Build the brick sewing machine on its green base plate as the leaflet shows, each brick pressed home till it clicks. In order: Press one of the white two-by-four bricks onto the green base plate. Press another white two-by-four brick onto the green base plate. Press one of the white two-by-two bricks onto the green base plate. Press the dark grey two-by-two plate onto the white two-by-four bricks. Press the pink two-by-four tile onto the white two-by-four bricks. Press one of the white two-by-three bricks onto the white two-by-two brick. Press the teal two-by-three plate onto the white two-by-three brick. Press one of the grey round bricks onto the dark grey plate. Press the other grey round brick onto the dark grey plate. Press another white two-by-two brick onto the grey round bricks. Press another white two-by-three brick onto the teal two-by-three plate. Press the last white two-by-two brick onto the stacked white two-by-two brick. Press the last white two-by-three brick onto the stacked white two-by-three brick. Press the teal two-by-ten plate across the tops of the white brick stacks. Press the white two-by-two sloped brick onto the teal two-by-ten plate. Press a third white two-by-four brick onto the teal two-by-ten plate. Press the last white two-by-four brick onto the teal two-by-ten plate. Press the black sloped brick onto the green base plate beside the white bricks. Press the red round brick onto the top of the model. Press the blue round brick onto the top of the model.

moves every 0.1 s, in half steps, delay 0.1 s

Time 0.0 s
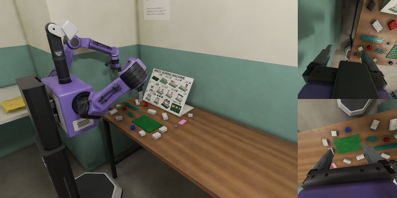C525 R475614503500600500433500574094e484548421 L429616613500600500567500426094e371532559

hold
R488504511
R473512528500500500460
R451524552500498500460
R433534570500496500467e494478592
R421542584e490482610
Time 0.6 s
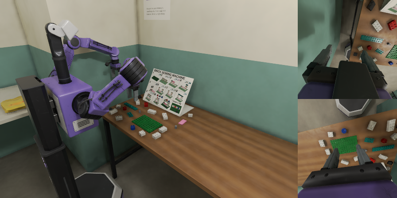C525 R468618511500600500432501574046e483544431 L429616612500600500567500426094e371532559

R414548592501496502500e484488622
R411552592501496502500e476496625
R411554592503494500500e471504624
R411556592503494500500e465514624
R413560590503494500500e460522620
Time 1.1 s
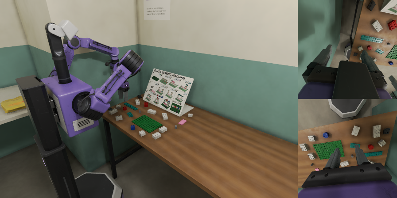C525 R449629531500600499430501571046e477543458 L429617613500600500567500426094e371532559

R414564589e455530616
R418568587503496500500e451540612
R421572582503494500500e451548604
R428578577
R440580563503496500500
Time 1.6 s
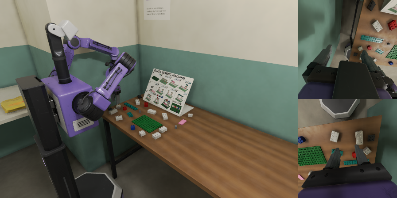C525 R431645550500600499427501568046e466552483 L429616613500600500567500426094e371532559

R456580548
R472568529
R486552515
R496532505e501522512
Re505512504
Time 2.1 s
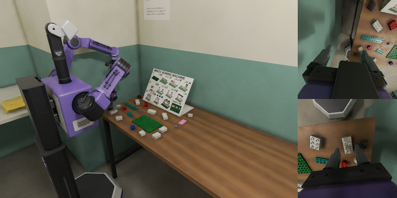C525 R425659556500600500427500568046e460561493 L429617613500600500567500426094e371532559

hold
hold
R500500500
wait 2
R500514500
R498528501498502501500
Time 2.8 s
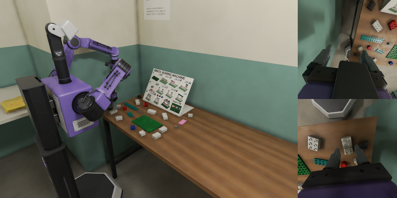C525 R425660556500600500427500568046e461562493 L429617613500600500567500426094e371532559

R498538501498504501500
R500536500
R500528500
R502518499
R500510500
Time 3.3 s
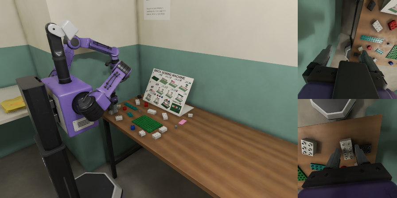C525 R425667557500600499428500569046e460565496 L429617613500600500567500426094e371532559

hold
hold
R499500498500500500460
R499500498500500500460
R500498500502500499460
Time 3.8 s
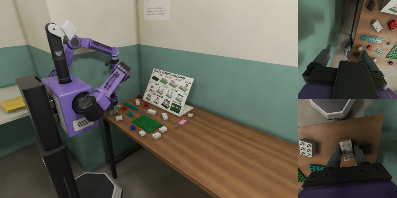C525 R425667556500600500428500569030e460566496 L429617613500600500567500426094e371532559

R500498500502500499490
R500500500500500500490
R500502500500500500490
hold
R500502500
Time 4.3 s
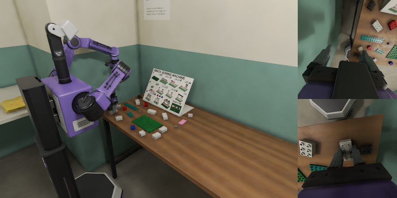C525 R425667557500600500428500569030e459565496 L429616613500600500567500426094e371532559

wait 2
R508480497500496500500
R520458490500488500500e526480475
R554448475500468500500e556478455
R586454458500450500500e580484437
R610466447500430500500e597496422
R621476442498416501500e600508413
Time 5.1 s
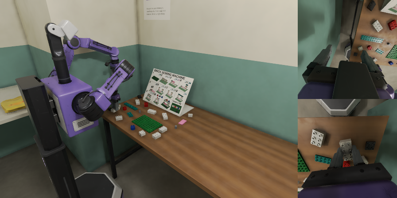C525 R435659552500600501415500552030e472562486 L428617613500600500567500426094e371532560

R624484439497406500500e596524411
R624490439499402498500e590532403
R624494439499400498500e581540402
R626498438499402498500e570542400
R624504439499408498500e556544405
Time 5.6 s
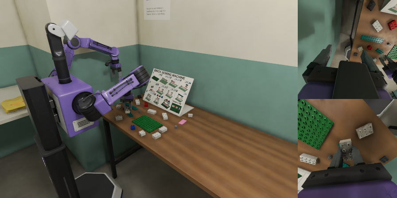C525 R462656539499600501402500483030e492568464 L429616613500600500567500426094e371532560

R618510441499418498500e544542409
R604516449499434498500e532540426
R583524458499452498500e522534443
R554528475499472498500e513526470
R526530485499486498500e508520487
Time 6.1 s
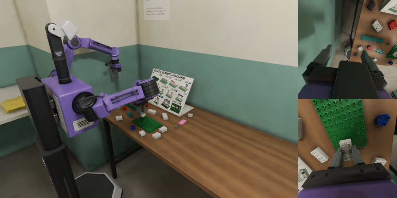C525 R485659527500600500424500435030e499577448 L429616613500600500567500426094e371532559

R509522496
hold
hold
hold
hold
hold
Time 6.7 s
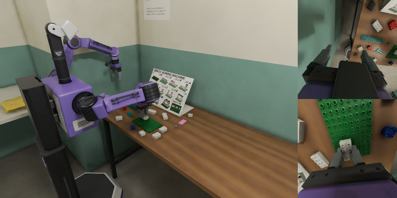C525 R487662526500600500426500432030e499578448 L429617613500600500567500426094e371532560

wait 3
R500504500
R497510500
R497512500
R499512498
R500508500
R500506500
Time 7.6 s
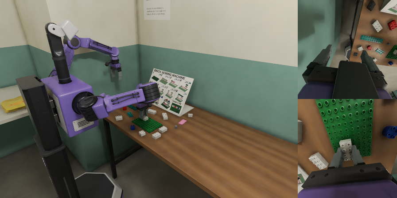C525 R487664526500600500426500432030e499579449 L429617613500600500567500426094e371532559

R501504502
hold
hold
R497502500
R499502498
R500502497
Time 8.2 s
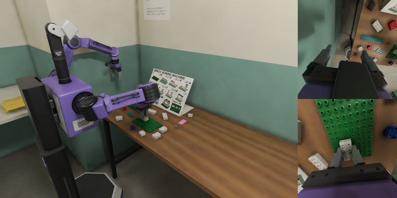C525 R487665526500600500426500432030e499579449 L429617613500600500567500426094e371532560

R500504497
R500508500
R500512500
R500516500
R500522500
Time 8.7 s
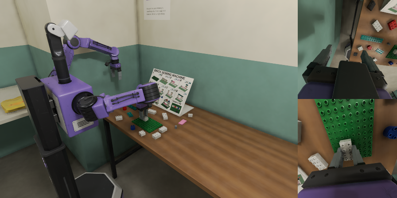C525 R487665526501600500426501432030e499579449 L428616612500600500567500426094e371532560

R500526500497500500500
R500526500501500502500
R502522499504500505500
R500522500502500503500
hold
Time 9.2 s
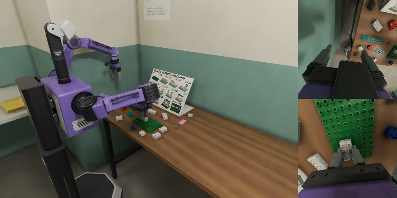C525 R487666526500600501427501432030e499580449 L428616612500600500567500426094e371532560

R500522500498500501500
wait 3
R500512500
R500504500498500501510
R500502500498500501508
hold
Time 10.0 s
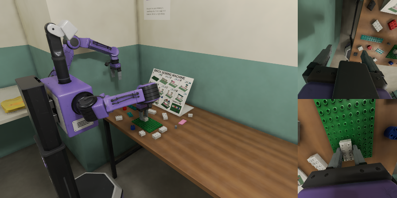C525 R487667526500600500427500432040e499580449 L429617613500600500567500426094e371532559

R499496498
hold
hold
hold
hold
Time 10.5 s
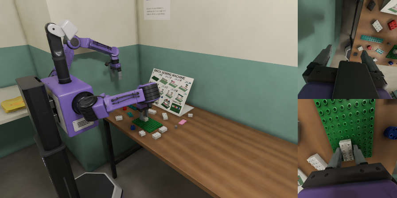C525 R487666526500600500427500432038e499579449 L429616613500600500567500426094e371532559

hold
R500478500e501496492
R502458503e500490490
R513438520500494500500
R523436540500488500507
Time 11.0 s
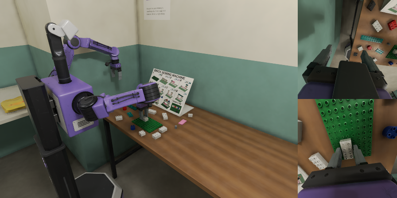C525 R488662526500600500427500432038e499578448 L429616613500600500567500426094e371532560

R539448568500480500500
R549468586500474500500
R554492592500472500500e481528582
R552506589500474500500
R542520573500480500500
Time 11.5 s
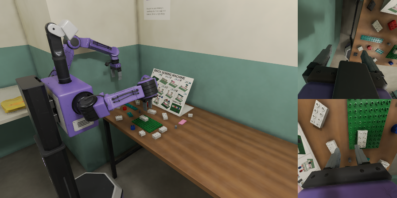C525 R497653542499600499439499421045e495580463 L429617613500600500567500426094e371532559

R532528556502486499500
R520530533
R509528516503496498500
R504518505
hold
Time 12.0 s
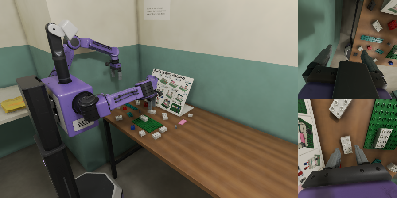C525 R502659552500600500446499416045e492585471 L429617613500600500567500426094e371532559

hold
R500500500500500500500
hold
hold
R500514500
R500528500
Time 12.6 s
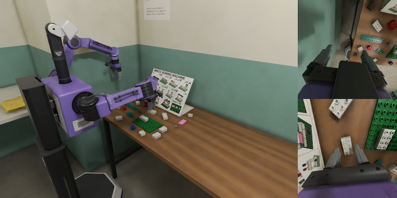C525 R503659552500600500446500416045e492585471 L429617613500600500567500426094e371532559

R499538498
R499538498e501524502
R497530500
R500520500
hold
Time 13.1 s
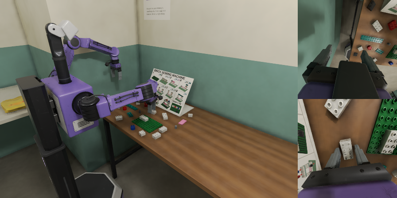C525 R502667552500600500446500416045e492590472 L429617613500600500567500426094e371533559

R500504500
hold
R500500500500500500460
R500500500500500500460
R500500500500500500460
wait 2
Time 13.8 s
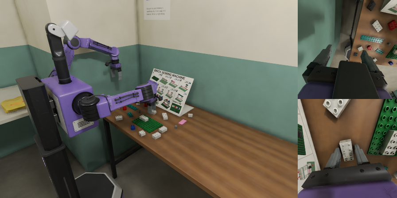C525 R502667552500600500446500416036e492590472 L429617613500600500567500426094e371532559

R500498500500500500464
hold
R500500500
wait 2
R498478494500502500500
R498456484500504500500
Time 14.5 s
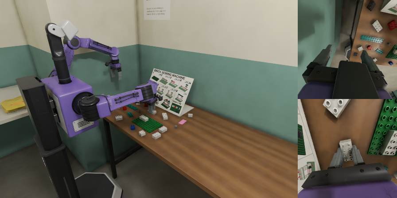C525 R502667552500600500446500416030e492589472 L429617613500600500567500426094e371533559

R496440451500510500500
R493440418500516500500e532450413
R490450387498522501500e534452389
R488464374498524501500e529462378
R487480370497526502500e520474377
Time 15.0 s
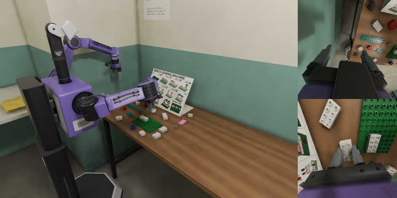C525 R501656537501600501438501422030e498579453 L429617613500600500567500426094e371532560

R486494375498524501500
R489516398497518502500
R493536428498512501500
R496546461
R500542483
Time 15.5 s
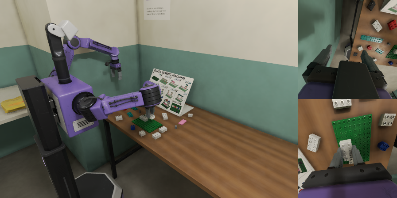C525 R499658515500600501427501432030e500579434 L429616612500600500567500426094e371532559

R499526496
hold
R500502500
hold
hold
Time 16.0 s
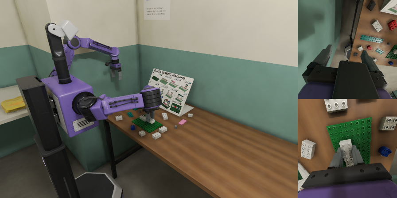C525 R499662514500600500427500432030e500580434 L429617613500600500567500426094e371532559

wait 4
R498506501
R497510502
R497512502
R497510502
R498508501
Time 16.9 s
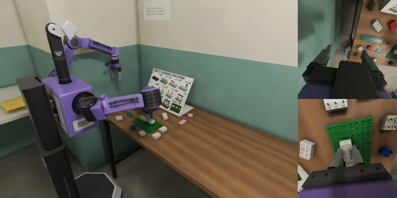C525 R498664514500600500427500432030e501580435 L429617613500600500567500426094e371532559

R500506500
R501504502
hold
R498502501
R497502500
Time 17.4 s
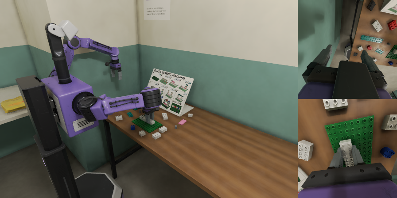C525 R498665514500600500427500432030e501581435 L429617613500600500567500426094e371532559

R499502498
R500502497
R502504499
R502506499
R500512500
R500516500e502514503
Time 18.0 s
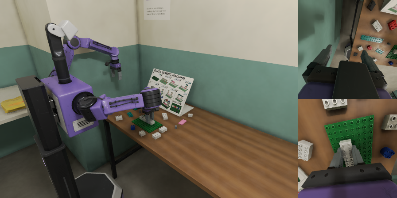C525 R498665514500600501427500432030e501581435 L428616613500600500567500426094e371532559

R500522500497500500500
R500526500496500498500
R502526499500500503500
R502524499504500505500
hold
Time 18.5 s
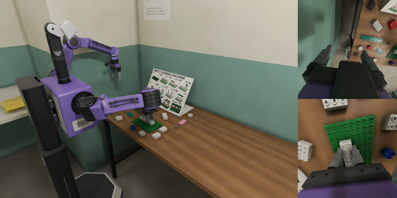C525 R498666514500600501427500432030e501582435 L428616612500600500567500426094e371532560

R502520499500500500500
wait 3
R500512500
R500504500498500501510
R500502500498500501508
hold
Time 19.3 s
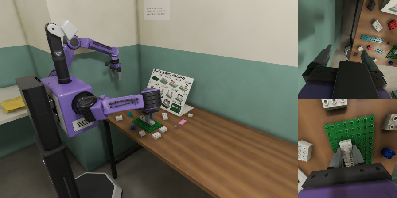C525 R498666514499600500427499432038e501582436 L429617613500600500567500426094e371532559

hold
hold
hold
hold
R502478499
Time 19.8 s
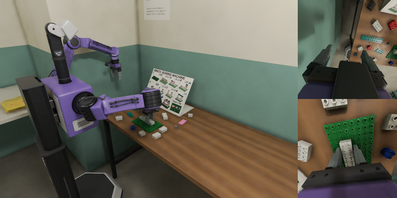C525 R498666514499600500427500432038e501582436 L429616613500600500567500426094e371532559

R499454496500496500500
R490436477502472499500
R479436456500442500507e494490442
R473452438500418500500e494508425
R473470430498408501500
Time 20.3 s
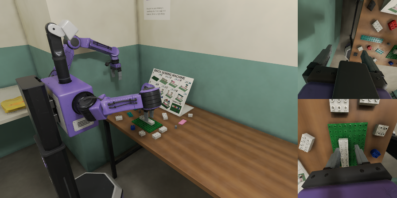C525 R496655508500600500449500414045e500579426 L429617613500600500567500426094e371532560

R472486429500404500500
R472494429500402500500
R469502428500402500500
R470508427497404500500
R471518432497414500500
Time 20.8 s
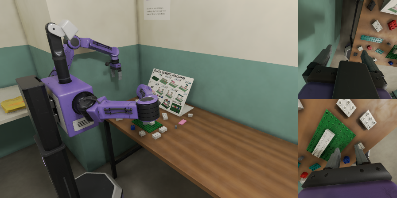C525 R489653492500600501520501402045e496584409 L429617613500600500567500426094e371532560

R474526439498428501500
R482532459498452501500
R490530477500472500500
hold
R499508498
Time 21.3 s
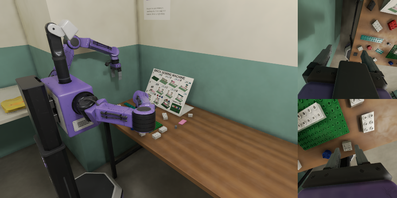C525 R486659483500600500554500416045e493588401 L429616613500600500567500426094e371532560

hold
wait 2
R500514500
R498528501e504512505
R498538501
R498538501
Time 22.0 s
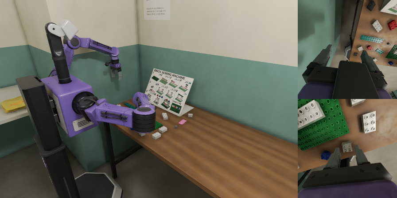C525 R485662483500600500554500416045e493590402 L429617613500600500567500426094e371532559

R500528500
R500518500
R500508500
R500504500
hold
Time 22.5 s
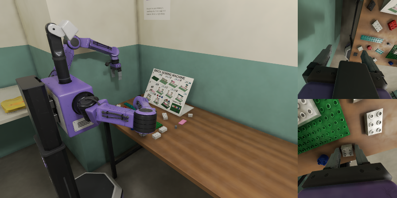C525 R485667484500600500554500416045e494591403 L429616613500600500567500426094e371532559

R500500500500500500460
R500500500500500500460
R500500500500500500467
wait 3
R500502500
hold
hold
R501480502500508500500
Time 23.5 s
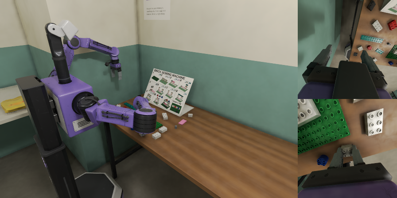C525 R485667484500600500554500416030e494591403 L429616613500600500567500426094e371532559

R506458508500520500500
R521444522500546500500
R536446535500570500500
R546456545500588500500
R550466550500596500500e517476550
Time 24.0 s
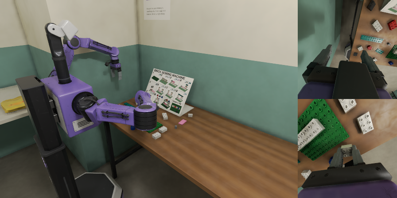C525 R491657489500600500519500402030e495586406 L429616613500600500567500426094e371532559

R550478550500596500500e517480552
R550484550500596500500e516480551
R553492550500596500500e514478555
R555500554502594499500e512478556
R546520545502578499500e511492554
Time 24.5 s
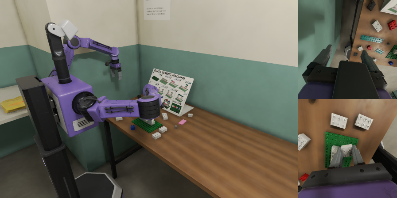C525 R502654500500600500447499415030e499581419 L429617613500600500567500426094e371532559

R534536535502556499500e510504543
R518546517500530500500
R508538507
R501524502
hold
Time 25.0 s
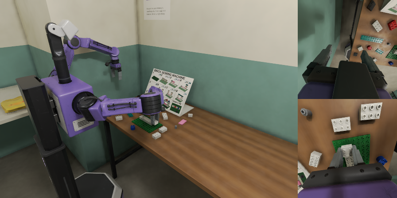C525 R507662505500600500427500432030e500582425 L429617613500600500567500426094e371532560

hold
R499500498
hold
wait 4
R498504501
R498510504500502497500
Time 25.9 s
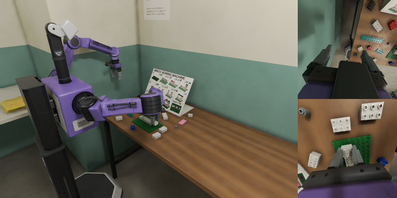C525 R507662505500600500427500431030e500583425 L429617613500600500567500426094e371532560

R498512504
R498512501
R500508500
R500506500
hold
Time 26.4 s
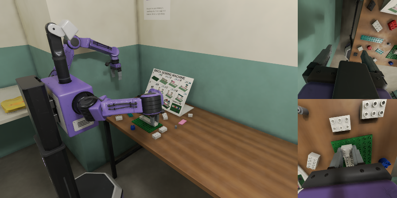C525 R507665505501600500427501432030e500583426 L429617613500600500567500426094e371532560

R500502500
R500502500
R497504500
R499504498
R500504497
hold
R502508499
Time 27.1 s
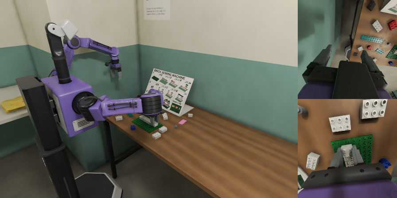C525 R506665505501600500427501432030e500583426 L429617613500600500567500426094e371532560

R500514500
R500520500
hold
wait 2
R502508499
R502504499498500501510
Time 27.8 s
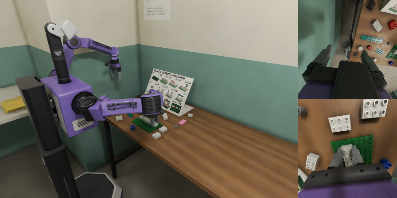C525 R506666505501600500427501432030e500583426 L428616612500600500567500426094e371532560

R500502500498500501508
hold
hold
hold
hold
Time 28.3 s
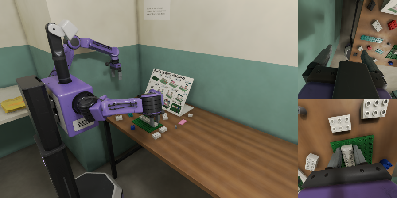C525 R506666505501600500427500432038e500583426 L429616613500600500567500426094e371532560

hold
R502476499 L496510481500510500500
R502450499e496490485 L487522460500522500460
R507416490 L480536433500542500460
R516398481 L475546416500558500460
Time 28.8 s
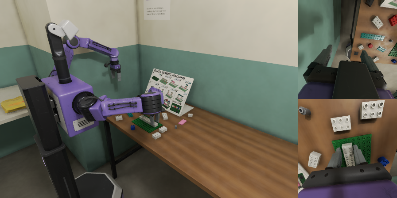C525 R507659505501600500427500432038e500582424 L427620607500600500558500418061e368530558

R529390466 L475556406500576500485
R541394452 L475560406500586500500
R553402438 L476564408500592500500
R560410430 L477564412500594500500
R562420426 L478570414498596501500
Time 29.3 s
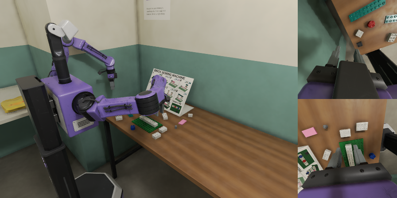C525 R516636494501600500427501432038e496576413 L421633587500600501497501400046e361528557

R562428426e484508455 L479576418498594501500
R557442432498500501500 L479582426498586501500
R550454443 L482584436499578498500
R539468458 L487578452499560498500
R526480471 L492570469499544498500
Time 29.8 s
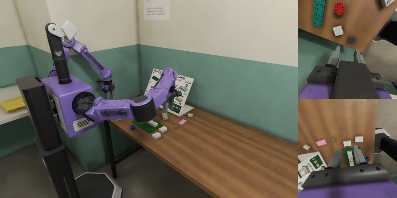C525 R528623480500600500427500432038e493578404 L417651571500600500437500422046e363532563

R514490485 L495554484500526500500
L497540492500516500500
L499522498
hold
hold
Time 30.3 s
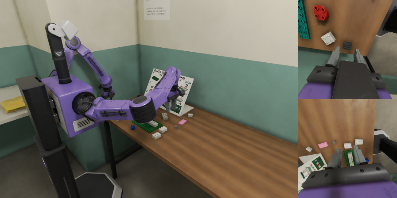C525 R530622478500600500427500432038e492578404 L417659569500600500427500431046e369535566

hold
hold
L500516500
L498532501500502500500
L498546501
L500544503
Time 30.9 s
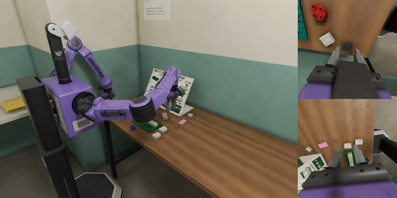C525 R530622478500600500427500432038e492578404 L416664569500600500427500432046e373538566

L501534502
L500522500
L499512498
hold
hold
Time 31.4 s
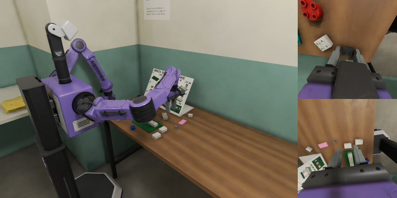C525 R530622478500600500427500432038e492578404 L417669569500600500427500432046e377540567

hold
L498500501500500500460
L500500500500500500460
L500500500500500500463
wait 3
L500502500
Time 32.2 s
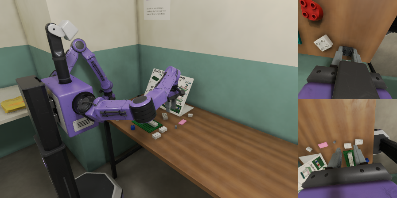C525 R530622478500600500427500432038e492578404 L416669569500600500427500432031e377540567

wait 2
L505480496
L517458490
L550444477
R499498498 L582446466
L611456462
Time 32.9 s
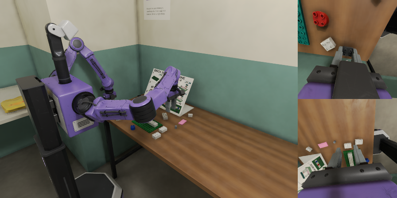C525 R529622478500600500427500432038e492577404 L424661566500600500427500432031e376538564

L625464466
L632472473e560532493
L632476479
L633480480
L636482481
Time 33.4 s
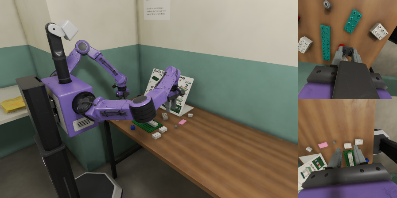C525 R529622478500600500427500432038e492577404 L452654560499600500427499432031e389545561

L636484475
L630486467
L620490447
L605494426e564566455
L574504402e547556462
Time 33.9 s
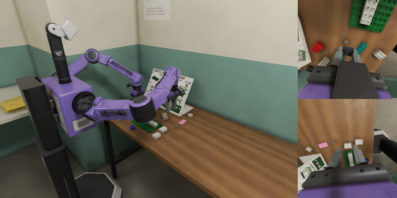C525 R530622478500600500427500432038e492577404 L480652550499600500427499432031e406559553

L540512390e532544476
L512522396e519532488
L495528416e512526499
L490534447e508524507
L494532475e506522508
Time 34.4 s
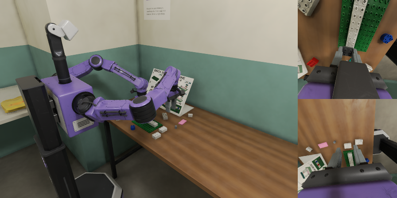C525 R529622478500600500427500432038e492577404 L484656530500600500427500432031e411567550

L497522492e503516508
hold
L500502500
hold
hold
hold
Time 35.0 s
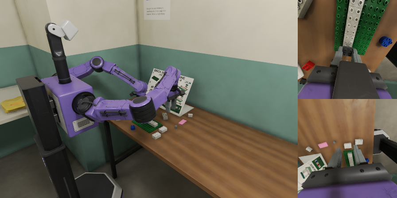C525 R530622478500600500427500432038e492577404 L484659529500600500427500432031e411569551

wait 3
L501504502
L501510502
L501514502
L500512500
L500508500
L500506500
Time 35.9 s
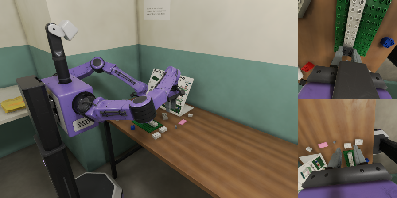C525 R530622478500600500427500432038e492577404 L484661529500600500427500432031e412571551

hold
L501502502
L498502501
hold
L497502500
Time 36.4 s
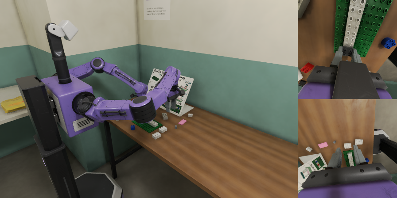C525 R530622478500600500427500432038e492577404 L484662529500600500427500432031e412571551

L499502498
L499504498
L500506500
L500512500
L500518500e505518506
L500518500
L500514500
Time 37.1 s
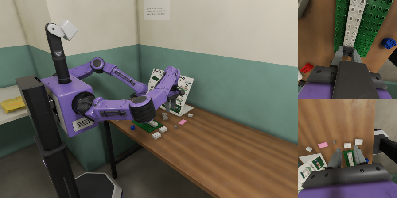C525 R529622478500600500427500432038e492577404 L484663529500600500427500432031e412572552

L500514500500500500500
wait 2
L500508500
L500502500500500500510
L500502500500500500508
hold
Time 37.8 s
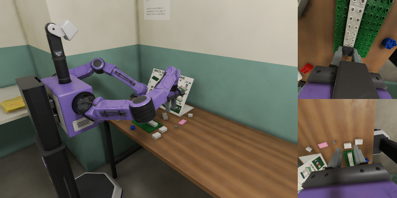C525 R530622478500600500427500432038e492577404 L484663529500600500427500432040e412572552

hold
hold
hold
hold
R514510519500512500500 L500476500
R530520540500526500507 L494452502500498500500
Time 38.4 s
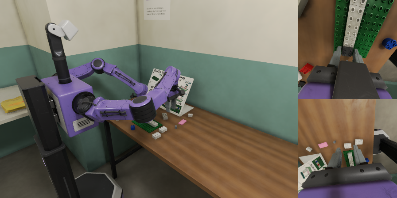C525 R530622478500600500427500432038e493577404 L484663529500600500427500432039e412572552

R548536567500550500500 L471432512500490500500
R558548581500570500500 L441430524500480500500
R563558590502588499500e528490607 L412438533500470500500
R566562591500598497500e522500613 L393450538498462501500e420410543
R563566588500604497500e518508617 L383462540498456501500e413418540
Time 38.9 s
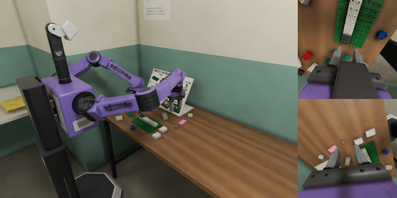C525 R541631494499600499404499472045e498574425 L474649533501600500436501423039e400554558

R561570584500606497500e510516620 L380470543500452503500e410424533
R557578580500602497500e502530619 L378478544500452503500
R551584572502594496500e500548613 L377482542500452503500
R542584556502578496500e495556594 L380486540498456501500
R530578540502558496500e492552569 L387488540500460503500
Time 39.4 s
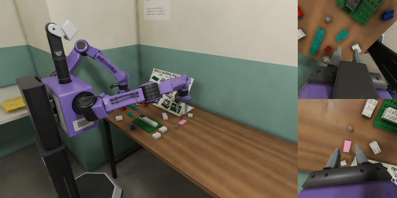C525 R554648511499600499412500547045e499581452 L447644542501600500467501406039e379539563

R517562522500538497500 L401492534500470503500
R508546511502520499500 L417494530500478503500
R502526503502510499500 L438496521500486503500
L458498514500490503500
L476500508
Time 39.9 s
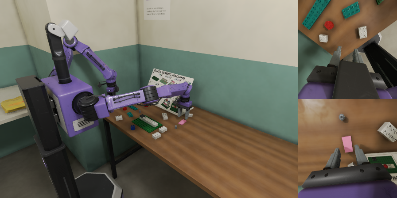C525 R557659515500600500425500566045e498587458 L429642549501600500486500401039e365533565

hold
hold
L500500500
hold
R500504500
R500518500
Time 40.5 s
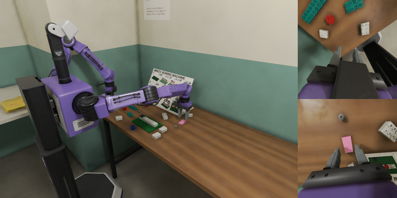C525 R557659515500600500425500566045e498587457 L426642550500600500488500401039e364533565

R498534501
R498542501
R498542501
R499534498
R499522498
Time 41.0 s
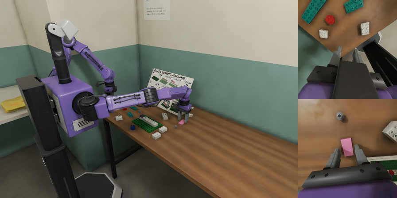C525 R557667515500600500425500566045e498591459 L427642550500600500488500401039e364533565

R500512500
hold
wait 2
R500500500500500500460
R500500500500500500460
R500500500500500500460
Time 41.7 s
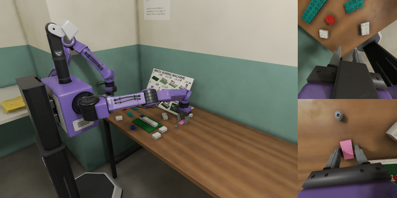C525 R557669515500600500425500566045e498592460 L426642550500600500488500401039e364533565

hold
hold
R499498498500500500467
hold
R500500500
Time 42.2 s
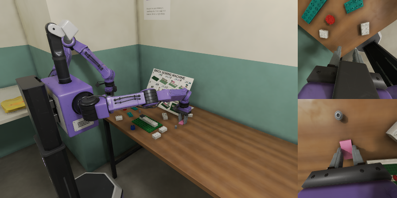C525 R557669515500600500425500566031e498592459 L427642550500600500488500401039e364533565

R500502500
hold
hold
hold
R494478499500496500500
R484456502500488500500
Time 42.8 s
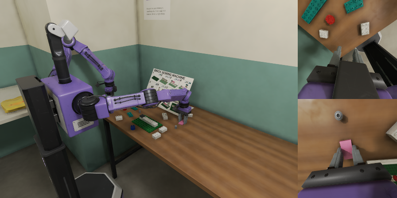C525 R556669515500600500425500566031e498591459 L427642550500600500488500401039e364533565

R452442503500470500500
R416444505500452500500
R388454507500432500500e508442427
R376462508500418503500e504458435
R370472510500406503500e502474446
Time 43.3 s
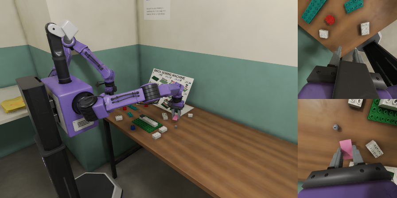C525 R539657516501600500405501532031e500579446 L426642550500600500488500401039e364533565

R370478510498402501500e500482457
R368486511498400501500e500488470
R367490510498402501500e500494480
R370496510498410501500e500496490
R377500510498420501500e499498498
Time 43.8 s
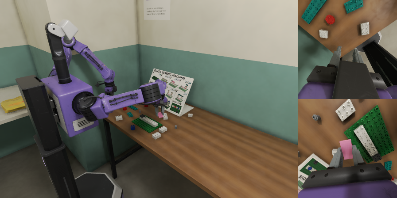C525 R510654519501600500408501460031e500575438 L426642550500600500488500401039e364533565

R393510508498438501500
R415518506500456503500
R445526504500474503500
R474528502500486503500
R492520499
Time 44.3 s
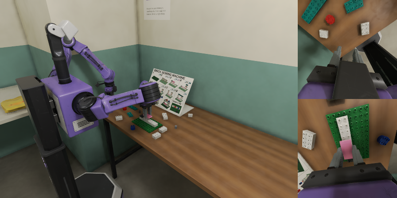C525 R493658520500600500426500432031e500576441 L426642550500600500488500401039e364533565

R500510500
hold
hold
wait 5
R497506502
R495510504502500499500
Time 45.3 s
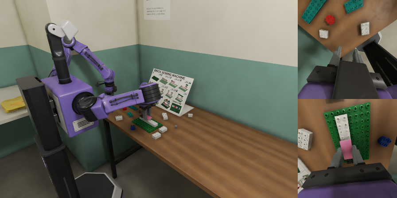C525 R493659520500600500427500432031e500577441 L426642550500600500488500401039e364533565

R497514502
R498510501
R500508500
R500506500
R501504502
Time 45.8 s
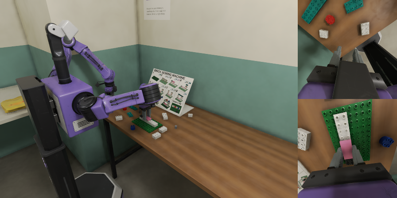C525 R493662520500600500427501432031e500578442 L426642550500600500488500401039e364533565

hold
R498502501
hold
R499504498
hold
R500504497
R500508500
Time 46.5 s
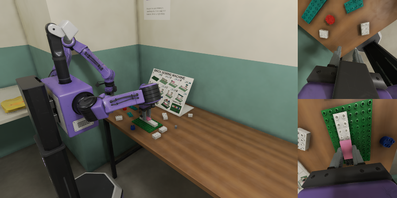C525 R493662520501600501427501432031e500578442 L426642550500600500488500401039e364533565

R500510500
R500514500
hold
hold
R500522500497500500500e502512506
R500526500496500498500e503516510
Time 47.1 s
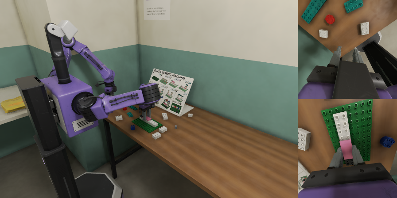C525 R493662520501600501427501432031e500578442 L426642549500600500488500401039e364533565

R500528500498500501500
R500524500504500505500
hold
R502522499498500501500
hold
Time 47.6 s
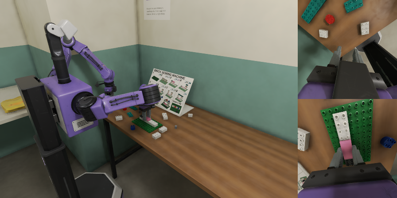C525 R492663520501600501427501432031e500579442 L426642549500600500488500401039e364533565

hold
hold
R500512500
R500504500500500500510
R500502500500500500508
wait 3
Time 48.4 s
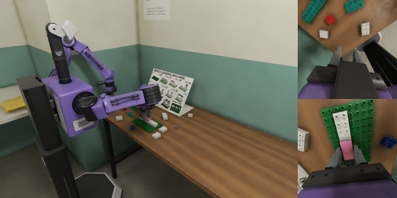C525 R493663521500600500427501432039e500579442 L427642550500600500488500401039e364533565

hold
hold
R497478500500498500500 L514500522500490500500
R487456502500492500500 L529500546500478500500
R453446510500474500500 L548500577500458500500
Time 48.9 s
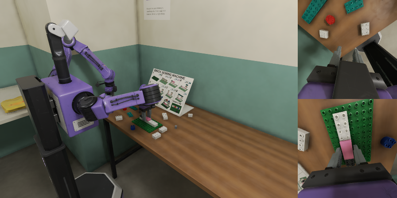C525 R492661520501600501427501431039e500577441 L428642551500600500491500400039e365533565

R417454520498456501507e492480523 L559502596500442500500e533520510
R388468524498436501500e491488542 L566500608502430499500e542524509
R378480527497422500500e491496554 L568500607502428499500e546526508
R370492527500414500500e489500566 L561500594502436499500e545526506
R370500527500410500500e485508574 L552500579502450499500
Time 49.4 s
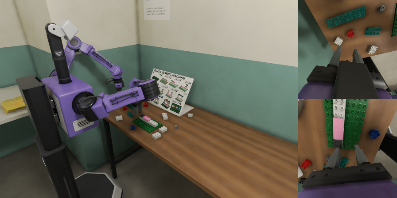C525 R472653525501600500462500408046e498574450 L441642573500600500536500407039e374539567

R375508526500416503500e482512576 L537500560502468499500
R381512524500424503500e478514577 L526500541502482499500
R397520522501440502500e477520570 L514500522502492499500
R418524517500456500500e480520557
R447528510500474500500
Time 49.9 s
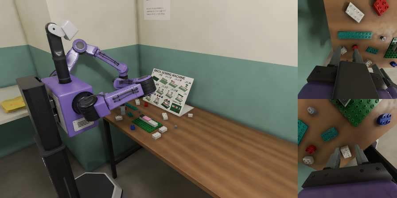C525 R446655531500600500519500402046e493577467 L448642583500600500554500416039e379542569

R472526506501486502500
R488518501501494502500
hold
hold
hold
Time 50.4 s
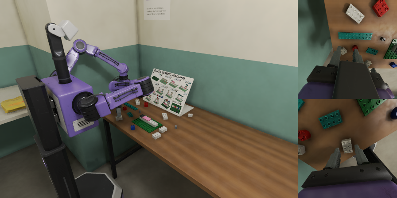C525 R441659532500600500528500404046e492579470 L448642583500600500554500416039e379542568

R502514499
R503528500
R503540500
R501538502
R500528500e501522504
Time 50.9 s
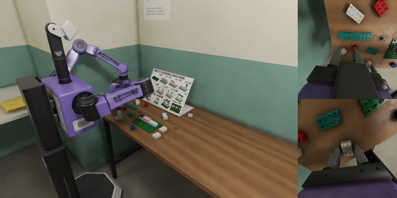C525 R441665532500600500528500404046e492582471 L448642583500600500554500416039e379542568

R499518498
hold
R500504500
hold
R500500500500500500460
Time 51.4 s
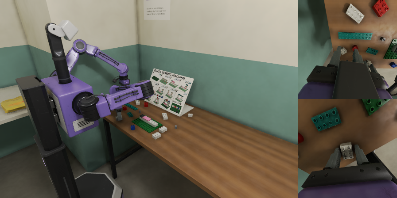C525 R441667532500600500528500404046e492585471 L448642583500600500554500416039e379542568

R500500500500500500460
R499500498500500500469
hold
hold
R500500500
R500502500
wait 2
R508478497500502500500
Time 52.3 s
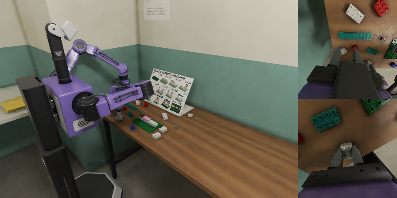C525 R441668532500600500528500404030e492585471 L448642583500600500554500416039e379542568

R520456493500508500500
R551442482500522500500e520464447
R585444466500538500500e527468422
R612456456500552500500e532470399
R624466452500562500500e525474396
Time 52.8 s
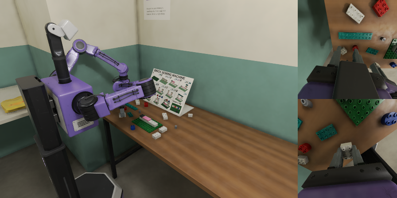C525 R454657527500600501509501400030e497578458 L448642583500600500554500416039e379542568

R627474450497568500500e520484397
R628478451497572500500e514490402
R630484450499574498500e507494410
R630490450499574498500e504498415
R628496451499568498500e501504424
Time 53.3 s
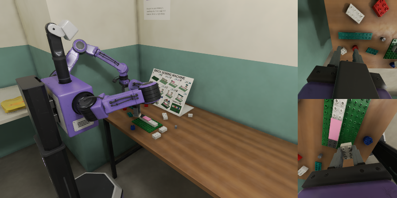C525 R482653516500600501456501410030e500576436 L448642583500600500554500416039e379542568

R624500452500560500500e499510436
R610508457499548498500e498512451
R589516466499536498500
R556526478499520498500
R529528488500510500500
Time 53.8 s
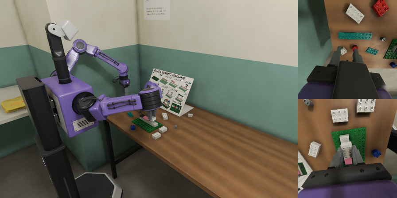C525 R504655507500600500428500431030e499578426 L448642583500600500554500416039e379542568

R509522496
hold
hold
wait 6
R500502500502500503500
R500504500506500505500
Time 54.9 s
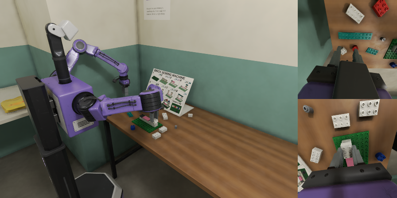C525 R505658506500600500427500432030e500579426 L448642583500600500554500416039e379542568

R500506500
hold
R500504500
R500504500
R501504502
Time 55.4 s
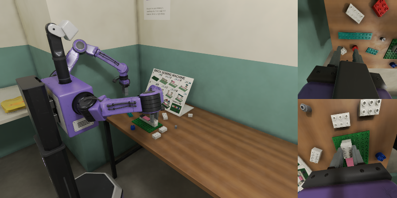C525 R505659507498600503427500432030e500580425 L448642583500600500554500416039e379542568

hold
R500502500
R497502500
R498502497
R499502496
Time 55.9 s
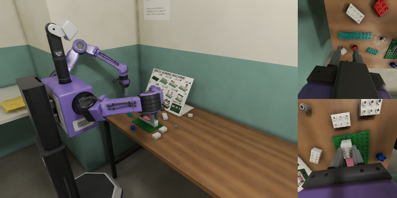C525 R505659507498600503427501432030e500580425 L448642583500600500554500416039e379542568

R500504497
R500506500
R501510502
R501516502
R501520502499500498500
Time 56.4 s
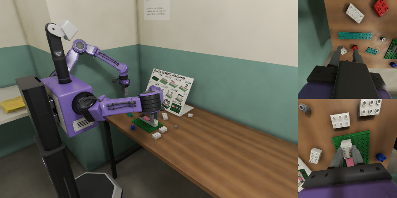C525 R505659506498600503427501432030e500580425 L448642583500600500554500416039e379542568

R500522500
R500520500501500502500
R500518500504500505500
hold
R500518500501500502500
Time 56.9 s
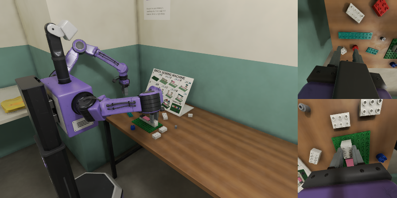C525 R505660506498600503427501432030e500581425 L448642583500600500554500416039e379542568

hold
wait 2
R500510500
R500504500500500503510
R500502500500500503508
R501500502500500500500
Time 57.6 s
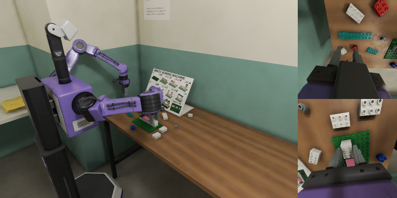C525 R505661506497600503427500432038e500581425 L448642583500600500554500416039e378542568

hold
hold
hold
hold
R500484500
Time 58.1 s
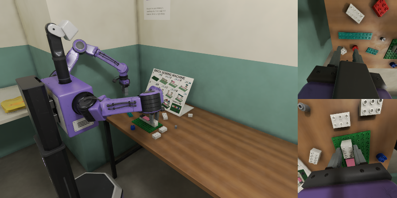C525 R506660507497600503427500432038e500580425 L448642583500600500554500416039e378542568

R499468498e498496491
R499456498499500498500
R499456498495500496500
R500464500495500496500
R500474500495500496500
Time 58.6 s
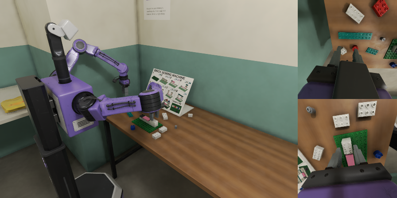C525 R505652506499600501427500432038e499578424 L448642583500600500554500416039e379542568

R502486499
R502494499
hold
hold
hold
B500500498
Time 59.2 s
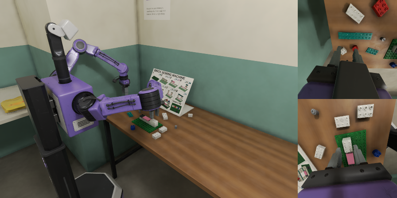C525 R506650506500600500427500432038e499577425 L448642583500600500554500416039e379542568

B500500491
B500500479
B500500467
R500500497 L502500496 B500500457
R500500497 B500500449
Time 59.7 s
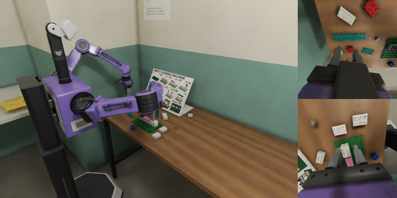C525 R508650495500600500421500438038e495577414 L457642577500600500547500412039e387542568

B500500440
R500500497 B500500433
L502500499 B500500426
B500500422
B500500418
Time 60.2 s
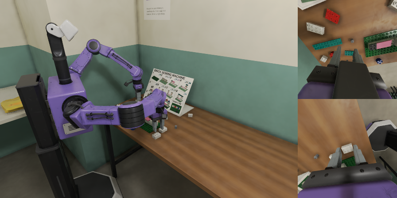C525 R510650461500600500409500459038e477577386 L481642553500600500524500403039e411542562

B500500417
B500500417
B500500418
B500500420
B500500425
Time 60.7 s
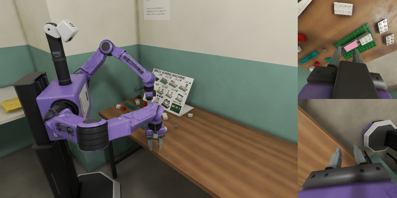C525 R502650422500600500401500488038e448577360 L501642518500600500494500400039e436542547

B500500431
B500500438
B500500446
B500500455
L500498503 B500500465
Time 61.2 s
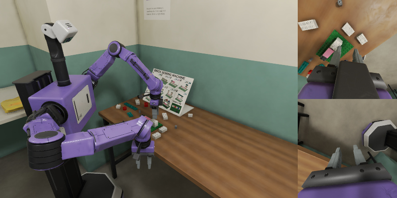C525 R488650395500600500400500510038e423577347 L508642490500600500473500404039e451542532

R500500503 B500500476
B500500487
R501498504 L498500504
R502498503 L500502503
hold
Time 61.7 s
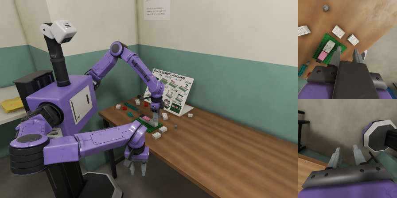C525 R485650391500600500401500514038e417577345 L509642484500600500468500405039e454542529

hold
hold
L500476500
L500454500
L500434500
L498432501
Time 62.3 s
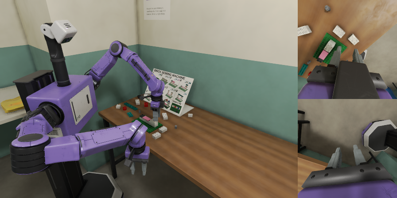C525 R485650391500600500401500514038e417577345 L509637484500600500469500405039e451540530

L499442498
L500458500
L500478500
hold
hold
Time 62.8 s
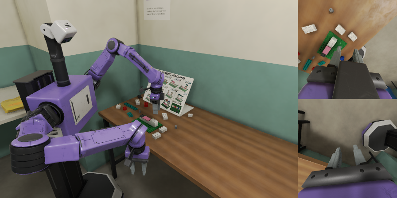C525 R485650391500600500401500514038e417577345 L509627484500600500469500405039e448537531

hold
hold
L495504496500502503500e506506505
L484510489500504507500e514514509
L470520477501508512500e526524515
L458526467502512516500e538538521
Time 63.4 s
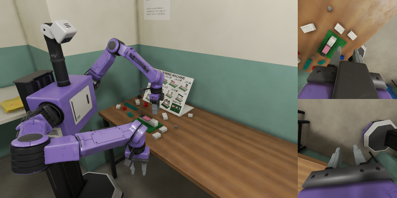C525 R485650391500600500401500514038e417577345 L506628482497600500466499406039e451539532

L449528458503518518500e549552528
L447524460503518518500e555566536
L455514464501518514500e557578542
L470504473499514508500e553588548
L489494486498508501500e547596552
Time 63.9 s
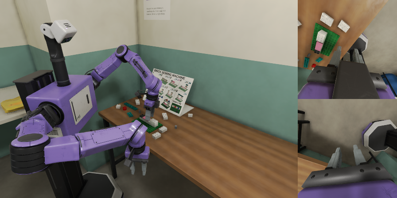C525 R485650391500600500401500514038e417576345 L496633474486599503454496411039e462553540

L511486502498500494500e538598554
L530480517497492490500e528594554
L546480531496486485500e518590554
L551480542496480485500e510580547
L549484546498480484500e502566543
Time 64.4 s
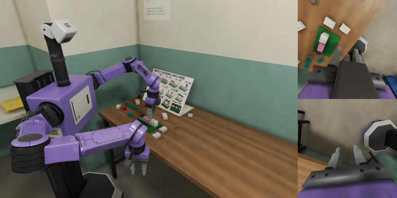C525 R485650391500600500401500514038e417577345 L503629477493600501459498409039e468574552

L542486543499482486500e498548534
L530492533500486490500e498532521
L516496518e500520510
Le501508502
hold
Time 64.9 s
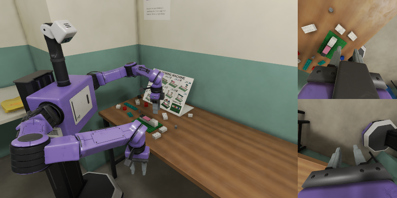C525 R485650391500600500401500514038e417577345 L509627484500600500469500405039e468581557

hold
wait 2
L500496503
L500480513500498500500
L500460530500494497540
L498452561500490497540
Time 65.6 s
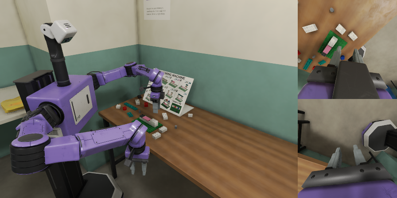C525 R485650391500600500401500514038e417577345 L509624486500600500470500405051e467579558

L495454594499488496538e460488567
L490466617498484497500e448500584
L488476627499482496500e435508594
L484486632499480496500e428514591
L480492633501480494500
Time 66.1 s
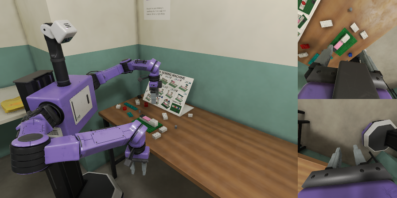C525 R485650391500600500401500514038e417576345 L507617510504600499481500402089e455579576

L476496631501478494500
L473498630501476494500
L471502632501474494500
L468506631501474494500
L467508630501474494500
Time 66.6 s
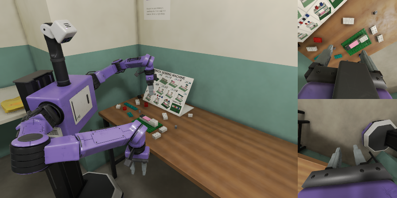C525 R485650391500600500401500514038e417577345 L501616539510600499499500400089e435584592

L467510630501472494500
L466510631502472493500
L464512629502470493500
L463512630504470492500
L464514629502470493500
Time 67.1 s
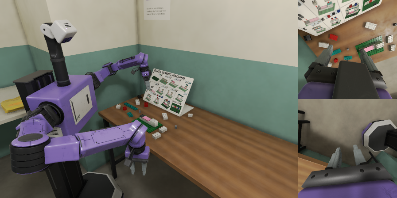C525 R485650391500600500401500514038e417576345 L494619567515599502521499402089e414593600

L466516631504470492500e420530507
L466518631504470492500
L466520631505472494500
L467522630505472494500
L472526629505472494500
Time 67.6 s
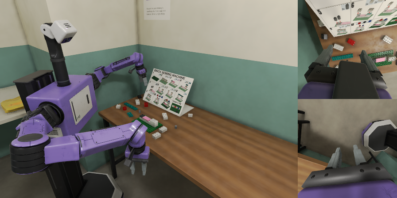C525 R485650391500600500401500514038e417577345 L486623596520598508542499409089e398600600

L476528631505472494500
L481532632505472494500
L488536631505474494500
L499544626505474494500
L512550623506476495500
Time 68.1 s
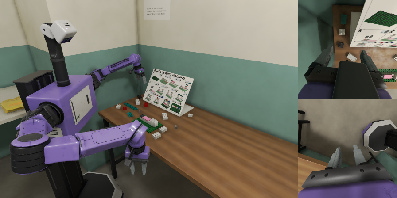C525 R485650391500600500401500514038e417577345 L483630625522596515560499420089e393604599

L530560613506478495500
L547568600506480495500
L562576579506482495500
L569580558506484495500
L560576537505486496500
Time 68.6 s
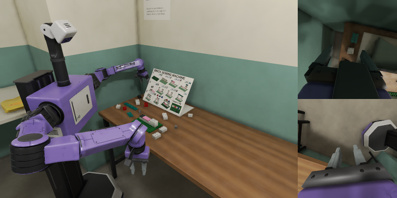C525 R485650391500600500401500514038e417577345 L493646645521595521571500430089e404600600

L547570522505490496500
L527556510505492496500
L515542504
L506522501
hold
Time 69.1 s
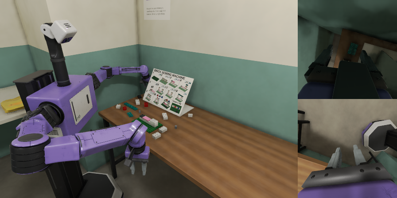C525 R485650391500600500401500514038e417577345 L499658648521595525575500434089e411598600

hold
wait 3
L502500499
L503500498
hold
hold
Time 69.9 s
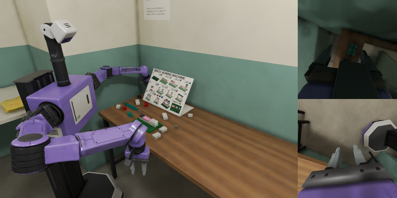C525 R485650391500600500401500514038e417577345 L499658648522594525575500434089e411598600

hold
L500506503500510500500
L501512504500518500500
L499524506498520501500
L501532504500516500500
L500538503
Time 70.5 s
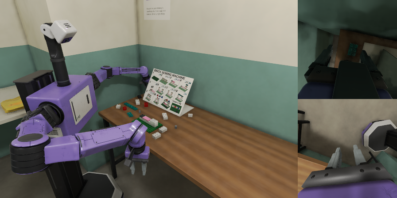C525 R485650391500600500401500514038e417577345 L499661649523595522569500427089e412598600

L500540500500504500500
L500530500
L500520500
L500510500
hold
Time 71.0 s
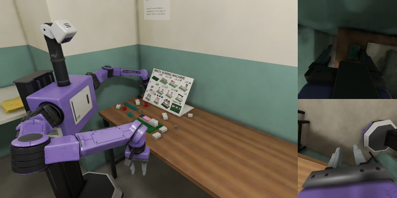C525 R485650391500600500401500514038e417577345 L500668649524595522567500425089e413597600

hold
hold
L500500500500500500460
L500500500500500500460
L500500500500500500460
L500500500500500500460
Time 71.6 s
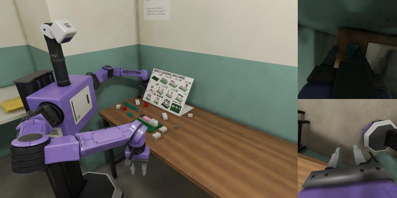C525 R485650391500600500401500514038e417577345 L500668649524595521567500425049e414597600

L500500500500500500460
L500500500500500500460
hold
L499498498500500500469
hold
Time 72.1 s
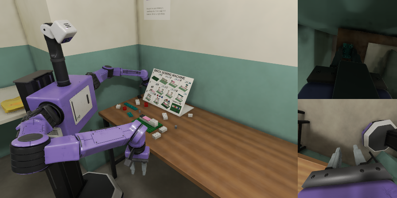C525 R485650391500600500401500514038e417577345 L500668649524595521567500425031e414597600

hold
L500500500
L500502500
hold
hold
hold
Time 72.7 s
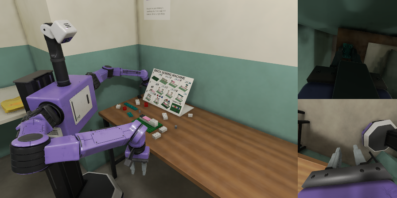C525 R485650391500600500401500514038e417577345 L500668649524595521567500425031e413597600

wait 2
L500484500500514500500
L499468498500532500500
L498458494500560500500
L494458489500582500500
L488456487500596500500
L478452481500600500500
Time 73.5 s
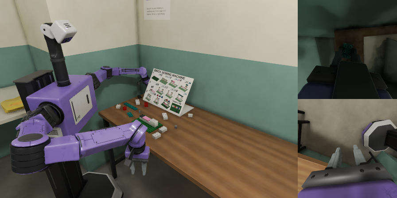C525 R485650391500600500401500514038e417577345 L499661648530595511534500406031e410599600

L460442470500602500500
L444436455500600500500
L430430437498588501500e448534497
L428432421498572501500
L444438402498554501500
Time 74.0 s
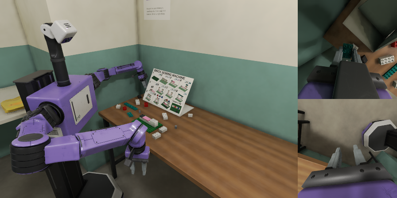C525 R485650391500600500401500514038e417577345 L488648639531594488462501408031e400605600

L465448386500542503500
L494458375500532503500
L514466372500524503500
L533474370498518501500
L544482372498514501500
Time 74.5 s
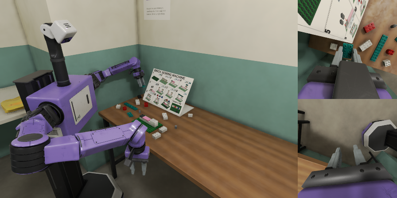C525 R485650391500600500401500514038e417577345 L484637613526595481437501422031e393606599

L552488373497512500500
L554492375498510501500
L556494375498508501500
L556496375498506501500
L555500376497504500500
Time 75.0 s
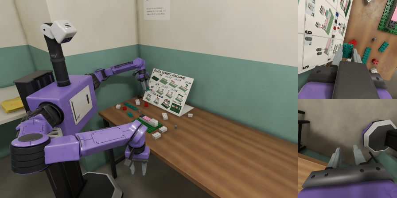C525 R485650391500600500401500514038e417577345 L495634586523595478431501428031e402601600

L552502373499504498500
L548504371
L543506370500502500500
L537510370500502500500
L532512369
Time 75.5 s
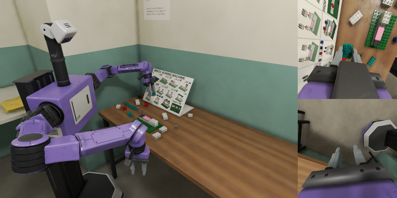C525 R485650391500600500401500514038e417577345 L506635558522595478429500430031e418593599

L523514368499502498500
L515518366497502500500
L502524366
L493530368
L482536373
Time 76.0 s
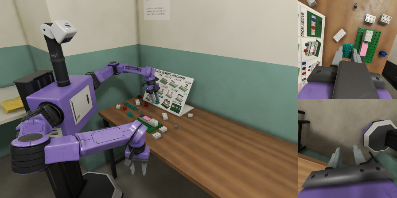C525 R485650391500600500401500514038e417577345 L510639529522595477427500431031e434586593

L476544385
L473550408499502498500
L477554432
L484550462
L491542482
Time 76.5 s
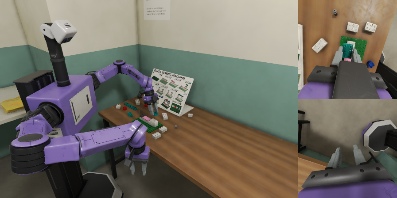C525 R485650391500600500401500514038e417577345 L506649508522595477427501432031e444584587

L495526494
hold
hold
hold
hold
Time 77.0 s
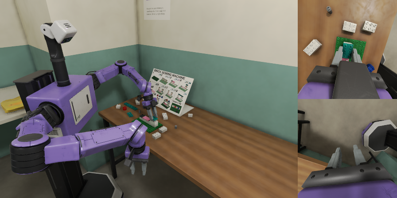C525 R485650391500600500401500514038e417577345 L505653507523595477427501432031e444584586

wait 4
L500506500
L501510502
L500512500
L500510500
L500508500
L500506500
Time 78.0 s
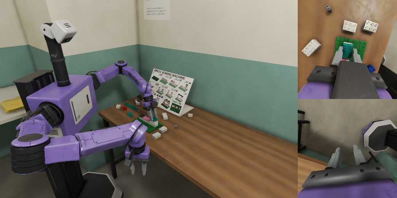C525 R485650391500600500401500514038e417577345 L505655507522595477427500432031e445585586

L501504502
hold
L500502500
L497502500
L499502498
L500502497
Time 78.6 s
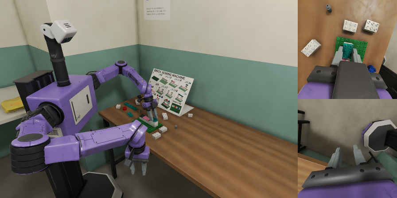C525 R485650391500600500401500514038e417577345 L505656507523595477427501432031e445585586

L502504499
L500506500
L500510500
L498512501
hold
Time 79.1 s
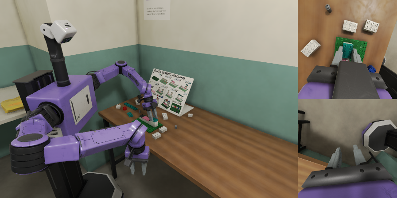C525 R485650391500600500401500514038e417577345 L505656507523594476427501432031e445585586

hold
L500518500502500506500
L500522500
L500522500501500502500
L498516501498500497500
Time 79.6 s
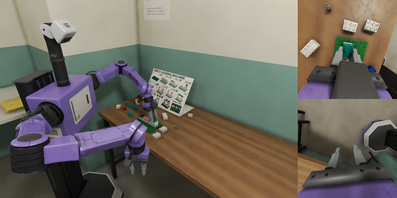C525 R485650391500600500401500514038e417577345 L505657507522595477427500432031e446585586

hold
L498516501500500503500
hold
hold
hold
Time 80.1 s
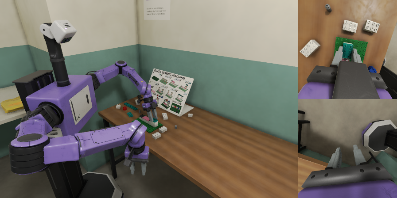C525 R485650391500600500401500514038e417577345 L505657507523594476427501431031e445585586

L500510500
L500502500502500503510
L500502500502500503508
hold
hold
hold
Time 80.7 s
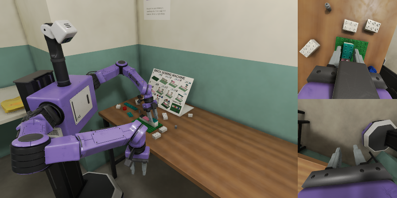C525 R485650391500600500401500514038e417577345 L505657507522595477427500431039e446585586

L498498501
hold
hold
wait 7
L498478501e494502505
L494458509
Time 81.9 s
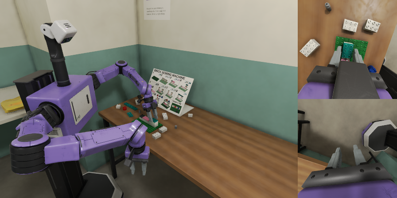C525 R485650391500600500401500514038e417577345 L505656507522595477427500432039e445585586

L479450538504500505500
L460460573509500508491
L444480599514502515500
L437496612518502517500
L435510616520502520500
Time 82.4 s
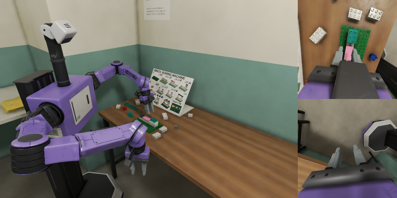C525 R485650391500600500401500514038e417577345 L496649522516597483427500432030e432588594

L433518618522502519500
L435524614520502520500
L439528606519502518500
L450532590515500514500
L460536570513500510500e452518509
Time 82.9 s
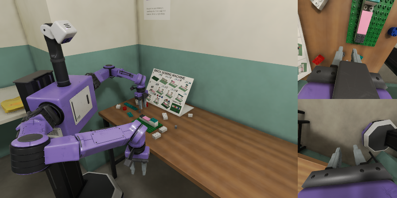C525 R485650391500600500401500514038e417577345 L483654546503600496426500433030e415597600

L474536545e470510503
L486532525
L494520509502500503500
hold
hold
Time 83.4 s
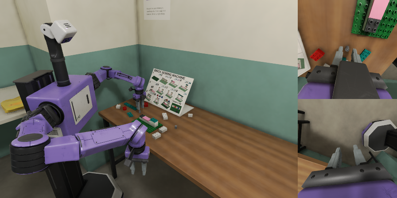C525 R485650391500600500401500514038e417577345 L480659552500600500426500433030e411598600

hold
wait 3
L500514500
L497528500
L497540500
L500538500
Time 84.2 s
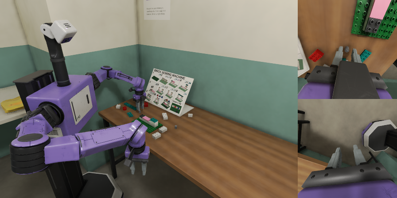C525 R485650391500600500401500514038e417577345 L479662552500600500426500433030e411598600

L500530500
L500520500
hold
hold
hold
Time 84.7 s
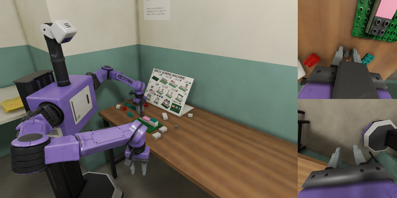C525 R485650391500600500401500514038e417577345 L479668552499600500426500433030e412598600

L500500500502500499470
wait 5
L500502500
hold
hold
L500478497500498500500
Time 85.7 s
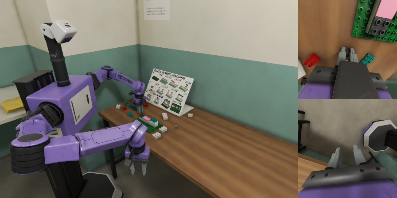C525 R485650391500600500401500514038e417577345 L479668552500600501426500433014e412598600

L501454492500494500500
L505430466499486498500
L508424437500476500500
L513434410500468500500
L516452398500466503500
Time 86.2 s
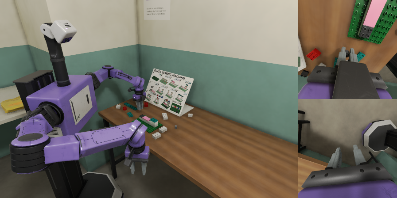C525 R485650391500600500401500514038e417577345 L481655543501600501435501424014e418594599

L515480404498470501500
L511504422498478501500
L507522452499486498500
L503528478
L501522494
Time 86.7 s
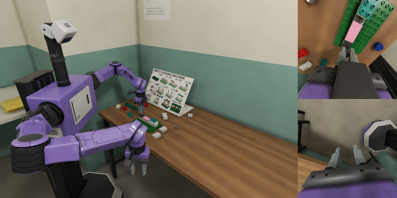C525 R485650391500600500401500514038e417577345 L483655528500600501448501414014e433588594

hold
hold
hold
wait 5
L500504500
L500510500500500503500
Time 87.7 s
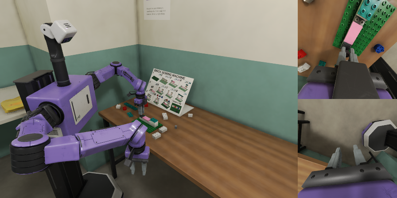C525 R485650391500600500401500514038e417577345 L483656528500600501448501414014e433588594

L500512500
L500512500
L500508500
L498506501
hold
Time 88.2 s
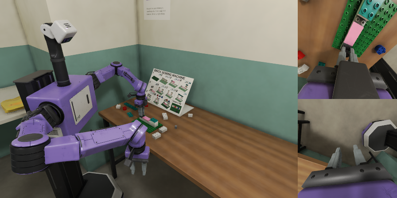C525 R485650391500600500401500514038e417577345 L483659528499600500448500414014e434588593

L500502500
L500502500
hold
L499502498
L500504497
L499506498
L500508500
L498510501
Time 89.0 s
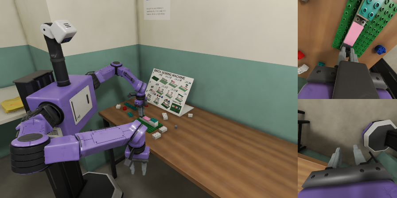C525 R485650391500600500401500514038e417577345 L483659527499600500448500414014e434588593

L500510500
hold
hold
hold
L500504500
L500502500500500500510
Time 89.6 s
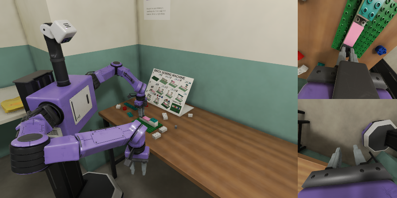C525 R485650391500600500401500514038e417577345 L483660527499600500448500414014e434588593

L500502500500500500509
hold
hold
L498498501
hold
hold
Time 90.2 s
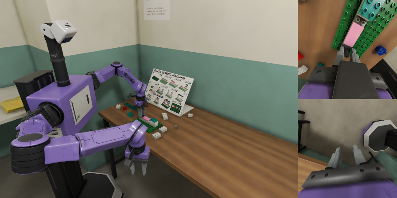C525 R485650391500600500401500514038e417577345 L483660528499600500448500414023e434588593

hold
L500474500
L508448497
L538438481500496500500
L575450464500494500507e566464458
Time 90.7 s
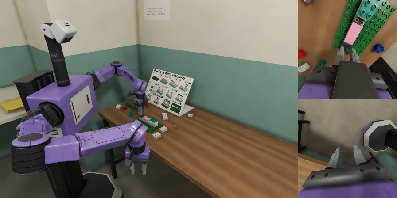C525 R485650391500600500401500514038e417577345 L485653527500600500449500414023e435586593

L606470448500490500500e592462436
L620488440500488500500e596472425
L626498438499486498500
L626506438499484498500
L626510438499484498500
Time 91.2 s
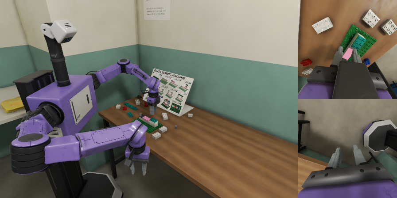C525 R485650391500600500401500514038e417576345 L510650514499600501457500410030e455580575

L626516438499484498500e575508394
L624520439499486496500e569520388
L618524444499486496500e559532388
L603526450499490496500e547534392
L584530459499492496500e534538405
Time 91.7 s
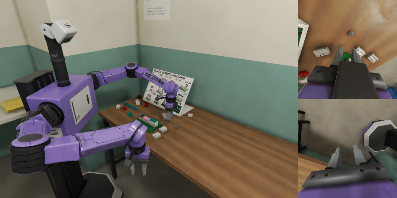C525 R485650391500600500401500514038e417576345 L536654501499600500467500406030e471584550

L557532472
L532530486500496497500
L513522498
hold
hold
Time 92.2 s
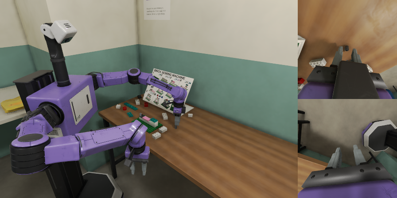C525 R485650391500600500401500514038e417577345 L544659498500600500470500405030e473589540

hold
hold
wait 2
L498514501
L497528500
L497540500
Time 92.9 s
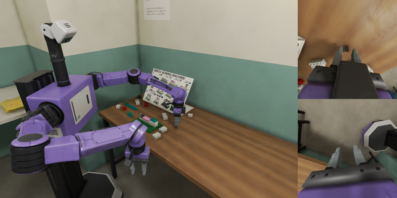C525 R485650391500600500401500514038e417577345 L544661498500600500470500405030e474589540

L497538500
L498530501
L500520500
hold
hold
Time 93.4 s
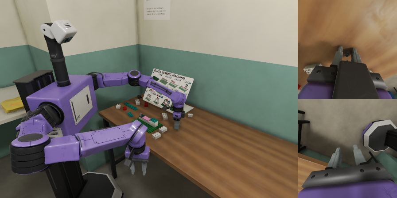C525 R485650391500600500401500514038e417577345 L544668498500600500470500405030e474592539

hold
L500500500500502500470
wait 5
L498502501
hold
hold
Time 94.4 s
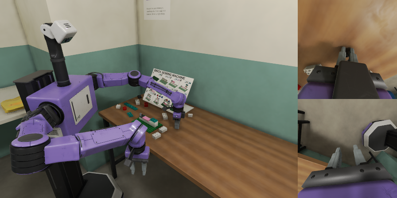C525 R485650391500600500401500514038e417577345 L544668498500600500469500405014e474592539

L500502500
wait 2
L494480502
L486456508
L460438523500504500500e482460569
L429438538500508500500
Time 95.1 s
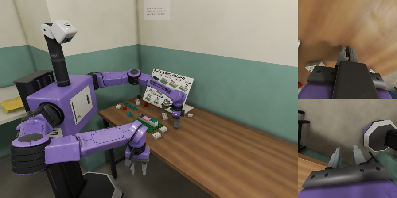C525 R485650391500600500401500514038e417577345 L541662499500600500468500405014e473588544

L404446552500512500500
L392454559500514503500
L384464562500514503500e436474611
L384470562501514504500e428488607
L382478563501516504500e421500602
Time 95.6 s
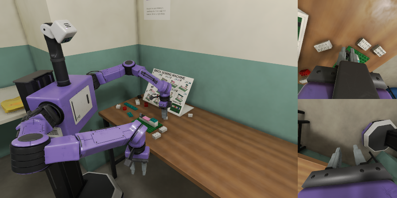C525 R485650391500600500401500514038e417577345 L518652511501600500459500409014e460580570

L382482563501516504500e417506592
L382490563501514502500e410518587
L389496558501512502500
L407510550501510502500
L429526536
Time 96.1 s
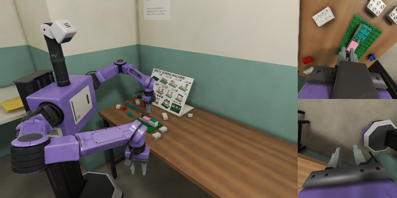C525 R485650391500600500401500514038e417577345 L494650525501600500450500414014e440584589

L458536521
L483536510
L495524504
hold
L500502500
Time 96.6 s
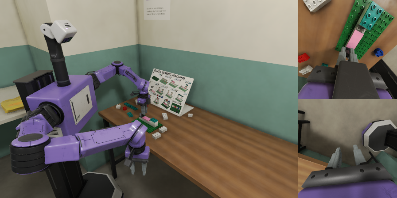C525 R485650391500600500401500514038e417577345 L488656527500600500449500414014e436587592

hold
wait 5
L500504500500502500500
L500510500
L500512500
L500512500
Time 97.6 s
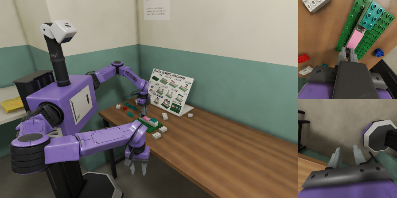C525 R485650391500600500401500514038e417577345 L488657527500600500448500415014e437587592

L500508500
L500506500
L500504500
hold
L498502501
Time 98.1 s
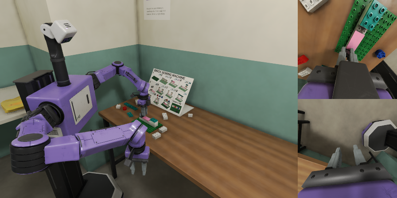C525 R485650391500600500401500514038e417577345 L489659527500600500448500415014e437587591

hold
L499502498
hold
L500504497
L500506500
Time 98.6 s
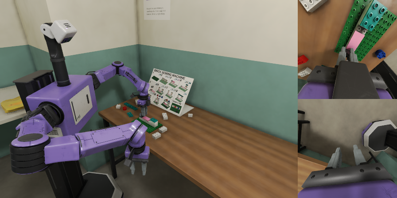C525 R485650391500600500401500514038e417577345 L488659527500600500448500415014e437587591

L500508500
L501510502
hold
hold
hold
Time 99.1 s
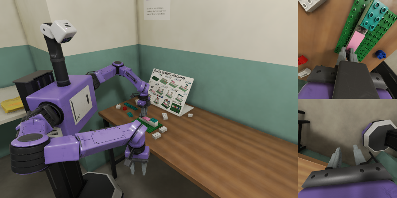C525 R485650391500600500401500514038e417577345 L488660527500600500448500415014e437587591

hold
L500504500
L500502500500500500510
L500502500500500500509
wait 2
L500498500
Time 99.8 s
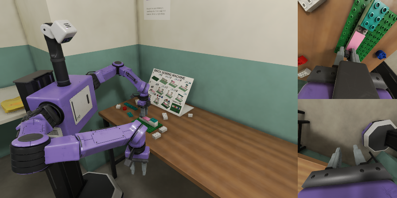C525 R485650391500600500401500514038e417577345 L488660527500600500448500415023e437587591

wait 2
L500476500
L499450506
L502430529
L503428558499502498522
L500442590499504498500
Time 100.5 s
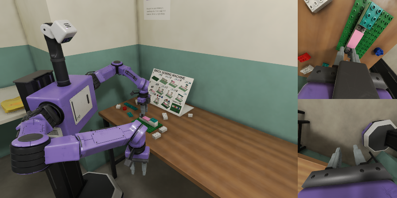C525 R485650391500600500401500514038e417577345 L489651530500600500448500415023e432587594

L497458612498506497500
L490476627498506497500
L487486630498506497500
L483492630498506497500
L481494632499506496500
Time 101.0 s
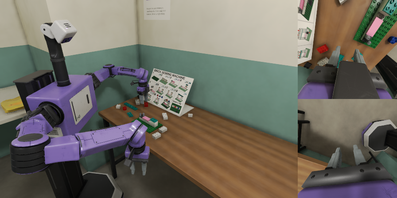C525 R485650391500600500401500514038e417577345 L487643555503600497444499417045e412598600

L481496632499508496500
L480500630499508496500
L481500632498508494500
L480502633496508495500
L481502632496508495500
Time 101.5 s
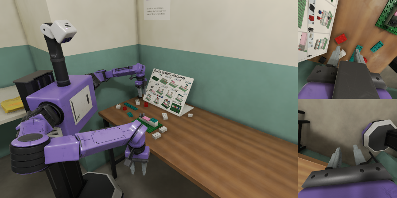C525 R485650391500600500401500514038e417577345 L483643584507600494440500420045e398607599

L483506630498508497500
L487508632499506496500
L490510633499506496500
L497512632498506494500
L506518628499506496500
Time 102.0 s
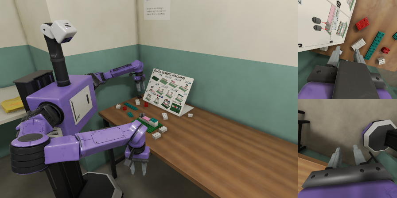C525 R485650391500600500401500514038e417577345 L480644613510599490435499424045e396610598

L525530616498506497500
L540542597500506497500
L548552564500504497500
L545554534502502496500
L531548512
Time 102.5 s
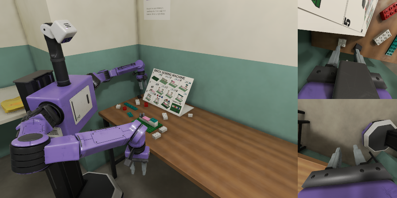C525 R485650391500600500401500514038e417577345 L487652634512598487432498427045e409604600

L515538504
L506522501
L501510502
hold
hold
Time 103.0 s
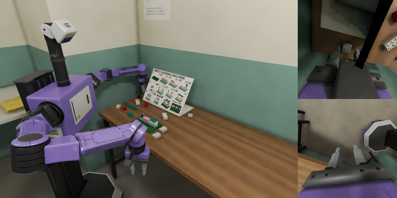C525 R485650391500600500401500514038e417577345 L490659635513598488432500427045e410603600

L500500500
hold
hold
L502500499
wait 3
L500514500
L500526497
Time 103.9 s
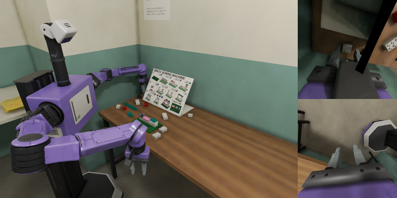C525 R485650391500600500401500514038e417577345 L490659634513598488432500427045e410603600

L500536497
L500536497
L500528500
L500518500
L500510500
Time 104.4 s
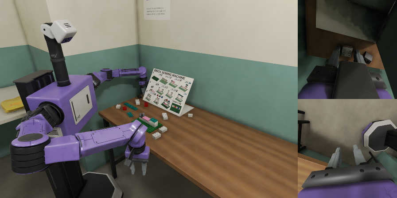C525 R485650391500600500401500514038e417577345 L491666634513598488432500427045e411603600

hold
hold
L500498500500500500460
L500498500500500500460
L500498500500500500469
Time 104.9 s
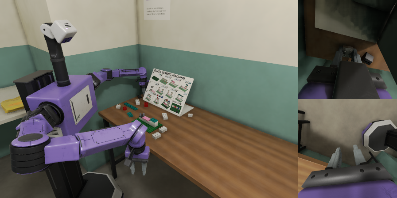C525 R485650391500600500401500514038e417577345 L491667634513598488432500427030e411603600

L500500500
hold
L500502500
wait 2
L496476498
L487452492
L465426474500502500500e452536499
L444418455e431546494
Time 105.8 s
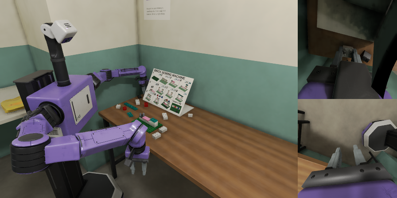C525 R485650391500600500401500514038e417577345 L489660632513598488432500427030e407605600

L440418430e426544491
L452424409
L478438387
L501450374497502502500
L518464367497504502500
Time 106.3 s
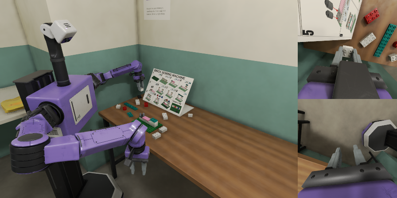C525 R485650391500600500401500514038e417576345 L480644612514598489431501427030e394610598

L525472364
L527480362e519484506
L526484361e529484506
L522490359497502500500
L516494358
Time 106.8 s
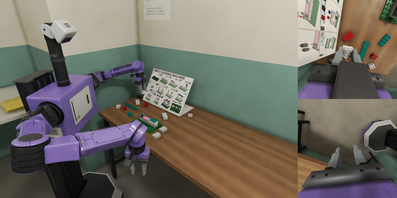C525 R485650391500600500401500514038e417577345 L486640582513598488430500428030e398606599

L512498359497504500500
L506502358
L500506357
L496510358
L491516362498502501500
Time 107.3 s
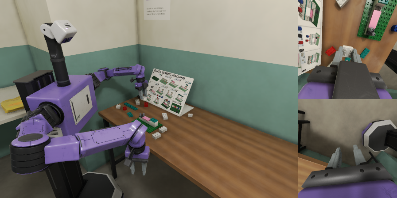C525 R485650391500600500401500514038e417577345 L487640551513598488429500429030e409600600

L487522370
L486532388
L487540412
L489542446
L494538472499502498500
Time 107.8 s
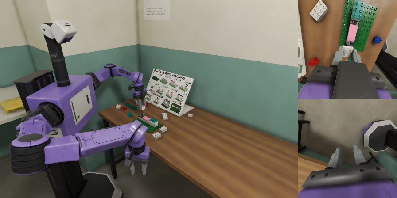C525 R485650391500600500401500514038e417577345 L485647529512598488429500430030e422592598

L498524491
hold
hold
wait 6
L498506501
L498510501
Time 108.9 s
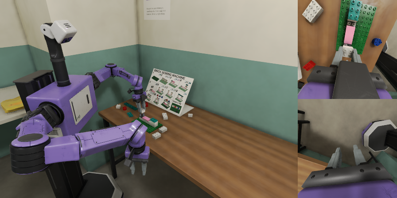C525 R485650391500600500401500514038e417577345 L484650528513598487428500431030e422592598

L498514501
L500512500
L500508500
L500506500
hold
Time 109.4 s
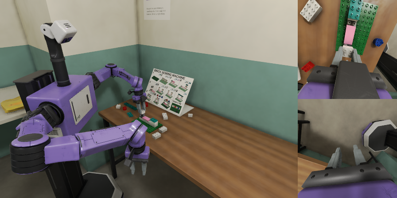C525 R485650391500600500401500514038e417577345 L484653528513598487428500430030e422593598

L501502502
L498502501
L497502500
L498502497
L500502497
L500504497
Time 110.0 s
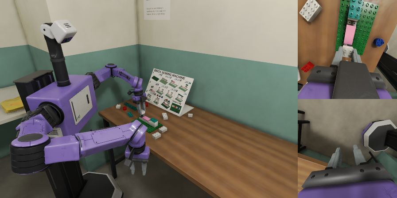C525 R485650391500600500401500514038e417577345 L484653528513598487428500430030e422593598

L500506500
L501510502
L501514502
hold
L500510500
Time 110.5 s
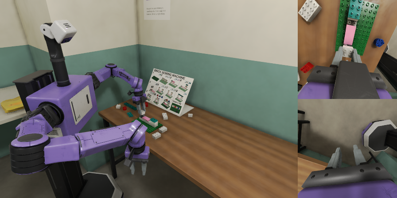C525 R485650391500600500401500514038e417577345 L484654528513598487428500431030e422593598

hold
hold
L501506502
L501502502500500500510
L501502502500500500508
hold
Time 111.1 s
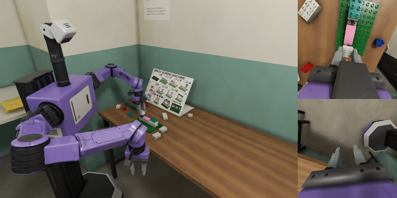C525 R485650391500600500401500514038e417577345 L484654528513598487428500430039e422593598

hold
hold
hold
hold
L500476500
L501454494501496502500
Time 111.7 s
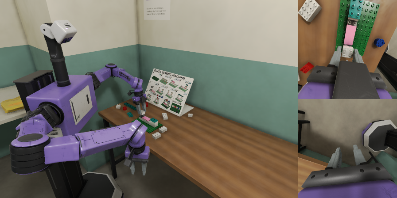C525 R485650391500600500401500514038e417577345 L484654528513598487428500431038e422593598

L516446465502478503500
L532458433504458505507
L548480404503434508500
L552496393504420509500
L551508392503410510500
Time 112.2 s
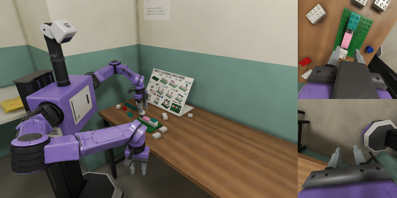C525 R485650391500600500401500514038e417577345 L490646516512599493450500413045e441580588

L549514396503406510500e613440380
L549518396500402510500e596456378
L549524396498404511500e582470376
L546530395497408510500e569482378
L544534399496418508500e556496385
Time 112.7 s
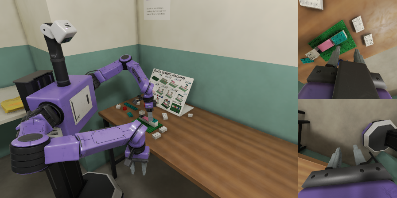C525 R485650391500600500401500514038e417577345 L501649493504600502520501402045e463570560

L540538413495434506500e542508403
L531540432495452504500e530518427
L522536459496470501500
L512530479497482500500
L505520494
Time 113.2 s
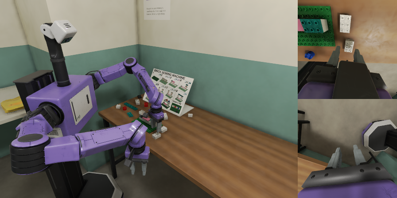C525 R485650391500600500401500514038e417577345 L508657477500600501558501419045e470572544

hold
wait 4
L498500501
hold
L498500501
hold
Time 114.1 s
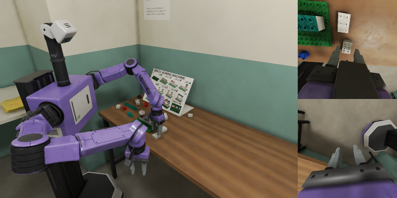C525 R485650391500600500401500514038e417577345 L509659477500600500560500420045e470573544

hold
L497514502
L497528502
L495538504
L498536501
L498528501
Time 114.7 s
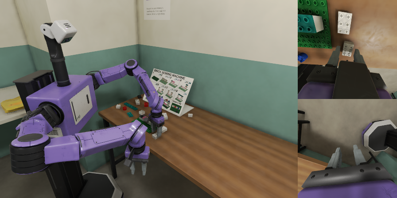C525 R485650391500600500401500514038e417577345 L508665477500600500560500420045e471575543

L500518500
hold
L500504500
hold
L500500500500498500460
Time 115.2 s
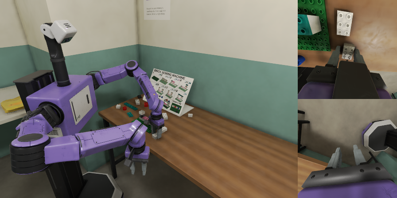C525 R485650391500600500401500514038e417577345 L508667477500600500560500420045e471576543

L500500500500498500460
L500500500500500500464
hold
hold
hold
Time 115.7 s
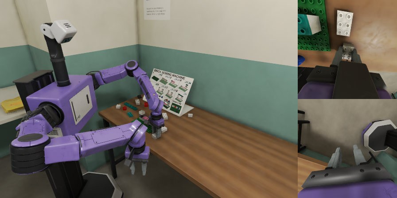C525 R485650391500600500401500514038e417577345 L508667477500600500560500420030e471576543

L500502500
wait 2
L500480503500506500500e497498510
L498456507500518500500e493490520
L497434522500544500500e484480539
L494428539500570500500e479484556
L495436554500588500500e476494565
L496448561501596502500e475502566
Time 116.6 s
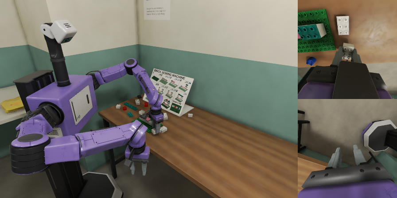C525 R485650391500600500401500514038e417577345 L507656481500600500535500406030e468573552

L495458564501598502500e474508565
L494464565501598502500e470514567
L490470570503598500500e468516567
L492478576502594499500e465522566
L492492576502584499500e464524562
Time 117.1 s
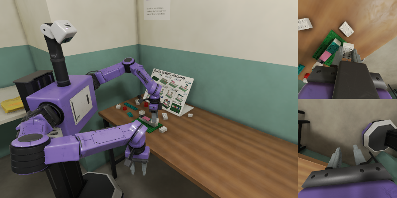C525 R485650391500600500401500514038e417577345 L506648496500600500461500408030e461576567

L493508568501568502500e468524551
L494522545501544502500e481524532
L497526520501522502500
hold
L500510500
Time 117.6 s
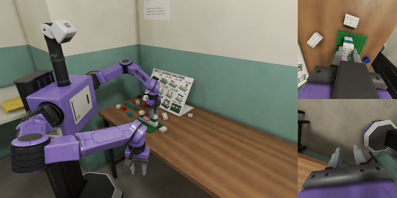C525 R485650391500600500401500514038e417577345 L505650507500600500428500430030e457581574

hold
hold
hold
hold
hold
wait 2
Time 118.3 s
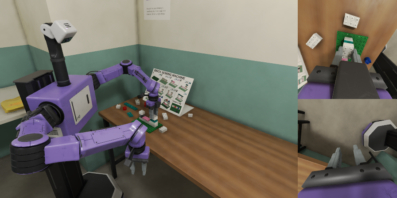C525 R485650391500600500401500514038e417577345 L505651507500600500428500430030e457581574

L500502500
L500504500500502500500
L500508500
L500508500
L500508500
L500506500
L501504502
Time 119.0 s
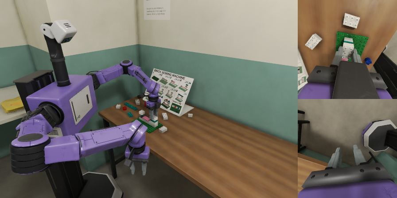C525 R485650391500600500401500514038e417577345 L505652507500600500428500431030e457582574

hold
L498502501
L497502500
L499502498
L500502497
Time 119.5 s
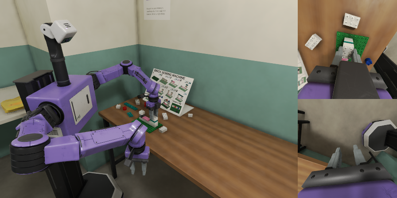C525 R485650391500600500401500514038e417577345 L505653507500600500428500431030e457582574

L500504497
L500508500
L500510500
L500514500
L500518500501500502500
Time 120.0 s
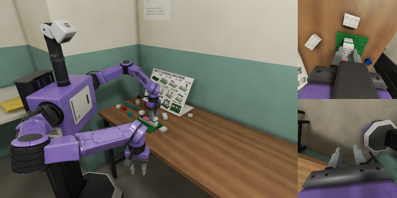C525 R485650391500600500401500514038e417576345 L505653506500600500428500431030e458582574

L500522500502500503500
L498522501500500500500
L498518501496500498500
hold
L498516501500500500500
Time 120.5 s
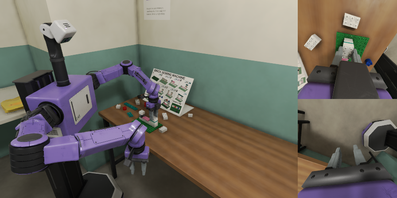C525 R485650391500600500401500514038e417577345 L505654506501600500428501431030e457582574

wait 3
L500508500
L500502500501500502510
L498502501501500502508
hold
L498498501
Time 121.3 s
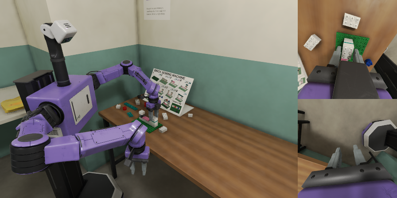C525 R485650391500600500401500514038e417577345 L505654507500600501428500431038e458582573

hold
hold
hold
L500484500
L500466500
L500454500
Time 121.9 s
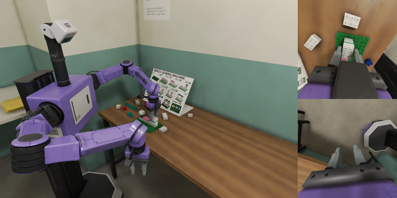C525 R485650391500600500401500514038e417577345 L505653507500600501428500431038e457581574

L500454500e494490505
L500464500498500501500e495494504
L500474500
L502486499
hold
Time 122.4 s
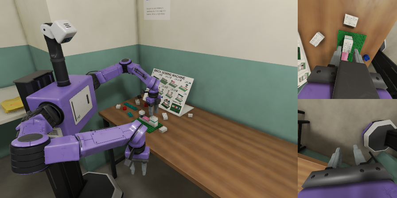C525 R485650391500600500401500514038e417577345 L505644507500600500428500431038e456579574

hold
hold
B500500498
B500500490
B500500474
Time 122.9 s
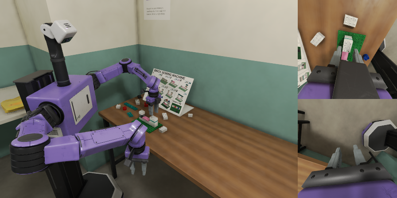C525 R484650390500600500401500515038e416577344 L505644506500600500427500431038e457578573

R499500498 B500500456
L499498496 B500500442
R496500495 B500500435
R498500497 B500500433
L500500500 B500500438
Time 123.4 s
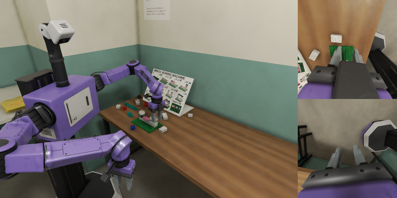C525 R466650369500600500406500534038e390577339 L510644478500600500415500447038e476578555

B500500448
B500500464
R501500502 B500500482
R502500503 L501500504 B504500496
R504498505 B514500501
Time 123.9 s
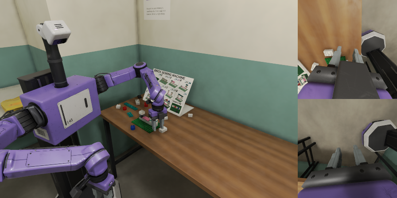C525 R454650359500600500411500545038e375577338 L510644463500600500410500457038e486578542

R504500502 L502502503 B526500501
B538500501
B548500501
B556500500
B562500500
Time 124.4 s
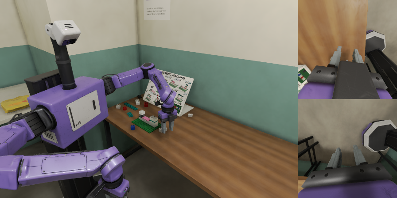C525 R473650350500600500411500545038e394576328 L528644454500600500410500457038e504578533

B567500500
B569500500
B569500500
B566500500
B561500500
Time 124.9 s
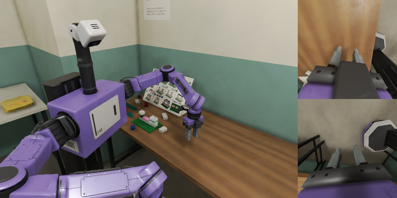C525 R504650334500600500411500545038e425576312 L560644438499600500410500457038e535578517

B554500500
B546500500
B536500500
B525500500
B512500500
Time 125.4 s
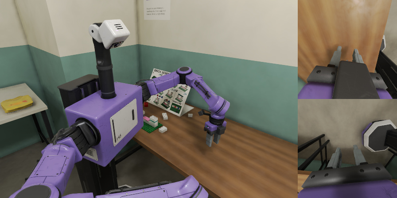C525 R524650324500600500411500545038e445576302 L579644427499600500410499457038e554578507

B503500503
B499500508
B500500515
B500500522
L503502500 B500500529
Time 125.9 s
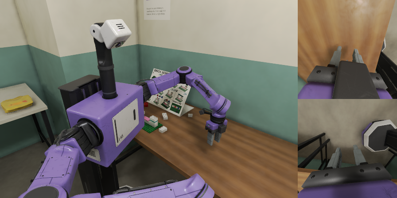C525 R528650327500600500409500541038e450576301 L580644432500600500411500454038e552578511

R501500502 B500500536
R500498503 B500500542
L500498503 B500500549
B500500555
R501500502 B500500560
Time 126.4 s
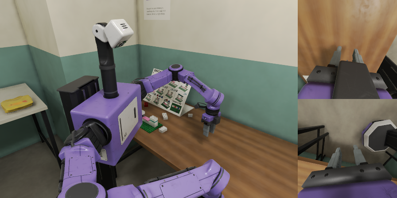C525 R545650341500600500404500526038e472576304 L578644454500600500420500440038e538578527

B500500565
L498500501 B500500570
B500500575
R501500502 B500500578
B500500581
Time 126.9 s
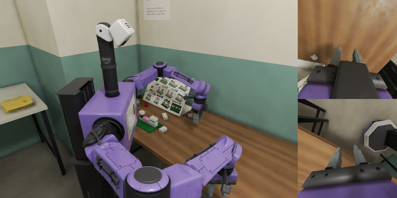C525 R565650370500600500400500501038e504576315 L568644487500600500438500422038e511578548

L498500501 B500500583
B500500586
B500500587
B500500588
B500500589
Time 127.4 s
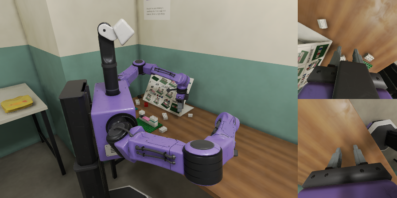C525 R578650410500600500405500470038e537576339 L546644523500600500465500406038e473578563

B500500589
B500500587
B500500585
B500500584
B500500582
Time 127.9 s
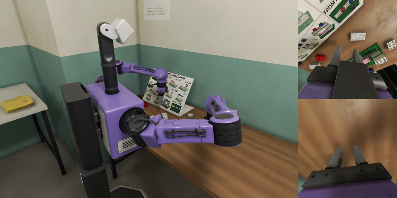C525 R579650453500600500418500442038e562576373 L513644550500600500495500400038e432578565

B500500578
B500500574
B500500569
B500500565
B500500559
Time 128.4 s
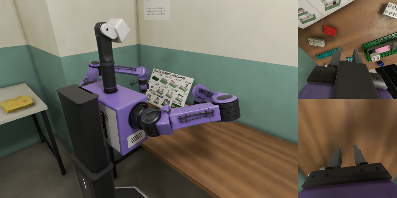C525 R569650487500600500436500423038e574576405 L481644564500600500522500402038e398578557

B500500554
L502500499 B500500548
R500500497 B500500542
B500500535
B500500528
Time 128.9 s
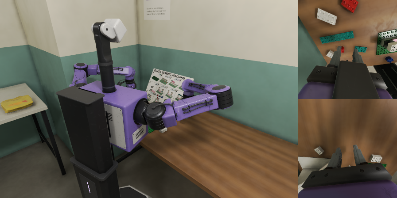C525 R559650507500600500450500413038e577576427 L458644568500600500538500407038e378578548

R502500499 L502498499 B500500521
B500500514
R503500498 L503498500 B500500507
L503500500
hold
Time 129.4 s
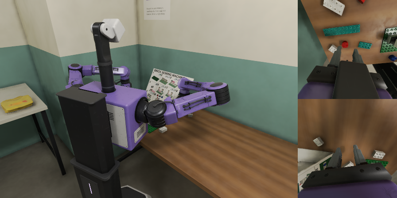C525 R556650512500600500454500411038e577576433 L453644568500600500542500409038e373578545

hold
hold
L476506511500512500500
L450514520500528500507
L420528533500552500500
L406542538500568500500
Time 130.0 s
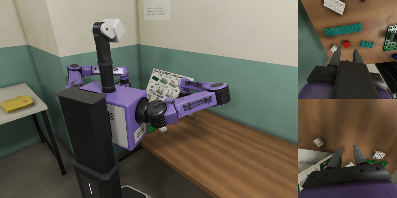C525 R556650512500600500454500411038e577576433 L448645570500600500532500405045e368581543

L415554536500568500500
L435560526502558499500
L464554515503540500500e477532490
L483544508501522502500
L495526504501510502500
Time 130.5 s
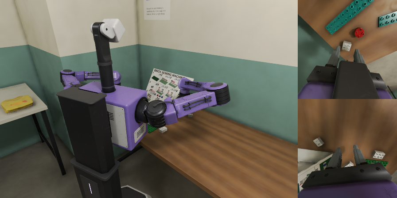C525 R556650512500600500454500411038e577576433 L433657577500600500489500401045e359588539

hold
hold
hold
hold
hold
L499512498
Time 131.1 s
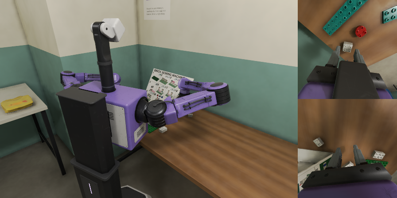C525 R556650512500600500454500411038e577576433 L432659577500600500487500401045e359589539

L500526497
L500536497
L502536499
L500528500
L500520500
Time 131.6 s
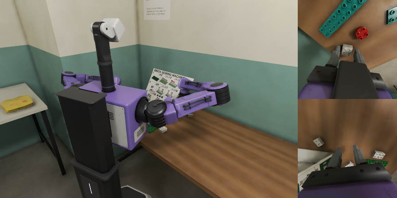C525 R556650512500600500454500411038e577576433 L433666577500600500487500401045e360590540

hold
hold
hold
L500500500500502500460
L500500500500502500460
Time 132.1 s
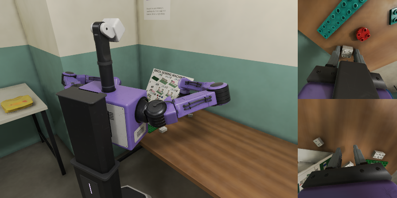C525 R556650512500600500454500411038e577576433 L433667577500600500487500401032e360591540

L500500500500500500468
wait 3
L500502500
hold
hold
L500480497500502500500
L508456491500504500500
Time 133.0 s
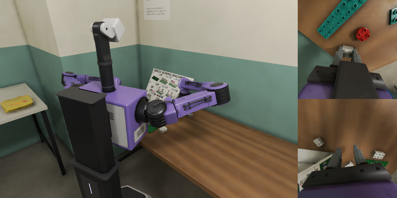C525 R556650512500600500454500411038e577576433 L433667577500600500486500401030e360590540

L528434474500512500500
L551428452500518500500
L572434433500526500500e529480516
L582444423498530501500
L586454418498534501500
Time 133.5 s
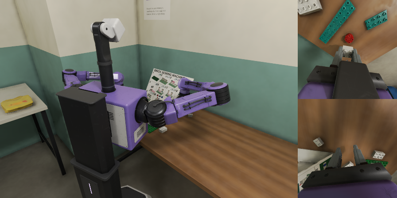C525 R556650512500600500454500411038e577576433 L444653566500600501472501404030e364586542

L589458416497536500500
L591464414499538498500
L592468413499538498500e578478524
L592472413500538500500e584482522
L592476413500536500500e592484519
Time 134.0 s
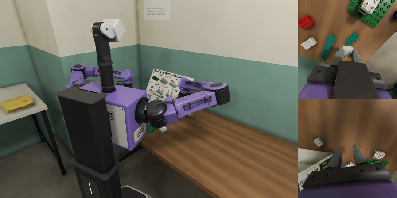C525 R556650512500600500454500411038e577577433 L464644547500600500446500416030e381579547

L589482416499532498500e594482512
L586488418499528498500e593486508
L574498429499522498500e582492503
L560508443499516498500e568500501
L538518464499510498500e546510501
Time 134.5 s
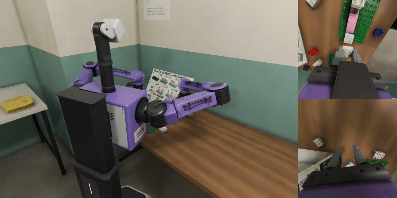C525 R556650512500600500454500411038e577576433 L482643530499600500430500429030e401577549

L518524484
L505518496
L500510500
hold
hold
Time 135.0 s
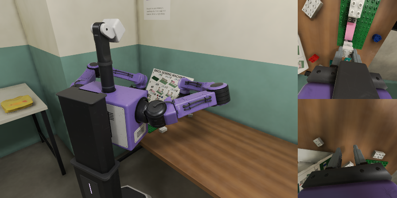C525 R556650512500600500454500411038e577576433 L484646528500600500428500430030e404578549

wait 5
L500506500
L499512498502500499500
L499514498
L497512500
L498508501
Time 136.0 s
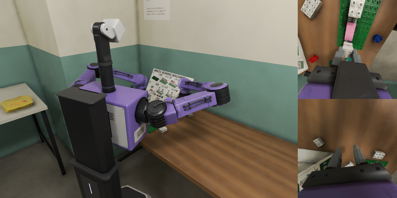C525 R556650512500600500454500411038e577577433 L484648528501600500428501430030e404579549

L500506500
hold
L501502502
L498502501
L497502500
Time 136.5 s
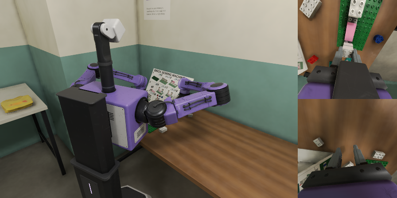C525 R556650512500600500454500411038e577576433 L484649528501600500428501430030e404580549

L498502497
L500504497
hold
L500508500
L500514500
L500520500
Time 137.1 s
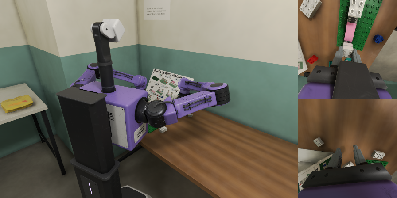C525 R556650512500600500454500411038e577576433 L484649528501600501428501430030e404580549

hold
hold
hold
L500508500
L500502500500500500510
L500502500500500500508
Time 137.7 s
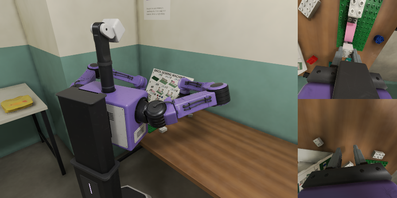C525 R556650512500600500454500411038e577577433 L484650528501600501428501430033e404580549

hold
L500498500
hold
hold
hold
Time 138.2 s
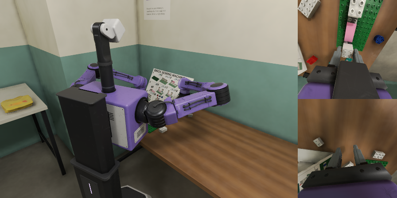C525 R556650512500600500454500411038e577576433 L484650528501600501428501430038e404580549

R479500488500488500500 L500478500
R456498475500472500507 L499456506e495482496
R428498461500446500500 L493440530e482478496
R414500452500426500500 L486444561e469486498
R406504448500410500500 L478462594e460498500
R406508448500404500500 L474484612e461510502
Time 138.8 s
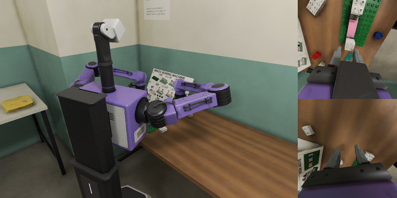C525 R543650505500600500487500401045e577577430 L483640534501600501428501430038e399577549

R407514450498404501500 L472502616e465522504
R408518451498408501500 L474508609
R420528457498422501500 L476512595501500502500
R436534465500440500500 L482512579
R460536477500462500500 L488510557
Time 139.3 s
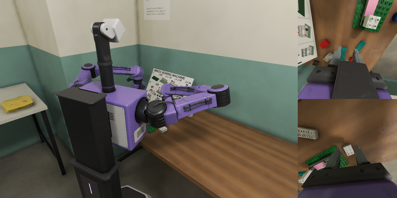C525 R524654494500600500553500415045e577579434 L477640558500600500428500430038e393581550

R480532487501480502500e500520510 L492508539
R494520495e503518500 L496504521
R499510498 L497502510500500500500
R500502500500500500500
hold
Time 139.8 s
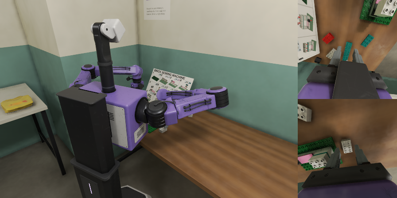C525 R520659492500600500564500423045e577582435 L476642565500600500428500430038e393582550

hold
R500514500
R500528500
R500538500
R501536502
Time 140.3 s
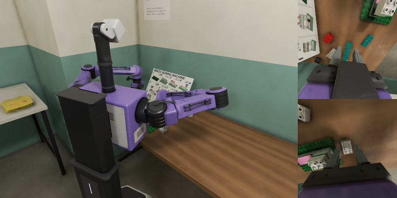C525 R520662492500600500564500423045e577583436 L476642565500600500428500431038e393582550

R501528502
R500518500
R499508498500500500500
hold
hold
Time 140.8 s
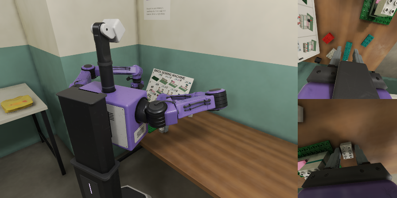C525 R520667492500600500564500423045e577585437 L476642565500600500428500431038e393582550

R500500500500500500460
R500500500500500500460
R500500500500500500469
hold
hold
R500502500
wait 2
R500480500500508500500
R498454501500520500500
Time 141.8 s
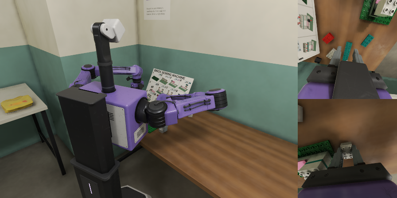C525 R520667492500600500564500423030e577585437 L476642565500600500428500431038e393582550

R496424505500546500500e496462491
R492410506500572500500e494450489
R488408511500590500500e487442500
R484416515499598498500e483434508
R477426522497600500500e476432521
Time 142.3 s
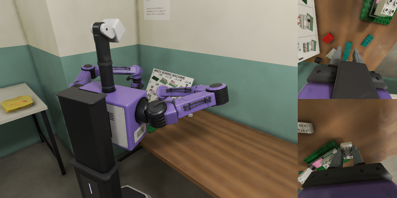C525 R518650494500600501523501403030e575574436 L476642565500600500428500431038e393581550

R468438531498600501500e467434532 L500500500
R454454542500600500500e458436551
R446476551500598500500
R447504550500586500500
R455528544501568502500
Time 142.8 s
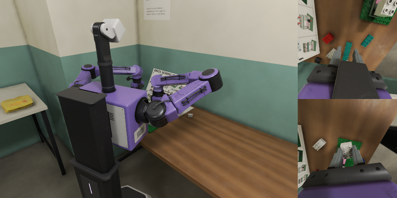C525 R510639502501600500449500414030e566560448 L476642565500600500428500431038e393581550

R472538526501544502500
R487536512501522502500
R497524502
hold
hold
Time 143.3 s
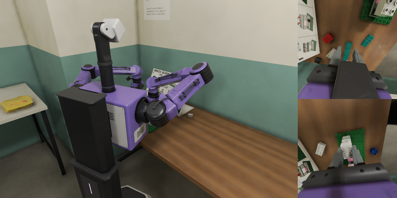C525 R505646506500600500428500430030e562559454 L476642565500600500428500431038e393581550

hold
hold
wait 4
R502504499
R502510499
R502512499502500499500e504508502
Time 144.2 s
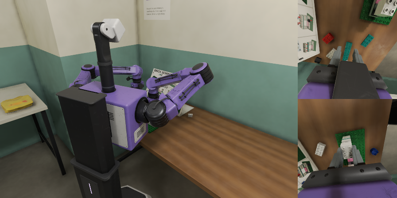C525 R505647506500600500428500430030e562560454 L476642565500600500428500431038e393581550

R500512500e504510505
R500508500
R500506500
hold
R501502502
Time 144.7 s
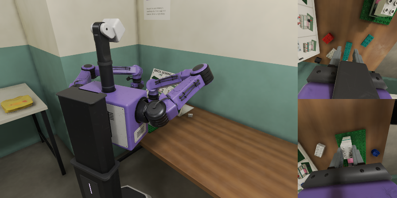C525 R505649506500600500428500430030e562561455 L476642565500600500428500431038e393581550

R500502500
R497502500
R499502498
R500502497
R502504499
R502506499
R500512500
R500516500
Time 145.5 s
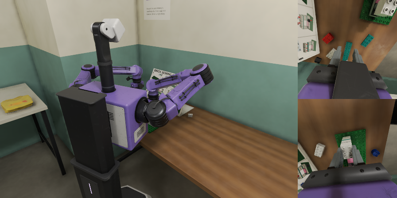C525 R505649506500600501428501430030e562561455 L476642565500600500428500431038e393581550

R500520500497500500500
R500522500496500498500
R502520499498500501500
R502518499502500503500
R500518500
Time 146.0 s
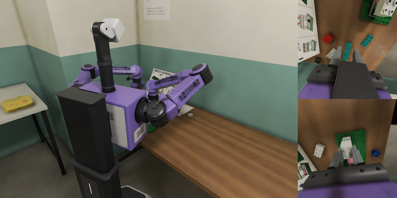C525 R505650506500600501428501430030e562561455 L476642565500600500428500431038e393581550

R500518500500500500500
L501500502
hold
hold
R502510499
R502504499498500501510
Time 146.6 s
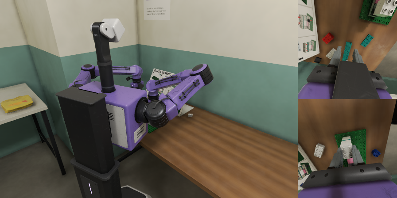C525 R505650506500600501428501430030e562561455 L475642565500600500428500431038e393581550

R502502499498500501508
R500496500500500500500
hold
hold
hold
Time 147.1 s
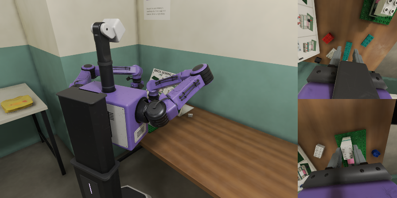C525 R505650506500600500428500430038e562561455 L475642565500600500428500430038e393581550

hold
hold
R500500500
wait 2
R500476500 L487506512
R503450500e503484480 L469512526500502500507e474516499
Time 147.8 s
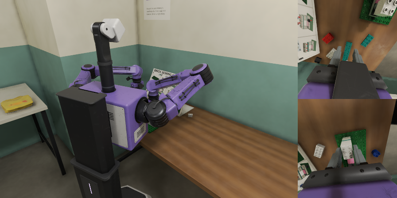C525 R505650506500600500428500430038e562561455 L476642565500600500428500431038e393581550

R519420496e510476457 L446522545e459524496
R540406493e518478437 L434532555500502500500e449528496
R569408486e528484417 L432544556500502500500e451528494
R593420480e534498409 L438554551e458530494
R609438476e538514407 L454556539500502500500e472530496
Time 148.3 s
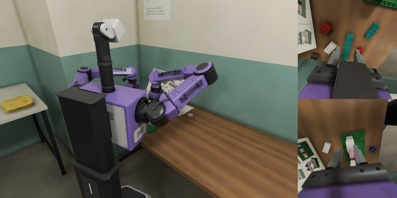C525 R513632505500600501428501430038e567557440 L463648575500600500427500432045e383587549

R612452476 L469556526
R600466477 L485546514
R586474481 L492534506
R564484485 L497520502
R546490491
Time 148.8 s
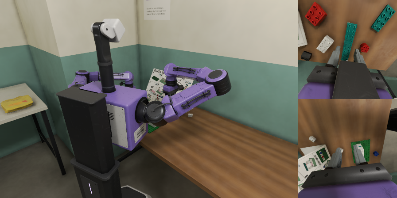C525 R535623500499600501428500430038e573561424 L458659580500600500426500432045e381591549

R524496495
hold
hold
hold
hold
L499516498501502502500
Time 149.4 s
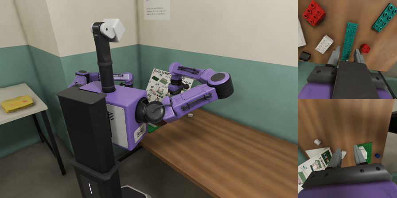C525 R539622499500600500428500430038e573562422 L458659580500600500426500432045e381592549

L499532498
L499546498
L500544500
L500534500
L500522500
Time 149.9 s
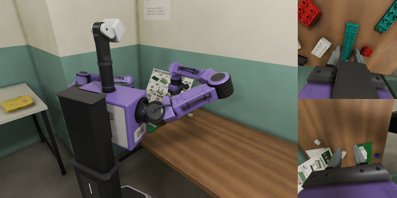C525 R539622499500600500428500430038e573562422 L458667580499600500426500433045e382594549

R502500499
L500504500
hold
R500500500 L500500500500500500460
L500500500500500500460
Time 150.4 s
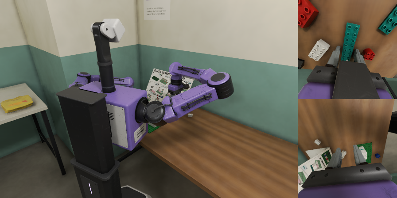C525 R539622499500600500428500430038e573562422 L458669580500600500426500433040e382595549

L500500500500500500469
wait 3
L500502500
hold
hold
L505478496e500498500
L513452490e497488500
L536428475
L562422456
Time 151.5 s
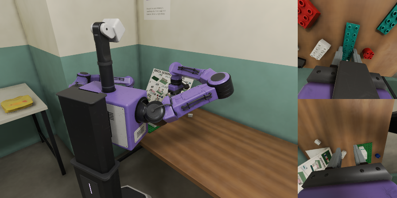C525 R539622499500600500428500430038e573562422 L459664579500600500426500433031e383593549

L585428436500498500500
L592436423e565462506
L591446412e568466504
L585450404e566470501
L576456395500498500500e563468498
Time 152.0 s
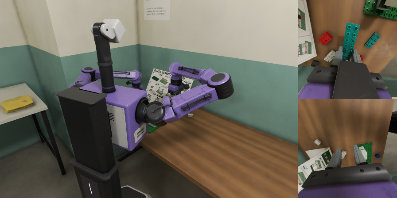C525 R539622499500600500428500430038e573562422 L477649564500600501427500432031e397584550

L569460388e561470494
L560466383
L550468377499498498500
L540474373
L531482374e551470484
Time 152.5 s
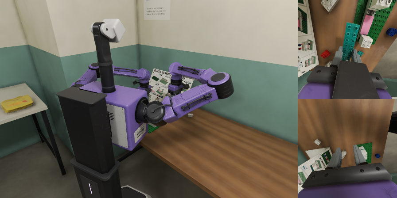C525 R539622499500600500428500430038e573562422 L492641538500600501428501431031e410576548

L519492388e546480485
L512502409498498501500e539490488
L506516441
L502524469
L500520490
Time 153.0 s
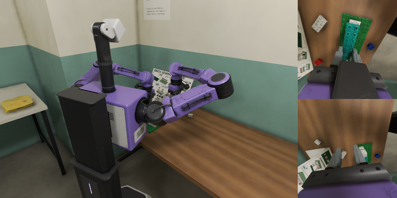C525 R539622499500600500428500430038e573562422 L495641517499600501428500430031e418574546

hold
L500502500
hold
hold
hold
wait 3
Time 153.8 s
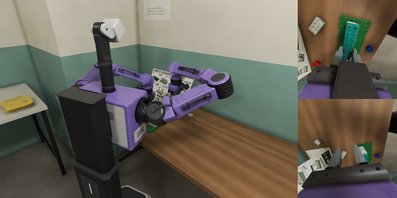C525 R539622499500600500428500430038e573562422 L495643517500600501428500430031e418575546

L499504498
L497510500500502500500
L498514501
L498512501
L500508500
L502506499
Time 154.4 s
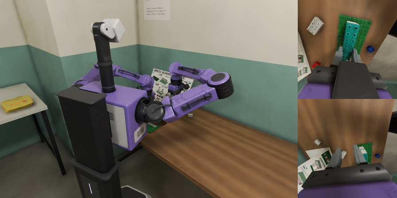C525 R539622499500600500428500430038e573562422 L495645517499600501428500431031e418576546

hold
L501502502
L498502501
hold
L499502498
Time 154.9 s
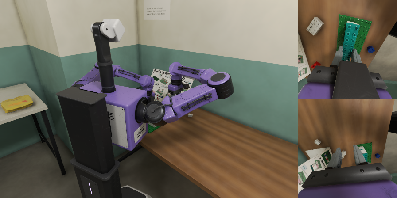C525 R539622499500600500428500430038e573562422 L495646517500600501428500431031e418576546

hold
L499504498
L499508498
L500510500
L500514500500500500500
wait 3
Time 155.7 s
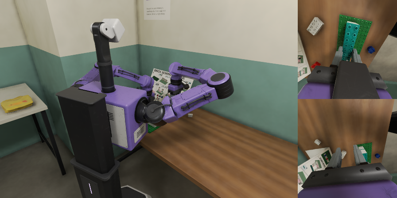C525 R539622499500600500428500430038e573562422 L495646517500600501428501431031e418576546

L500518500
L500522500
L500526500501500502500
L500528500501500504500
L500526500500500503500
L500524500496500498500
hold
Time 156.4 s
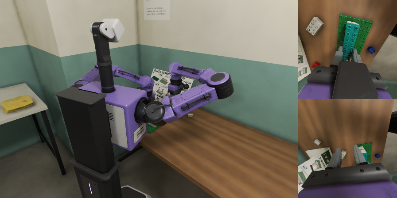C525 R539622499500600500428501430038e573562422 L495647517499600502428501431031e419576546

L500522500497500500500
hold
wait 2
L500512500e500510503
L499504498500500503510e501506502
L499502498500500503508
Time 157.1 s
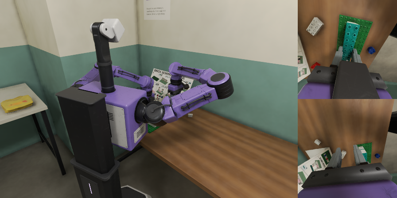C525 R539622499500600500428500430038e573562422 L495647517501600501428501431031e418577546

hold
hold
L498496501
R498500501 L498498501
hold
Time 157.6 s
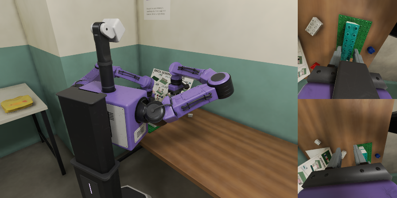C525 R539622499500600500428500430038e573562422 L495647516500600500428500431039e418577546

hold
hold
R521506502501506502500 L498476501
R545514506502512503507 L492454506
R573526518506526505500e516536481 L462446526e448474504
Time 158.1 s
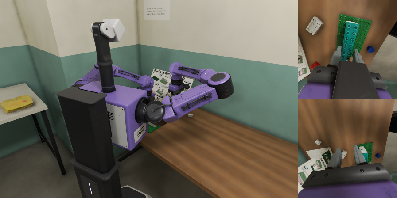C525 R542623500499600501426500433045e574563421 L494643517500600501428500431039e417575546

R589536528509536508500e515542484 L429460546e412488513
R596544545513548508500e514540492 L400480567e382504516
R594548559516556508500e511530504 L389494576e370512510
R585554574519562506500e507522520 L385504576e368520501
R578558584522566506500e504518535 L386510575e370526493
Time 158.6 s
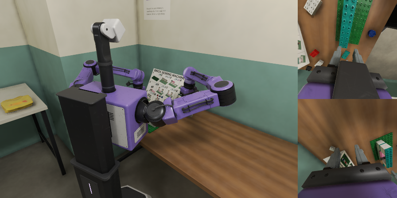C525 R562632510495599511407500463045e576571421 L475638530501600500428501431039e393575548

R565564594522566503500e502514549 L388514574e374530482
R553566598522564503500 L392514573e384530475
R539570596520558500500 L405514564e400530473
R528572587519550498500 L420514553
R519570568516540498500 L440512537
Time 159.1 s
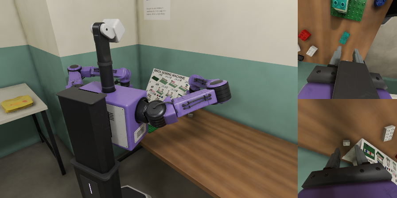C525 R574647530502596526400500509045e576573434 L453641545501600500428501431039e369582543

R510566547513528498500 L459508526
R503552528509518498500 L478504514
R501538514506510498500 L491502504500500500500
R499520506
L500500500
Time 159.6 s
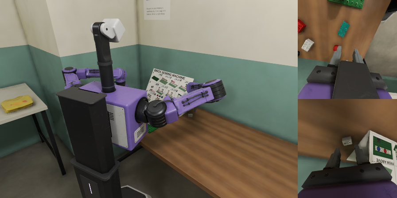C525 R575658537508595531403500523045e574575441 L447642548500600500428500431039e364583541

hold
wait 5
R498500501
hold
hold
hold
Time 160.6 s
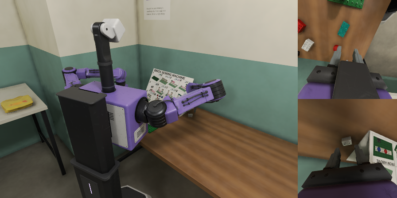C525 R575658537508595532403500523045e574575442 L447642549500600500428500431039e364583541

R498514501500496500500
R497530500500494500500e502518506
R497540500500494500500e503524508
R500538500500496500500
R500528500
R500520500
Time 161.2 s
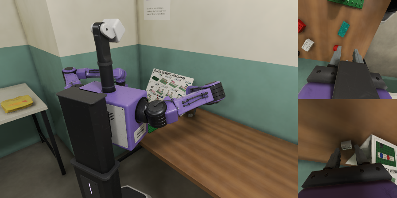C525 R575665537506595532402500520045e575579443 L447642549500600500428500431039e364583541

hold
hold
hold
R500500500500500500460
R500500500500500500460
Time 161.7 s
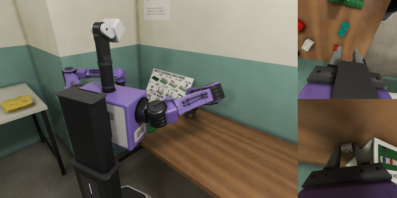C525 R575667537506595532402500520043e575580443 L447642549500600500428500431039e364583541

R500500500500500500460
R500500500500500500490
R500500500500500500490
R500500500500500500490
R500502500
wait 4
R496478495500498500500
R489456488500494500500
R466434468500488500500
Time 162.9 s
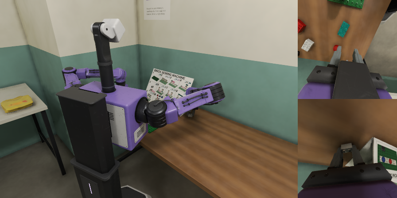C525 R574664537506595532402500519030e575578442 L447642549500600500428500431039e364583541

R439432446500482500500e510474437
R417436430500474500500e512482426 L499500498
R404444425498470501500
R394450429498464501500
R386456435498462501500
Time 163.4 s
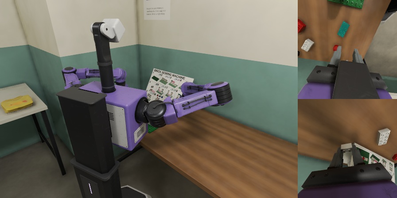C525 R557650523500594533400500500030e577573427 L447642548500600500428500431039e364583541

R379460446498458501500
R375462454497458500500e497486492
R370464467497456500500
R366466481498456501500
R363468498498456501500
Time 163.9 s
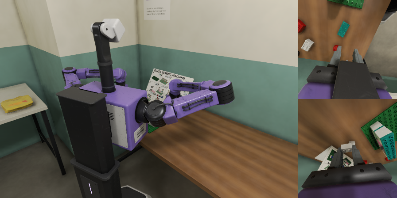C525 R529641513490595531405501468030e576569426 L447642548500600500428500431039e364583541

R363472510500458503500e470464580
R365476526500458500500e464468595
R369480538500460503500e455476604
R374484549501466502500e447480610
R382490556500470503500
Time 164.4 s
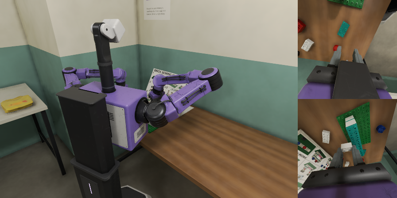C525 R501636519482595526419500441030e567561447 L447642549500600500428500431039e364583541

R398498554501476502500
R419506548501482502500
R448516531501490502500
R473522518501494502500
R490518507
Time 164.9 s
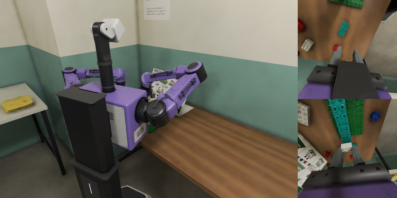C525 R484638528478595523427500431030e557561462 L447642549500600500428500431039e364583541

hold
hold
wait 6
R499502498501500502500
R500504497
R500508497e506512501
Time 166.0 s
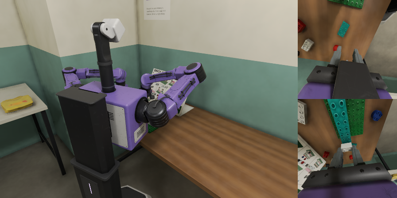C525 R484639529477595524428500431030e557562463 L447642549500600500428500431039e364583541

R500508497
R500508500
R500506500
R501504502
hold
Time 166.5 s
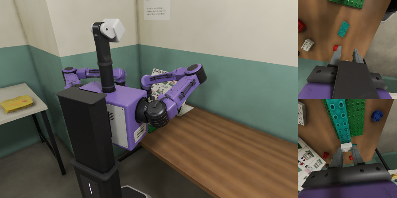C525 R484641528477594524428500431030e557563463 L447642549500600500428500431039e364583541

R500502500
R497502500
R499504498
R500504497
R500506497
R502506499
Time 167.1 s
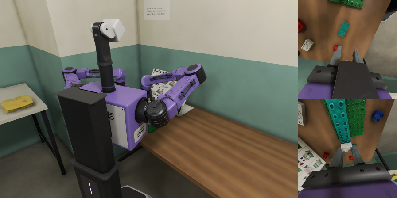C525 R484641528477594524428500431030e557563463 L447642549500600500428500431039e364583541

R500512500
R500518500
R500518500
R500514500
hold
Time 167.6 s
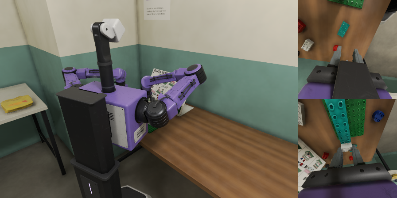C525 R484642528477594525428500431030e557564463 L447642548500600500428500431039e364583541

hold
R500508500
R500504500497500500510
R500502500497500500508
hold
hold
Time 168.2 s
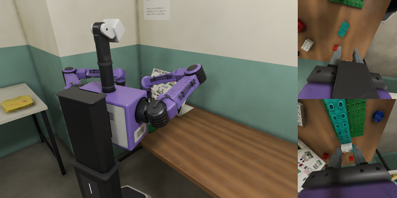C525 R484642529477594524428500431038e557564464 L447642549500600500428500431039e364583541

hold
hold
L500500500
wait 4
R502500499
hold
hold
hold
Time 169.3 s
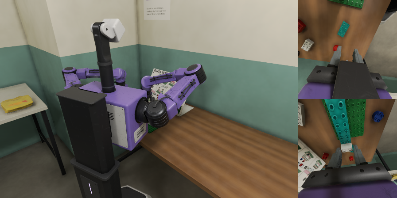C525 R484642528477594524428500431038e557563464 L447642549500600500428500431039e364583541

R499478498 L510502520500504500500
R503454498 L522504543500510500507
R525430486498500497500e514476465 L538508571500520500500
R552426473492500493500e526476448 L550512590500528500500
R582436459490500490500e534480432 L555516604500536500500
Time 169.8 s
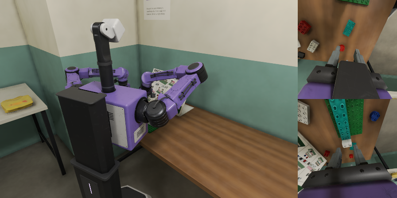C525 R488632526479595522428500431038e559560458 L453643559500600500421500438046e370583545

R600452447486500488500e538486424 L559518608502542499500
R611468442484500485500e538494421 L558522611502546499500
R616476438482500483500e535498424 L558528611502546499500
R618482437481500482500e531502424 L555534606502544499500
R618484437482500483500e528506424 L550540597503538498500
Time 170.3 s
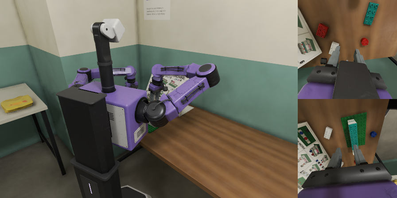C525 R511624514489599512428500431038e568558441 L465648583500600499405499467046e389588550

R614488439482500483500e524510429 L542546579503530498500
R608492441484500485500e522514433 L532548559504522499500
R594494449486500488500 L519544536503514500500
R579496458488500491500 L509534518
R557498470 L502520506
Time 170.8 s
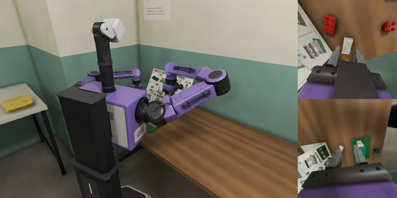C525 R534622502498600502428500431038e573562426 L472658595499600499401499483046e402595551

R539500478
R520500487498500497500
L500500500502500499500
hold
hold
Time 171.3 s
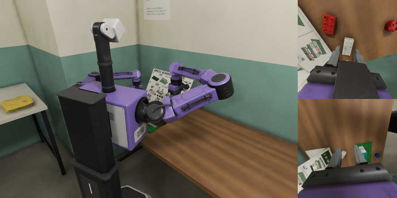C525 R539622499500600500428500431038e573563422 L472659596500600500401500483046e401595551

hold
R502500499 L500514500
L499528498
L499538498
L497536500e499522498
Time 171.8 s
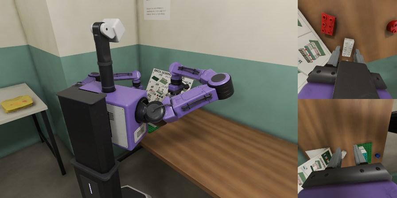C525 R539622499500600500428500431038e573563422 L472663595500600500401500483046e402597551

L500528500
R500500500 L500520500
hold
hold
hold
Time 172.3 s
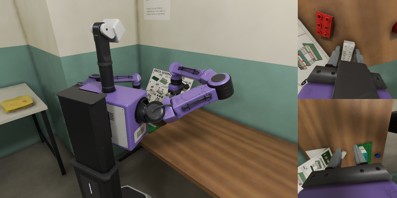C525 R539622499500600500428500431038e573563422 L472667595500600500401500483046e402599550

L499500498500500500460
L500500500500500500460
L500500500500500500460
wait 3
L500502500
hold
hold
L502478496500498500500
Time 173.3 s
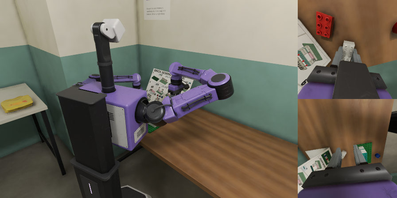C525 R539622499500600500428500431038e573563422 L472667595500600500401500483030e402599550

L507454490500496500500
L526430468500492500500
L544422445500486500500
L560426420500480500500e517462500
L565432406498476501500e526462498
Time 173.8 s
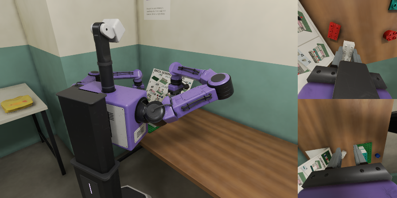C525 R539622499500600500428500431038e573563422 L478654587500600501403501475030e403592551

L562440396498474501500e525464496
L558446391498472501500
L551450384499470498500
L546454381499470498500
L536456375499470498500e520454490
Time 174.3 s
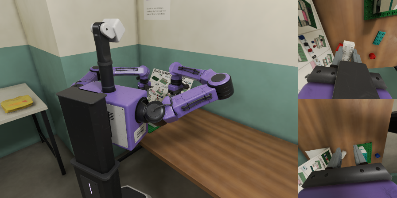C525 R539622499500600500428500431038e573563422 L491642563501600501411501455030e408582550

L527462372498470501500e523454488
L517464370498470501500e518454487
L510468370498472501500e521452484
L500474370498476501500e515452484
L494484375498480501500e514460485
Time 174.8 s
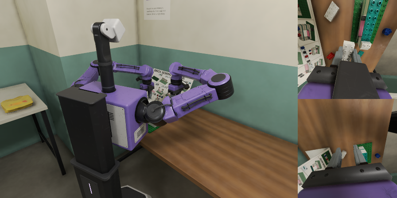C525 R539622499500600500428500431038e573563422 L495634535500600501422501437030e412572546

L489502396497484500500
L490520423497490500500
L495532456
L498536481500498500500
L501526494
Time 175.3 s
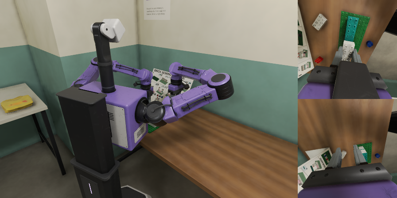C525 R539622499500600500428500431038e573563422 L493638519500600500428500431030e415569545

hold
hold
hold
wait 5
L497504502
L495510504
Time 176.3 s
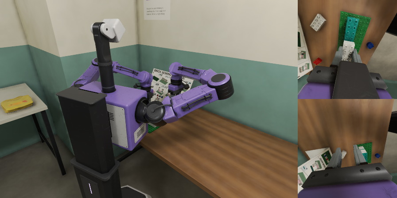C525 R539622499500600500428500431038e573563422 L493640519500600501428501431030e415570545

L497512502
L498512501
L500508500
L500506500
L501504502
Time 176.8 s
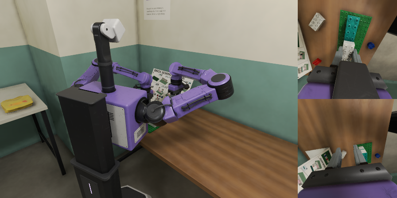C525 R539622499500600500428500431038e573563422 L493642519500600501428501431030e415571545

hold
L498502501
L497502500
hold
L500502497498500501500
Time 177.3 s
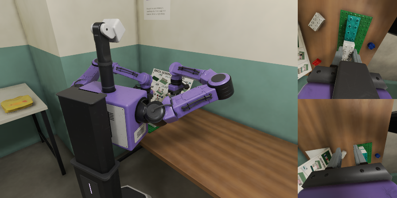C525 R539622499500600500428500431038e573563422 L492642519500600501428501431030e415571546

L500504497
L500506500
L500512500e501514504
L500516500
L500522500501500502500
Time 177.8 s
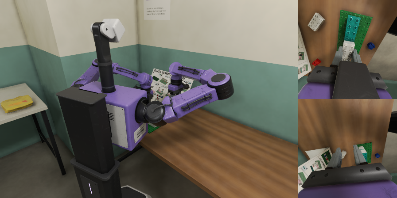C525 R539622499500600500428500431038e573563422 L493642519500600501428500431030e415572546

L500526500
L500526500500500500500
L498522501495500496500
L498522501496500498500
L500520500498500501500
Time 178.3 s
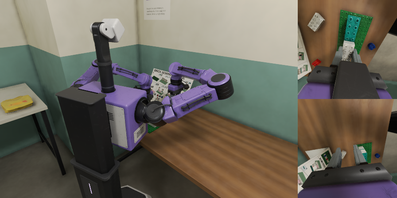C525 R539622498500600500428500431038e573563422 L493643519501600500428501431030e414572546

hold
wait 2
L500512500
L500504500500498503510
L500502500500498503508
hold
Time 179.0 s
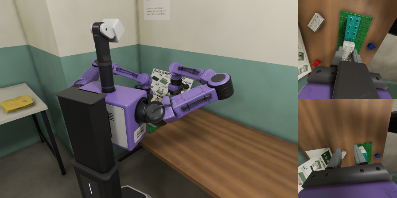C525 R539622499500600500428500431038e573563422 L492644519500600500428500431040e415572546

L499496498500500500500
hold
hold
hold
R504484492 L501478502
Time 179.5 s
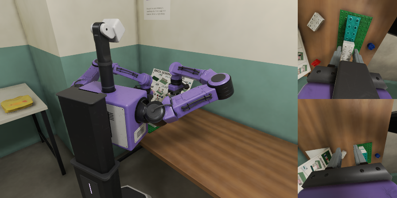C525 R539622499500600500428500431038e573563422 L492643519500600500428500431038e415572546

R510464480 L505458504500502500500e496482495
R522444459 L531448514500512500500e517488492
R531436442 L562458526500524500507e544504489
R538438431 L592486539500536500500e572526486
R542444429 L606512545500546500500e582546483
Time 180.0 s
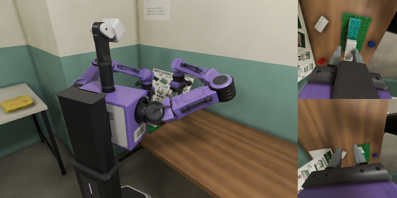C525 R543612491500600501428500431038e574564411 L499635522500600500422500437045e421571544

R538452437 L608538547500552500500e587564480
R529460446 L601554544502556499500e588572474
R520470460 L587570540502554499500e576576471
R514480472 L573580530500548497500
Re502512493 L551582522500538497500
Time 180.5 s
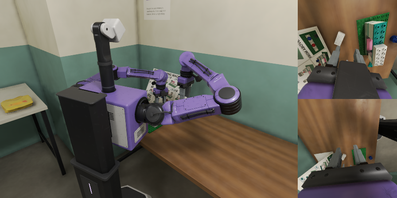C525 R550603479500600501428500431038e573570401 L521645532499600499404499472045e440586538

L531574514502526496500
L514558509503516498500
L505542504503510498500
L503524500
hold
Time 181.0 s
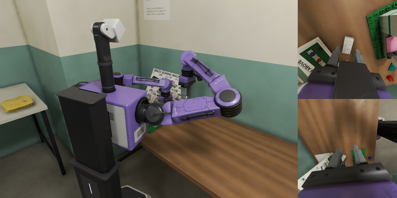C525 R551602478500600500428500431038e574571401 L527658534500600500401500489045e444594535

hold
hold
L498500501
hold
hold
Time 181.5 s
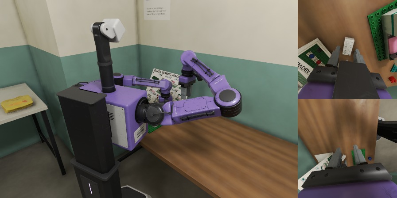C525 R551602478500600500428500431038e574571401 L527659534500600501401500489045e443594535

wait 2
L499514498
L496528498
L496538498e500528500
L497536500e497526500
L499528498
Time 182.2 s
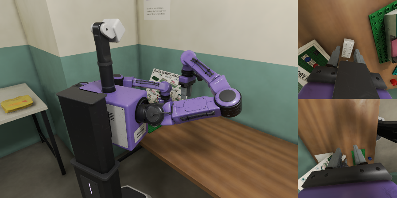C525 R551602478500600500428500431038e574571401 L526665534500600500401500489045e443597535

L500518500
hold
hold
hold
L500500500500502500460
L500500500500500500460
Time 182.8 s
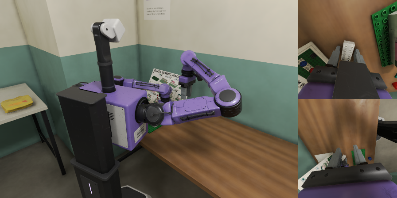C525 R551602478500600500428500431038e574571401 L526667534500600501401500489045e443598535

L500500500498500501467
hold
hold
L498502501
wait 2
L499480498500498500500
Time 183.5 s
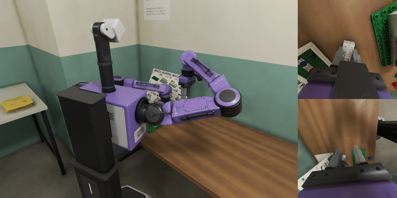C525 R551602478500600500428500431038e574571401 L526667534500600500401500490030e444598535

R500500500 L498452497500494500500
L492418489500482500500
L480398477500470500500e479440516
L467392460500458500500
L455394446498450501500
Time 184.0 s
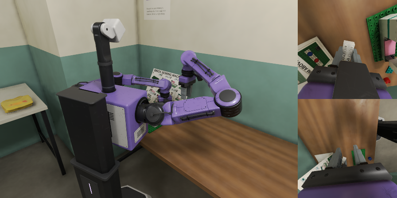C525 R551602478500600500428500431038e574571401 L524653532500600501403501477030e440588538

L442406433498446501500
L435418424498446501500e453416508
L429438416498450501500e455426504
L428458414497456502500e460438500
L439490428497466502500e470458500
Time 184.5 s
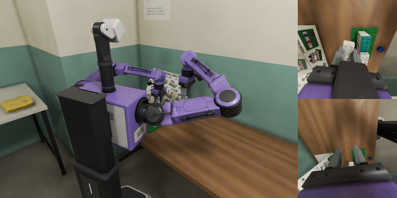C525 R551602478500600500428500431038e574571401 L511635516501600501419502442030e430570540

L456518448498478501500e484484502
L476536471498488501500e495504504
L490536487e502512503
L498524497e504512502
L500512500
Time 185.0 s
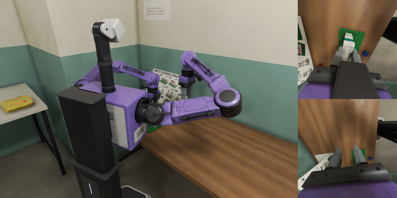C525 R551602478500600500428500431038e574571401 L504639507500600500427500431030e428569540

hold
hold
hold
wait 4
L497504502
L495510504
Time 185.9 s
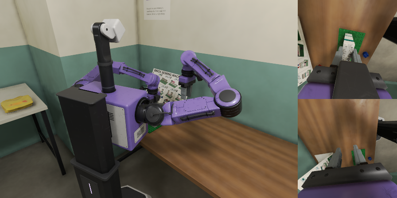C525 R551602478500600500428500431038e574571401 L504640507500600500427500431030e428570540

L497512502
L498512501
L500508500501500502500
L500506500
hold
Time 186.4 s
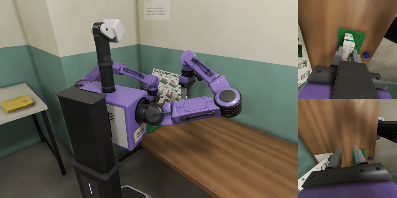C525 R551602478500600500428500431038e574571401 L503642508500600500427500431030e428570541

L501502502
L498502501
hold
L497502500
L500502497
L500504497
L500506500
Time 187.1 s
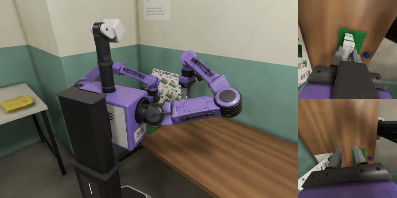C525 R551602478500600500428500431038e574571401 L503642508500600501427500431030e428570541

L500512500
L500516500
L500522500501500502500
L500526500
L500526500498500501500
L498522501495500496500
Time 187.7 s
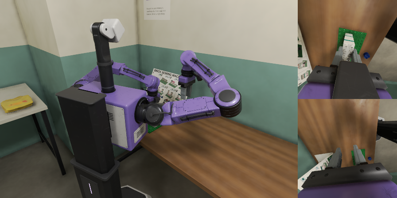C525 R550602478500600500428500431038e574571401 L503643508500600501427501431030e429571540

L498522501496500498500
L498522501497500500500e498516507
Le505516504
hold
hold
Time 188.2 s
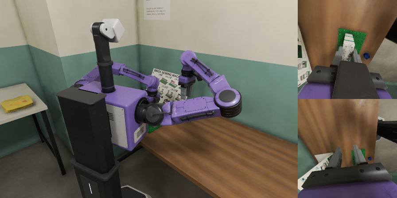C525 R550602477500600500428500431038e574571401 L503643508501600500427501431030e428571541

L500512500
L500504500500500503510
L500502500500500503508
L500500500
hold
hold
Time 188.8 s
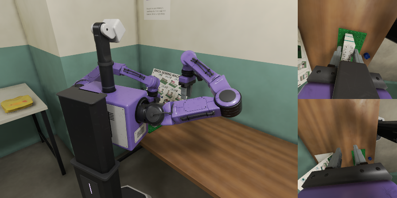C525 R551602478500600500428500431038e574571401 L504644508499600500427500431038e429571541

hold
hold
L500476500
L498454507e487482500
L489446538e472482506
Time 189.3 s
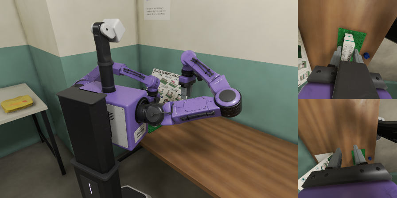C525 R551602478500600500428500431038e574571401 L503641508500600500427500431038e428569540

L476460575502504503540e456494515
L469478608505506504540e448504521
L465490624508508507538e448510521
L463496628508508507500e453516520
L462500626509510508500
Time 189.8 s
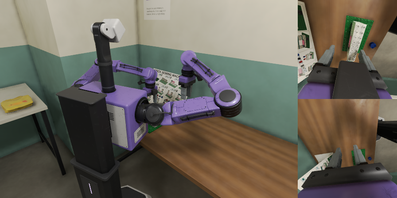C525 R551602478500600500428500431038e574571401 L498634527497600503425500434082e417570545

L462504626509510508500
L463508628510512507500
L462510629510512507500e471522512
L463510628512512509500e476526511
L463512628513512508500e483528510
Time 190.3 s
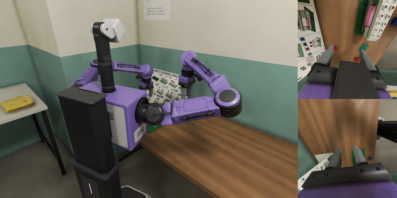C525 R551602478500600500428500431038e574571401 L490635555492599510419500441082e410574548

L463514628513512508500e486524508
L463518628513512508500e488526507
L465520626512512506500e496532508
L465522626512512506500e500536507
L465526626512512506500
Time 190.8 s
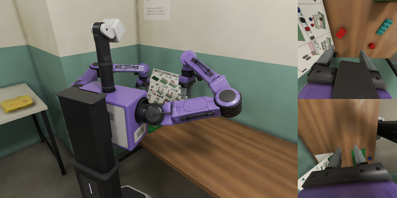C525 R551602478500600500428500431038e574571401 L482639584488597519414500449082e408581549

L465530624512512506500
L467536622514510505500
L469542616512510503500
L472550606510508503500
L478554584508506501500
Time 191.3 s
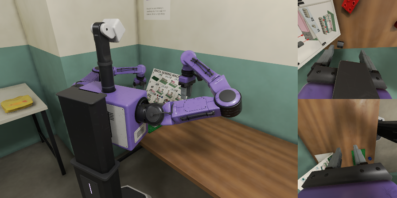C525 R551602478500600500428500431038e574571401 L474647611486595527410499455082e413588549

L486556561507506502500
L494548535506504501500e518534494
L499538516
L502522503
hold
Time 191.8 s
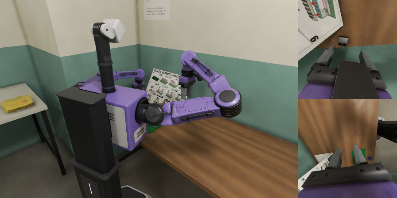C525 R551602478500600500428500431038e574571401 L471657621485594530409499458082e417595548

hold
hold
L500516500
L500530500
L500540500500502500500
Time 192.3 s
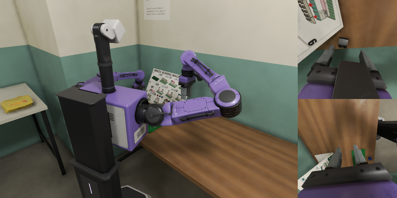C525 R551602478500600500428500431038e574571401 L471660621485594531409500458082e417596548

L500538500
L500530500
L500520500
hold
hold
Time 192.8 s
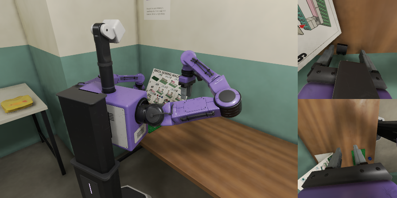C525 R551602478500600500428500431038e574571401 L471666621486594531409500459082e418599548

hold
L500500500500500500460
L500500500500500500460
L500500500500500500460
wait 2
L500500500500500500460
L500500500500500500460
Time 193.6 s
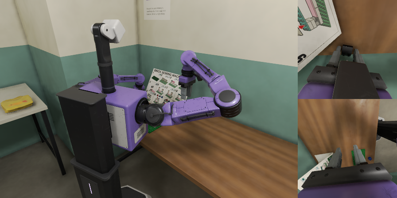C525 R551602478500600500428500431038e574571401 L471666621486594531409500459031e418599548

L500500500500500500469
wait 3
L500502500
hold
hold
L501480492
L503456480500504500500
L508434454500510500500e444458515
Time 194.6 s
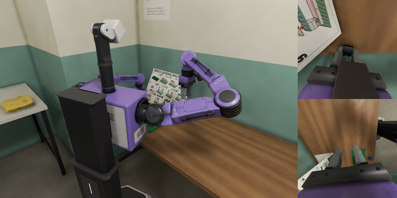C525 R551602478500600500428500431038e574571401 L472664620486594531409500459030e417596549

L511426424500516500500e430454513
L516426401500520500500e427456510
L517428390498524501500e435454504
L518434384498526501500e448460501
L518436381498530501500
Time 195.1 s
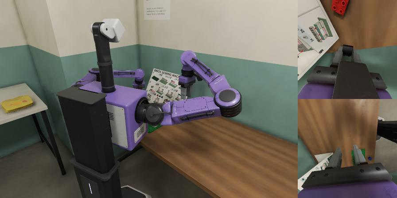C525 R551602478500600500428500431038e574571401 L475648600492594534403501474030e402587551

L519440378498532501500
L519444378497534502500
L520448377497534502500e481470494
L521450374498536501500e488472494
L521454372497538500500e495474494
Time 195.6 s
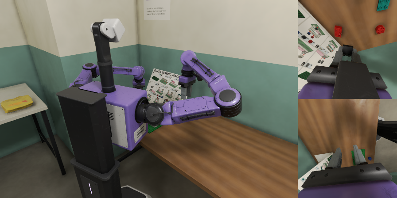C525 R551602478500600500428500431038e574571401 L479635573500594535400500500030e395579549

L523458370498538501500e502470493
L522464369498538501500e508472494
L523468368498538501500e518474494
L523474368498540501500e525474494
L524482365498540501500e535476494
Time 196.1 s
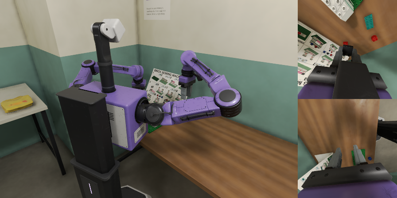C525 R551602478500600500428500431038e574571401 L484627544510594533404500529030e398572548

L522494363498538501500e545480494
L522504363497536500500e554486492
L522522366497536500500e564496492
L521538372499534498500e571506492
L518562384500532500500e577522492
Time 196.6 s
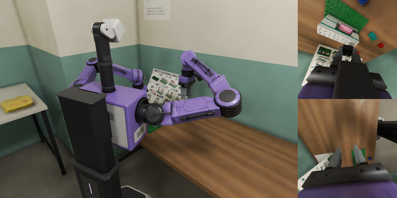C525 R551602478500600500428500431038e574571401 L489630514519594529416500554030e410570546

L517582400500530500500e576542495
L514600422497528500500
L510610443497524500500
L505606464499520498500e532572503
L503592480499514498500e520566503
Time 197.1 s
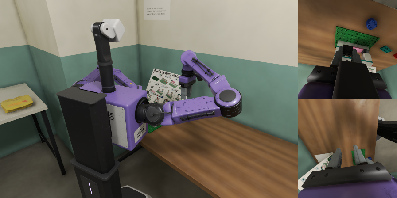C525 R551602478500600500428500431038e574571401 L492651498523594525428500570030e424581545

L501570492499510498500e506552505
L500550497e502534503
L499528498e501518502
Le502514499
hold
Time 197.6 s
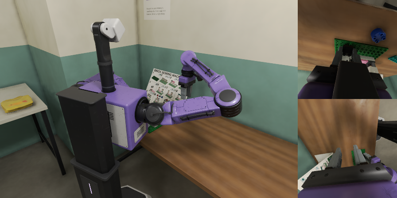C525 R551602478500600500428500431038e574571401 L492661497525594523432500573030e425589546

hold
hold
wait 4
L500506500
L500510500
L500514500
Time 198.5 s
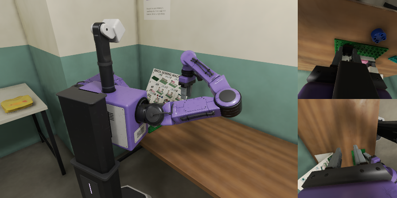C525 R551602478500600500428500431038e574571401 L492662497525594523431500573030e425590546

L500510500
L498508501
L498506501
L501504502
L501502502
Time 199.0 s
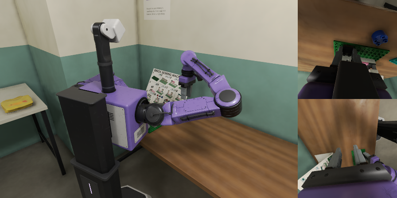C525 R551602478500600500428500431038e574571401 L492664497525594523431500573030e425591546

L500502500
L497502500502500499500
hold
L500502497
L502504499
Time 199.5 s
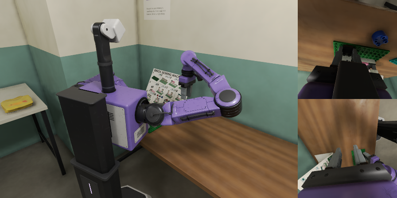C525 R551602478500600500428500431038e574571401 L492664497526594524431500573030e425590546

L500508500
L500514500
L500518500
L500518500
hold
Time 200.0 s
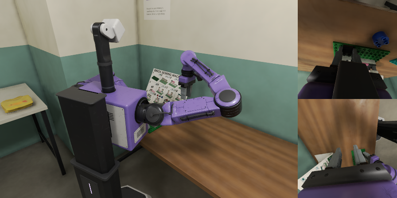C525 R550602478500600500428500431038e574571401 L492665497526594524431500573030e426591545

hold
L500508500
L500504500498500501510
L500502500498500501508
hold
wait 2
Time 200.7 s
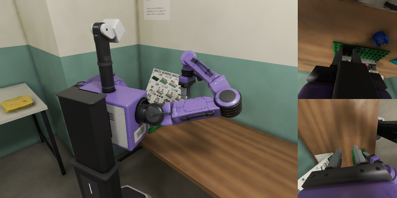C525 R551602478500600500428500431038e574571401 L492665497525594524431500573038e426591545

hold
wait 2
L498476501e494490502
L494452505498498501500e488474501
L468440524498486504500e460458513
L436448545495470506507e429452518
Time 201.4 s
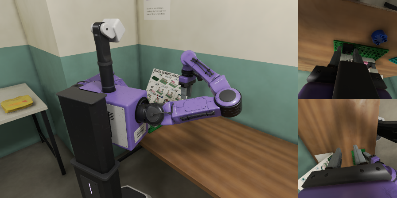C525 R551602478500600500428500431038e574571401 L491660497525594523431500572038e423587546

L410462570492454506500e397460522
L400476583490444507500e383470518
L398486591488434507500e373478510
L404492595486428508500e371482502
L410496600483424508500e374492492
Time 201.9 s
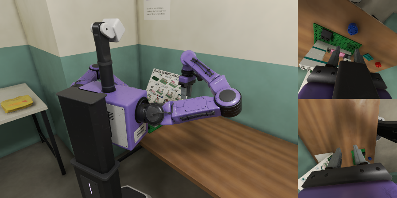C525 R551602478500600500428500431038e574571401 L472653513512597523409501541045e397580550

L418498604482420506500e379502486
L426500611481418504500e390508480
L432502613481418502500e402510476
L443506618482422499500e422514476
L452508619485426496500e439514478
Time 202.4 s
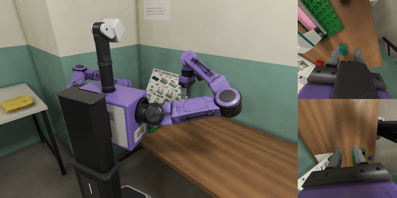C525 R551602478500600500428500431038e574571401 L455653537498599511402501482045e373582545

L461512622486434495500e458514484
L469514616489442496500e473514490
L478518601492454496500
L487520582495466496500
L492524556498480497500
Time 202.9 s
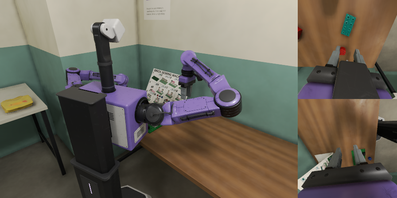C525 R551602478500600500428500431038e574571401 L448656562499600500420500440045e368585544

L497524532500488497500
hold
L500508503
L500502500501500502500
hold
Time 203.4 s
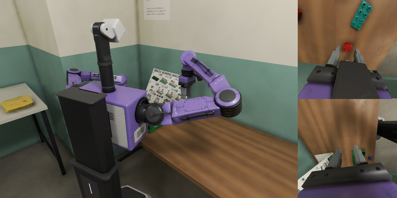C525 R551602478500600500428500431038e574571401 L447659568501600500425500434045e368586544

L500500500
hold
hold
L500514500
L499528498
L499538498
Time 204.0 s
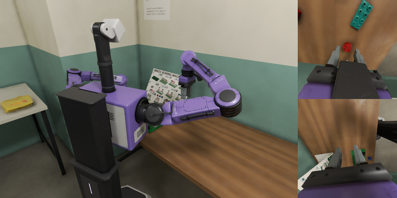C525 R551602478500600500428500431038e574571401 L447661568500600500425500434045e369587544

L499536498
L500528500
L500518500
hold
hold
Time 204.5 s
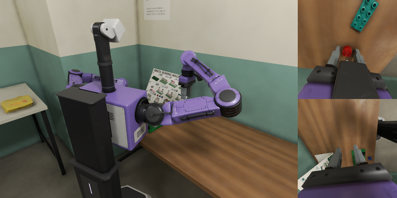C525 R551602478500600500428500431038e574571401 L447667567500600500425500434045e370588545

hold
L500500500500500500460
L500500500500500500460
L500500500500500500469
hold
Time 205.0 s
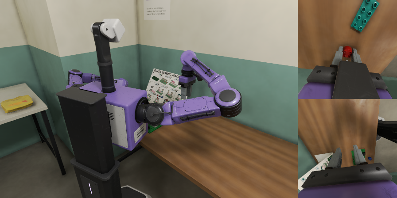C525 R551602478500600500428500431038e574571401 L447667567500600500425500434030e370588545

hold
L500502500
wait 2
L500480497
L505454494e492490496
L522428476
L539416458
L559416438500498500500
L570422430
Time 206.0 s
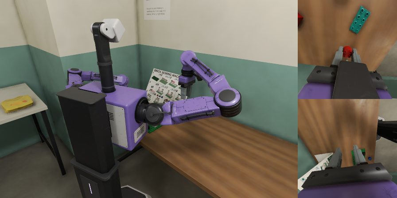C525 R550602478500600500428500431038e574571401 L451655563500600501425500434030e372583545

L576432421e560456513
L578438417e568458511
L579444416498498501500e574458509
L582448413e584456505
L584454412499496498500e589456498
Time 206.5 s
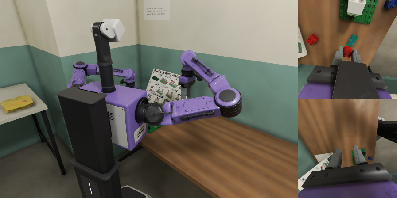C525 R551602478500600500428500431038e574571401 L468640545499600501426500433030e387573547

L586458411e590456493
L582464413e592462489
L579472416e591468484
L570484427e582478483
L557498440e569490486
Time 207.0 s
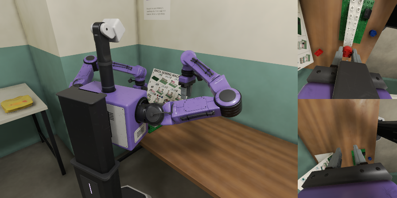C525 R551602478500600500428500431038e574571401 L486632526500600500427500432030e408564544

L537512462500498500500
L517520482
L505518496
hold
hold
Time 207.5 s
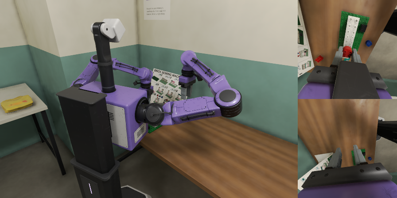C525 R551602478500600500428500431038e574571401 L493635519500600500428500431030e414565543

hold
hold
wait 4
L499504498
L499510498
L497514500
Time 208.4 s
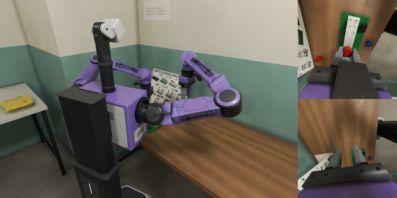C525 R551602478500600500428500431038e574571401 L493635519500600500428500431030e414565543

L498512501
L500508500
L500506500499500498500
L503504500
L501502502
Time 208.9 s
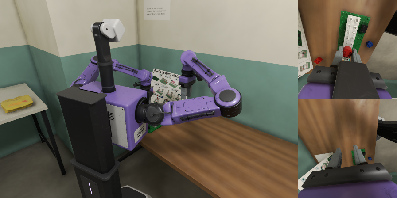C525 R551602478500600500428500431038e574571401 L493638519500600500428500431030e414566544

hold
L497502500
hold
L499502498
L500504497
L500506500
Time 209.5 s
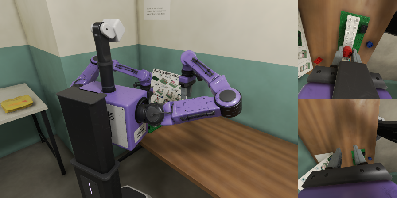C525 R551602478500600500428500431038e574571401 L493638519500600500428500431030e414566544

L500512500
L500518500
L500518500
L500514500
hold
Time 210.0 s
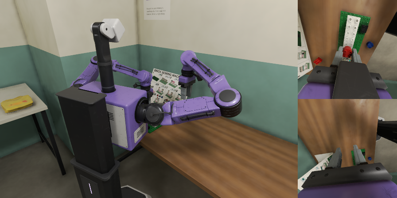C525 R550602478500600500428500431038e574571401 L493638519501600500428501431030e414566544

hold
L500508500
L500502500498500501510
L500502500498500501509
L500498500500500500500
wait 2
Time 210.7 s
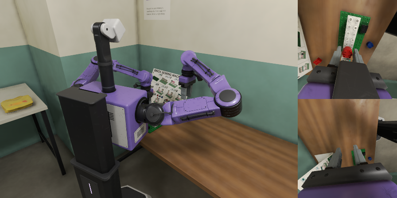C525 R551602478500600500428500431038e574571401 L493639519500600500428500431039e414566544

hold
hold
hold
hold
L500476500e497498500
L495454496500504500500
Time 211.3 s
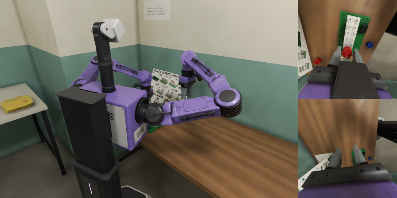C525 R551602478500600500428500431038e574571401 L493638519500600500428500431039e414566544

L474440479500520500500
L448448457500540500507
L425476436500564500500e450500507
L413512428500580500500e452524516
L417552430501590502500e466552525
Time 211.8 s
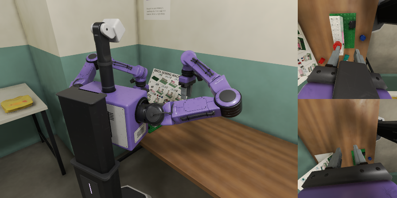C525 R551602478500600500428500431038e574571401 L481630510501600500409501459046e406564545

L428580441500594503500e480570527
L445598454500592503500e495584526
L460604467498582501500e503590520
L477596480500564500500e506584515
L487584490500546500500e507568510
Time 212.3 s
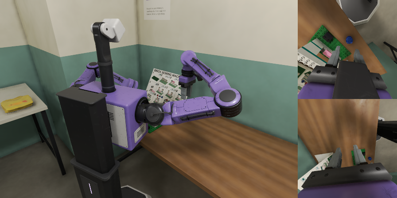C525 R551602478500600500428500431038e574571401 L470650500500600500403500523046e404582550

L494564495500530500500e502550506
L498544497500516500500
L499524498
L500508500500502500500
hold
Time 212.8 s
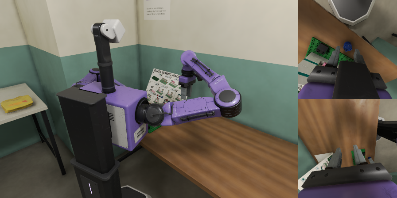C525 R551602478500600500428500431038e574571401 L469659499500600500407500536046e405589550

hold
hold
L500514500
L497528500
L497538500
L498536501
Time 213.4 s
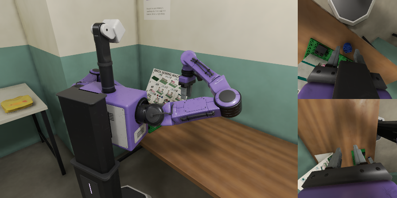C525 R551602478500600500428500431038e574571401 L469663499500600500407500536046e405591551

L500528500
L500518500e499518498
hold
hold
hold
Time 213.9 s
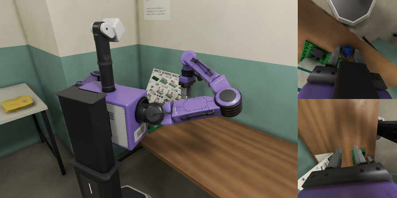C525 R551602478500600500428500431038e574571401 L469667499500600500407500536046e405594551

L500500500502500499460
L500500500500500500460
L500500500500500500469
hold
hold
L500502500
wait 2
L502480499500504500500
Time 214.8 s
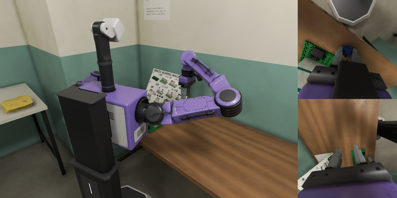C525 R551602478500600500428500431038e574571401 L469667499500600500407500536030e405594551

L504456499500508500500
L518426504500524500500e504460499
L534408509500540500500e516460495
L556402515500556500500
L573404518500568500500
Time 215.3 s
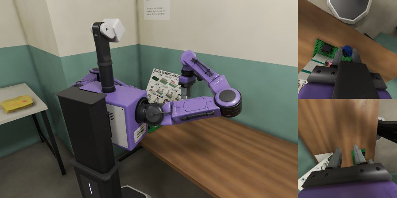C525 R551602478500600500428500431038e574571401 L474652501500600500417500555030e407586550

L586412521500576500500
L594418522500578500500e562486486
L595428524500572500500e565496484
L594442522500562500500e570506480
L584462522499548498500
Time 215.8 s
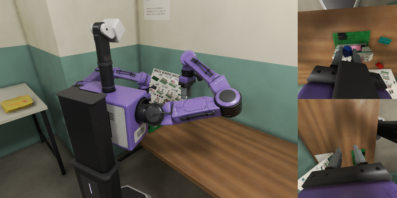C525 R551602478500600500428500431038e574571401 L494634506499600500459500591030e421583547

L570484517500534497500
L544506512500520497500
L522518506502510499500
L507518502
hold
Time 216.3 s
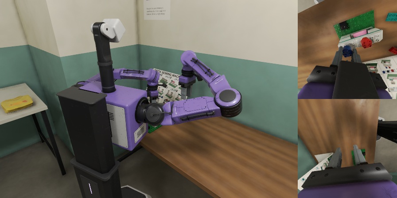C525 R551602478500600500428500431038e574571401 L504634508500600500475500597030e429586544

L500504500
hold
hold
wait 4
L498504501
L497510500
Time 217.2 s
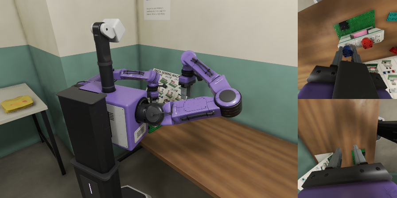C525 R551602478500600500428500431038e574571401 L504635508500600500475500597030e428586544

L497512500
L499512498
L500508500
L500506500
L501504502
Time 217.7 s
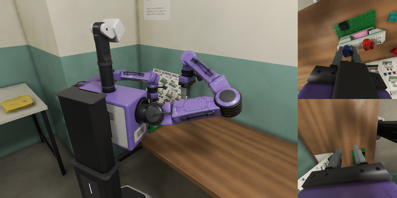C525 R551602478500600500428500431038e574571401 L504637508500600500475500597030e428587544

hold
L498502501
hold
L499502498
hold
L499504498
L500506500
L500514500
L500518500
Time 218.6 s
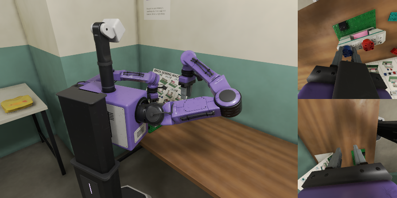C525 R551602478500600500428500431038e574571401 L504638508500600500475500597030e428588544

L500518500
L500514500
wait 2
L500508500
L500502500500500500510
L500502500500500500508
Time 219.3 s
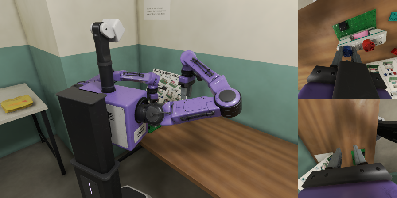C525 R550602478500600500428500431038e574571401 L504638508500600500475500597033e428588544

L500498500
hold
hold
hold
hold
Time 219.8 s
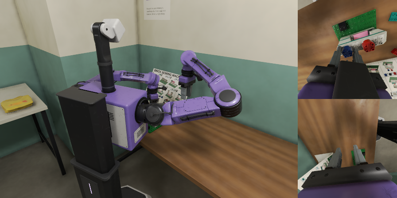C525 R551602478500600500428500431038e574571401 L504639508500600500475500597038e428588544

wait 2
L500476500e502494499
L497450500
L485420506
L469404516500500500540
L445400526500500500540e443440510
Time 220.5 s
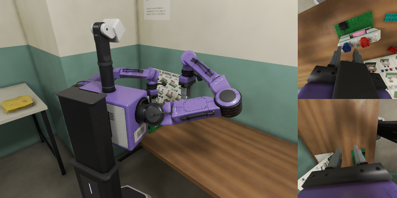C525 R551602478500600500428500431038e574571401 L502627509500600500475500597047e426581545

L426408535498500501540
L410420543498500501517
L403430548
L400440547e395472506
L403448548e398482501
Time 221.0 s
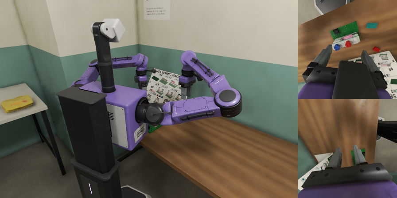C525 R551602478500600500428500431038e574571401 L483609518501600500475500597094e405571547

L412460543e409490498
L425468536e424492495
L445480526
L463486518
L480494510
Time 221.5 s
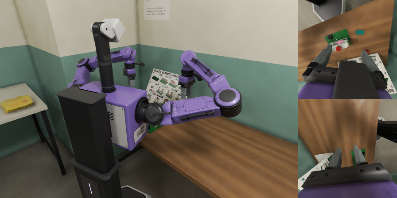C525 R550602478500600500428500431038e574571401 L468602525501600500475500597094e389570547

hold
hold
hold
hold
hold
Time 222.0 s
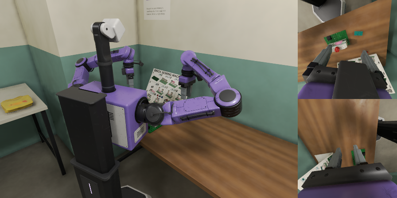C525 R551602478500600500428500431038e574571401 L467602526500600500475500597094e388570546

hold
hold
hold
hold
hold
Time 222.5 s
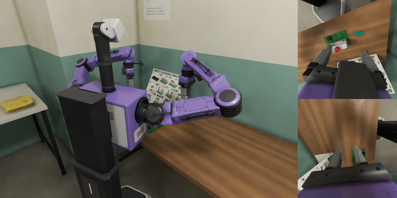C525 R551602478500600500428500431038e574571401 L467602526500600500475500597094e388570546

done
